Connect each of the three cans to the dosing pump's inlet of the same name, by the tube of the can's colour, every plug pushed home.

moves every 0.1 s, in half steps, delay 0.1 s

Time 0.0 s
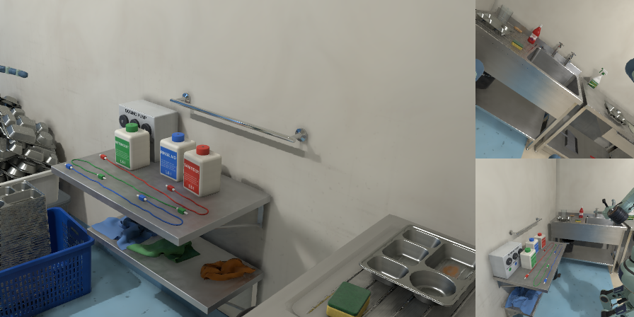C522 R341582590578507438439489421142t500418647i571541647m429541647e282521564

hold
B503499501
B512497505
B525494511
B537491516
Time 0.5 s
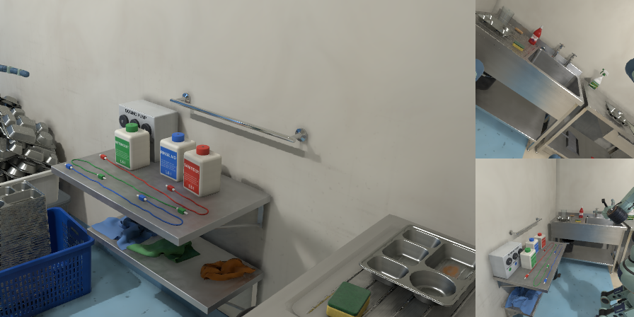C522 R344581592580507440441489420142t500418647i571541647m429541647e287521566

B547489520
B554487523
B559486526
B561486527
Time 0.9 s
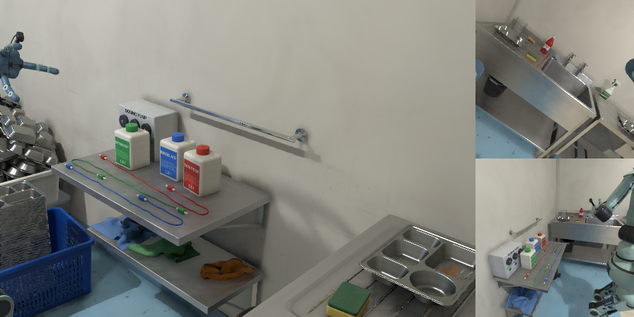C522 R362582605583507444445489417142t500418647i571541647m429541647e303521573

B561486527
B558487525
B553488523
B545489520
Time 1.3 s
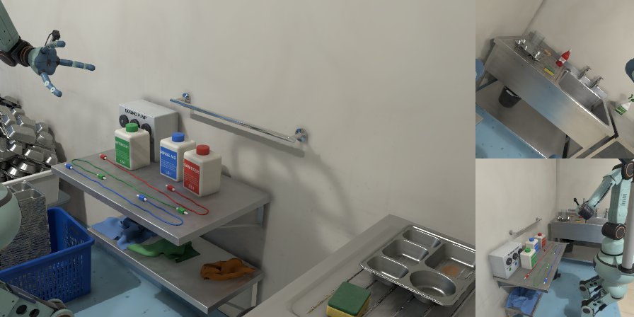C522 R384582623587507451452489413142t500418647i571541647m429541647e328521587

B535491515
B524494510
B512497505
hold
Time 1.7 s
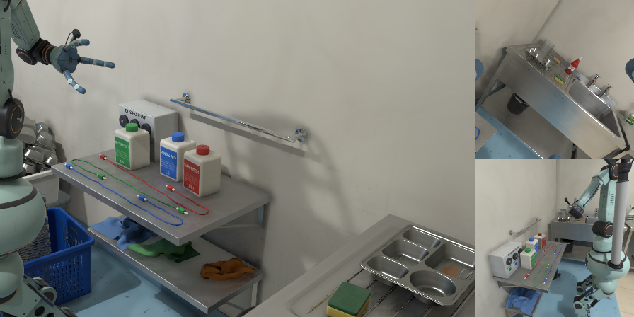C522 R396582634589507455456488411142t500418647i571541647m429541647e342521596

hold
hold
hold
hold
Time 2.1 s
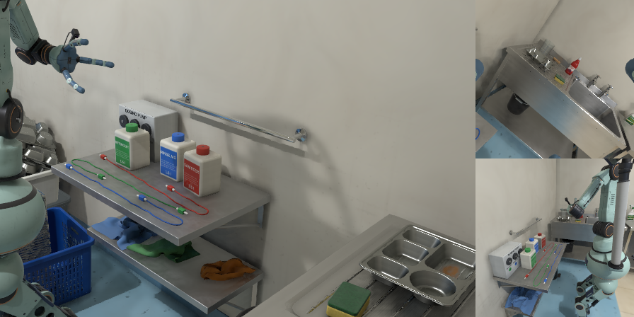C522 R395582633589507455456489411142t500418647i571541647m429541647e343521596

hold
hold
R501504507503502503500t500507500i494497500m506497500
R503512519505506506500t500512500i490494500m510494500
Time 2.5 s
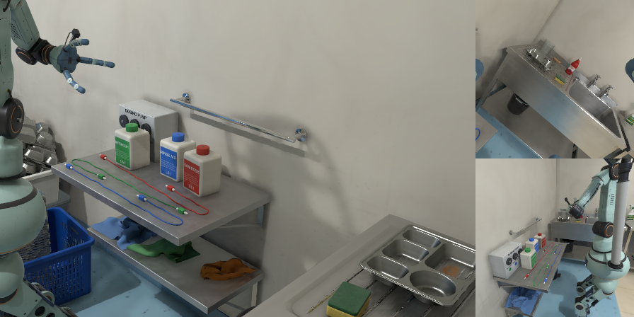C522 R395582633589507455456489411142t500418647i571541647m429541647e343521596

R505522533508510512500t500511500i490494500m510494500
R505530546513512515500t500509499i491495499m509495499
R507536554517516517500t500506500i491495500m509495500
R508540562523518520500t500505500i490495500m510495500
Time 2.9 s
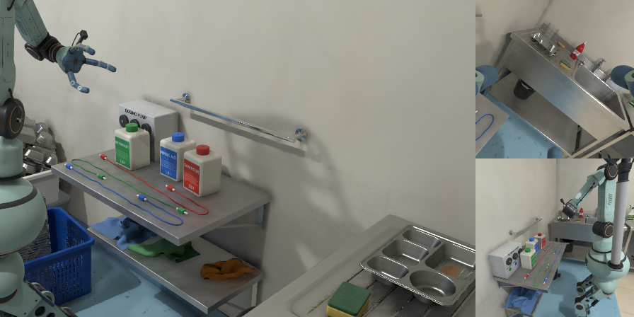C522 R396587641584519449449491414117t500433647i557533647m443533647e343521605

R508542564525518520500t500505500i490494500m510494500
R508542564525518520500t500507500i490494500m510494500
R509542563527518519500t500508500i490494500m510494500
R509542563528518518500t500508500i490494500m510494500
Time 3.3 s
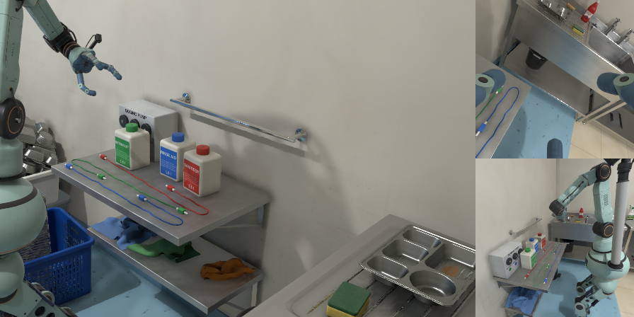C522 R397598657569544442437498423090t500442647i544525647m456525647e345524621

R509542563528516518500t500508500i491495500m509495500
R509544563528516518500t500508500i496497500m504497500
R508544562530516516500t500509500i496498500m504498500
R508544564530516516500t500507500i499500500m501500500
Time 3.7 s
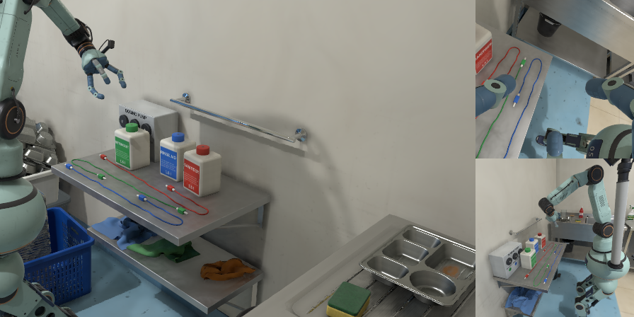C522 R398609671554564446427505432072t500452647i536521647m464521647e349528631

R509544566530518516500t500506499i490494498m510494498
R509546566530518516500t500504500i499499500m501499500
R509546566530518516500t500507499i492495498m508495498
R511546565529518515500t500503500i504502500m497502500
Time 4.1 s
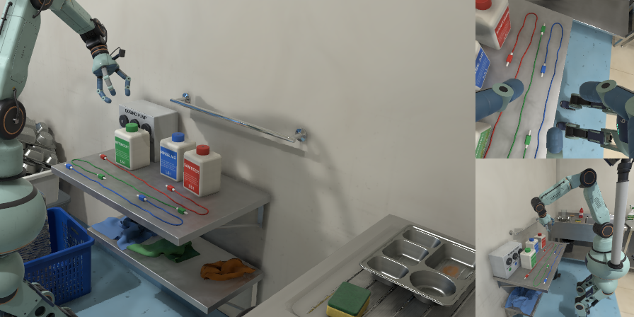C522 R399618685540579454418508443060t500458646i532518646m468518646e352531638

R511550567530518514500t500501500
R510550570530518514500i505503501m495503501
R510550570529518515500
R510550570529520515500
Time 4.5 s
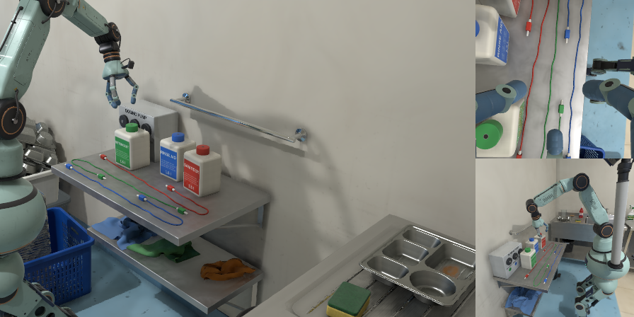C522 R401629701524591467410509457062t500461646i534520646m466520646e358537646

R509552569529520515500
R509554569529520515500
R509554572527522513500
R509554569526522512500
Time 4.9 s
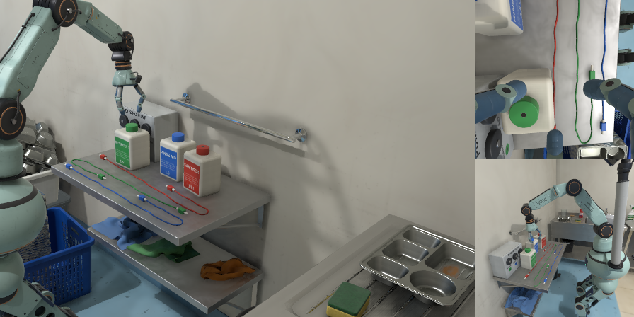C522 R403642719508599486403504476063t500461646i535520647m465520647e365547655

R507554557523518512500
R505548543518514508500
R502536527511508504500
R500524513507504502500
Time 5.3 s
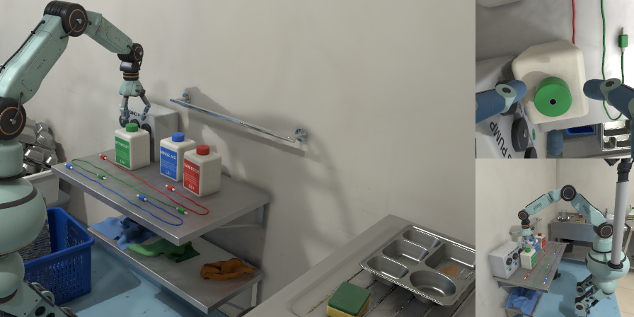C522 R404652729501600498401500487063t500461646i535520647m465520647e369552660

R500512506
hold
hold
R499500498
hold
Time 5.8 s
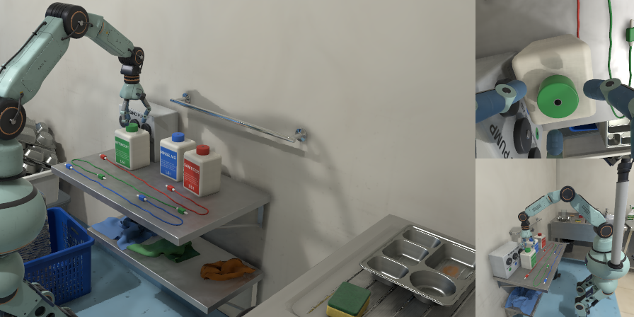C522 R404654731500600500401500488063t500461646i535520647m465520647e370554661

R496506501
R493514504
R494524502
R498530501
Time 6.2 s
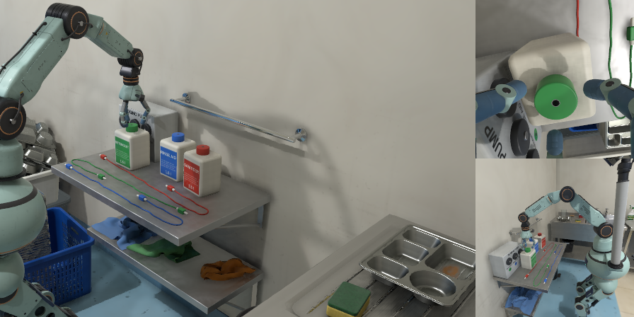C522 R403656731500600500401500488063t500461646i535520647m465520647e370554661

R500528500
R500518500
R500508500
hold
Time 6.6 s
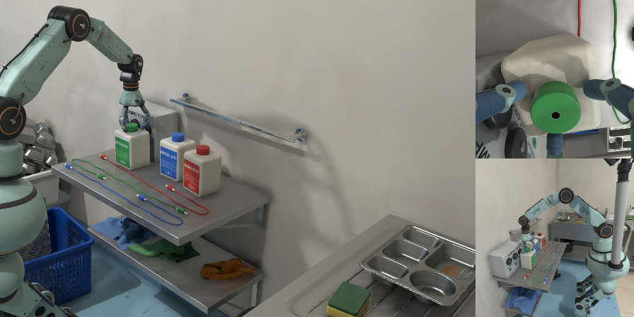C522 R403661731500600500401500488063t500461646i535520647m465520647e370556663

hold
Rt500504500i496498500m504498500
hold
Rt500504500i496498500m504498500
Rt500504500i496498500m504497500
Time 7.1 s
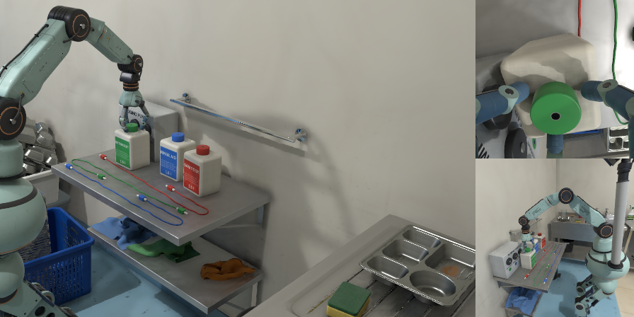C522 R403661731500600500401500488057t500464646i532518647m468518647e370557663

Rt500504500i496498500m504497500
Rt500504500i496498500m504498500
Rt500504500i496497500m504498500
Rt500504500i496497500m504498500
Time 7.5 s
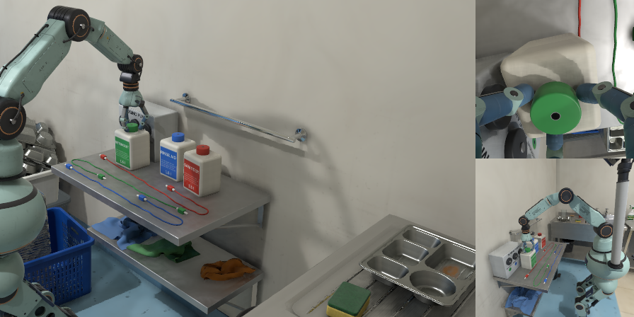C522 R403661731500600500401500488045t500470646i527515647m473515647e370557663

Rt500504500i500499500m500501500
R500502500t500503499i494497498m506497498
Rt500513495i482490492m518490492
Rt500521491i472484485m528483485
Rt500523489i469483482m530482482
Ri470483483m530483483
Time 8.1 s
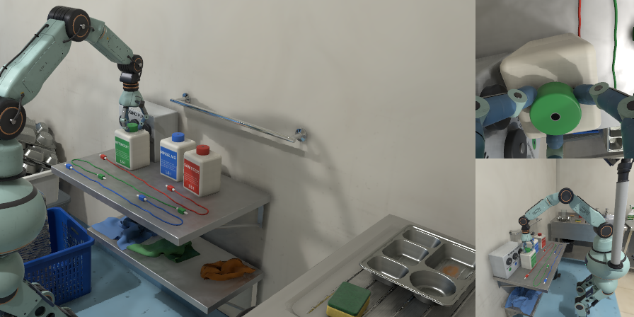C522 R403661731500600500401500488041t500473645i525514646m475515646e370557663

Ri470484483
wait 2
R500496500
R499494498
R501492492
R503490479
R509490461
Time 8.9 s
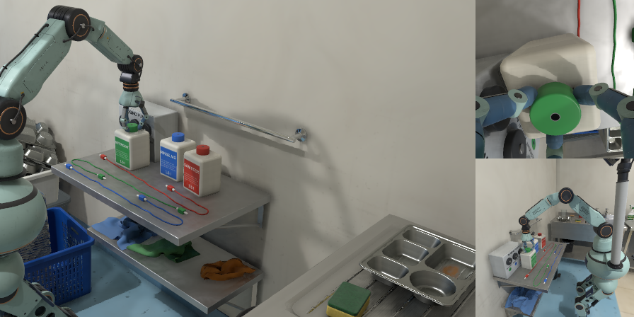C522 R403661729500600500401500488040t500473645i524515646m474514646e370555662

R512490447
R516490442
R514490443
R516490444
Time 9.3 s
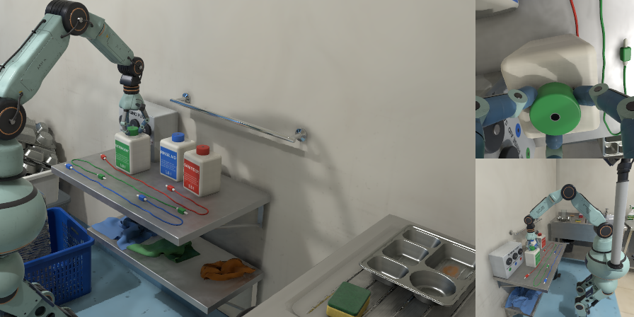C522 R406661719500600500401500488041t500473646i524515646m474514646e371551657

R517490446
R525490449
R535490454
R541490459
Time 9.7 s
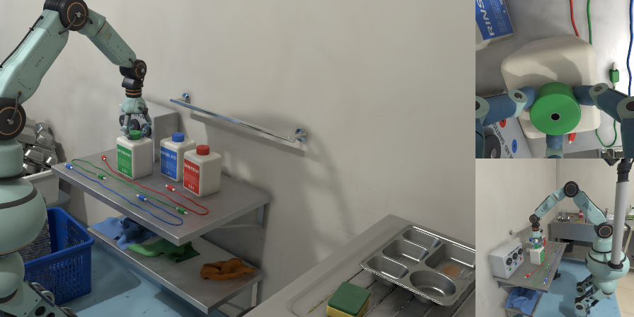C522 R411661708500600500401500488041t500473646i524515646m474514646e372547651

R543490461
R541490459
R541490459
R541490459
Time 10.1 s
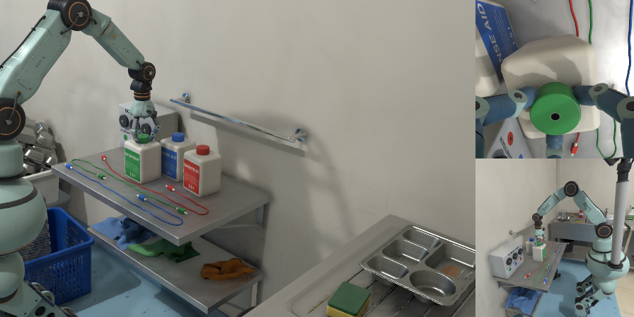C522 R420661699500600500401500488041t500473646i524515646m474514646e376546647

R537490463
R531494471
R518496482
R508498491
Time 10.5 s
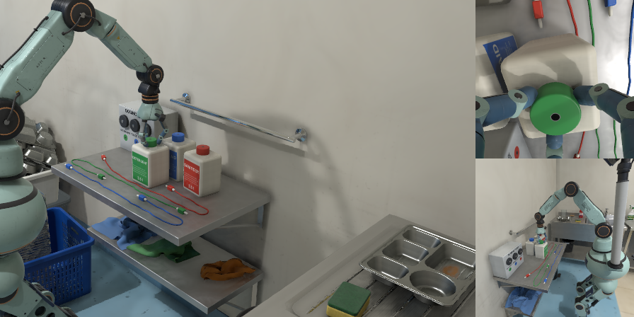C522 R428661692500600500401500488041t500473645i524515646m474514646e380546644

R502500496
Rt500522490i472483483m532484482
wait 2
R500500497t500511496i485491494m517491493
Rt500499500i499500500m500499500
Rt500498500i502501500m498501500
Rt500496500i503502500m497502500
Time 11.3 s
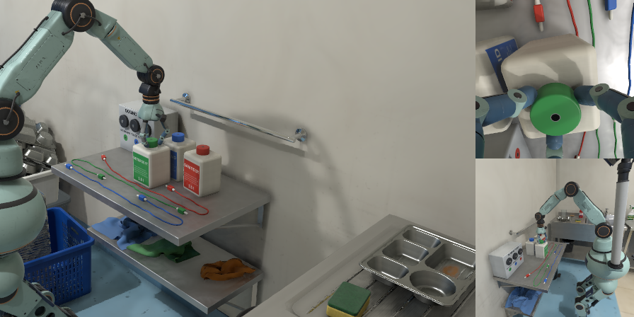C522 R429661692500600500401500488045t500471646i525516646m472516647e380546644

Rt500489500i509505500m493505500
Ri509504500m492505500
Rt500493501m494504500
Rt500497501m498501500
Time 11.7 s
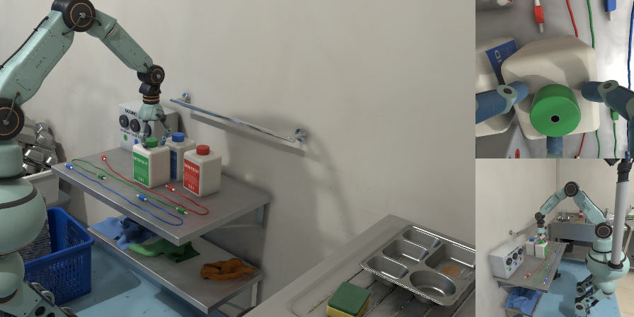C522 R429661692500600500401500488062t500461646i533520646m465520647e380546644

hold
hold
R500492500
R500482500
R498470501
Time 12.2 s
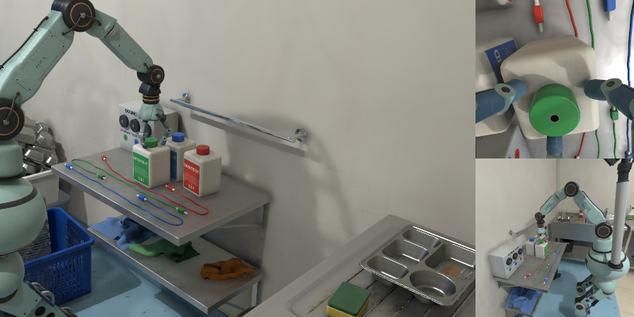C522 R429661692500600500401500488065t500459647i535520646m464520647e380546643

R497460503500496497500
R492460507500490494500
R488468510501488492500
R491482508500492494500
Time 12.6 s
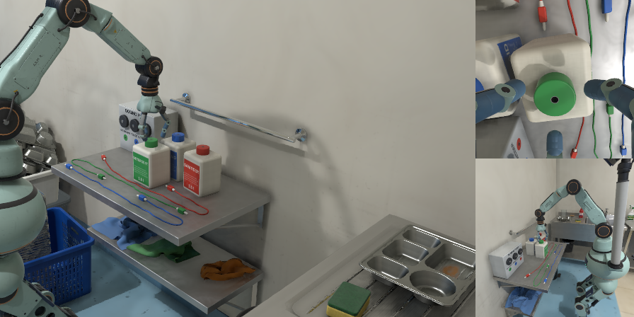C522 R428652693503600500402503483065t500459647i535520646m464520647e375541641

R497494503
hold
hold
R487498509501486492500t500512500i490494500m510494500
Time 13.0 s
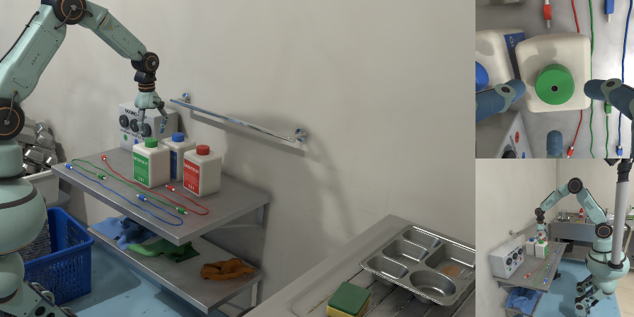C522 R427651693505600501402505481065t500459647i535520646m464520647e375541640

R473498518501474483500
R467500523503468482500t500513500i490494500m511494500
R467502523503466482500t500506500m505497500
R469504522504466483500t500505500i496498500m505497500
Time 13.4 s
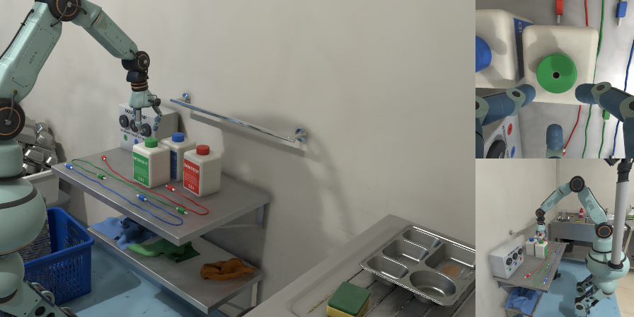C522 R422651697516599504409516462041t500473647i525515646m475514647e368537640

R469504522507466484500i496498500m504498500
R469508522507466484500t500504499i497498499m504498499
R467512523505464485500t500509497i490494496m510494496
R469516522505464488500t500500499i499499500m501500500
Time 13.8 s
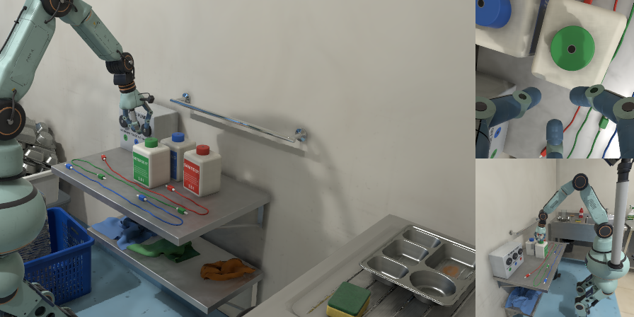C522 R416652701525596513422528444032t500477647i521513646m479512647e365535639

R469520522506464489500t500497501
R469522522509464489500m496502502
R469522522511464491500i502501501
R469522522510464494500
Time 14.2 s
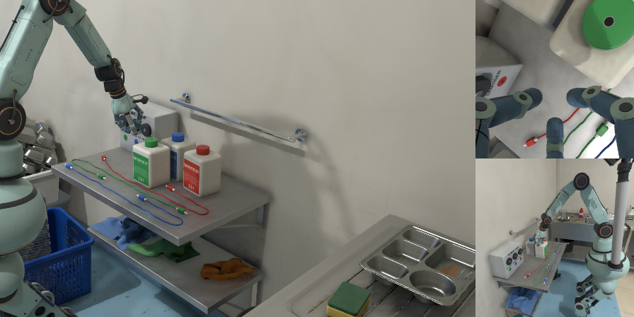C522 R408657707529592527447539425030t500477647i520511646m480512646e362535640

R469522522510464494500
R467522523512464495500
R466524522511464498500
R467524523511464498500
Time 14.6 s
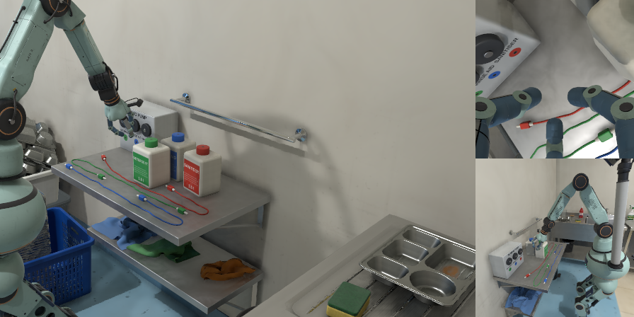C522 R402661712525588540468546417030t500476647i520512646m480511647e363536642

R466526524513464500500
R466526524515464503500
R467526523515464505500
R471528522514466507500
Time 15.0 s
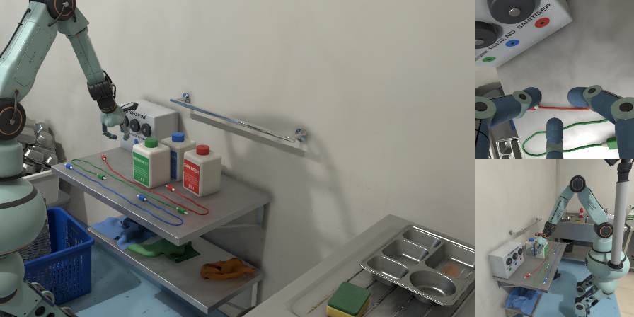C522 R394666718512584553491554416030t500476647i520512646m480511647e366539646

R471532522515466508500
R473534521516466510500
R476536521518466511500
R476538521516468513500
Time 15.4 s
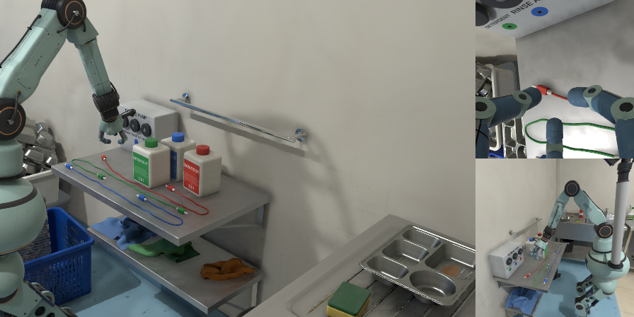C522 R387673723493578562510563423030t500476647i520512646m480511647e372547651

R476538521516468513500
R479538521518468511500
R480542520518470511500
R482546518513478510500
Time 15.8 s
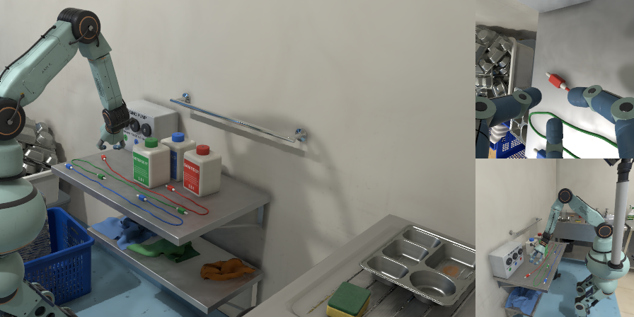C522 R380682729468567567523574437031t500476647i520512646m480511647e383562660

R486546515509484508500
R489538509
R494528505501496502500
R498514504
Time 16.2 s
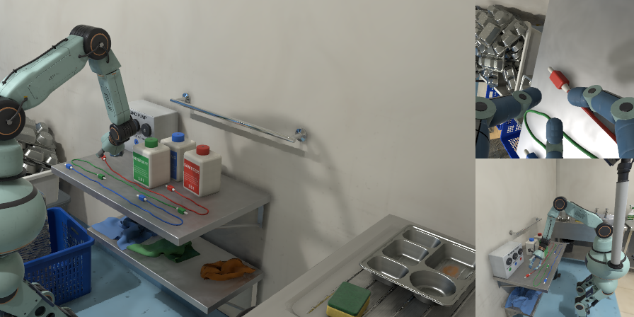C522 R377691732458562566526578443030t500476647i520512646m480511647e386572665

hold
hold
hold
R493504514
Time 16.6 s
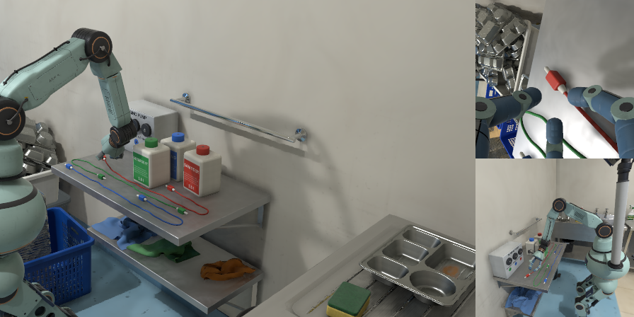C522 R377692732457562566526578444030t500476647i520512646m480511647e386573665

R487508527500498500500
R480512538500496500500
R478516542500494500500
R485520529
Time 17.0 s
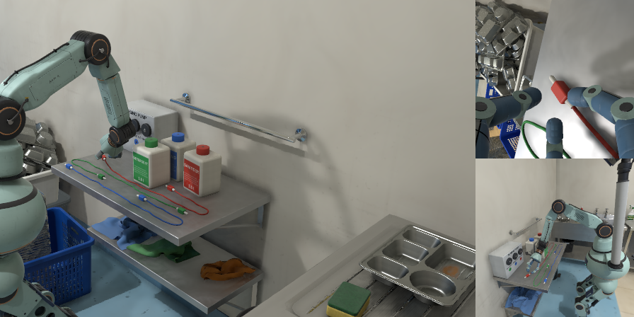C522 R373694738456562565527578444030t500476647i520512646m480511647e384575668

R493520514
R498518504
R498514501
R500508500
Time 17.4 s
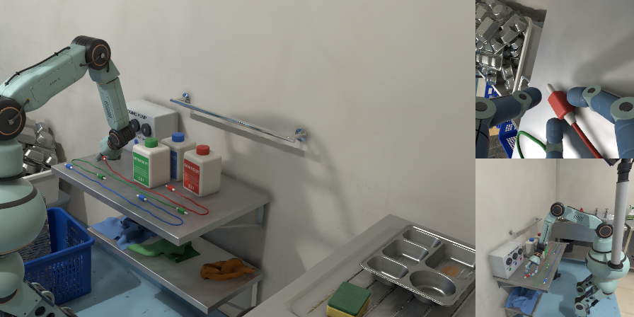C522 R372698741455562565528578445029t500476647i520509646m480511647e384581671

hold
Ri501504502
Ri501505502
R498504501t500506500i496502502m505497500
R498506501t500512500i491498501m511494500
R498508501t500505499i497501500m503498499
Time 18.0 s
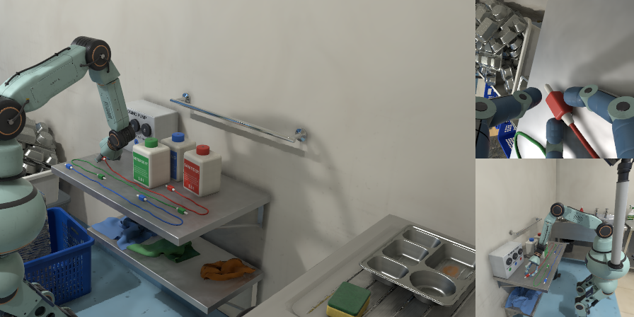C522 R372699742455562565528578445023t500480647i517507646m482510647e384581671

Rt500510495i487496494m513493493
Rt500515491i479491486m522489485
Rt500520488i472488480m529485479
Rt500515491
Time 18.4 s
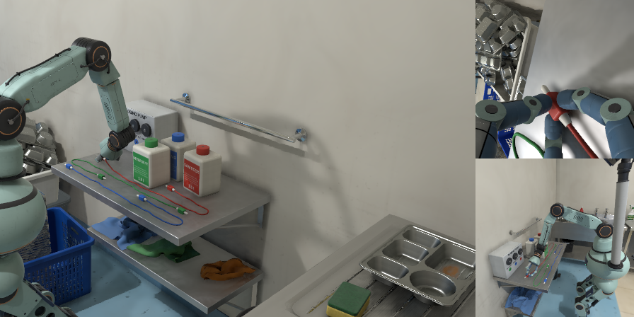C522 R372700742455562565528578444010t500490643i513503645m486506645e384582671

hold
Rm527487481
Ri472490481
Rm527488481
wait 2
R500494500
R500486500
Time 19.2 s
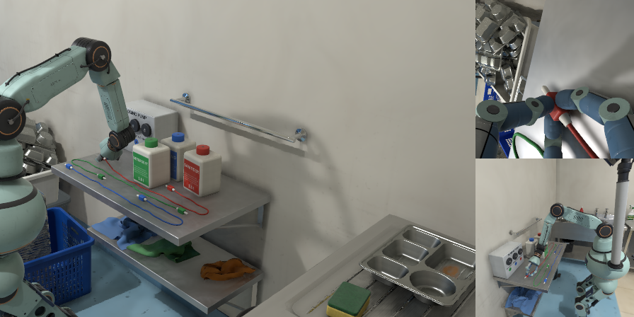C522 R372699742455562565528578445008t500491643i513502644m487505645e384582671

R500474500
R500466500
R500476500i471491480m528488480
hold
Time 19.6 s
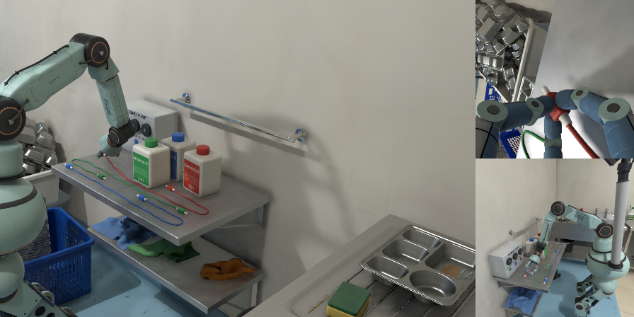C522 R372694742455562565528578444008t500491643i513502644m487505645e383577670

R500500500
hold
hold
R502498499497500497500
R504496499493502495500
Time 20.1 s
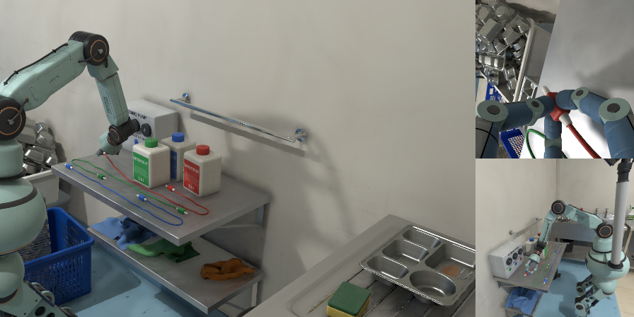C522 R372693742455562565528578444008t500491643i513503644m487505645e383576669

R509490498486508493500
R511488498481512490500
R515486495477514486500t500513493i470492480m529489480
R516486494473518481500
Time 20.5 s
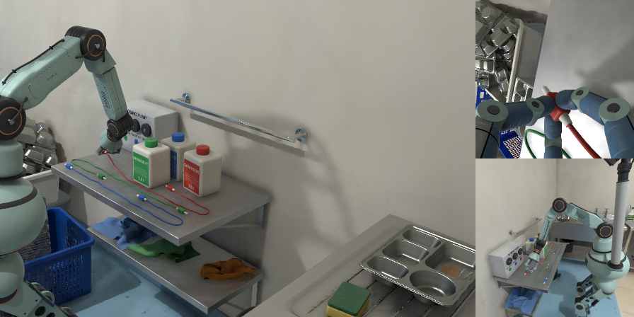C522 R374692741462569561528572436008t500491643i513503644m487505645e380571668

R517482496475522480500
R519482494477524480500
R519482494480524477500
R519484494483524477500
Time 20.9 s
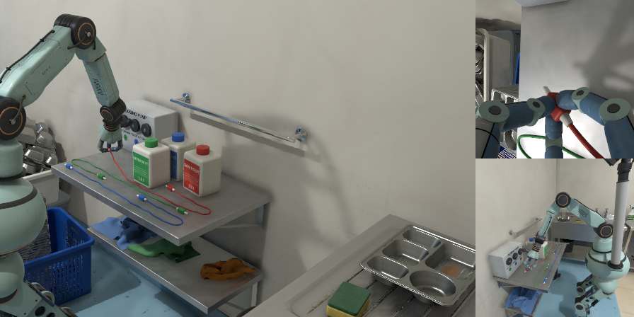C522 R379688739485585551525553419007t500492643i513503645m487506645e371560666

R516484494488526476500
R516484494489528475500t500511493i469492479
R518486493491528474500
R519490492495528473500i469492478
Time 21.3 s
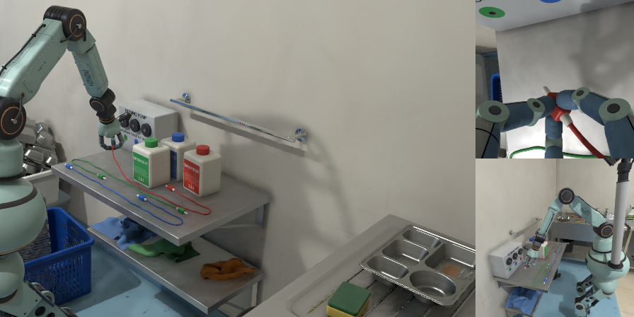C522 R383685738506589545517543412007t500492643i513503645m487506645e365556665

R519496492499528472500m529488479
R520498493503526473500
R522504492506526474500
R523508490508526472500
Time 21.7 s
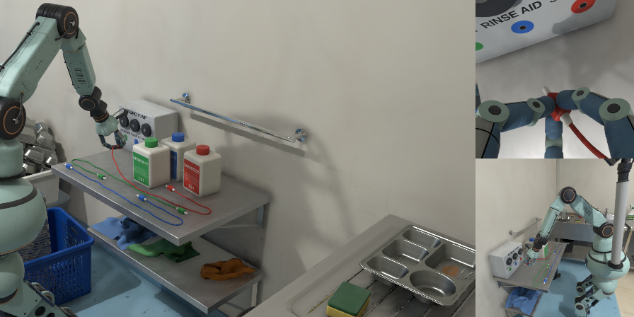C522 R390683736536584540505541409007t500492643i513503645m487506645e359556668

R522510492509524474500t500510494
R522510492513524473500
R523512490518522474500i468492477
R525512492520520475500
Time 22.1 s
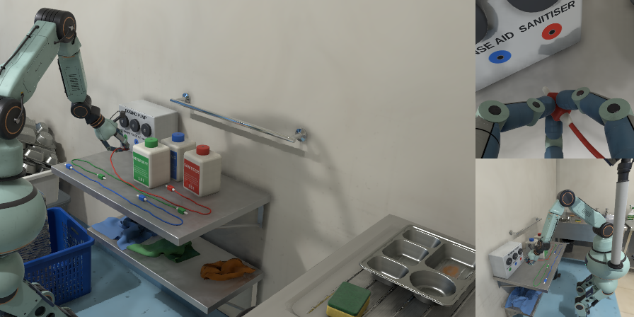C522 R394684735556573539498548412007t500492643i513503645m487506645e356561672

R526510493522516476500
R526510499521512479500m530488479
R527508503517510483500
R523506509514506488500
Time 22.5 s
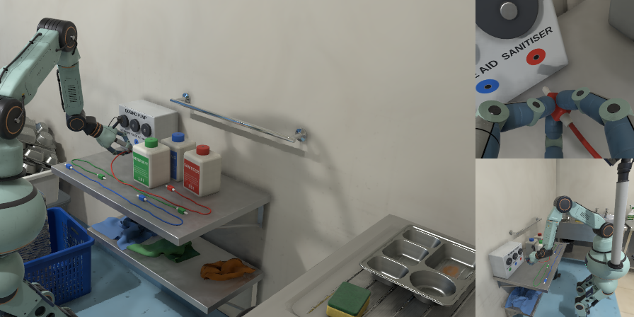C522 R401685734572556542497562422007t500492643i513503645m487506645e356569678

R518502511508504493500
R513502510t500509494
Ri467492476
R501500502m530489478
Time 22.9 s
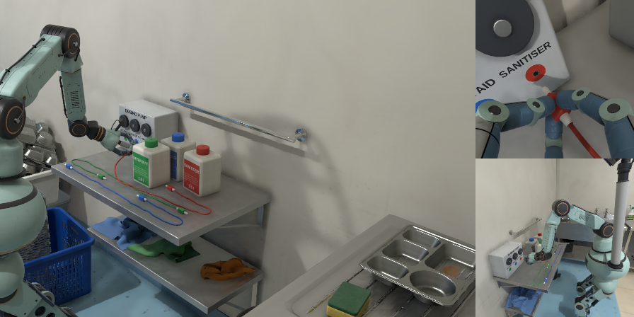C522 R405686736576549542497567426007t500492643i513503645m487506645e357574680

Rt500509495
Ri468493477m530489479
R501500502
R507500508502502499500
R513500515i467493476
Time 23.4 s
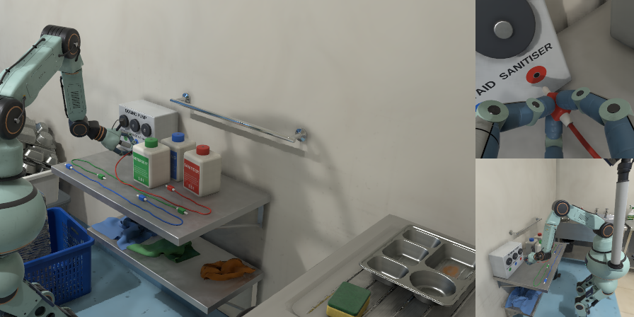C522 R406686737577549542497568426007t500492643i513503645m487506645e357575680

R517500520502504499500m530489478
R518498521t501508496
R517500520i468493477m530489479
R517500517
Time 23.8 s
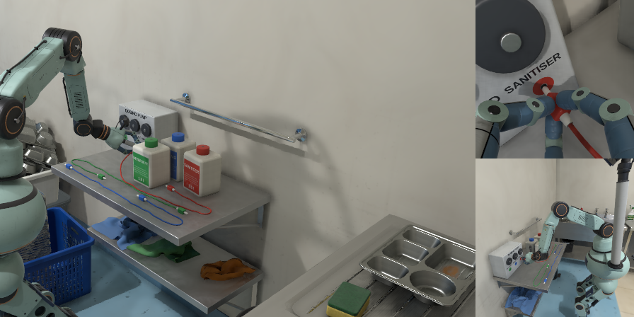C522 R409686741578548541496568427008t500491643i513503645m487506645e358576681

R516500515i468494478
R516500518i468493477
R516500518t501507496i468493477m529489479
R516502518
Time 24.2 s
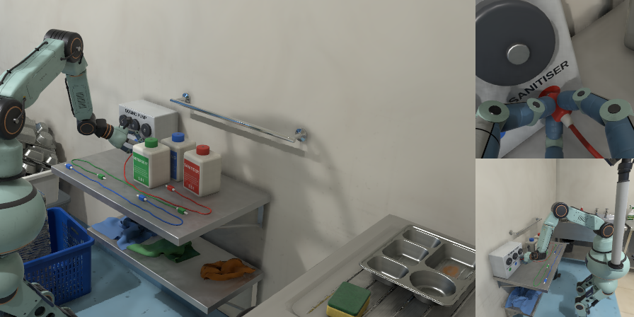C522 R411686743578548540496568427007t500492642i513504645m487507645e359578681

Rt500513492i473487481m527485481
Rt500512492
R505502506
R500502500i473487481m526485481
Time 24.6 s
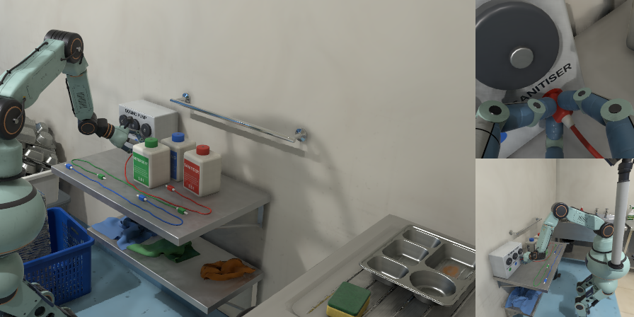C522 R412686744578548540496568427007t500493642i513505644m487507645e359578681

hold
R501500502i473489481
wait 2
Rt500507496i486494492m514493492
Rt500499500i499500500m501500500
Rt500498500i502501500m498501500
Rt500497500i502501500m498501500
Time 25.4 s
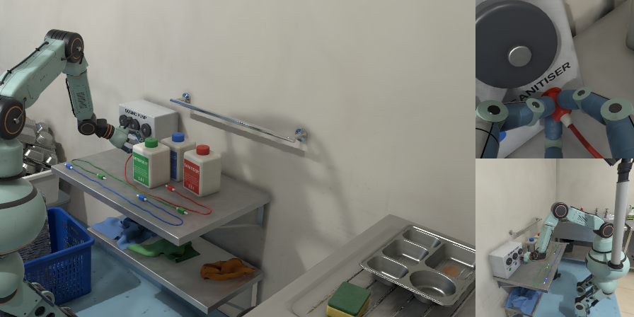C522 R412686744578548541496568427010t500491642i514504645m486507645e359578681

hold
Rt500499500
hold
R500500500
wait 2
R496498495t500493502i503504501m496503501
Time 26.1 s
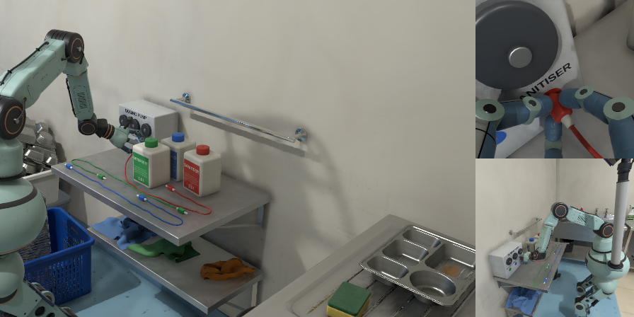C522 R412686744578548541496568427014t500489642i516505645m484507645e359578681

R488496492t500491503i504505501m496504501
R477490488t500491503i504505501
R466482482500502500500t500494503m498502501
R456476480503504500500t500496502i501502501
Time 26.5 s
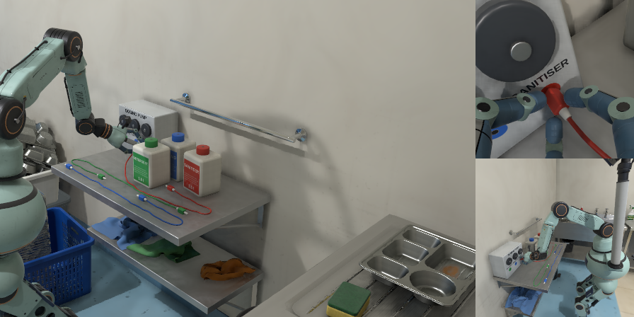C522 R409685742578548541496568427025t500481645i519509646m481511646e358576681

R451472479504508502500
R454478477507516502500
R459486477510524502500
R465498478512530505500
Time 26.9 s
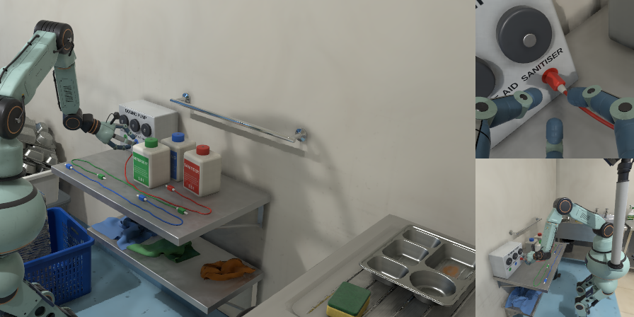C522 R398679736580547536489572431030t500477647i520511647m480511647e349570680

R471504475515532505500
R475508474515534503500
R475508474515536503500
R473508475515536503500
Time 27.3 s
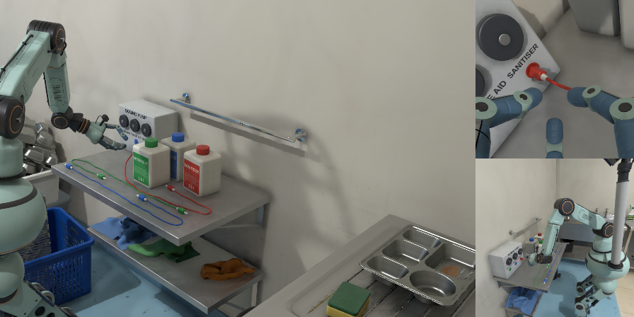C522 R392680730586547521471578445030t500477647i520511647m480511647e343572682

R473506475517536501500
R475506477517534501500
R478506477517534501500
R478508477514536501500
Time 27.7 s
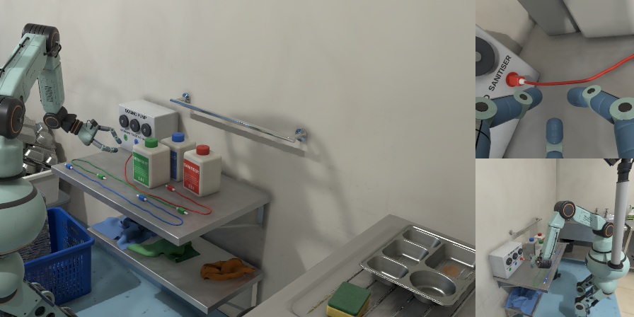C522 R387681725588547506459583463030t500477647i520511647m480511647e339575683

R478506477514536501500
R479506479514536501500
R479506479514536501500
R479506479513536500500
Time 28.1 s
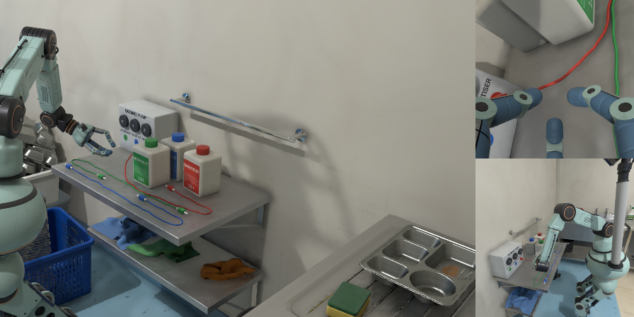C522 R382683719587548488450586485030t500477647i520511647m480511647e336578685

R479506479513536500500
R480506480513536500500
R480506480511536501500
R482504479511538501500
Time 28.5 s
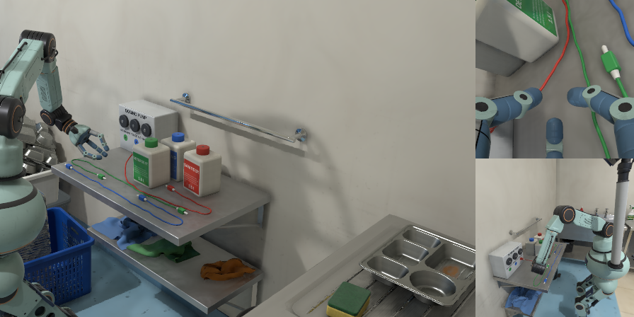C522 R377684714581551470449586508030t500477647i520511647m480511647e335580686

R483504480510538499500
R483510480508536501500
R486516481507532502500
R492524481506526500500
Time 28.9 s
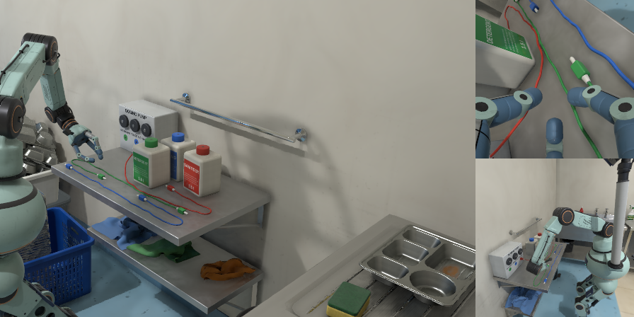C522 R372686709570554453454584528030t500477647i520511647m480511647e337583687

R497528484503520500500
R501528489501512502500
R502524493
R502514496500502500500
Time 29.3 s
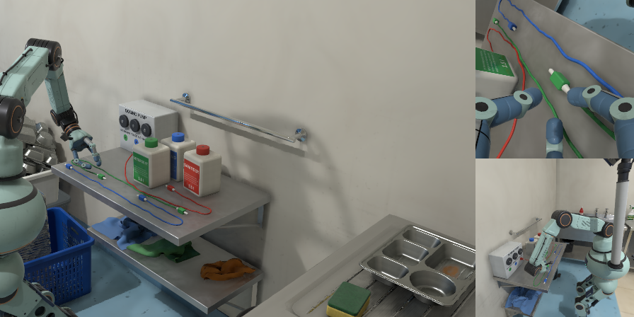C522 R371691705562556444458583537030t500477647i520511647m480511647e339588688

R502504499
hold
hold
R514504485
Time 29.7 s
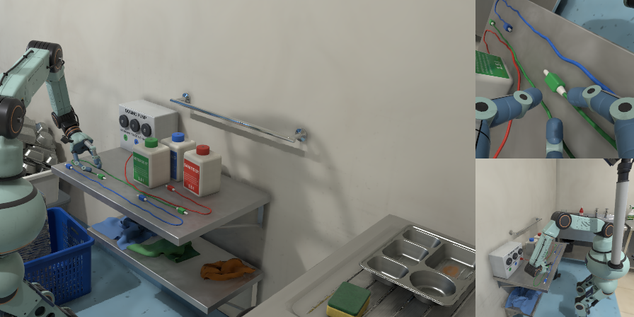C522 R371693704561556444459583538030t500477647i520511647m480511647e339589689

R528508471
R534514466
R531518468
R517518480
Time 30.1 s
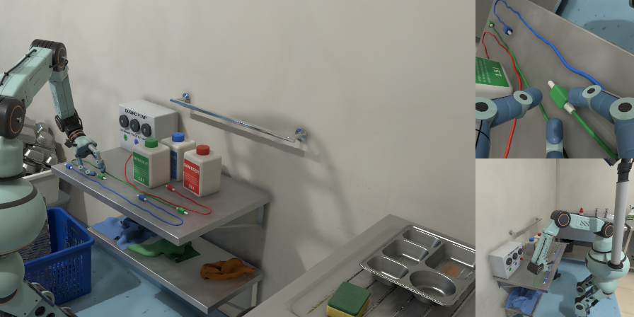C522 R378696698561556444459583538030t500477647i520511647m480511647e344588688

R506516492
R502510499
Ri500502500
R502504499m500502500
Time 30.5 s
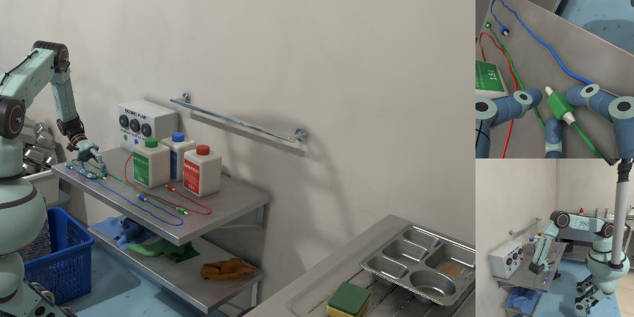C522 R379698697561556444459583538028t500477647i520509646m480510646e344589688

Ri500504501
R502504499t500506500i495500501m505499501
R502506499t500512500i489497501m510496501
R502510499t500505500i496500500m504500500
Rt500508497i488496495m510496495
Rt500515492i478491487m520491488
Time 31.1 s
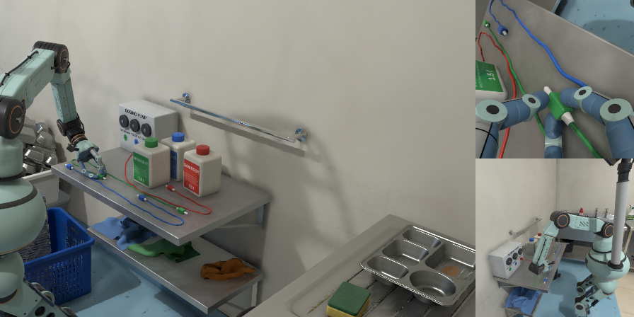C522 R379699697561556444459583538014t500486647i515505647m486506647e344590688

Rt500522487i470487480m528486481
Rt500521487i469487478m530485479
Rm529486479
Rt500519488i470488479
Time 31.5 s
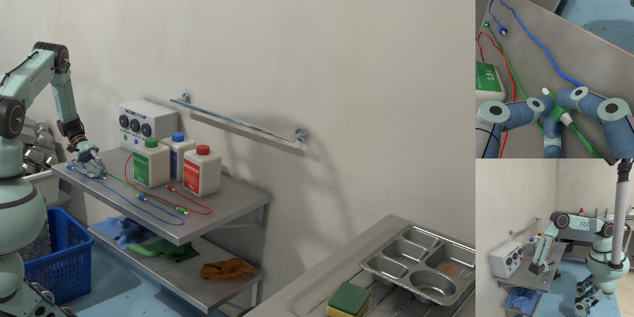C522 R379699697561556444459583538007t500491644i513502645m487504645e344590688

Rt500518489i471489480m528487480
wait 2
Rm527487481
R500494500t500517490i472489481
R501486502
R501474502
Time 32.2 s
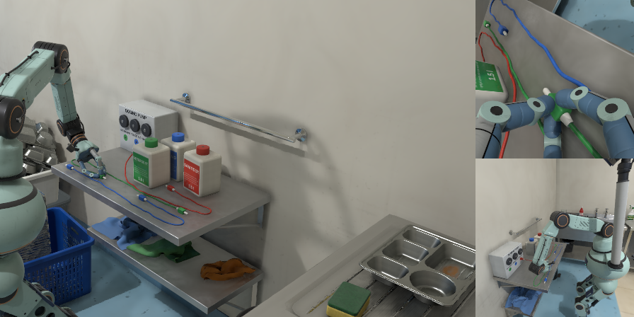C522 R379698697561556444459583538007t500491644i513502645m487504645e344589688

R500468500m526488482
R500476500t500516490i473490482
Rm526488483
Rt500515491
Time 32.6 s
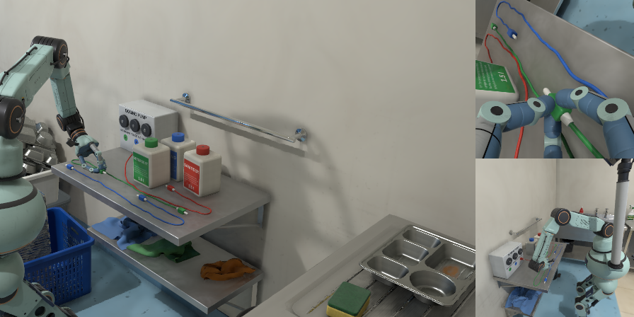C522 R379693697561556444459583538007t500492644i513502645m487505645e344585687

hold
R500500500500498500500t500517490i472489481m527487481
R500496503500496500500t500518489i470488479m529486479
R498492507498492501500t500518488
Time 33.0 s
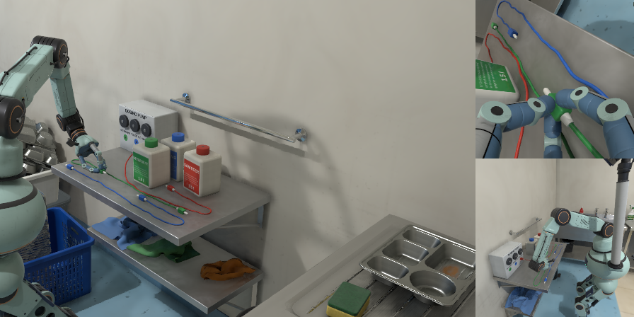C522 R379693697562556445458583537007t500492644i513502645m487505646e344585687

R496484511497484503500i470487478m529485478
R496476517494476502500
R495470522493468504500
R498466525491466505500
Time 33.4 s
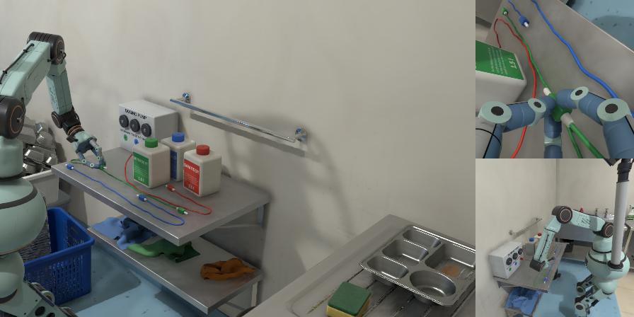C522 R378689700568555452452583528007t500492644i513502645m487505646e342581686

R497464527490464503500
R497464527489464502500
R496468530489464502500
R496474532489464502500
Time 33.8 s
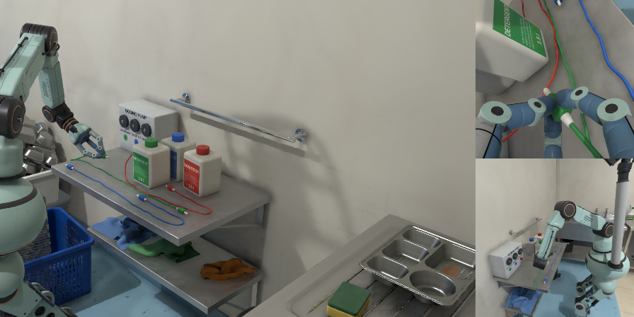C522 R378681707578554468445583507007t500492644i513502645m487505646e338574683

R496484538489466499500
R495490544489464499500
R495496546487464500500
R495500546486464499500
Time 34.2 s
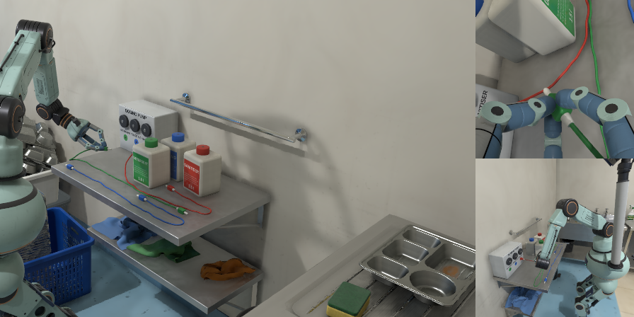C522 R377677716584552485446583484007t500492644i513502645m487505646e335571682

R494502548486466496500
R495500552486466496500
R496500551486466496500
R496502551488466495500
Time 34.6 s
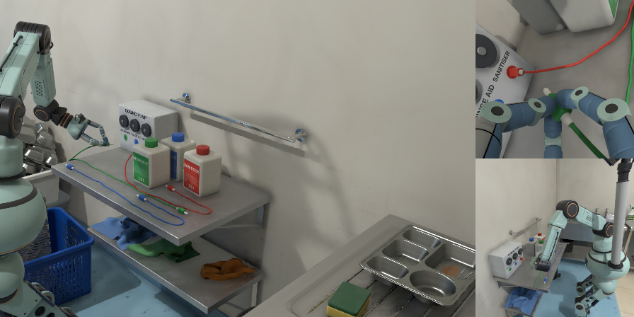C522 R376677728587549502455581462007t500492644i513502645m487505646e333573682

R496504551486466493500
R495504552485464492500
R495506552485466492500
R496510551485468492500
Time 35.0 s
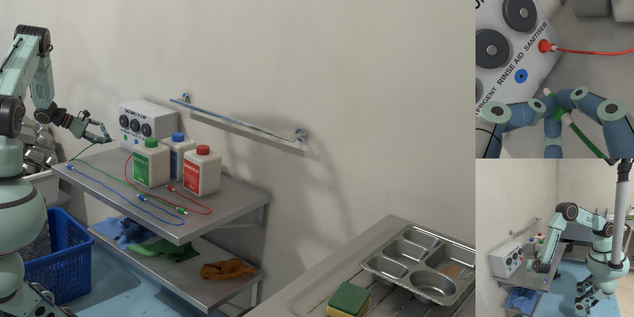C522 R375678740587545519472578443007t500492644i513502645m487505646e332576684

R496514551484468490500
R497514552484468487500t500517490i469488478m530485478
R501518550485470489500
R505520549488474489500
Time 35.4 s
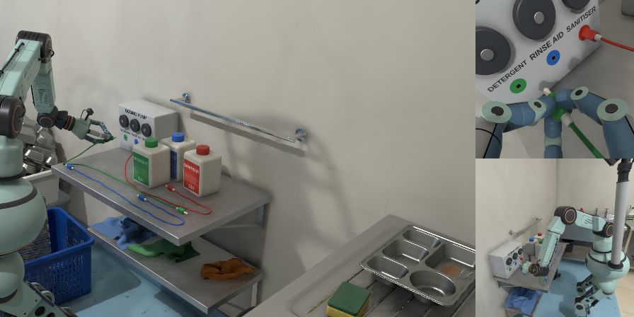C522 R374680752585541534494571430007t500492644i513502646m488505646e332581686

R508518543491480492500
R510518536493486495500
R512514524497492497500
R512510514
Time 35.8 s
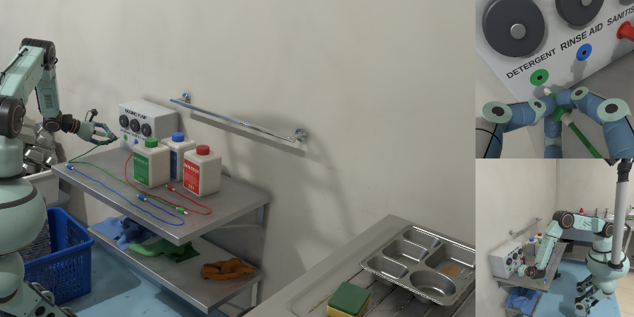C522 R376685761582539542507566425007t500492644i513502646m488505646e334588688

hold
hold
hold
hold
R507502508502502499500
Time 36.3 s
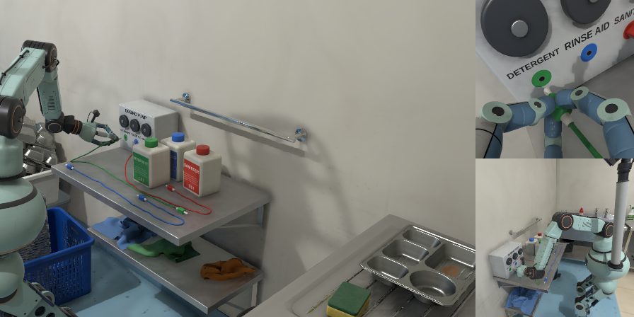C522 R377685762582539542508566425007t500492644i513502646m488505646e335589689

R515504514502506499500
R517504517502506499500
R518502518502504499500
R517500517
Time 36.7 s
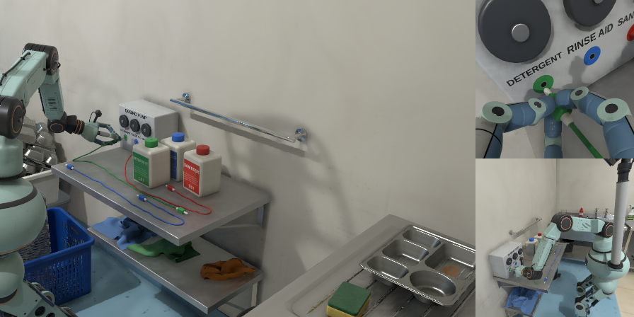C522 R379686765583538540506567426007t500492644i513502646m488505646e335592689

R516500515
R516502515
R517502517
R516500518
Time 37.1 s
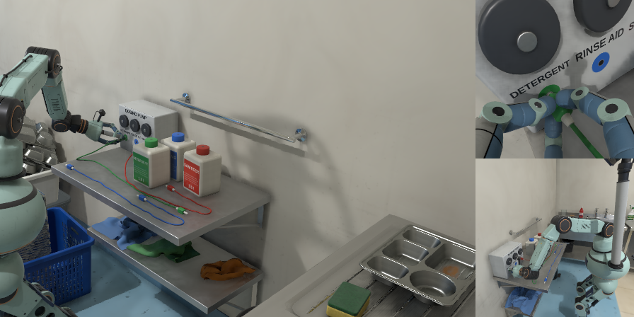C522 R382686768584537539505567426006t500493644i513503646m488506646e337595690

R517502517
Rt500516489i470487478m529484478
hold
R507502505
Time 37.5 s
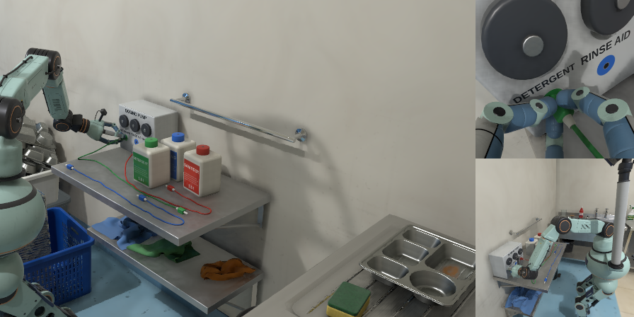C522 R383686769584537539505567426006t500494643i513503646m488507646e337596690

R502502499
hold
R503502500
hold
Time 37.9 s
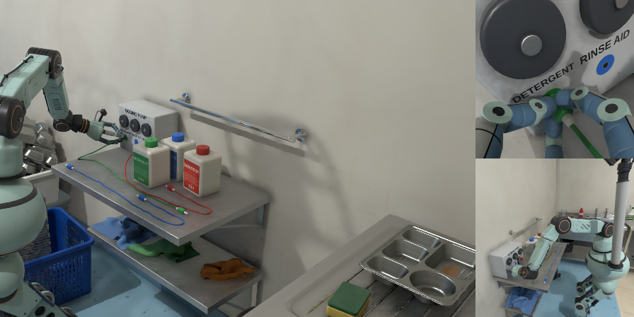C522 R383686769584537540505567426006t500493643i513502646m488506646e337595690

hold
Rt500509495i483494491m516492491
Rt500501500i499500500m501500500
Rt500498500i502501500m498501500
Rt500496500i503502500m497502500
R504502502500502500500t500492501i504504500m496503500
Rt500489502i504506500m495504500
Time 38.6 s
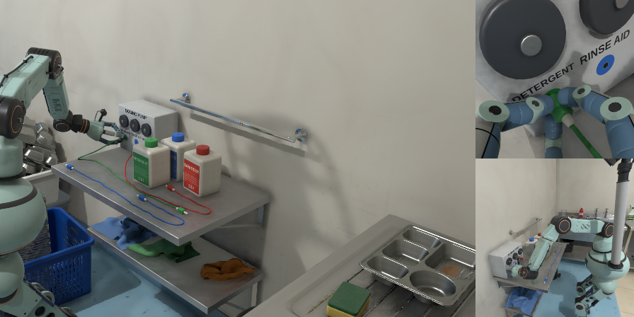C522 R383686769584537539505567426013t500490644i516504646m485507646e337595690

Rt500490502i502505500m498502500
Rt500490503
Rt500490503
Rt500489504i499501501
Rt500488504
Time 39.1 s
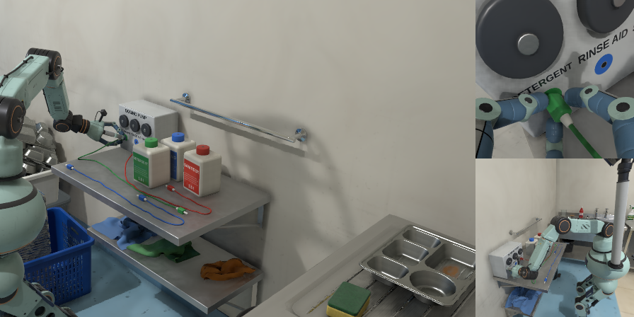C522 R383686768584537539505567426022t500483644i518510647m482510646e337596690

Rt500488505
Rt500487505
R498498501t500483505i502502500m498502501
R494496500t500482505
R485490495t500483504
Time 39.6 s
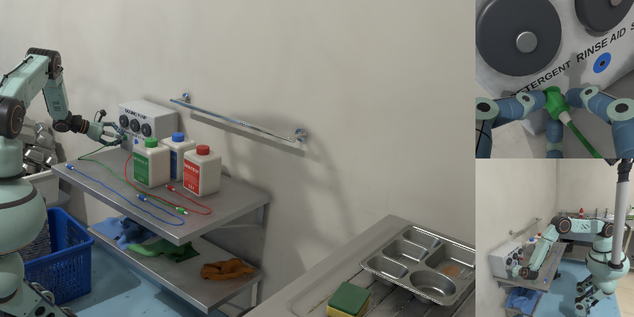C522 R382686768584537539505567426028t500478646i519511647m481511647e337595690

R472484489t500485504
R461478486498498501500t500490502i501500500m499500500
R452474484496496501500t500503500
R456474480491492505500t500511498
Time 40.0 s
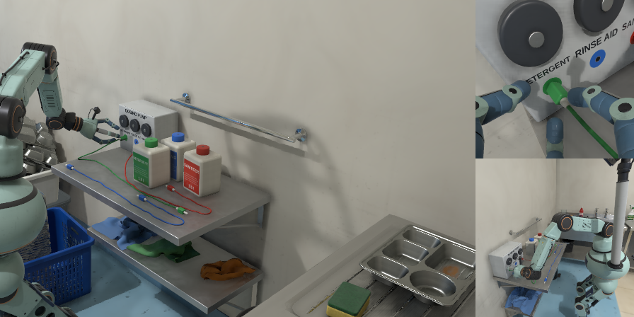C522 R376682765583538540506566425039t500464650i520512647m480512647e334591689

R466480479484488509500t500511498
R479488476479484513500t500507498
R488496474476480515500
R494498471476476518500
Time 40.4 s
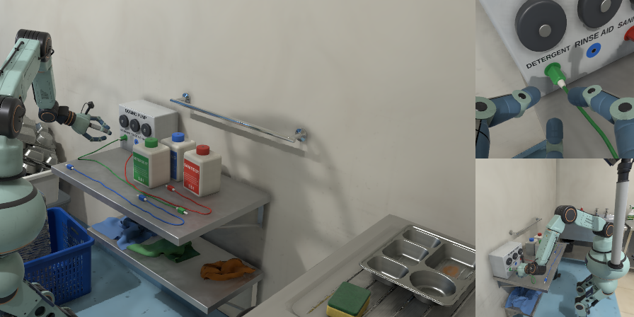C522 R369679760576549543510557418031t500476647i520512647m480512647e332580685

R495500470476474518500
R495502470477476520500
R495502470477476520500
R492500470480474520500
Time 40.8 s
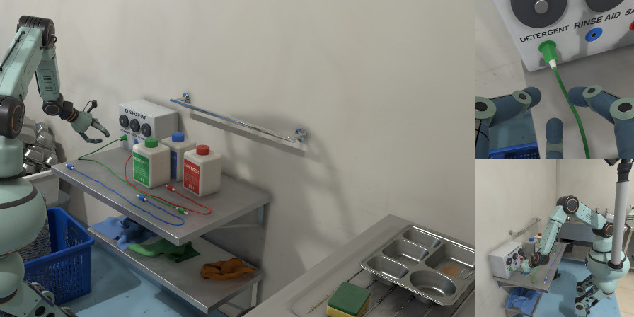C522 R367680753558568546521542412031t500476647i520512647m480512647e339565678

R494500468481472521500
R494500466483472523500
R494502466483472523500
R494502466484472522500
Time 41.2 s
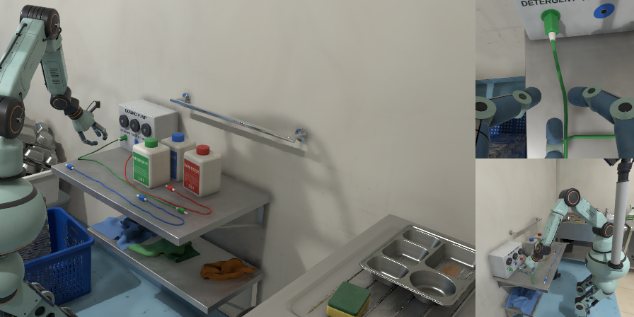C522 R365681747539580546533535412031t500476647i520512647m480512647e344558673

R494502466486472523500
R493502464490470525500
R494502466492470525500
R494506463490470525500
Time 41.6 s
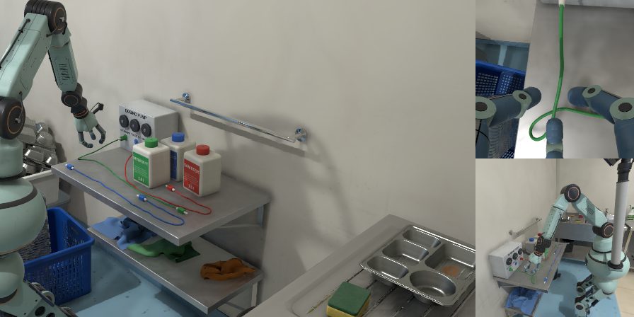C522 R363681739515588544546533418031t500476647i520512647m480512647e351553667

R494506463492472525500
R494504463497472527500
R494504466499472527500
R496504464501472528500
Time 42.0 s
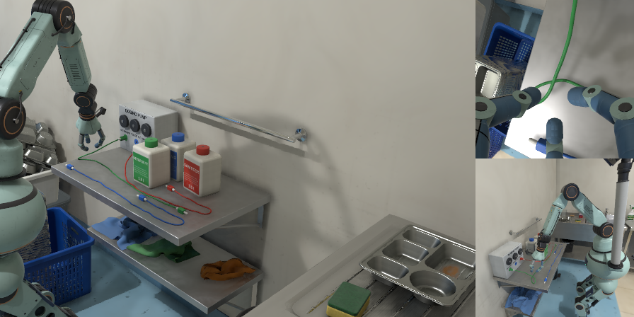C522 R361682731489591540557539428031t500476647i520512647m480512647e359551663

R494506463501472528500
R494506463502472530500
R494506466505474530500
R494506466508476530500
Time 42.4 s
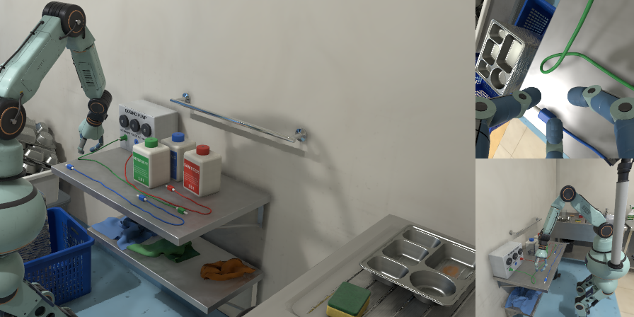C522 R359683722462585536562552441031t500476647i520512647m480512647e367553662

R494506466508478530500
R494508468508480530500
R494512468510480531500
R492520475509484526500
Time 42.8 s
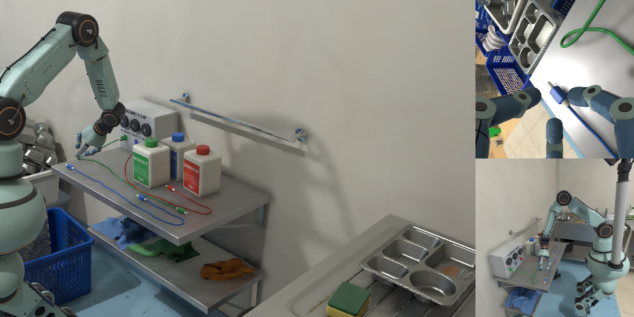C522 R357685714436570532556571457031t500476647i520512647m480512647e379563663

R490530482507488520500
R492532491506492513500
R495528497
R496520498
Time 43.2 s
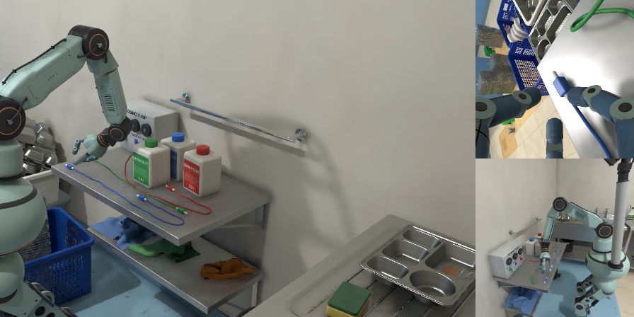C522 R355691711427561530551578463031t500476647i520512647m480512647e384571665

hold
hold
hold
R485508507
R469516513
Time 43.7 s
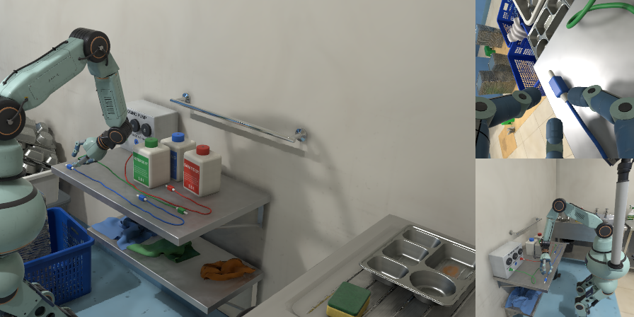C522 R354692712427561530551578463031t500476647i520512647m480512647e384574667

R465522514500498500500
R469524510
R481522506
R493518504
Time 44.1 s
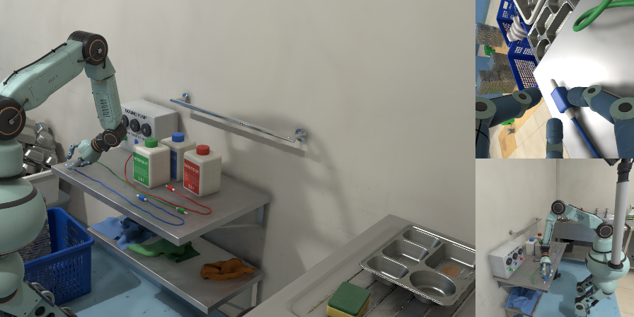C522 R347697714426561529551578464031t500476647i520512647m480512647e381578671

R498510501
Ri501504501
Ri502506502
hold
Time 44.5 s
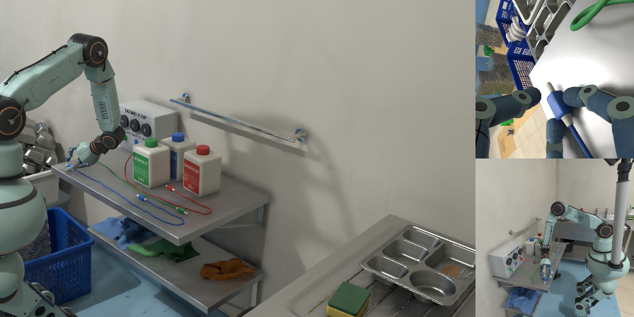C522 R347699714427561529551578464029t500476647i519508646m480512647e381578671

R499504498t500507500i496502502m506497500
R499506498t500506499i498502500m504498499
R500508500t500511496i488496495m514492494
R500506500t500518491i477491487m523487486
Rt500522487i472488481m528484479
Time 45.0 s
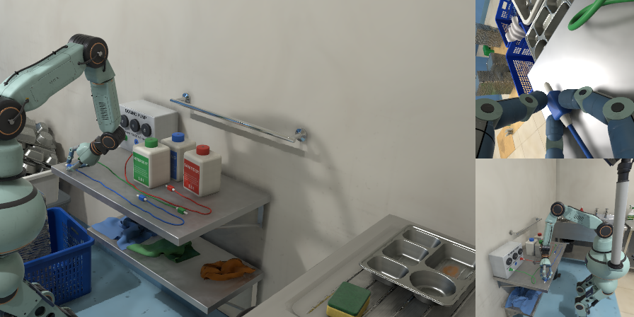C522 R347700714427561529551578464010t500489643i514503644m486506645e381579672

Rt500515491m527487481
Ri473490482
Rt500512493i472491481
hold
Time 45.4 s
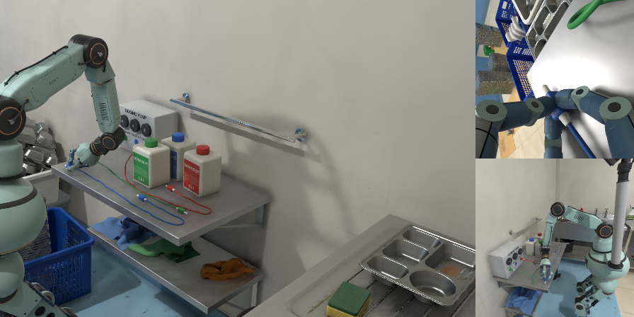C522 R347700714427561529551578464008t500491642i513502644m488505644e381579672

Rm526488482
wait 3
R500494500
R500486500
R500474500t500511494i471492480m526489482
R500466500
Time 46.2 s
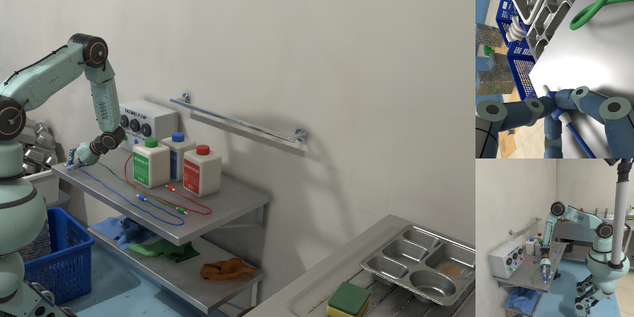C522 R347698714427561529551578464008t500491642i513502644m488505644e381578671

R500478500
R498492501
hold
R500500500
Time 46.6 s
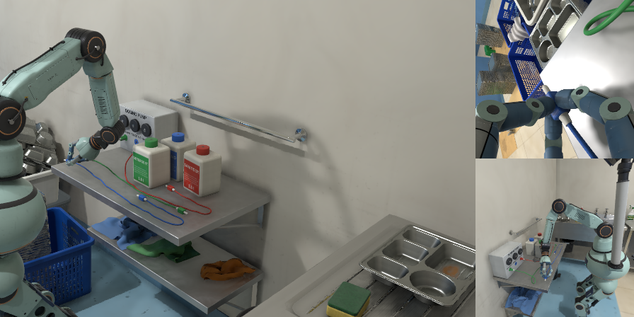C522 R346694714427561529551578464007t500491642i513502644m488505644e380574670

Ri470493480m527489482
R501496502497502497500
R503492503495504494500
R507484505494506487500i470493479
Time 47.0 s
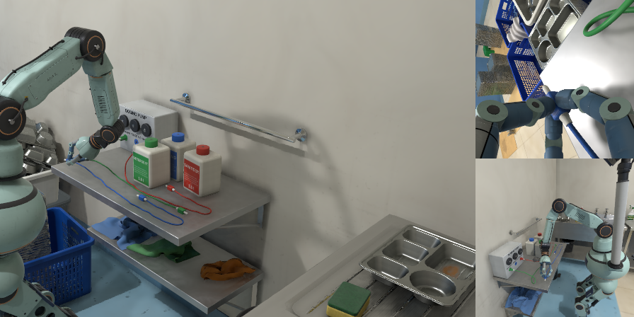C522 R347693715428563529552577462007t500492642i513502644m488506644e380573670

R509478508492510481500i469493479
R511472509488516476500t500510494m527489481
R513468512486520472500
R513466512488520471500i469493478
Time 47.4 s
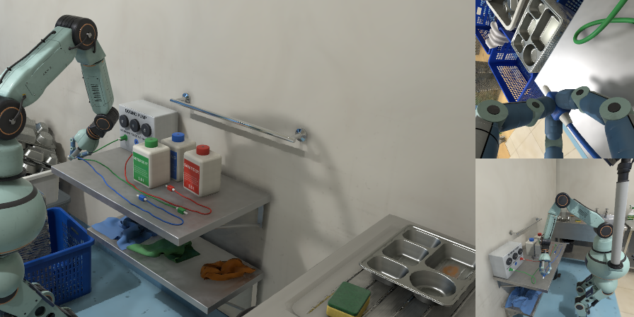C522 R349688716441575531558565451007t500492642i513502644m488506644e374564666

R513466512491522471500t500509495m528489481
R515466514494524471500
R515470514495524473500
R517476514496526474500i468493478
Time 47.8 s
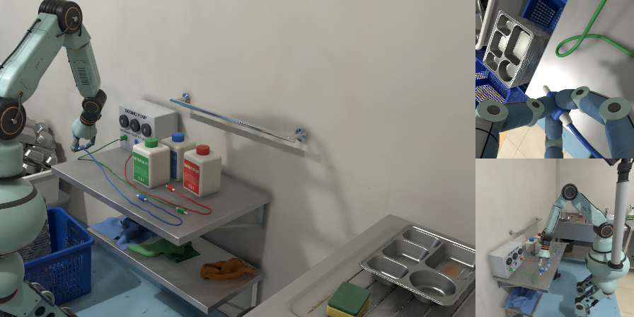C522 R354680720468588535560548436007t500492642i513502644m488506644e363549659

R520484517498528476500
R524490522498528476500i468493477
R527496522499528477500
R528500523502530477500
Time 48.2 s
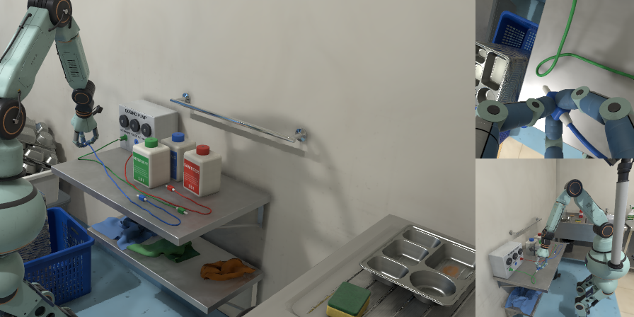C522 R359677724489592538553538424007t500492642i513502644m488506644e358545657

R528502523503530476500t500508496
R528502523505530478500
R528502523506530479500
R529502525509530479500i467493476
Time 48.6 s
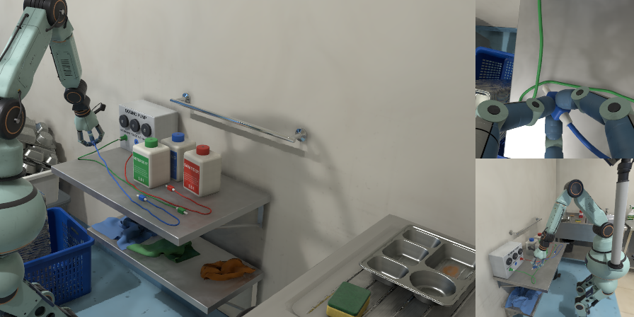C522 R366678729513590541540533415007t500492642i513502644m488506644e354546660

R528502523511530480500
R528502523511530480500
R527502525513528478500m529489480
R527506522514528480500
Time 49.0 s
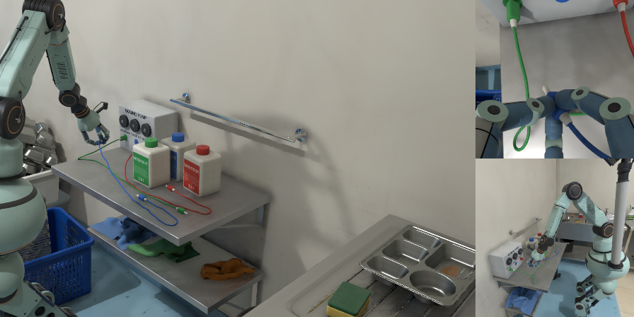C522 R373678734535583543525536410007t500492642i513502644m488506644e351550664

R528510523517528480500t500507496
R528512523517528480500i466493475
R525512523517526480500
R525514520520524480500
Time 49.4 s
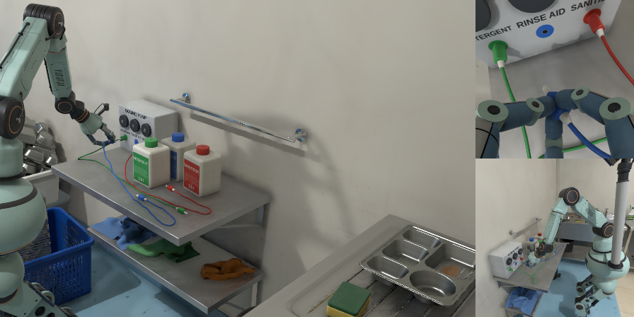C522 R379679740555571543511545411007t500492642i513502644m488506644e348557671

R525514520523524480500
R527514522521522482500i466494475
R528516523518518484500
R525518523514512488500t501506497
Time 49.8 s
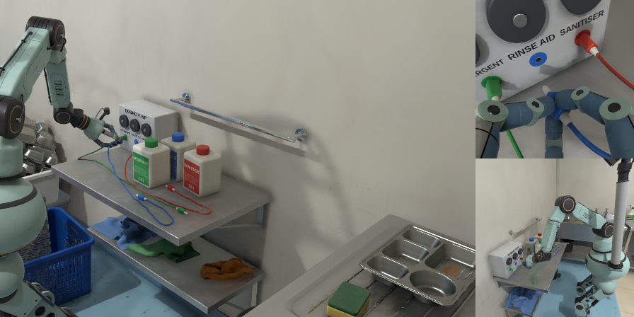C522 R386681744571556542503558418007t500492642i513502644m488506644e345568679

R522518523511508491500
R517514517506504495500m529490480
R512508511
R505504506
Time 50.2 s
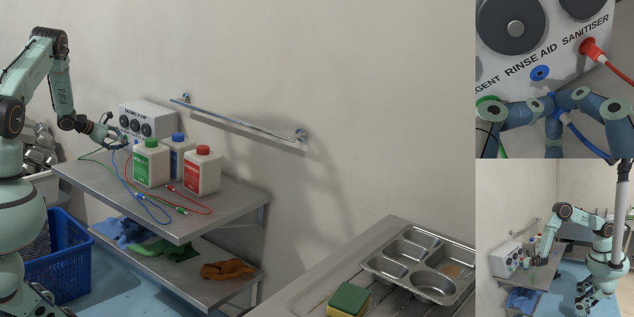C522 R390685749576549542502563422007t500491642i513502644m488506644e346577684

hold
R499500498500500500500t501506497
R499500498
Rt501505497i466495475
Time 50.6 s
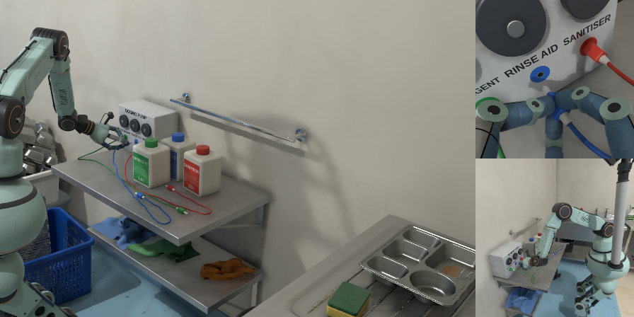C522 R390685749576549542502563422008t500491643i513502644m488506644e346577684

Rt501505497
Rt501505497
R501500502t501505498m529490481
R508504506503504497500t501505498
R515506511505506496500t501505498
R517508517505506496500m529490480
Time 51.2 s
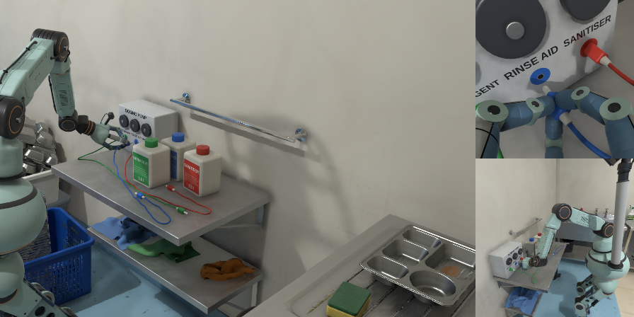C522 R392685750578548541501564423008t500491643i513502644m488506644e346578684

R520504520505504496500
R518502518503502497500
R516500515i465495474
R516502515t501504498i466495476m529490481
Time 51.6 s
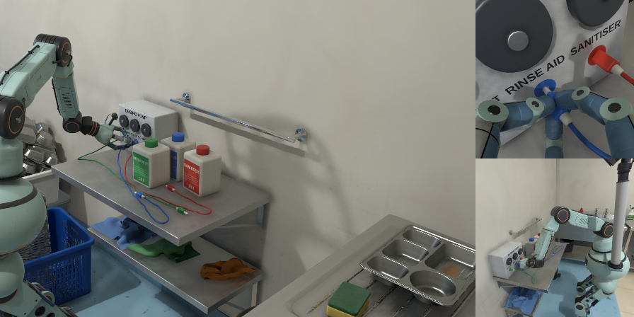C522 R396686754580545540501566425008t500492643i513503644m488506644e348583686

R517502520t501504498i466495475m528490481
R516502518t501504498m528491482
R518502518t501503499
Rt500512492i474489482m525486482
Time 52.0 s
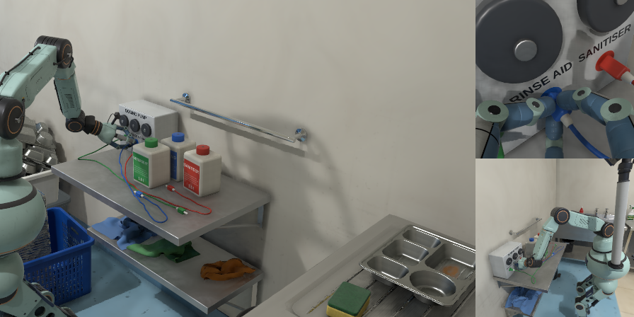C522 R397686756580545540500566425007t500492642i513504644m488507644e349584686

R512504511502500499500
R508504506
R502504499
R502504499
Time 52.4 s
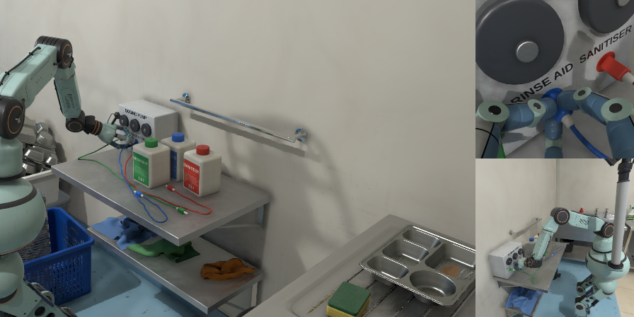C522 R397686756580545540501566425006t500494641i513504644m487506644e348585686

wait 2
Rt500506497i485494492m515493492
Rt500501500i498499500m502499500
Rt500498500i501501500m499501500
Ri501501500m499501500
hold
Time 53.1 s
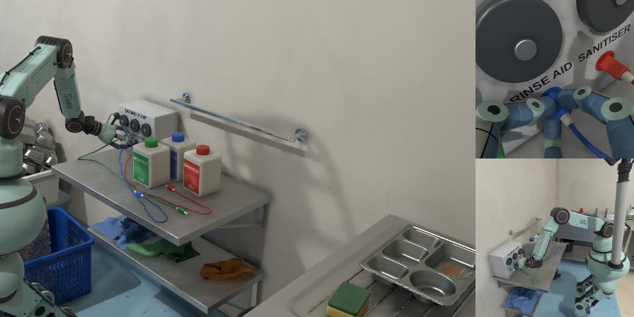C522 R397686756580544540501566425010t500491642i515504645m486506645e348584686

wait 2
Rm500500499
Ri499501499
hold
Rt500499501
R499500498t500484503i510508501m490507501
R496500495t500467504i521517501m481513502
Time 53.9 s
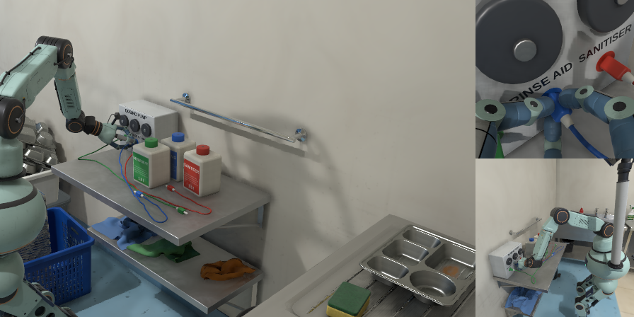C522 R398686756580544540501566425012t500490641i516505644m485506644e349585686

R485496492t500469504i520515502
R474486488i511508501m489508501
R467478486498502501500t500483503i503502501
R462472483498504501500m498502501
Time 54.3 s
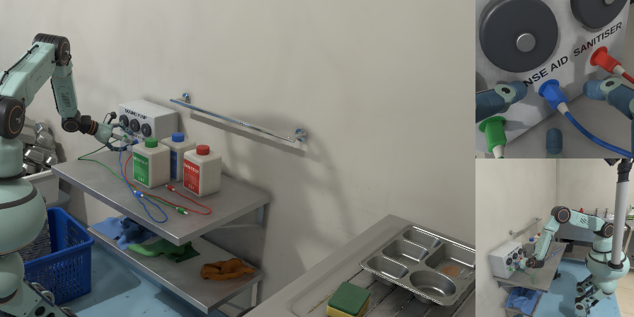C522 R393684754580545540501566425063t500459646i535520646m467519646e347582686

R466464476497508503500t500501501
R482458470493516504500t500506500
R503458466491522508500
R520460462489526512500
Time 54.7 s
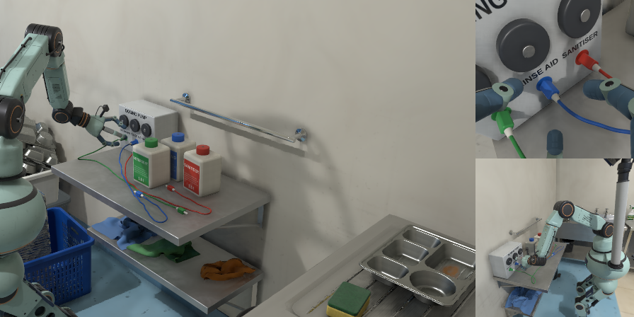C522 R388676748582548532493563423065t500458647i535519646m465520647e342574683

R532460457487530516500
R536460456490532519500
R536462456493530519500
R536462456494530521500
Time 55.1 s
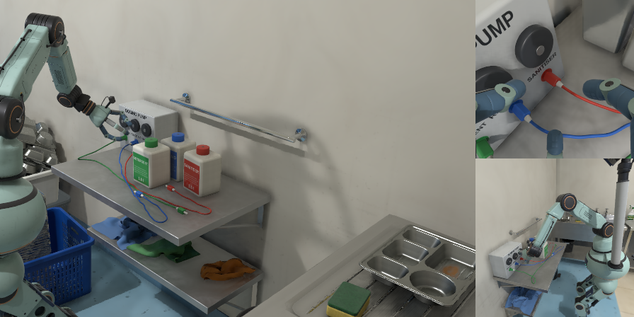C522 R396667736578562507465554423064t500460647i535519646m466520647e347563676

R536462459497530524500
R536462459498528525500
R536464459499526527500
R537466457502526527500
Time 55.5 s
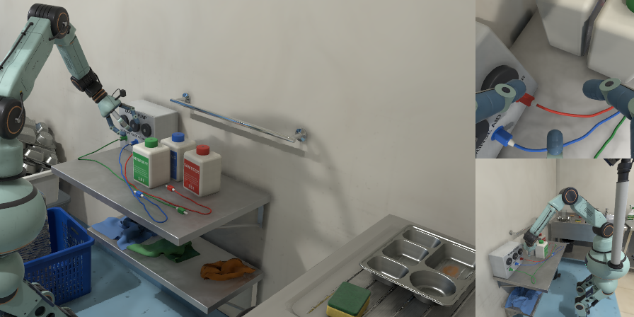C522 R402661727567574493443545431064t500460647i534520646m466520647e352557670

R536470456502526527500
R537476455504526526500
R539480453505526527500
R539484453508524528500
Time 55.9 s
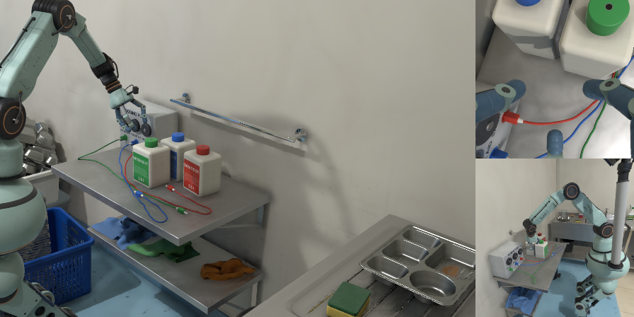C522 R410655717548586484423533445064t500460647i534519646m466520647e359550662

R538484452509524526500
R538486452509524526500
R538486452512522526500
R539486450514522525500
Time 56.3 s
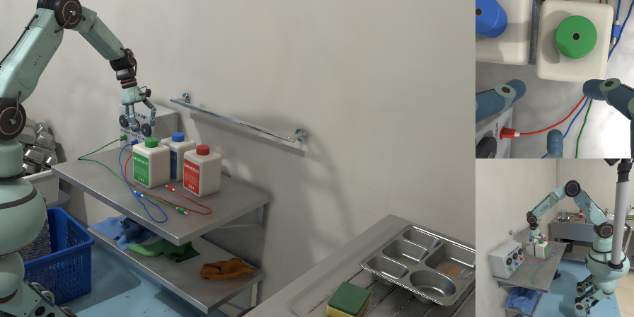C522 R417652707526595484409519462064t500460647i534519646m466520647e367546654

R539486450517524523500
R536490450517524523500
R533494456516520518500
R527502464515516514500
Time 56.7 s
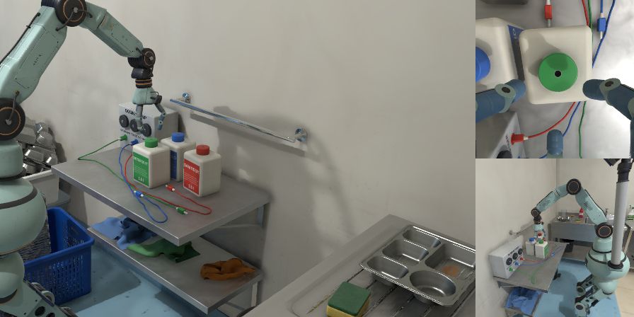C522 R425650696507600493402505480064t500460647i535519646m466520647e373543645

R519508473511512509500
R511510485505506506500
R505510493503504503500
R502506499500502500500
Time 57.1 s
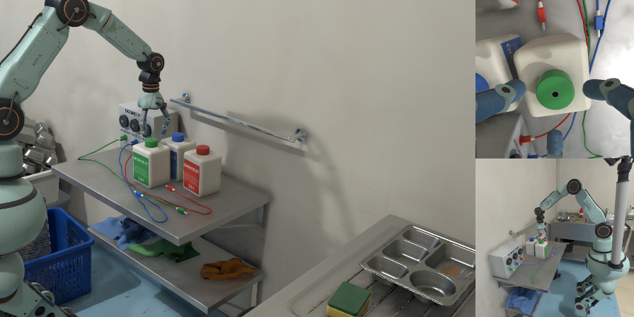C522 R429651692500600500401500487064t500460647i535519646m466520647e377542641

hold
hold
R498514501
R497528503
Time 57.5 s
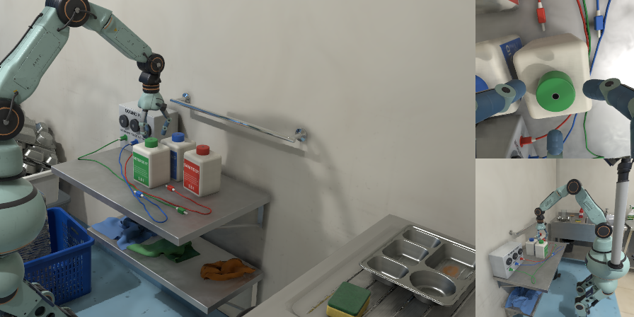C522 R429652692500600500401500488064t500460647i534519646m466520647e377542641

R497534503
R498534501
R497530500
R498522501
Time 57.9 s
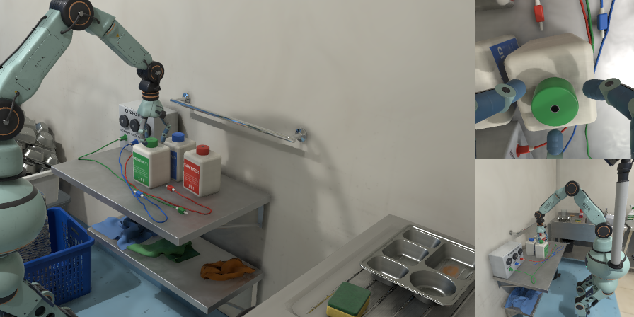C522 R428659692500600500401500488064t500460647i534519646m466520647e379545643

R500512500
hold
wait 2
Rt500505500i496498500m504497500
hold
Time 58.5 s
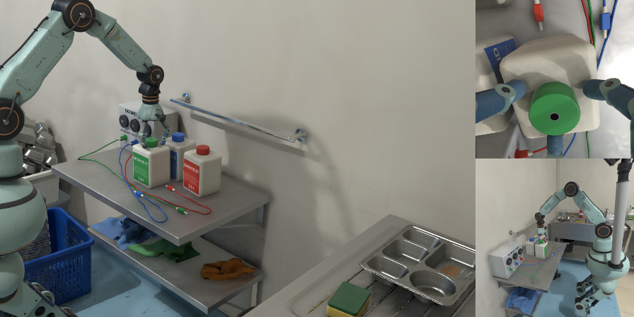C522 R428662692500600500401500488063t500460647i534519646m466520647e380546644

Rt500505500i496498500m505497500
Rt500505500i496498500m505497500
Rt500505500i496498500m505498500
Rt500505500i496498500m505497500
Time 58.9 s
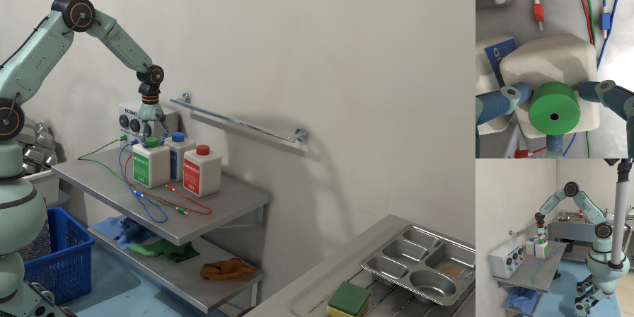C522 R428662692500600500401500488052t500466647i530517646m471517647e380546644

Rt500505500i496498500m505497500
Rt500501500i496498500m501500500
Rt500501499i499500500m502499499
Rt500511496i488493495m513492494
Rt500520492i477487489m525485488
Rt500526489i470483483m532482482
Rt500525489m531482482
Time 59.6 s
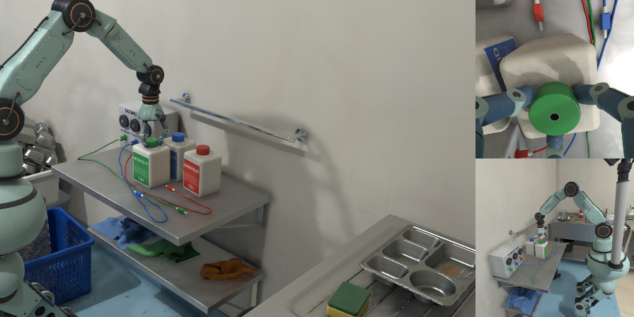C522 R428662692500600500401500488041t500472646i525514646m476514646e380546644

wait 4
R499498498
hold
hold
R497496500
R498494501
R492490507500498500500
R481488514
R470490526500496500500
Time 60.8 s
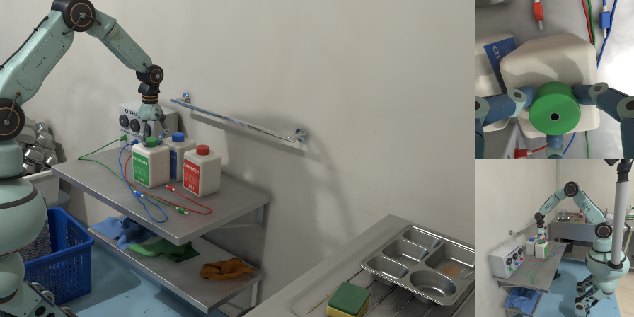C522 R427661693500600500401500487041t500472646i525514646m476514646e380546644

R462492533501494502500
R458490537501494502500
R458490537500492500500
R459492538500490500500
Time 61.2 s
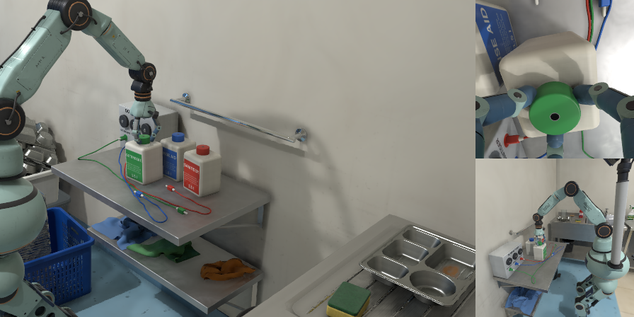C522 R419661700500600499401500483041t500472646i525514646m476515647e376546646

R460492537503490500500
R460492537501490502500
R463492537501488502500m529481482
R465482536501486502500
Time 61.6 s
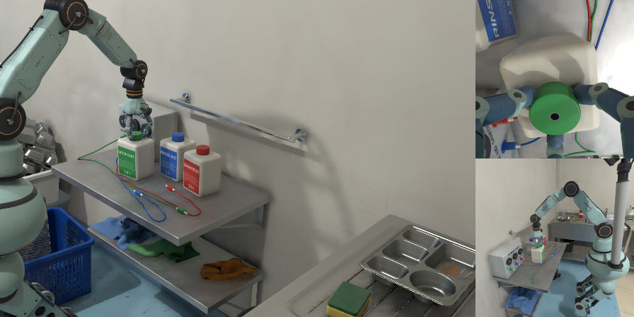C522 R409661709500600500404500474041t500472646i525514646m476514647e372546651

R465484536501488502500
R466488534500488500500
R472490532500490500500
R478488530501492502500
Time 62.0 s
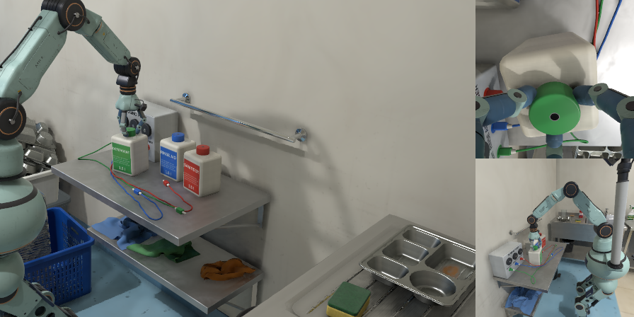C522 R403661716500600499406500466041t500472646i524514646m475514647e370547654

R482488526501492502500
R486492520
R490496513503496500500
R495496507
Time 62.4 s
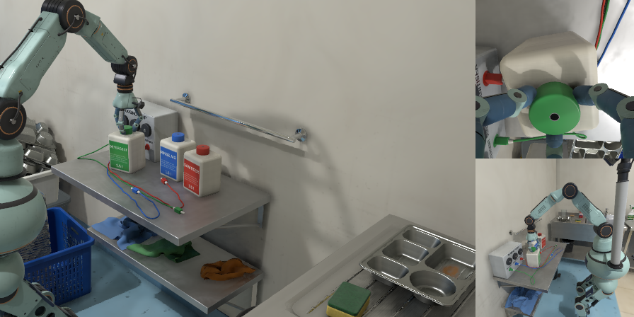C522 R399661721500600500408500461041t500472646i524514646m475514647e368549657

R498496501500500500500
hold
hold
hold
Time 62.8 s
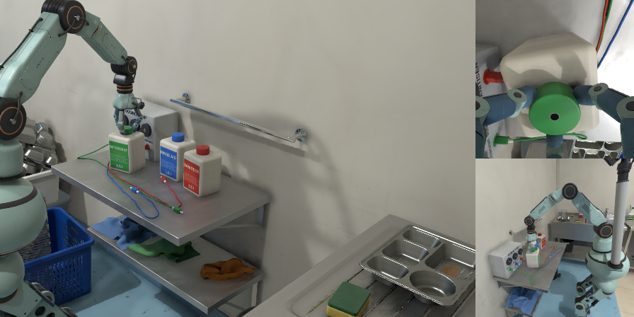C522 R399661722500600500408500461041t500472646i524514646m475514647e368550657

hold
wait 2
R497504500t500514495i483490493m518489492
Rt500501500i498499500m502499500
Rt500498500i501501500m498501500
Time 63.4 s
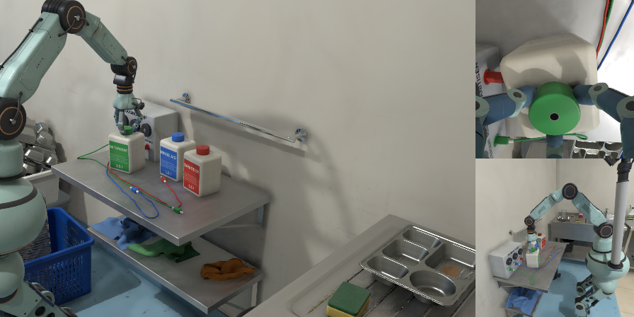C522 R399661722500600500408500461042t500470647i525514646m475514647e368550657

Rt500497500i503502500m496502500
Rt500492499i507505499m491505499
Rt500489500i510507500m490506500
Ri507505500m493504500
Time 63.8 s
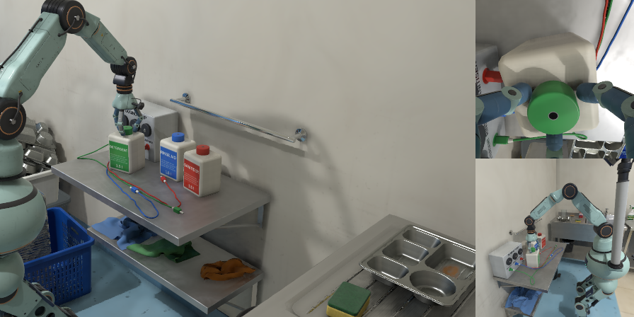C522 R399662722500600500408500461055t500464646i530517646m469517647e368550657

Rt500497500i504502500m497502500
Ri501500500
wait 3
R500494500
R500484500m500501500
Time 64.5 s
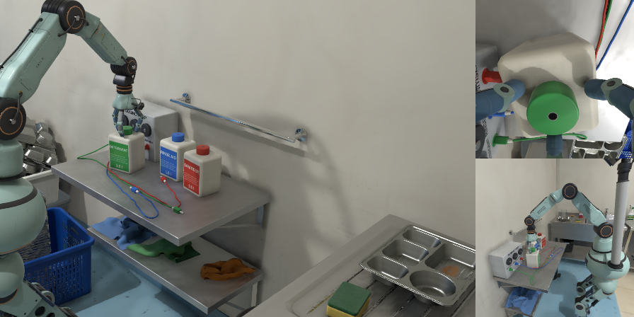C522 R399662722500600500408500461066t500459646i536520646m464520647e368550658

R502472499
R503462497499502498500
R508462488496506495500
R513468481495510494500
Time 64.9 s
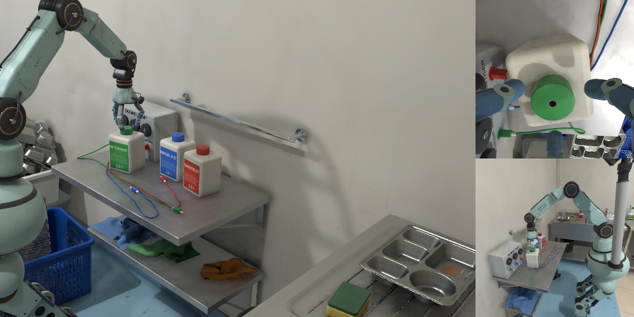C522 R399655721501600499408501462066t500459646i536520646m464521647e367547655

R511480485
R503494495499502498500
hold
hold
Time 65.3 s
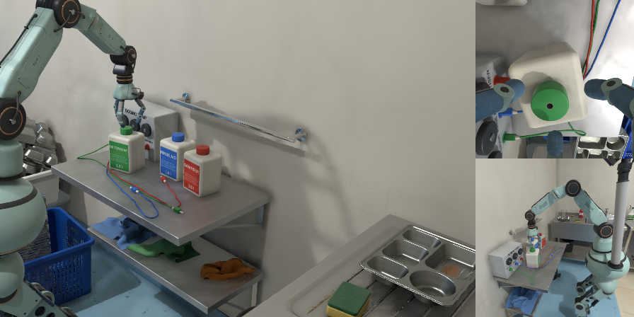C522 R401652718503600497406502466066t500459646i536520646m464521647e366545653

R516498478495510494500t500506500i495497500m505497500
R530496455490522485500t500512500i490494500m510494500
R537498442489526481500t500512500i490494500m510494500
R537504439489528481500t500512500i490494500m510494500
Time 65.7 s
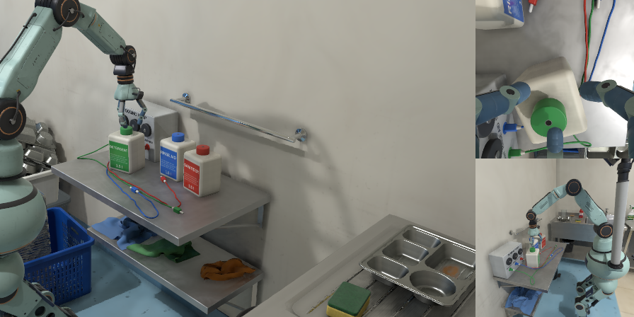C522 R407651710512599491403509478047t500469646i528516646m472516647e366543651

R539510440489528481500t500503499i497498499m504497499
R540514439489528478500t500510497i487493495m514492495
R540518439488526476500t500502499i497499499m503498499
R540524436488526476500t500510497i488493495m512493495
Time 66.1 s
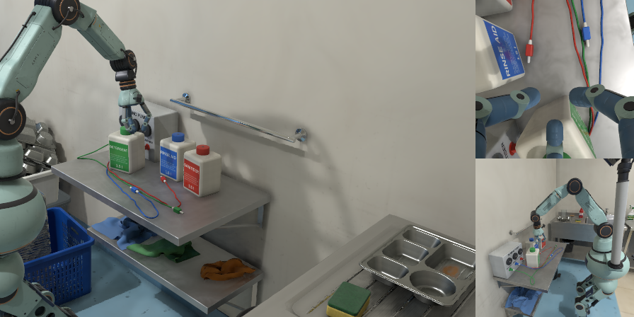C522 R416654696524595480403524497025t500478645i518510644m483510644e367543649

R540528436488526476500t500498502i503501503m497502503
R542528438490526477500t500504499i495497499m506497498
R542530435490526477500t500496502i504503503m496502503
R542532432491524474500i504502502m495502502
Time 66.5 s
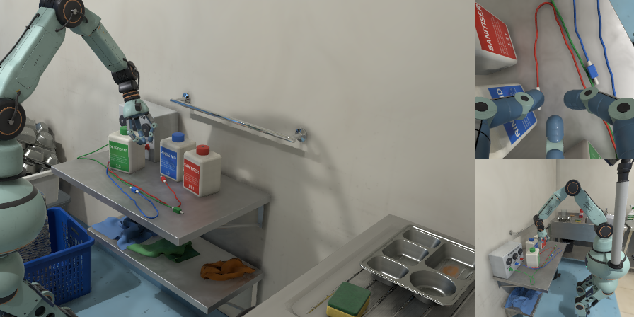C522 R426660682535588467410541514020t500480645i515509644m486509644e371545650

R545532432492524472500t500496502
R545534430495524473500m497502501
R547536428495524473500
R547542428496522471500
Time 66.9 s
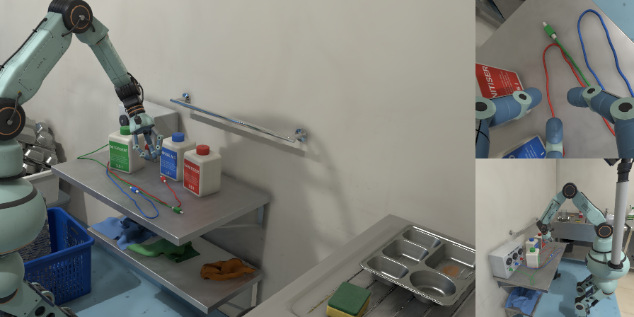C522 R435666668544579457422557526030t500477647i520511646m480511647e376549651

R545548427499522472500
R545552430501520473500
R543560431502518475500
R540564436503516476500
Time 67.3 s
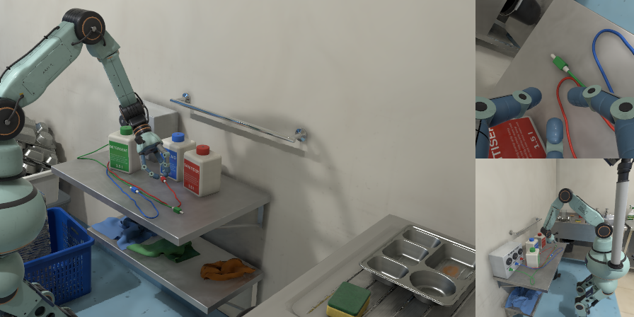C522 R446677652551569449441571538030t500476647i520511646m480511647e385557653

R532562449503512482500
R526556462504508489500
R516542478502504493500
R506528489
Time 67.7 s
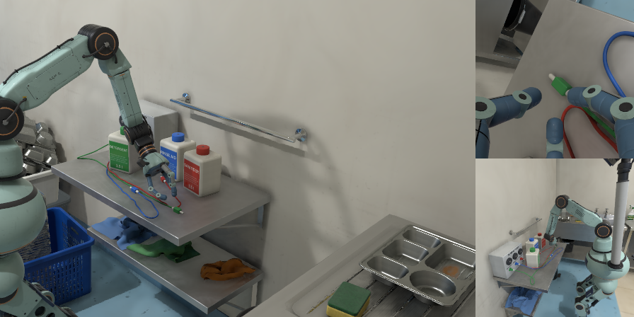C522 R453690642555565447453576544030t500476647i520511646m480511647e394568654

R502514496
hold
hold
hold
R511506491500498500500
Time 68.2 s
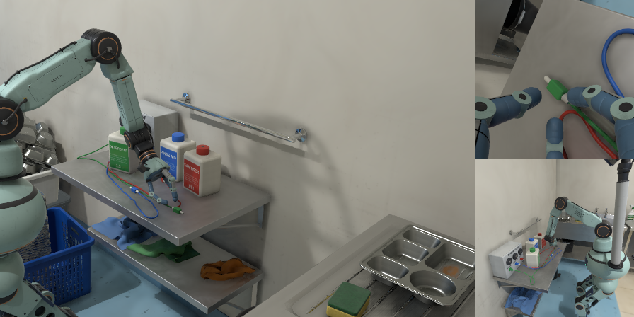C522 R454692641555564447454577544030t500476647i520511646m480511647e396572655

R521514479500496500500
R524520476501494502500
R520522480
R512520487502498499500
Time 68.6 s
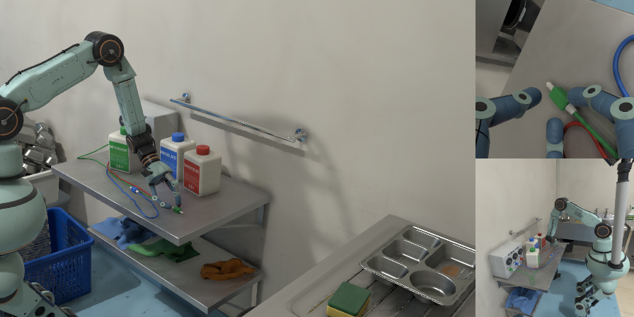C522 R458695638556564448452577543030t500476647i520511646m480511647e399574652

R505516496
R500508500
Ri500501500
R502504499i500502500
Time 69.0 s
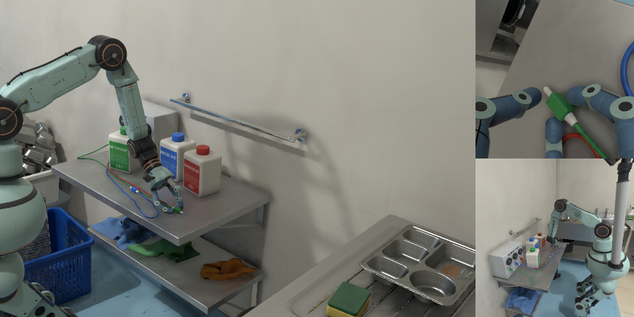C522 R459698637557564449452576543029t500476647i520510646m481510646e401576652

Rm499503501
Rt500506500i495500501m505499501
R502506499t500512500i490496501m510496501
R502508499t500511500i490496500
Rt500507497i491497496m510497496
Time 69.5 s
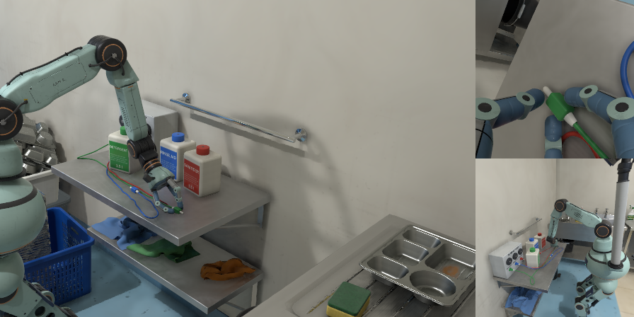C522 R460699637557565449452576543016t500485647i515506647m485506647e402577652

R499504498t500514493i480491489m521491488
Rt500512494i483493491m518493490
Rt500515493i478490487m523490486
Rt500517491i475489484m526489483
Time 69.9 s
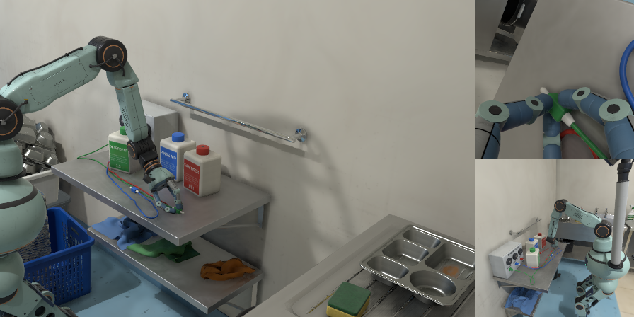C522 R460699637557564449452577543009t500490645i513505646m487504647e402577652

Rt500516491m526489484
Rt500515492i477490486m524490485
Rt500514493m524490486
Rt500513493i478491487m523491486
R500502500i479491488m522491487
R500496500t500512494i480492489m521492488
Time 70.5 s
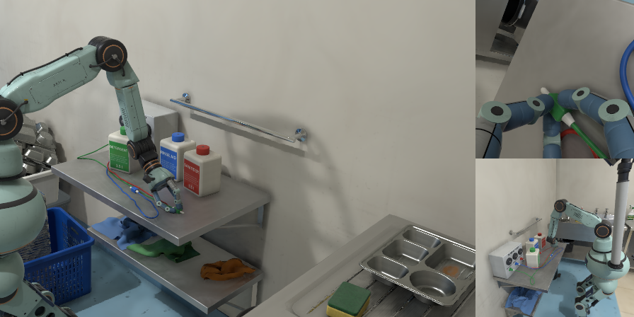C522 R460699637557564449453577543009t500490645i513504646m487504647e402577652

R500488500t500511494i481492489m520492488
R500474500i481492490m520492489
R500466500t500509495i482493490m519493489
R499478498t500508495i483493491m518493490
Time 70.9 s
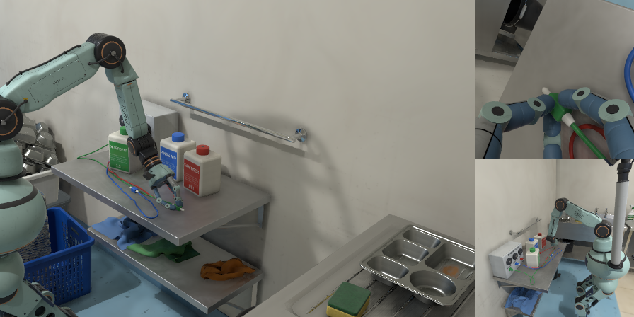C522 R460695637557564449452577543008t500491645i513505647m487504647e401574651

Rt500508496
Ri484493491m517493491
Ri483493491
R500498503t500510494i480492489m521491488
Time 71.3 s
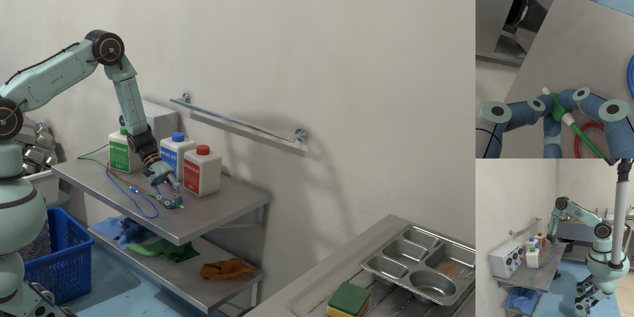C522 R459693636557564449452576543009t500491645i514505647m487504647e400572651

R495494510500500503500t500517489i472487480m529486479
R487488519501504504500t500520487i469485477m532485476
R476476536504508507500t500519488
R466464556506510510500i469485477m532485476
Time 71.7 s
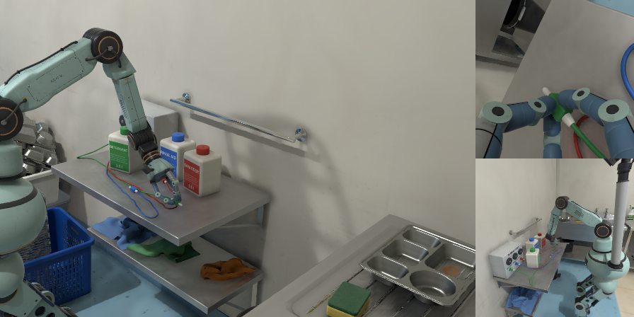C522 R457691639554566448451575545007t500493644i513505646m487504647e398570651

R457454569512514514500m532485475
R452450576517516520500
R450448577522516523500
R450450574525516523500
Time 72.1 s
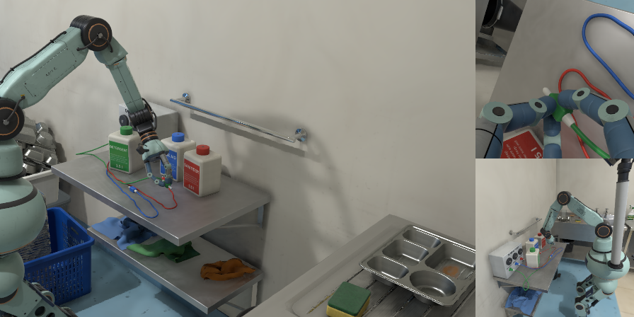C522 R447681655541577451448564557006t500493644i513505646m487504647e390561653

R453452572527514525500
R454452569529514525500
R458456565529512525500
R458458562529510525500
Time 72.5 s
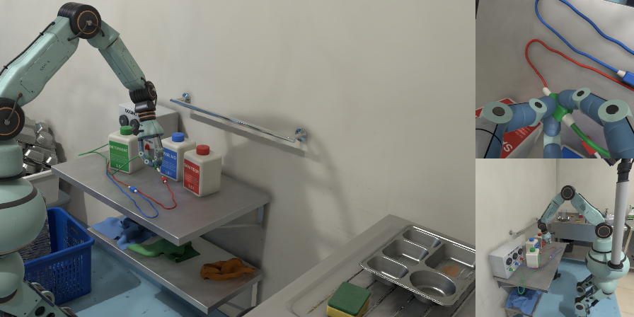C522 R435671670521591465445541573006t500493644i513505646m487504647e383552649

R460458561531508524500
R460458561532506522500
R460460558532506522500
R462462557534506524500
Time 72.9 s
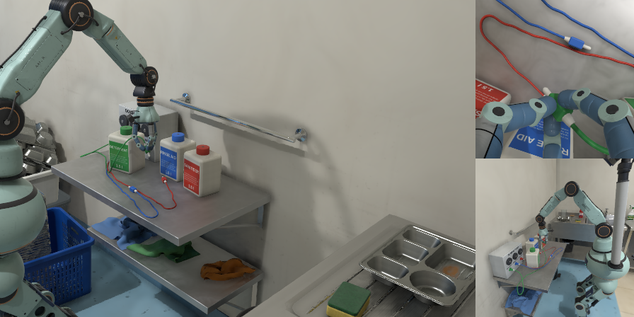C522 R424661686502599489445510583006t500493644i513505646m487504647e378544644

R463462555532504522500t500517489i469485476m533486474
R463462555534502521500
R462462554534502521500
R460462555534504521500
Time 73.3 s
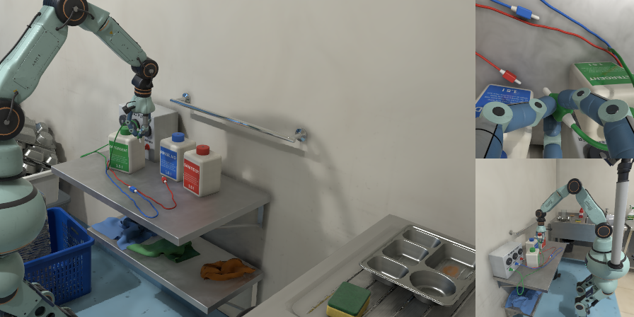C522 R416654697488599510446485583006t500493644i513505646m488504647e376542641

R460462558535504520500
R462466557535502520500
R462470554534502518500
R465476548531502515500
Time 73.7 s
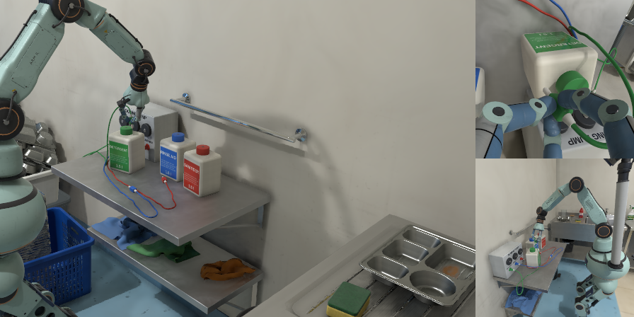C522 R407646710474590535452457576006t500493644i513505646m488504647e374539638

R472488538525502510500
R481502527518502508500
R489510515511500506500
R497512505
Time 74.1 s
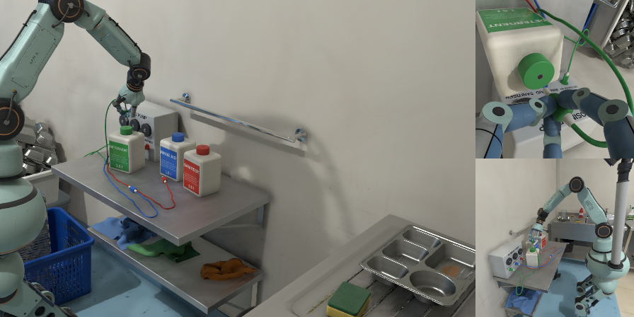C522 R401644719468581549456442569006t500493644i513505646m488504647e373539639

R498508501503500500500t500516490i468486476
hold
hold
hold
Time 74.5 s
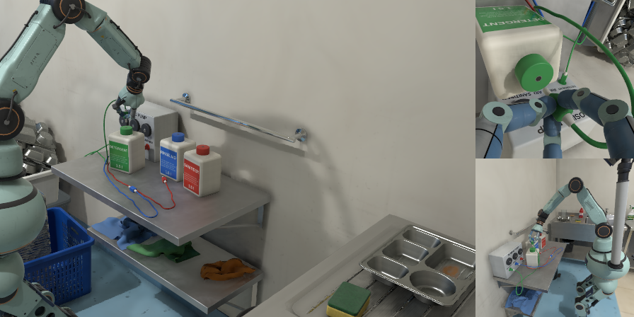C522 R400645719468580550456440567006t500493644i513505646m488504647e374540639

hold
R500510503498500501500
R498518504
R500524506497500503500
R500526506
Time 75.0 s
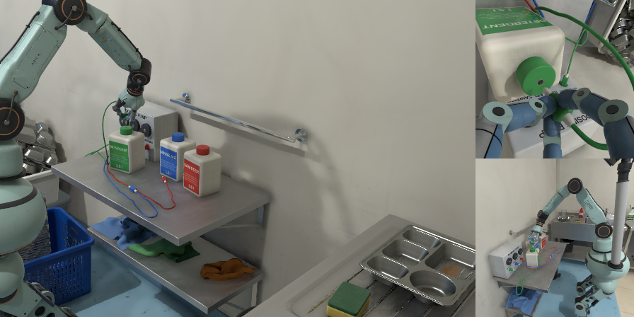C522 R400647720467581550457441568006t500493644i513505646m488504647e375541640

R500524503
R498522501
R500520500
R500522500m534486474
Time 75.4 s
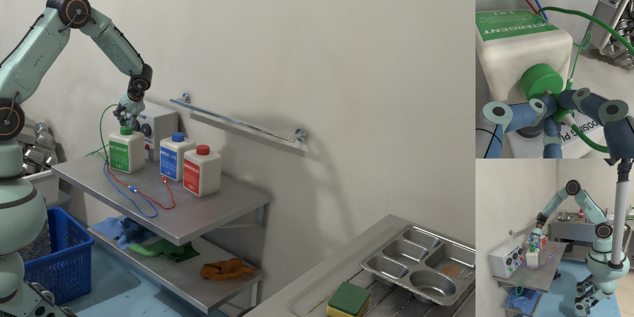C522 R400652720467581549457441568006t500493644i513505646m488504647e377544643

R500520500
R498518501
R498516501
Rt500514492i468486476m534486474
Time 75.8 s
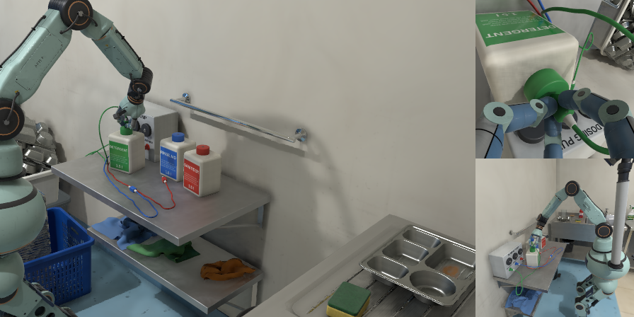C522 R400655720467580549457441568006t500494643i513506646m488505647e378545644

R498504501
R498500501
R498500501
R498500501
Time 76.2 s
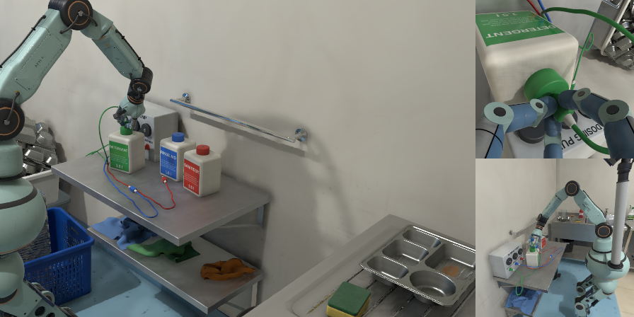C522 R400655720467581549457441568006t500494644i513505646m488505647e378545644

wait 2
Rt500508496i482492490m519493489
Rt500501500i499500500m501500500
Rt500498500i502501500m498501500
Rt500496500i503502500m497502500
Rt500488500i508505499m492505499
Rt500484501i508507499m492507499
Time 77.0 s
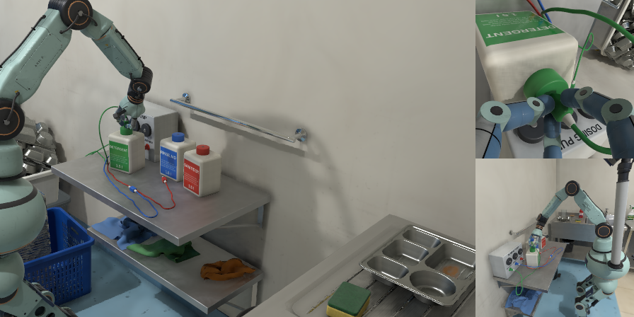C522 R400655720467581549457441568013t500490645i516507647m484506647e378545644

Ri504504500m495505500
Rt500489503m499503500
Rt500490504i499500500
Rt500489505i499500500m501500500
Rt500488505
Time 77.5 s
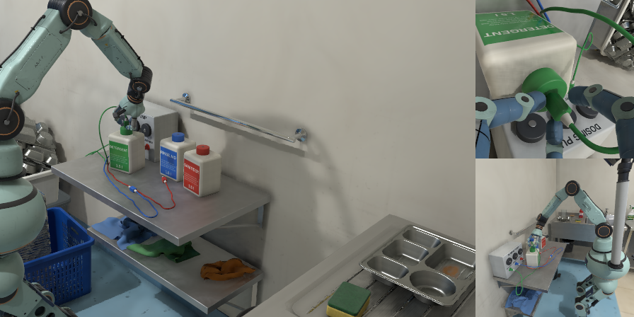C522 R400654720467581549457441568029t500482643i521512647m479512647e378545644

Rt500487505
Rt500486505
R502502496t500486505
R505498493t500485505
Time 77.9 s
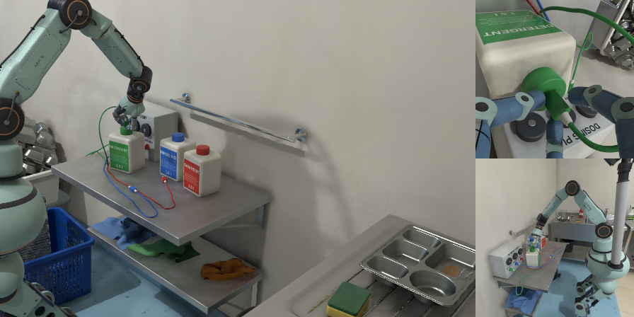C522 R400654720467581549457441568029t500480645i521512646m479512647e378544644

R510494484t500485505
R518486472498502501500t500486504
R526480462500504503500t500503499
R527482458500508506500t500509497
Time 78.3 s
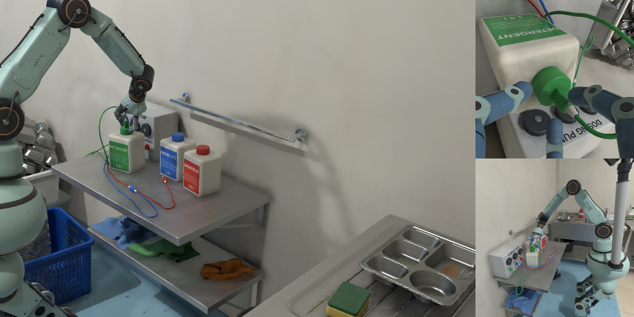C522 R403651716467581549458441569039t500466650i521512646m479512647e378543641

R526492459496516511500t500510497
R521500472493522514500
R516508481493528516500
R511512485493530519500
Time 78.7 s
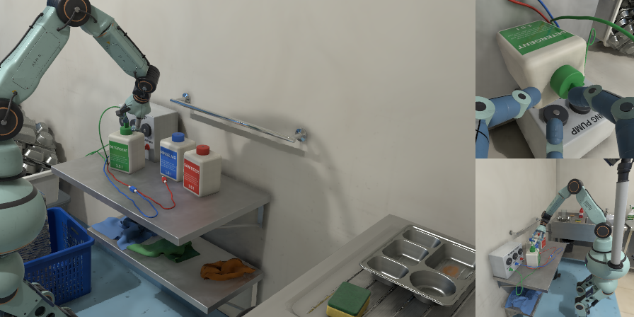C522 R408650708467579551473440576032t500476647i521512646m479512647e379541637

R511512488494530521500
R511514488493532522500
R509514489493532519500
R511512488493532519500
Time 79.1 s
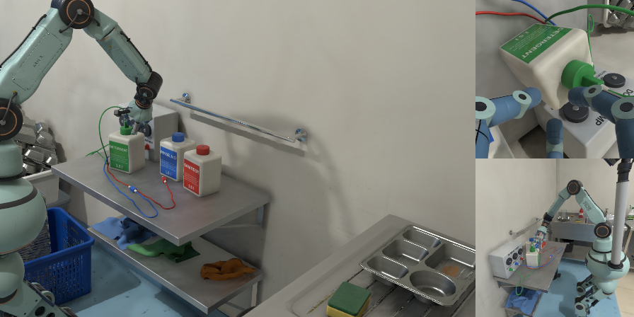C522 R411653706467577555502443582031t500476646i521512646m479512647e382543636

R510512487494530521500
R508514488493532522500
R509514489493532522500
R511512488494532521500
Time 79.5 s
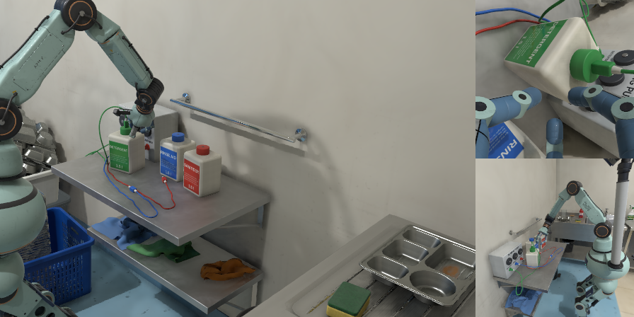C522 R413655703469575558531450581031t500476646i521512646m479512647e384544635

R511512488494530521500
R509512489494530521500
R511514488494530521500
R510514487494530521500
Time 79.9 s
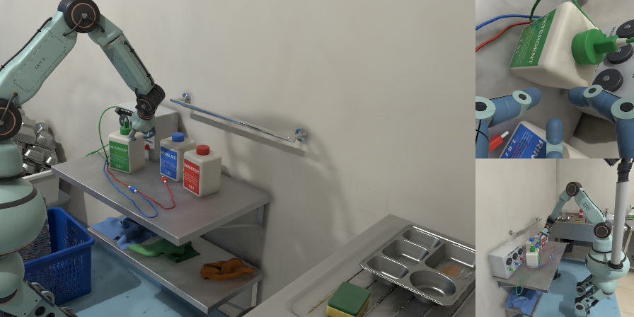C522 R416658701471573562559462571031t500476646i521512646m479512647e387546634

R511512488494532524500
R509512489494530524500
R508514488494530521500
R509514489494530521500
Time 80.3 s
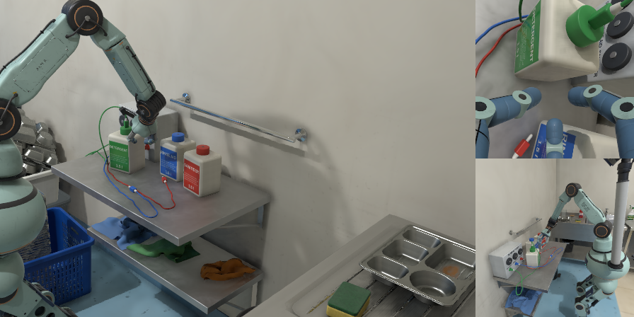C522 R418661699473571565578476558031t500476646i521512646m479512647e389547634

R511512488495530522500
R511512488495530522500
R510514487495530522500
R508514488495530522500
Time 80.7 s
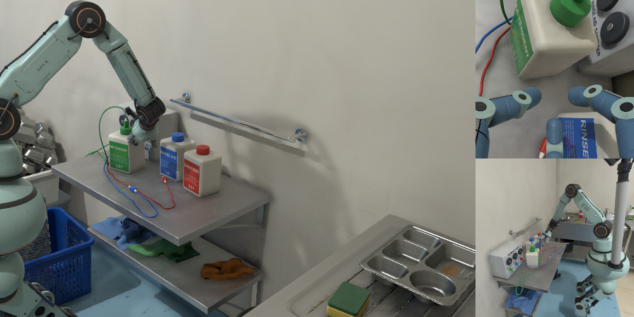C522 R420664696477569569593495537031t500476646i521512646m479512647e392549633

R509512489495530522500
R511512488495530522500
R511514488497530524500
R511514488497530524500
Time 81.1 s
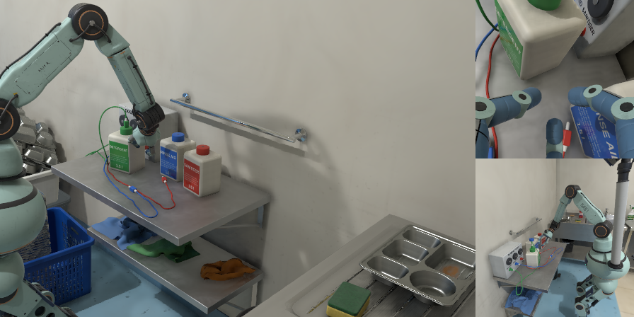C522 R423666694480568571598511517031t500476646i521512646m479512647e394550632

R511512488497530524500
R509512489497530524500
R508514488497530524500
R510514487497530524500
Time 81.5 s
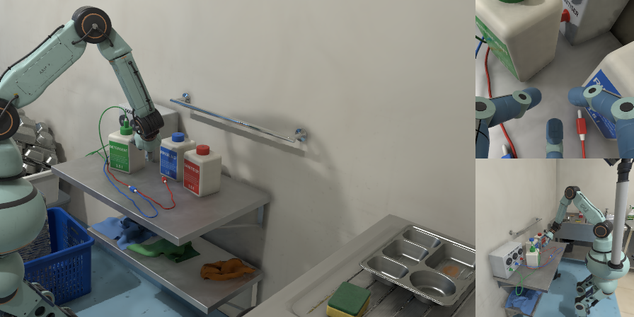C522 R425670691484566573594532492031t500476646i521512646m479512647e397552631

R511512488497530524500
R509512489497530524500
R511512488498530523500
R511514488498528523500
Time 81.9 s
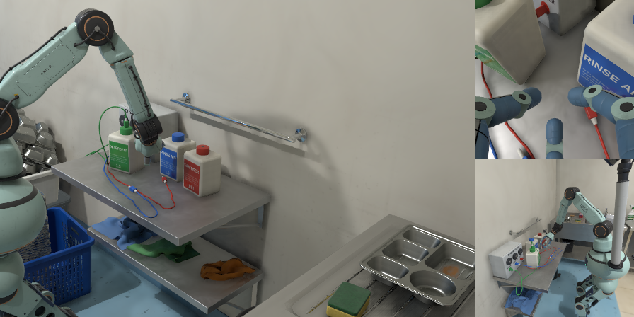C522 R428672688489565575582548470031t500476646i521512646m479512647e399554630

R508514488497528524500
R509514489497530524500
R511514488500530524500
R511512488500530524500
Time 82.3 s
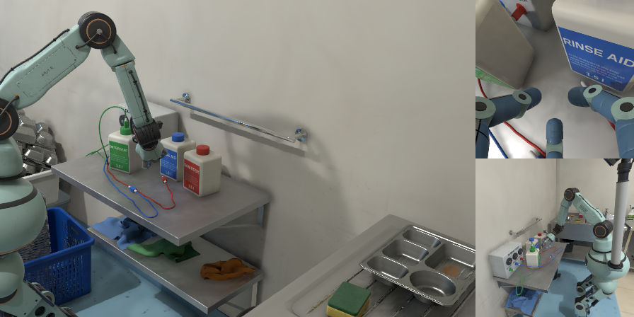C522 R430676686494565576564561453031t500476646i521512646m479512647e401556629

R510512487500530524500
R510514487500530524500
R511514488500530524500
R511514488500530524500
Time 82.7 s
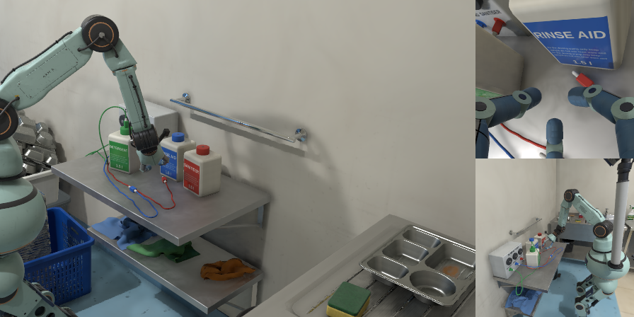C522 R432678683498564577542570442031t500476646i521512646m479512647e403557628

R511514488501532523500
R511514488501532523500
R509516489501528523500
R509520495501526523500
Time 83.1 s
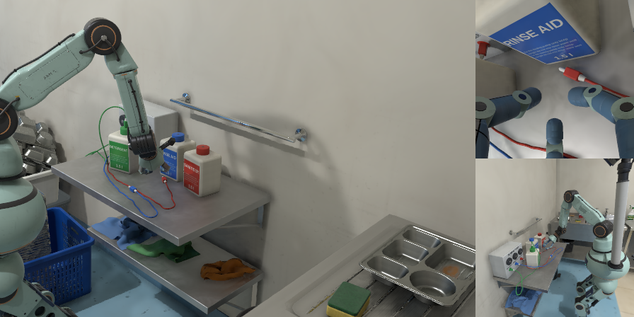C522 R435682681505564577511576436031t500476646i521512646m479512647e405560627

R510526502500522518500
R506532510500516513500
R505534515501510507500
R503528516500506503500
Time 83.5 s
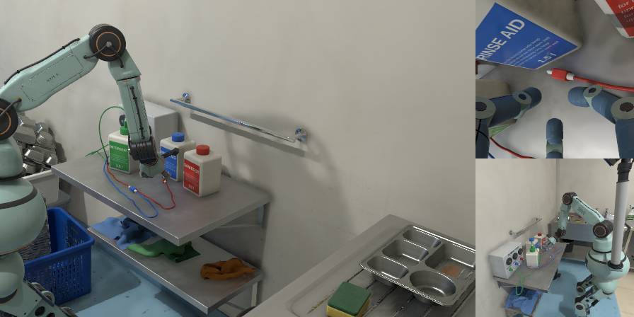C522 R437687682507564576495577436031t500476646i521512646m479512647e407564629

R502518511
hold
hold
hold
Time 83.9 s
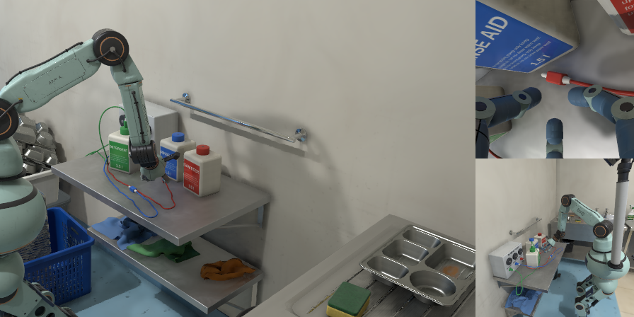C522 R437691684508564576493576436031t500476646i521512646m479512647e409567631

R505510515500494500500
R508520528500488500500
R508524525500488500500
R505522515
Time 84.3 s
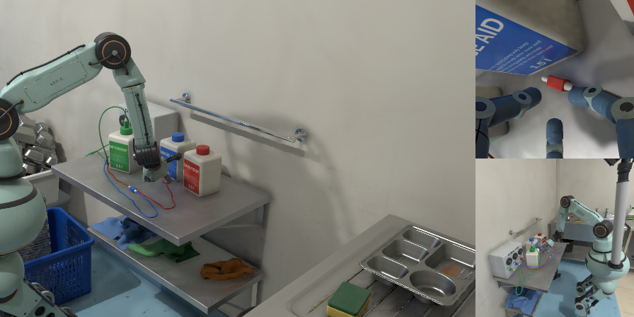C522 R438693688503565576497576436031t500476646i521512646m479512647e410570633

R498518507500498500500
R494512502
R482508497
R468504493
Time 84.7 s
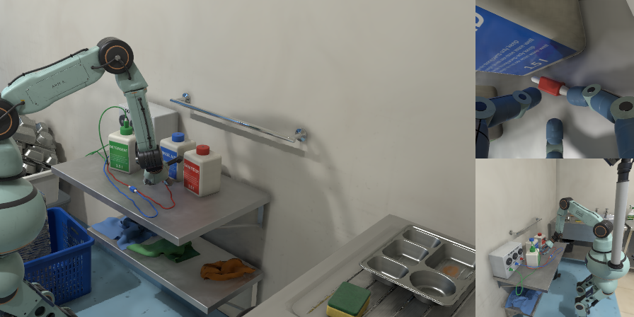C522 R438697689502564576498576436031t500476646i521510646m479512647e411574634

R458502488i499503501
R456500488i499504501
R465492490500498500500i499505501
R481482493500494500500
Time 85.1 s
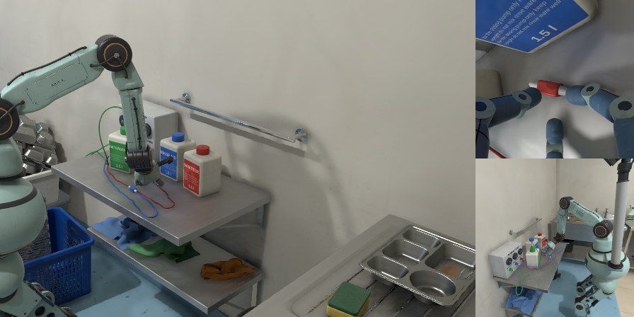C522 R429697687502564576498576436031t500476646i521509646m479512647e410572635

R500484497501484502500i499504500
R514488501501472502500i500501500
R523492502500464500500i501499500
R521496500500462500500i501498500
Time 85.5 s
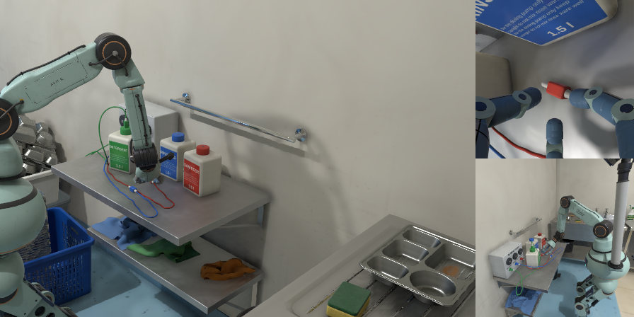C522 R430693686488564576511577437031t500476646i520513647m479512647e411571632

R520498499500468500500
R516496500500476500500
R507498499500486500500
hold
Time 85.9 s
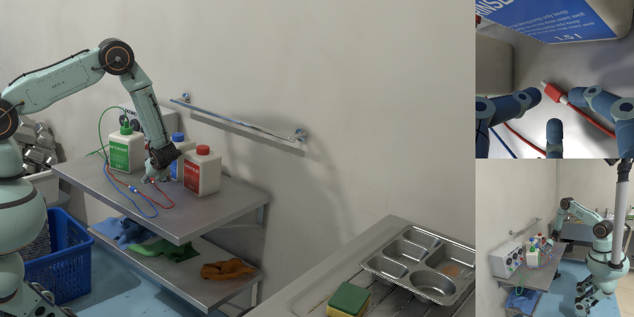C522 R432693686474564572523576440031t500476646i521512647m479512647e413575631

hold
hold
R490502516502498496500
R484506530503496492500
R484514530503496492500
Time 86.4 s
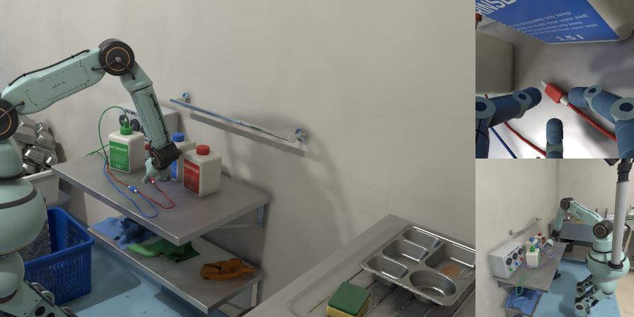C522 R431693688474564572525577441031t500476646i521512647m479512647e412575633

R489520520502496493500
R495520510
R497518503
R498510501
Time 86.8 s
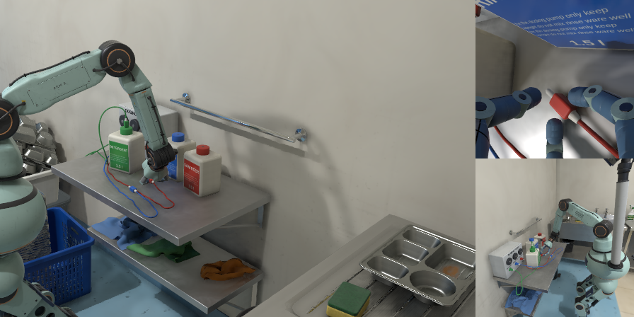C522 R429697692475564572529576442031t500476646i521512647m479512647e413578636

hold
hold
R500504500t500511500i489494500m510496501
R500508500t500512500
Rt500506500i495497499m505500500
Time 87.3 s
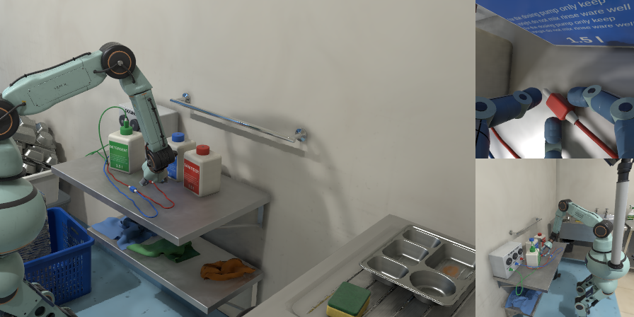C522 R429698692475564572529576442026t500479647i519510647m482508646e413578636

Rt500504497i492496495m508498495
Rt500509494i484492490m516494490
Rt500515491i477488485m523490485
Rt500516490i472487480m527488481
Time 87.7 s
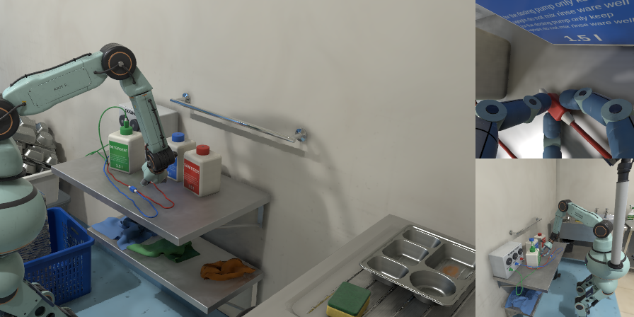C522 R429699692475564572529576442010t500489644i514505646m487504645e413579636

Rt500515491i472487480m528488480
Ri472487479
Ri472488480m529489480
hold
hold
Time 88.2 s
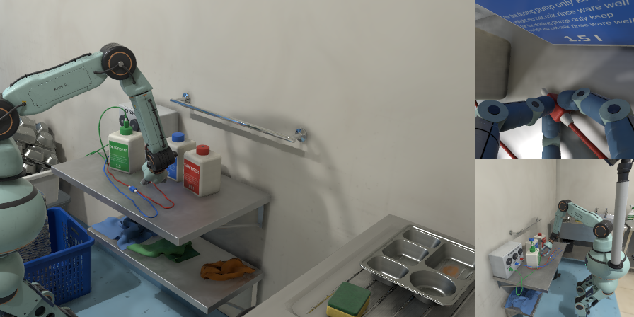C522 R429699692475564573529576442008t500491643i513505645m487503645e413579636

R500494500
R500486500
R500472500t500513492i472488479m529490479
R500466500
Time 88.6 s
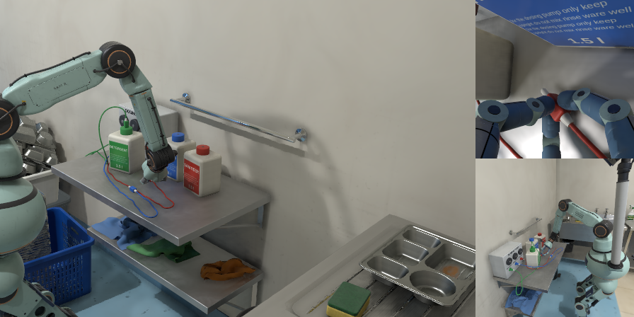C522 R429695692475564572529576442007t500491643i513505645m487503645e412576635

R500476500
hold
hold
hold
Ri471489479m530491478
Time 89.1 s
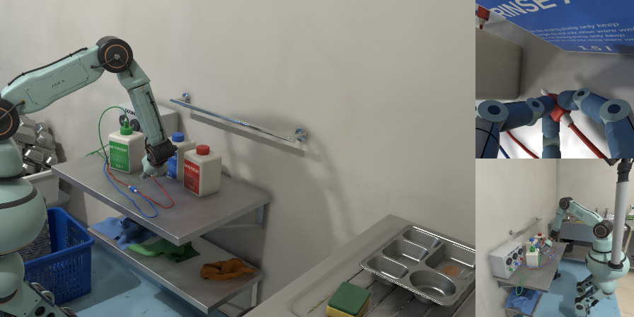C522 R429692692475564572529576442007t500491643i513505645m487503645e411573635

R502500499
R505492496499498498500
R506482492496494498500
R508468485492488499500
R511456480487482498500
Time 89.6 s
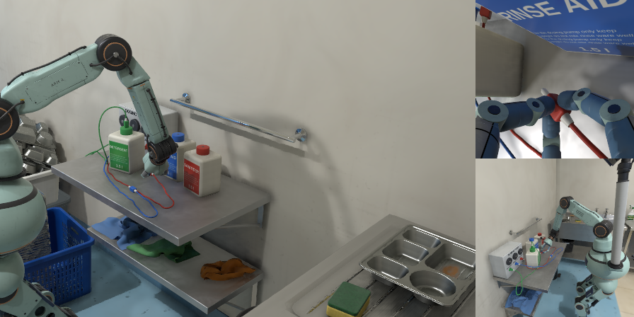C522 R430689690472567569533574441007t500491643i513505645m487503645e409570634

R515444474482478494500t500512493i470490479m531491478
R515438471477478491500
R518436472474478488500
R516440473473478487500
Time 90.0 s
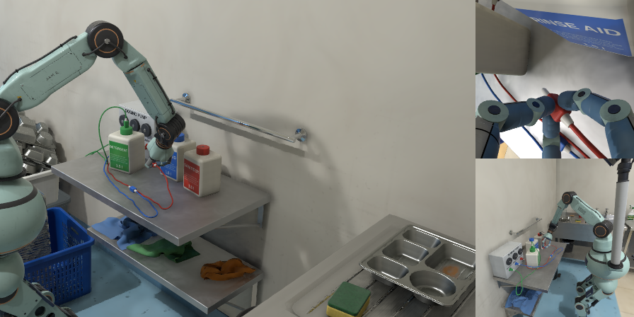C522 R433678684468577555545564437007t500492643i512505645m487503645e405562632

R515442474471480485500t500511494
R513444475473482484500i470489478m532491477
R513446478472484482500
R514446480470484481500
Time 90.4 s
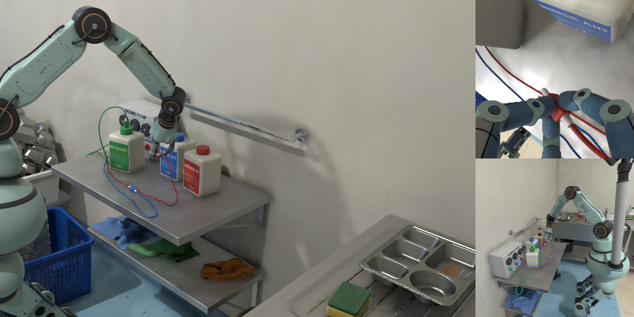C522 R436666677472590533561544434007t500492643i512505645m487503645e397552631

R517454486473486481500
R522458492472486479500t500510494m532492477
R531464500473486478500
R539472509476488476500
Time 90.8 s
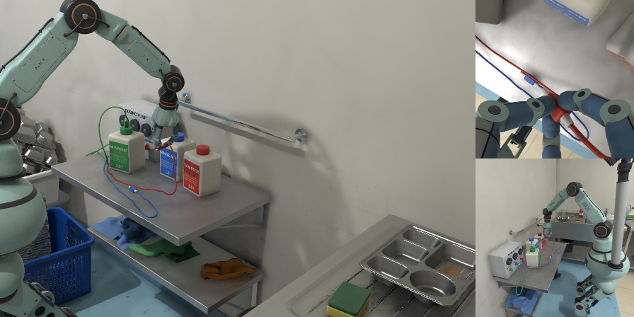C522 R441656674485598511573519434007t500492643i512505645m487503645e389546632

R544476515477490473500
R546478516477490473500t500510495
R545478519477492473500
R547478518478492471500
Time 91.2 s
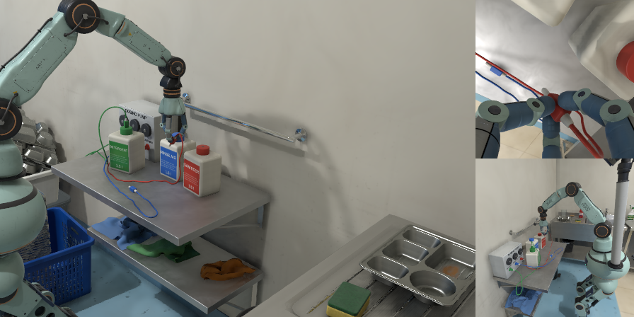C522 R452650676507599492579490439007t500492643i512505645m487503645e386547638

R547478518480492470500i469489477m533492476
R546480516481494469500
R546480516483494467500t500509495i470489478m532493477
R546480516484494469500
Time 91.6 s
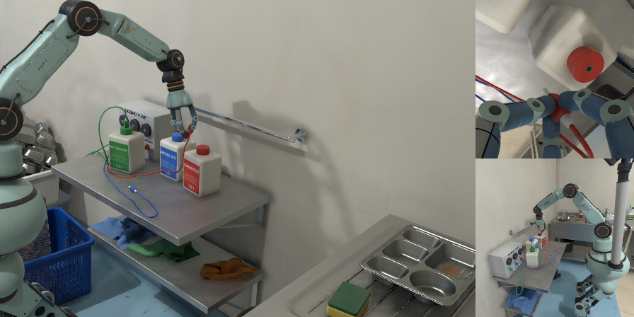C522 R464645680530593479576463446007t500492643i512505645m487503645e385549643

R544486515485496471500
R540494513486496472500m533493477
R530504511489496478500i469489477
R521510506494496484500
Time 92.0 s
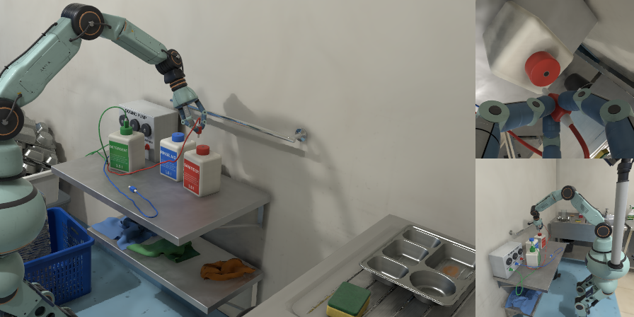C522 R472642682547584472569446452007t500492643i512505645m487503645e386552646

R510514502497498490500i470489478
R503512500t500508495
hold
hold
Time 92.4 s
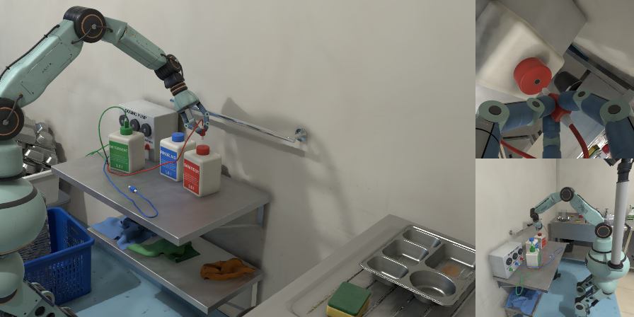C522 R474645683552580470566440454007t500491643i512505645m487503645e387554648

Rt499508496
Ri469489477
R500502500
R502510496498500501500m533494476
R503518492498500504500i470490478
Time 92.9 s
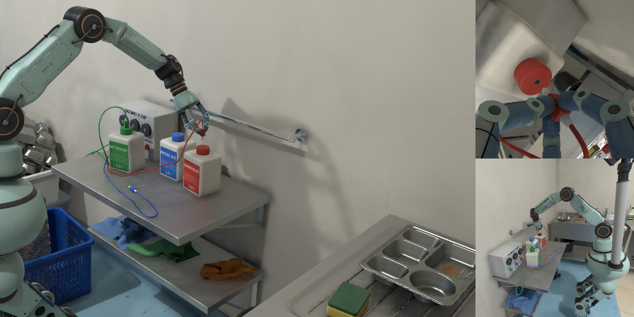C522 R474645683552580470566440454007t500491643i512505645m487503645e387554648

R505522493498500504500t499507496
R505524493497500503500
R502522496498500501500
R499520498
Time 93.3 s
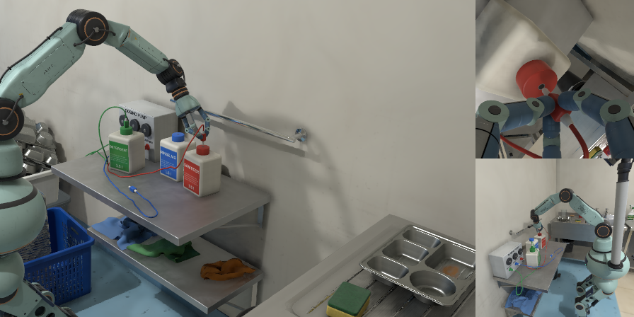C522 R475649681550581469567441455007t500491643i512505645m487503645e389557649

R499520498
R500522500t499506497m534494476
R500522500t499506497
R500518500
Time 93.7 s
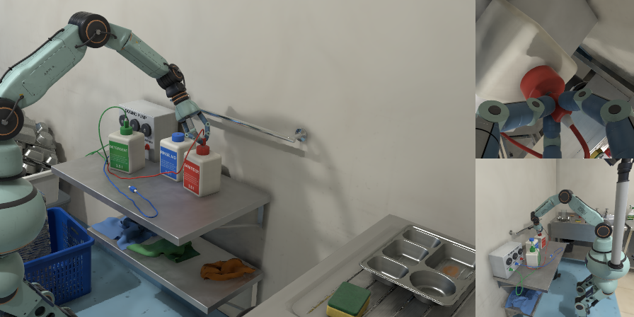C522 R475654681550581469567441455007t500492643i513506645m487504645e390559650

R502516499t499505498i469489478
Rt499505498
R500504500t499505498
R500500500
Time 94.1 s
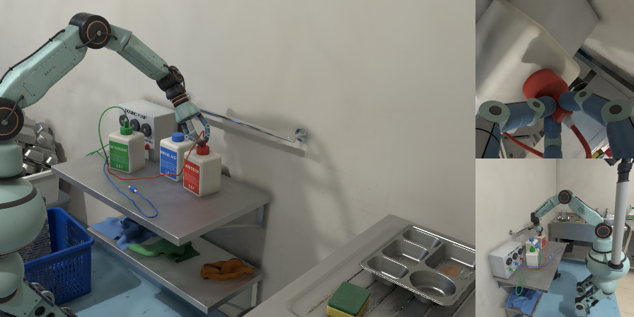C522 R475655681550581469567441455007t500492643i513506645m487505645e390559650

R502498499
hold
Rt499505497m534493475
Rt499505497
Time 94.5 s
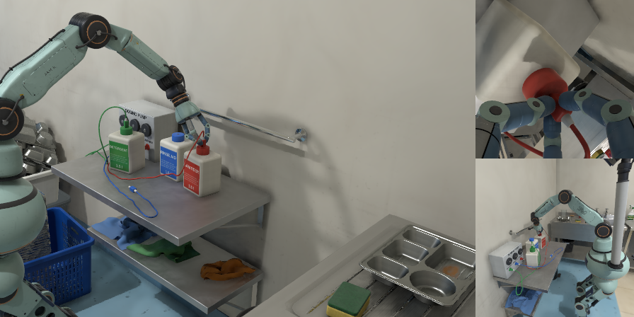C522 R475654681550581469567441455008t500492643i513506645m487504645e390559650

R501500502
Rt500504498i475492484m527491481
R500500500t500501500i491497496m510498496
Rt500499500i501501500m499501500
Rt500497500i503502500m498502500
Rt500495500i504503500m497503500
Rt500489502i506505500m495506500
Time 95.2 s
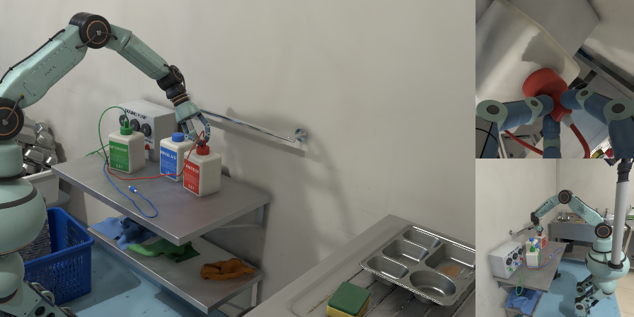C522 R475654681550581469567441455013t500489643i515507645m485505646e390559650

Rt500490503i505504501m495507501
Rt500492502m496504501
Rt500492503i501501501m498502501
Rt500491503
Rt500490503
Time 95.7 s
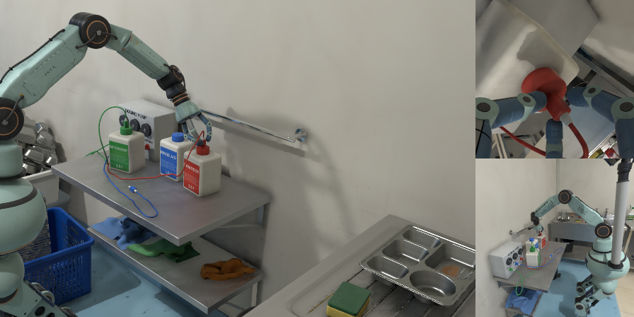C522 R475654681550581469567441455027t500482644i521511646m479511647e390559650

Rt500489504
Rt500489504
R498504501t500488504
R495500504t500487504
R491496508t500486504
R481490514t500487504
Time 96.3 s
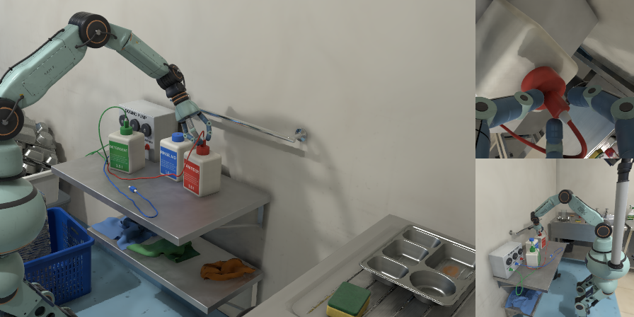C522 R475653681550581469567441455030t500478646i520511646m479511647e390559650

R469484522500500503500t500492503
R457480521501500507500t500505499
R451488516502502511500t500509498
R453498504503502521500
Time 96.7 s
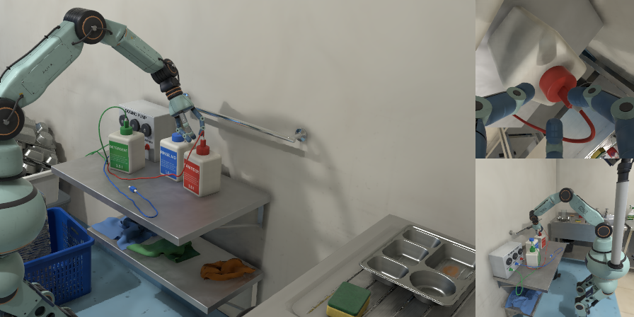C522 R467650685547583470569444455035t500471648i520511646m479511647e386556650

R457508490505502530500t500504499
R460514479507502533500
R462516474512502535500
R464518473513502536500
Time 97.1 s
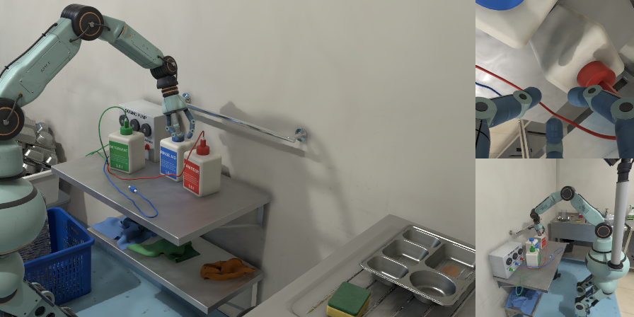C522 R457652683528592473579462452031t500476647i520512646m479511647e385553648

R465520472514502535500
R467520471516502534500
R467520471519502534500
R465522472520504533500
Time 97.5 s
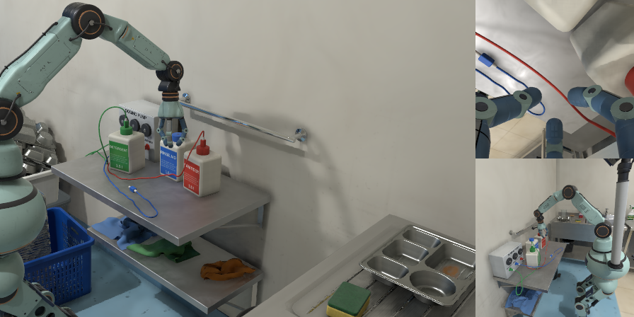C522 R448657677502599483585489449031t500477647i520512646m479511647e388551643

R467526473522504531500
R471530475523506530500
R475534477523508530500
R475534477525508529500
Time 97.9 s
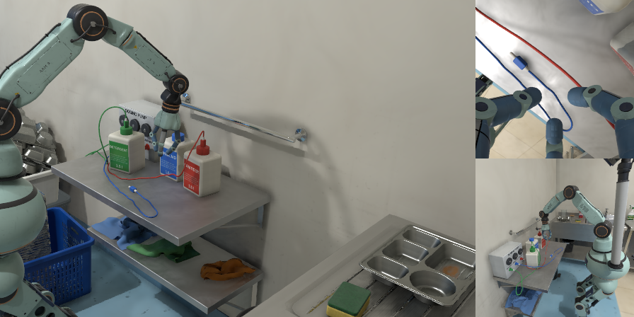C522 R440663672479598500583518446031t500477647i520512646m479511647e392551637

R473534478527510525500
R473534478528512523500
R472536477527512522500
R472536477527516522500
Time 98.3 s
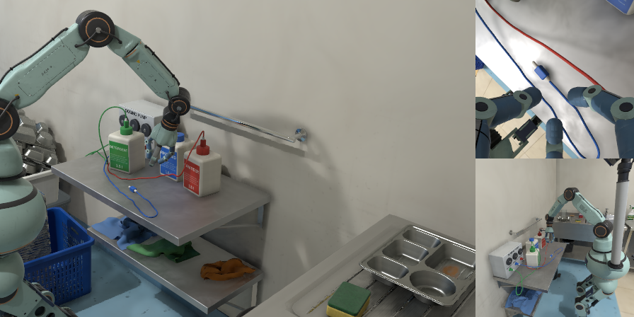C522 R434670668462590521573544447031t500477647i520512646m479511647e399555632

R473534478527518519500
R473534478527520516500
R473536478527522516500
R472538479525522513500
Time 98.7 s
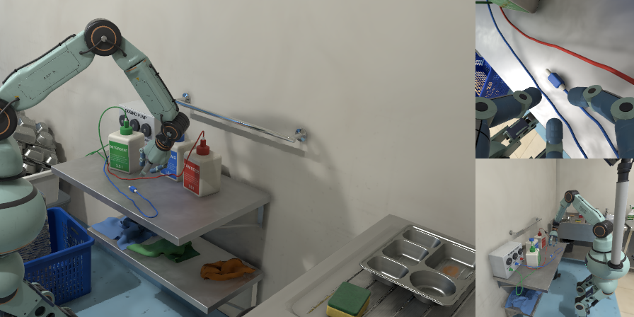C522 R428678664454577545557564449031t500477647i520512646m479511647e406559625

R473542484522520510500
R477546488516518507500
R482544494511514506500
R489536499
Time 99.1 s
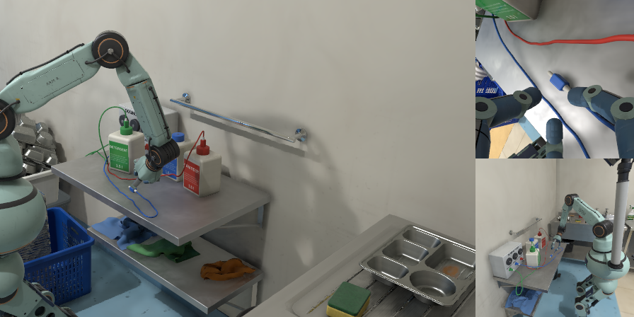C522 R423687661457566562545575452031t500477647i520512646m479511647e413567620

R494528502501502502500
R497514503
hold
hold
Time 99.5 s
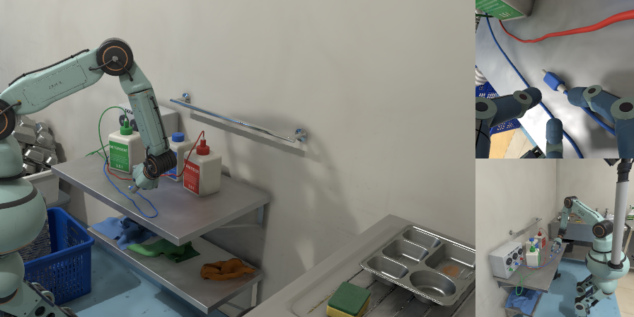C522 R422692661457564564543576452031t500477647i520512646m479511647e416572620

R490506516500502500500
R479512534
R474518541500504500500
R474522538
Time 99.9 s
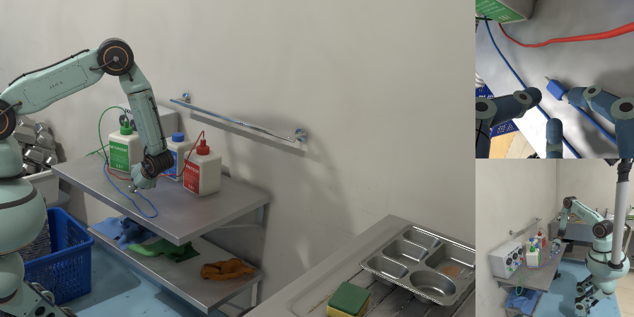C522 R419693666458564564542577452031t500477647i520512646m479511647e415572622

R486522523
R495520510
hold
R500504500
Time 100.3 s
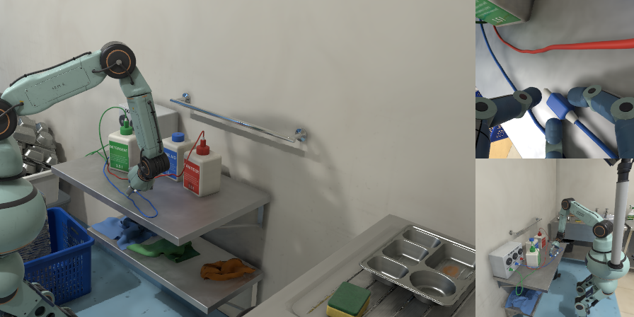C522 R416698671458564565542577451030t500477647i520512646m479510646e415576627

hold
Rm500503500
Rt500507499i495497500m506500500
R500504500t500512499i490494500m511496500
R500506500t500509500i492496500m508498500
Rt500506497i492495496m509497496
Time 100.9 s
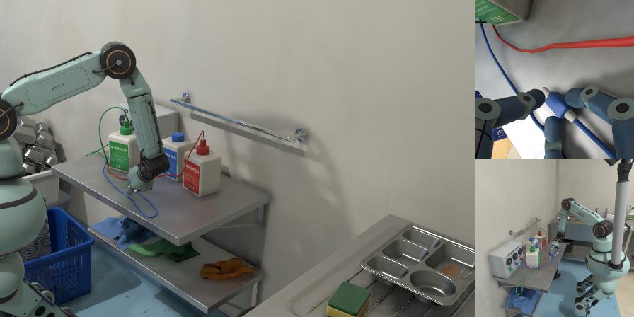C522 R416698670458564565542577451020t500483646i517509647m483508647e416576627

Rt500514493i480490488m520491489
Rt500521488i472485480m528487481
Rt500520488i470485478m530487478
Rt500518489
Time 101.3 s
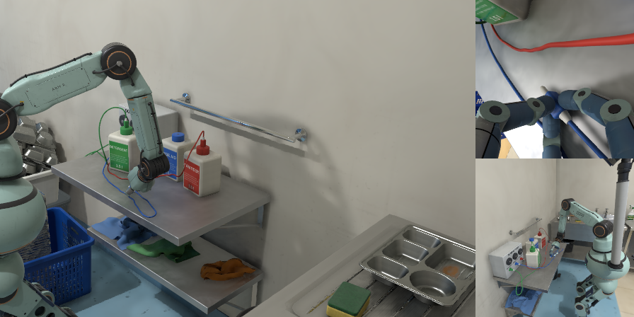C522 R416699670458564565542577451007t500492643i513505645m487503645e416576627

R500502500t500517489i471486479m529487479
Rt500516490i472486480m529488480
Rm528488480
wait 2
R500496500
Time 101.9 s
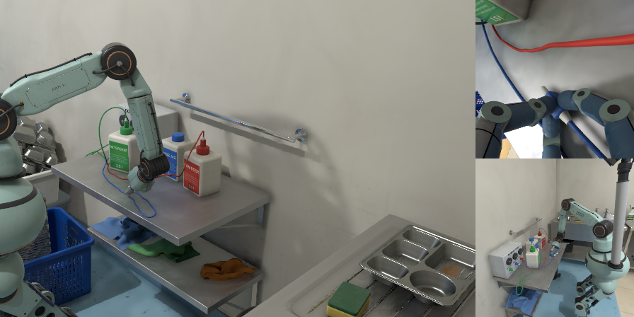C522 R416699670458564565542577451007t500493643i513505646m487503645e416577626

R500486500i473487481m528488481
R501474502
R500466500
R500476500
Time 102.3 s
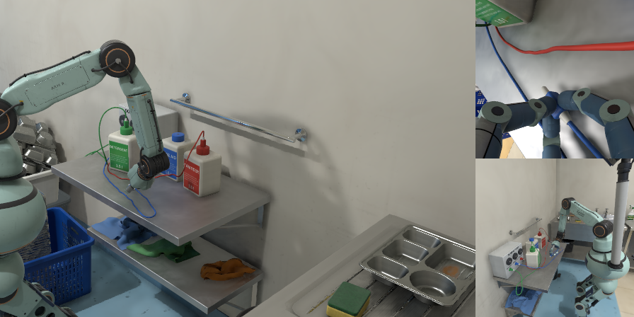C522 R416695671459564565542577451006t500493643i513505646m487503646e414572626

Rt500515491m527489481
Rm527489482
Rt500514491i474487482
hold
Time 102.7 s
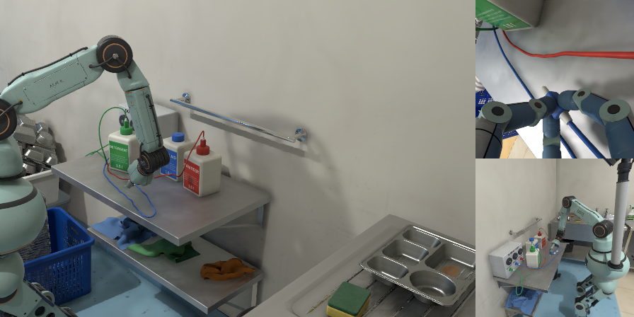C522 R416693671459564565542577451007t500493643i513505646m487503646e413571626

Rm526489482
R500498500500500497500t500516490i472486480m529488480
R501494502499500493500t500517489i471486479m529487479
R504488507497500487500
R506480510495500478500
R509472513492498472500
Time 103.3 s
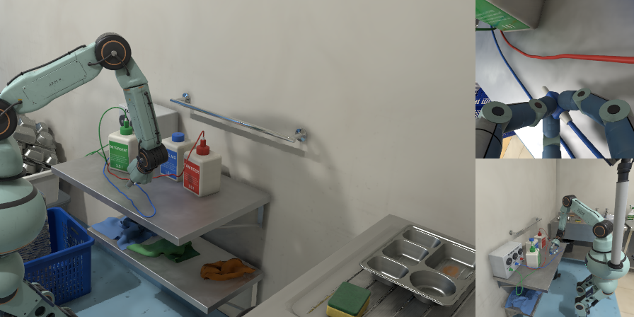C522 R417691671462567564546574451006t500493643i513505646m487503646e411568626

R510466515491496468500
R510464518490496464500
R510464518489494462500
R510464518487492464500
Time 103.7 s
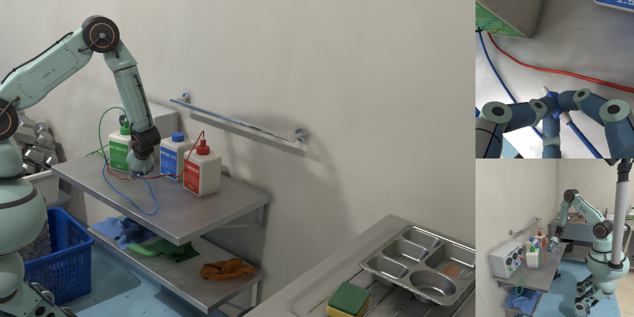C522 R419685675479577559563557448006t500493643i512505646m487503646e401556629

R512464516488492465500
R513464518488492465500
R513462521487492464500
R513462521486492465500
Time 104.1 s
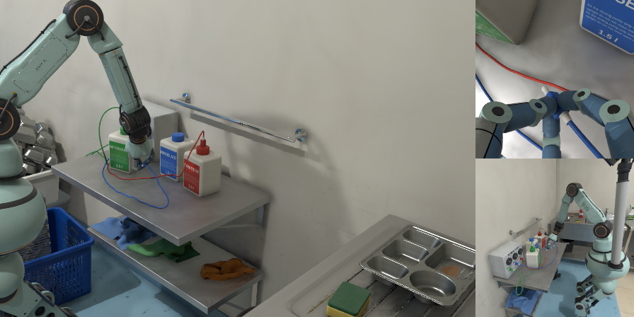C522 R423676679501586551580530448006t500493643i512505646m487503646e386543631

R514466522485492468500
R517466525483492467500
R519464526483492467500
R520462530483492467500
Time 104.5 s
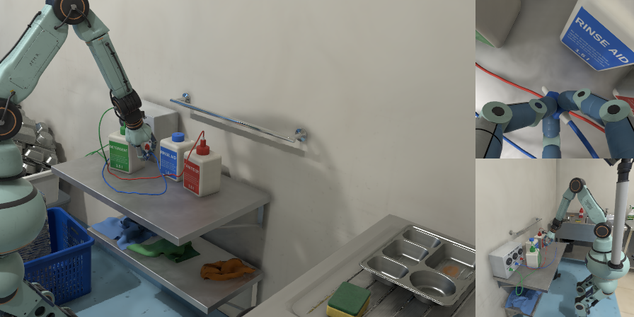C522 R426669683518589543587506451006t500493643i512505646m487503646e379539633

R522462531480492467500
R523460533477494470500
R526458536475494471500
R527454537474496472500
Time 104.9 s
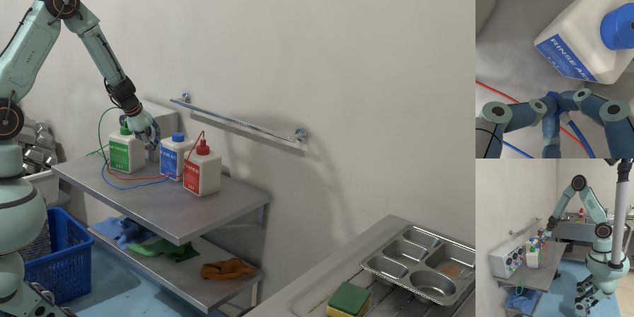C522 R432660690540587529587474458006t500493643i512505646m487503646e370536636

R528452539471500475500i472485478m530488478
R532450546469502476500
R535452549467506481500
R537458552467510486500
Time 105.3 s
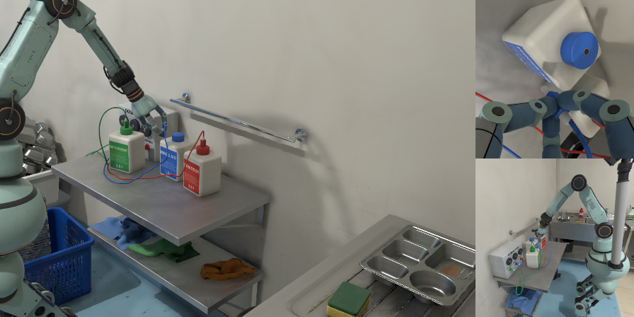C522 R439649699556583510580450467006t500493643i512505645m487503645e368539643

R540468555468514493500
R536480548475514498500
R528496536483510502500
R518506524490506501500
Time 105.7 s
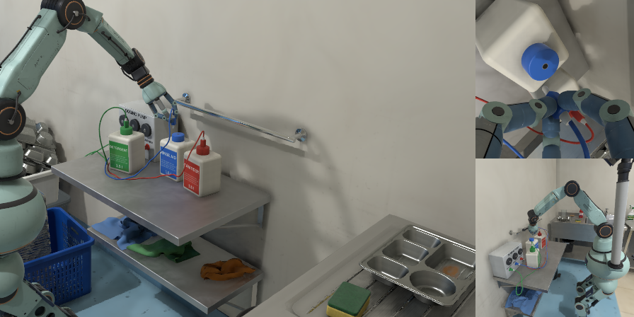C522 R446643710558580488575441471006t500493643i512505645m487503646e372549655

R509512511496504501500
R503510503
hold
hold
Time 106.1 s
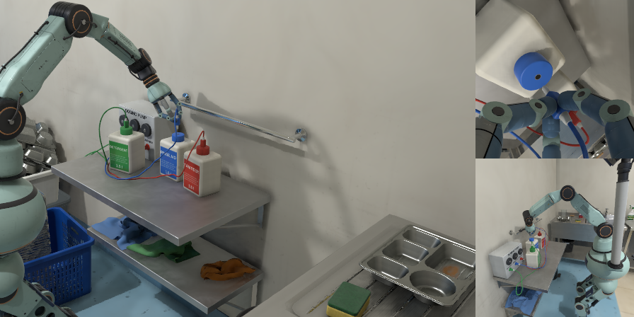C522 R448645712557580484575441471006t500493643i512505645m487503646e374553657

hold
R503508500498500501500
R506518500497500505500
R507522502495500507500
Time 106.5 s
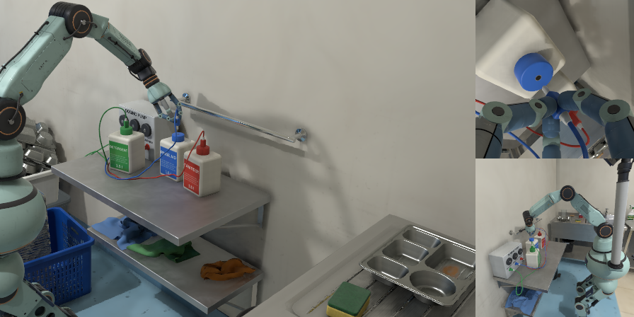C522 R448645712557581483575441471006t500493643i512505645m487503646e374553657

R506522500497500505500
R502522499
R500520500
R500520500
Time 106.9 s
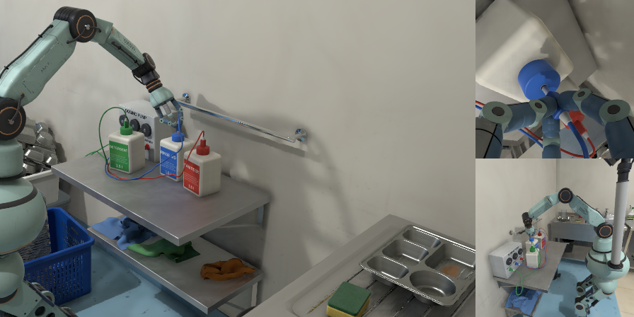C522 R449650712554582481578443473006t500493643i512505645m487503646e376557659

R502524499
R502520499
R502520499
hold
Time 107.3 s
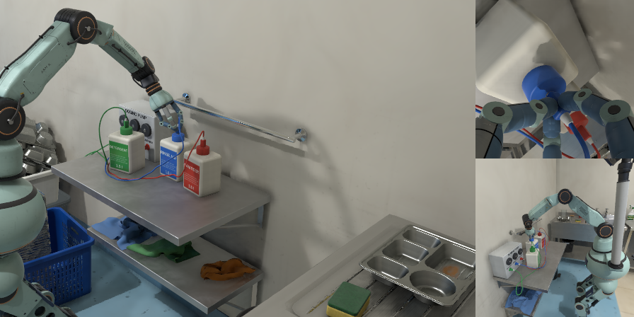C522 R449653712554582482577443472006t500494643i512506645m487504646e377558660

Rt500515491i472483479m531487478
R503506500
R503502500
R503502500
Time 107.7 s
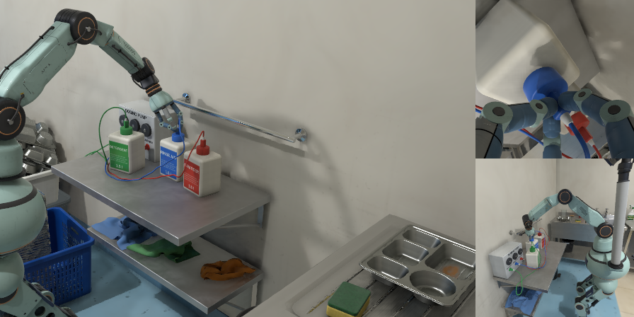C522 R449654712554582482577443473006t500494643i512506645m487504646e377558661

hold
R503502500
hold
Rt500512492i478487485m524490484
Rt500504498i492495496m509497496
Rt500499500i501500500m499501500
Rt500497500i503502500m498502500
Rt500495500i504503500m496502500
Rt500486502i508506500m493506500
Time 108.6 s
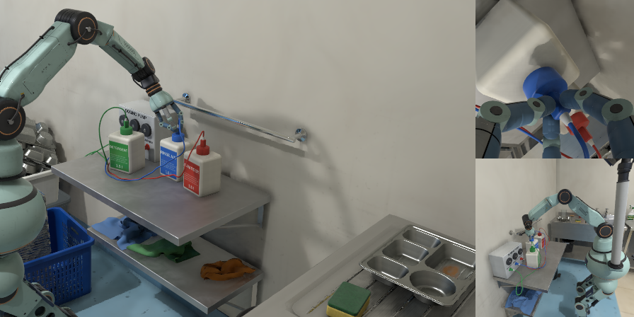C522 R449654712554582481578443473013t500490643i515507646m484505646e377558661

R502500499t500484502i506505500m494508500
Rt500490502i503503500m497505500
Ri500501501m500502501
Rt500496503
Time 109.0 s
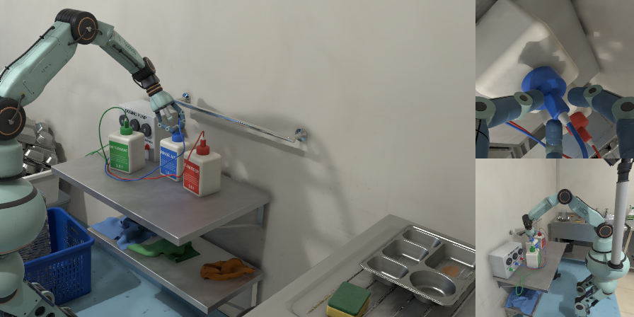C522 R449654712554582482578443473029t500480645i520512646m479512647e377558660

Rt500495503
Rt500494503
Rt500493503
Rt500487503i505503500m496503500
R497500503t500475502i513507500m488508500
R491496505t500472501i512507500
R478490508t500472501
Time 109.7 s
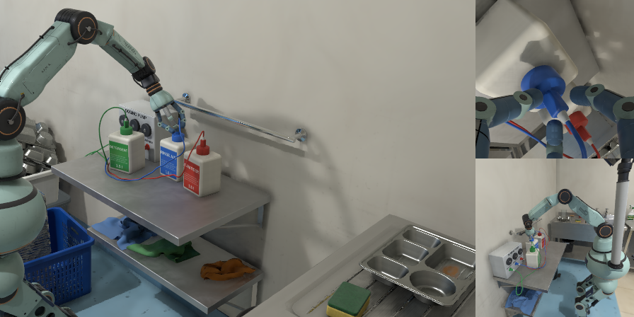C522 R449653712554582482577443472038t500476646i525514647m475514647e377558660

R468478512t500497499
R455468509t500508500
R446460502t500510500
R444448490t500506500
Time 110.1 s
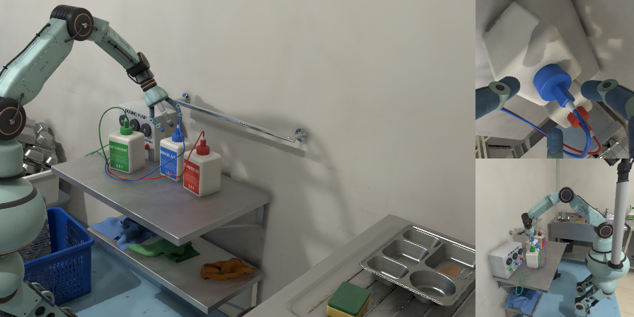C522 R442649714554582482578443473063t500456647i533519647m468519647e373554660

R447438475
R450430461
R457426456
R461432457
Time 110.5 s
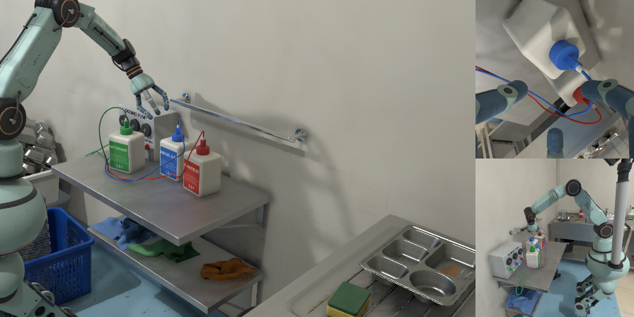C522 R429634707554582482578443473060t500462647i533519647m467519647e363540648

R467444465
R479462476
R487476485
hold
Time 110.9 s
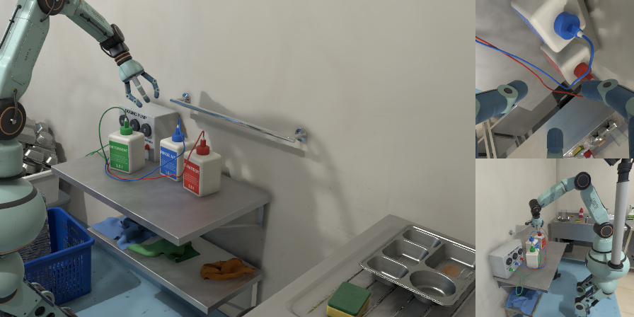C522 R423623701554582482578443473060t500462647i533519647m467519647e358534641

R499498498
hold
hold
hold
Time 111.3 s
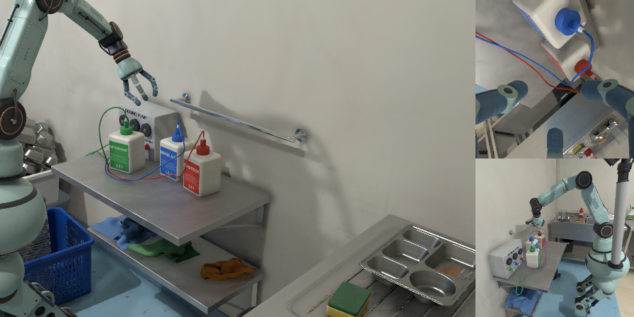C522 R423622700554582482578443473060t500462647i533519647m467519647e358534640

hold
hold
hold
hold
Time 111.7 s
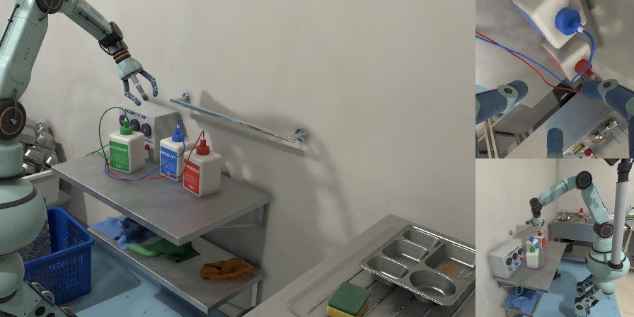C522 R423622700554582482578443473060t500462647i533519647m467519647e358534640

hold
hold
hold
hold
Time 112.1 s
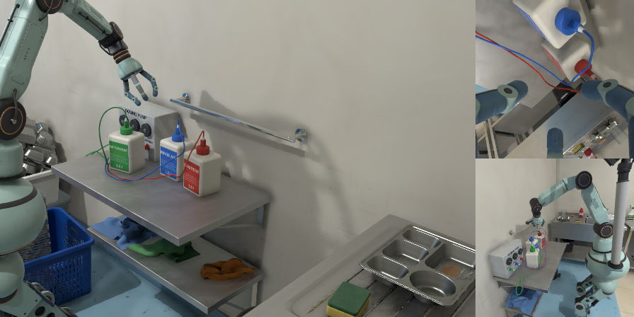C522 R423622700554582482578443473060t500462647i533519647m467519647e358534640

done
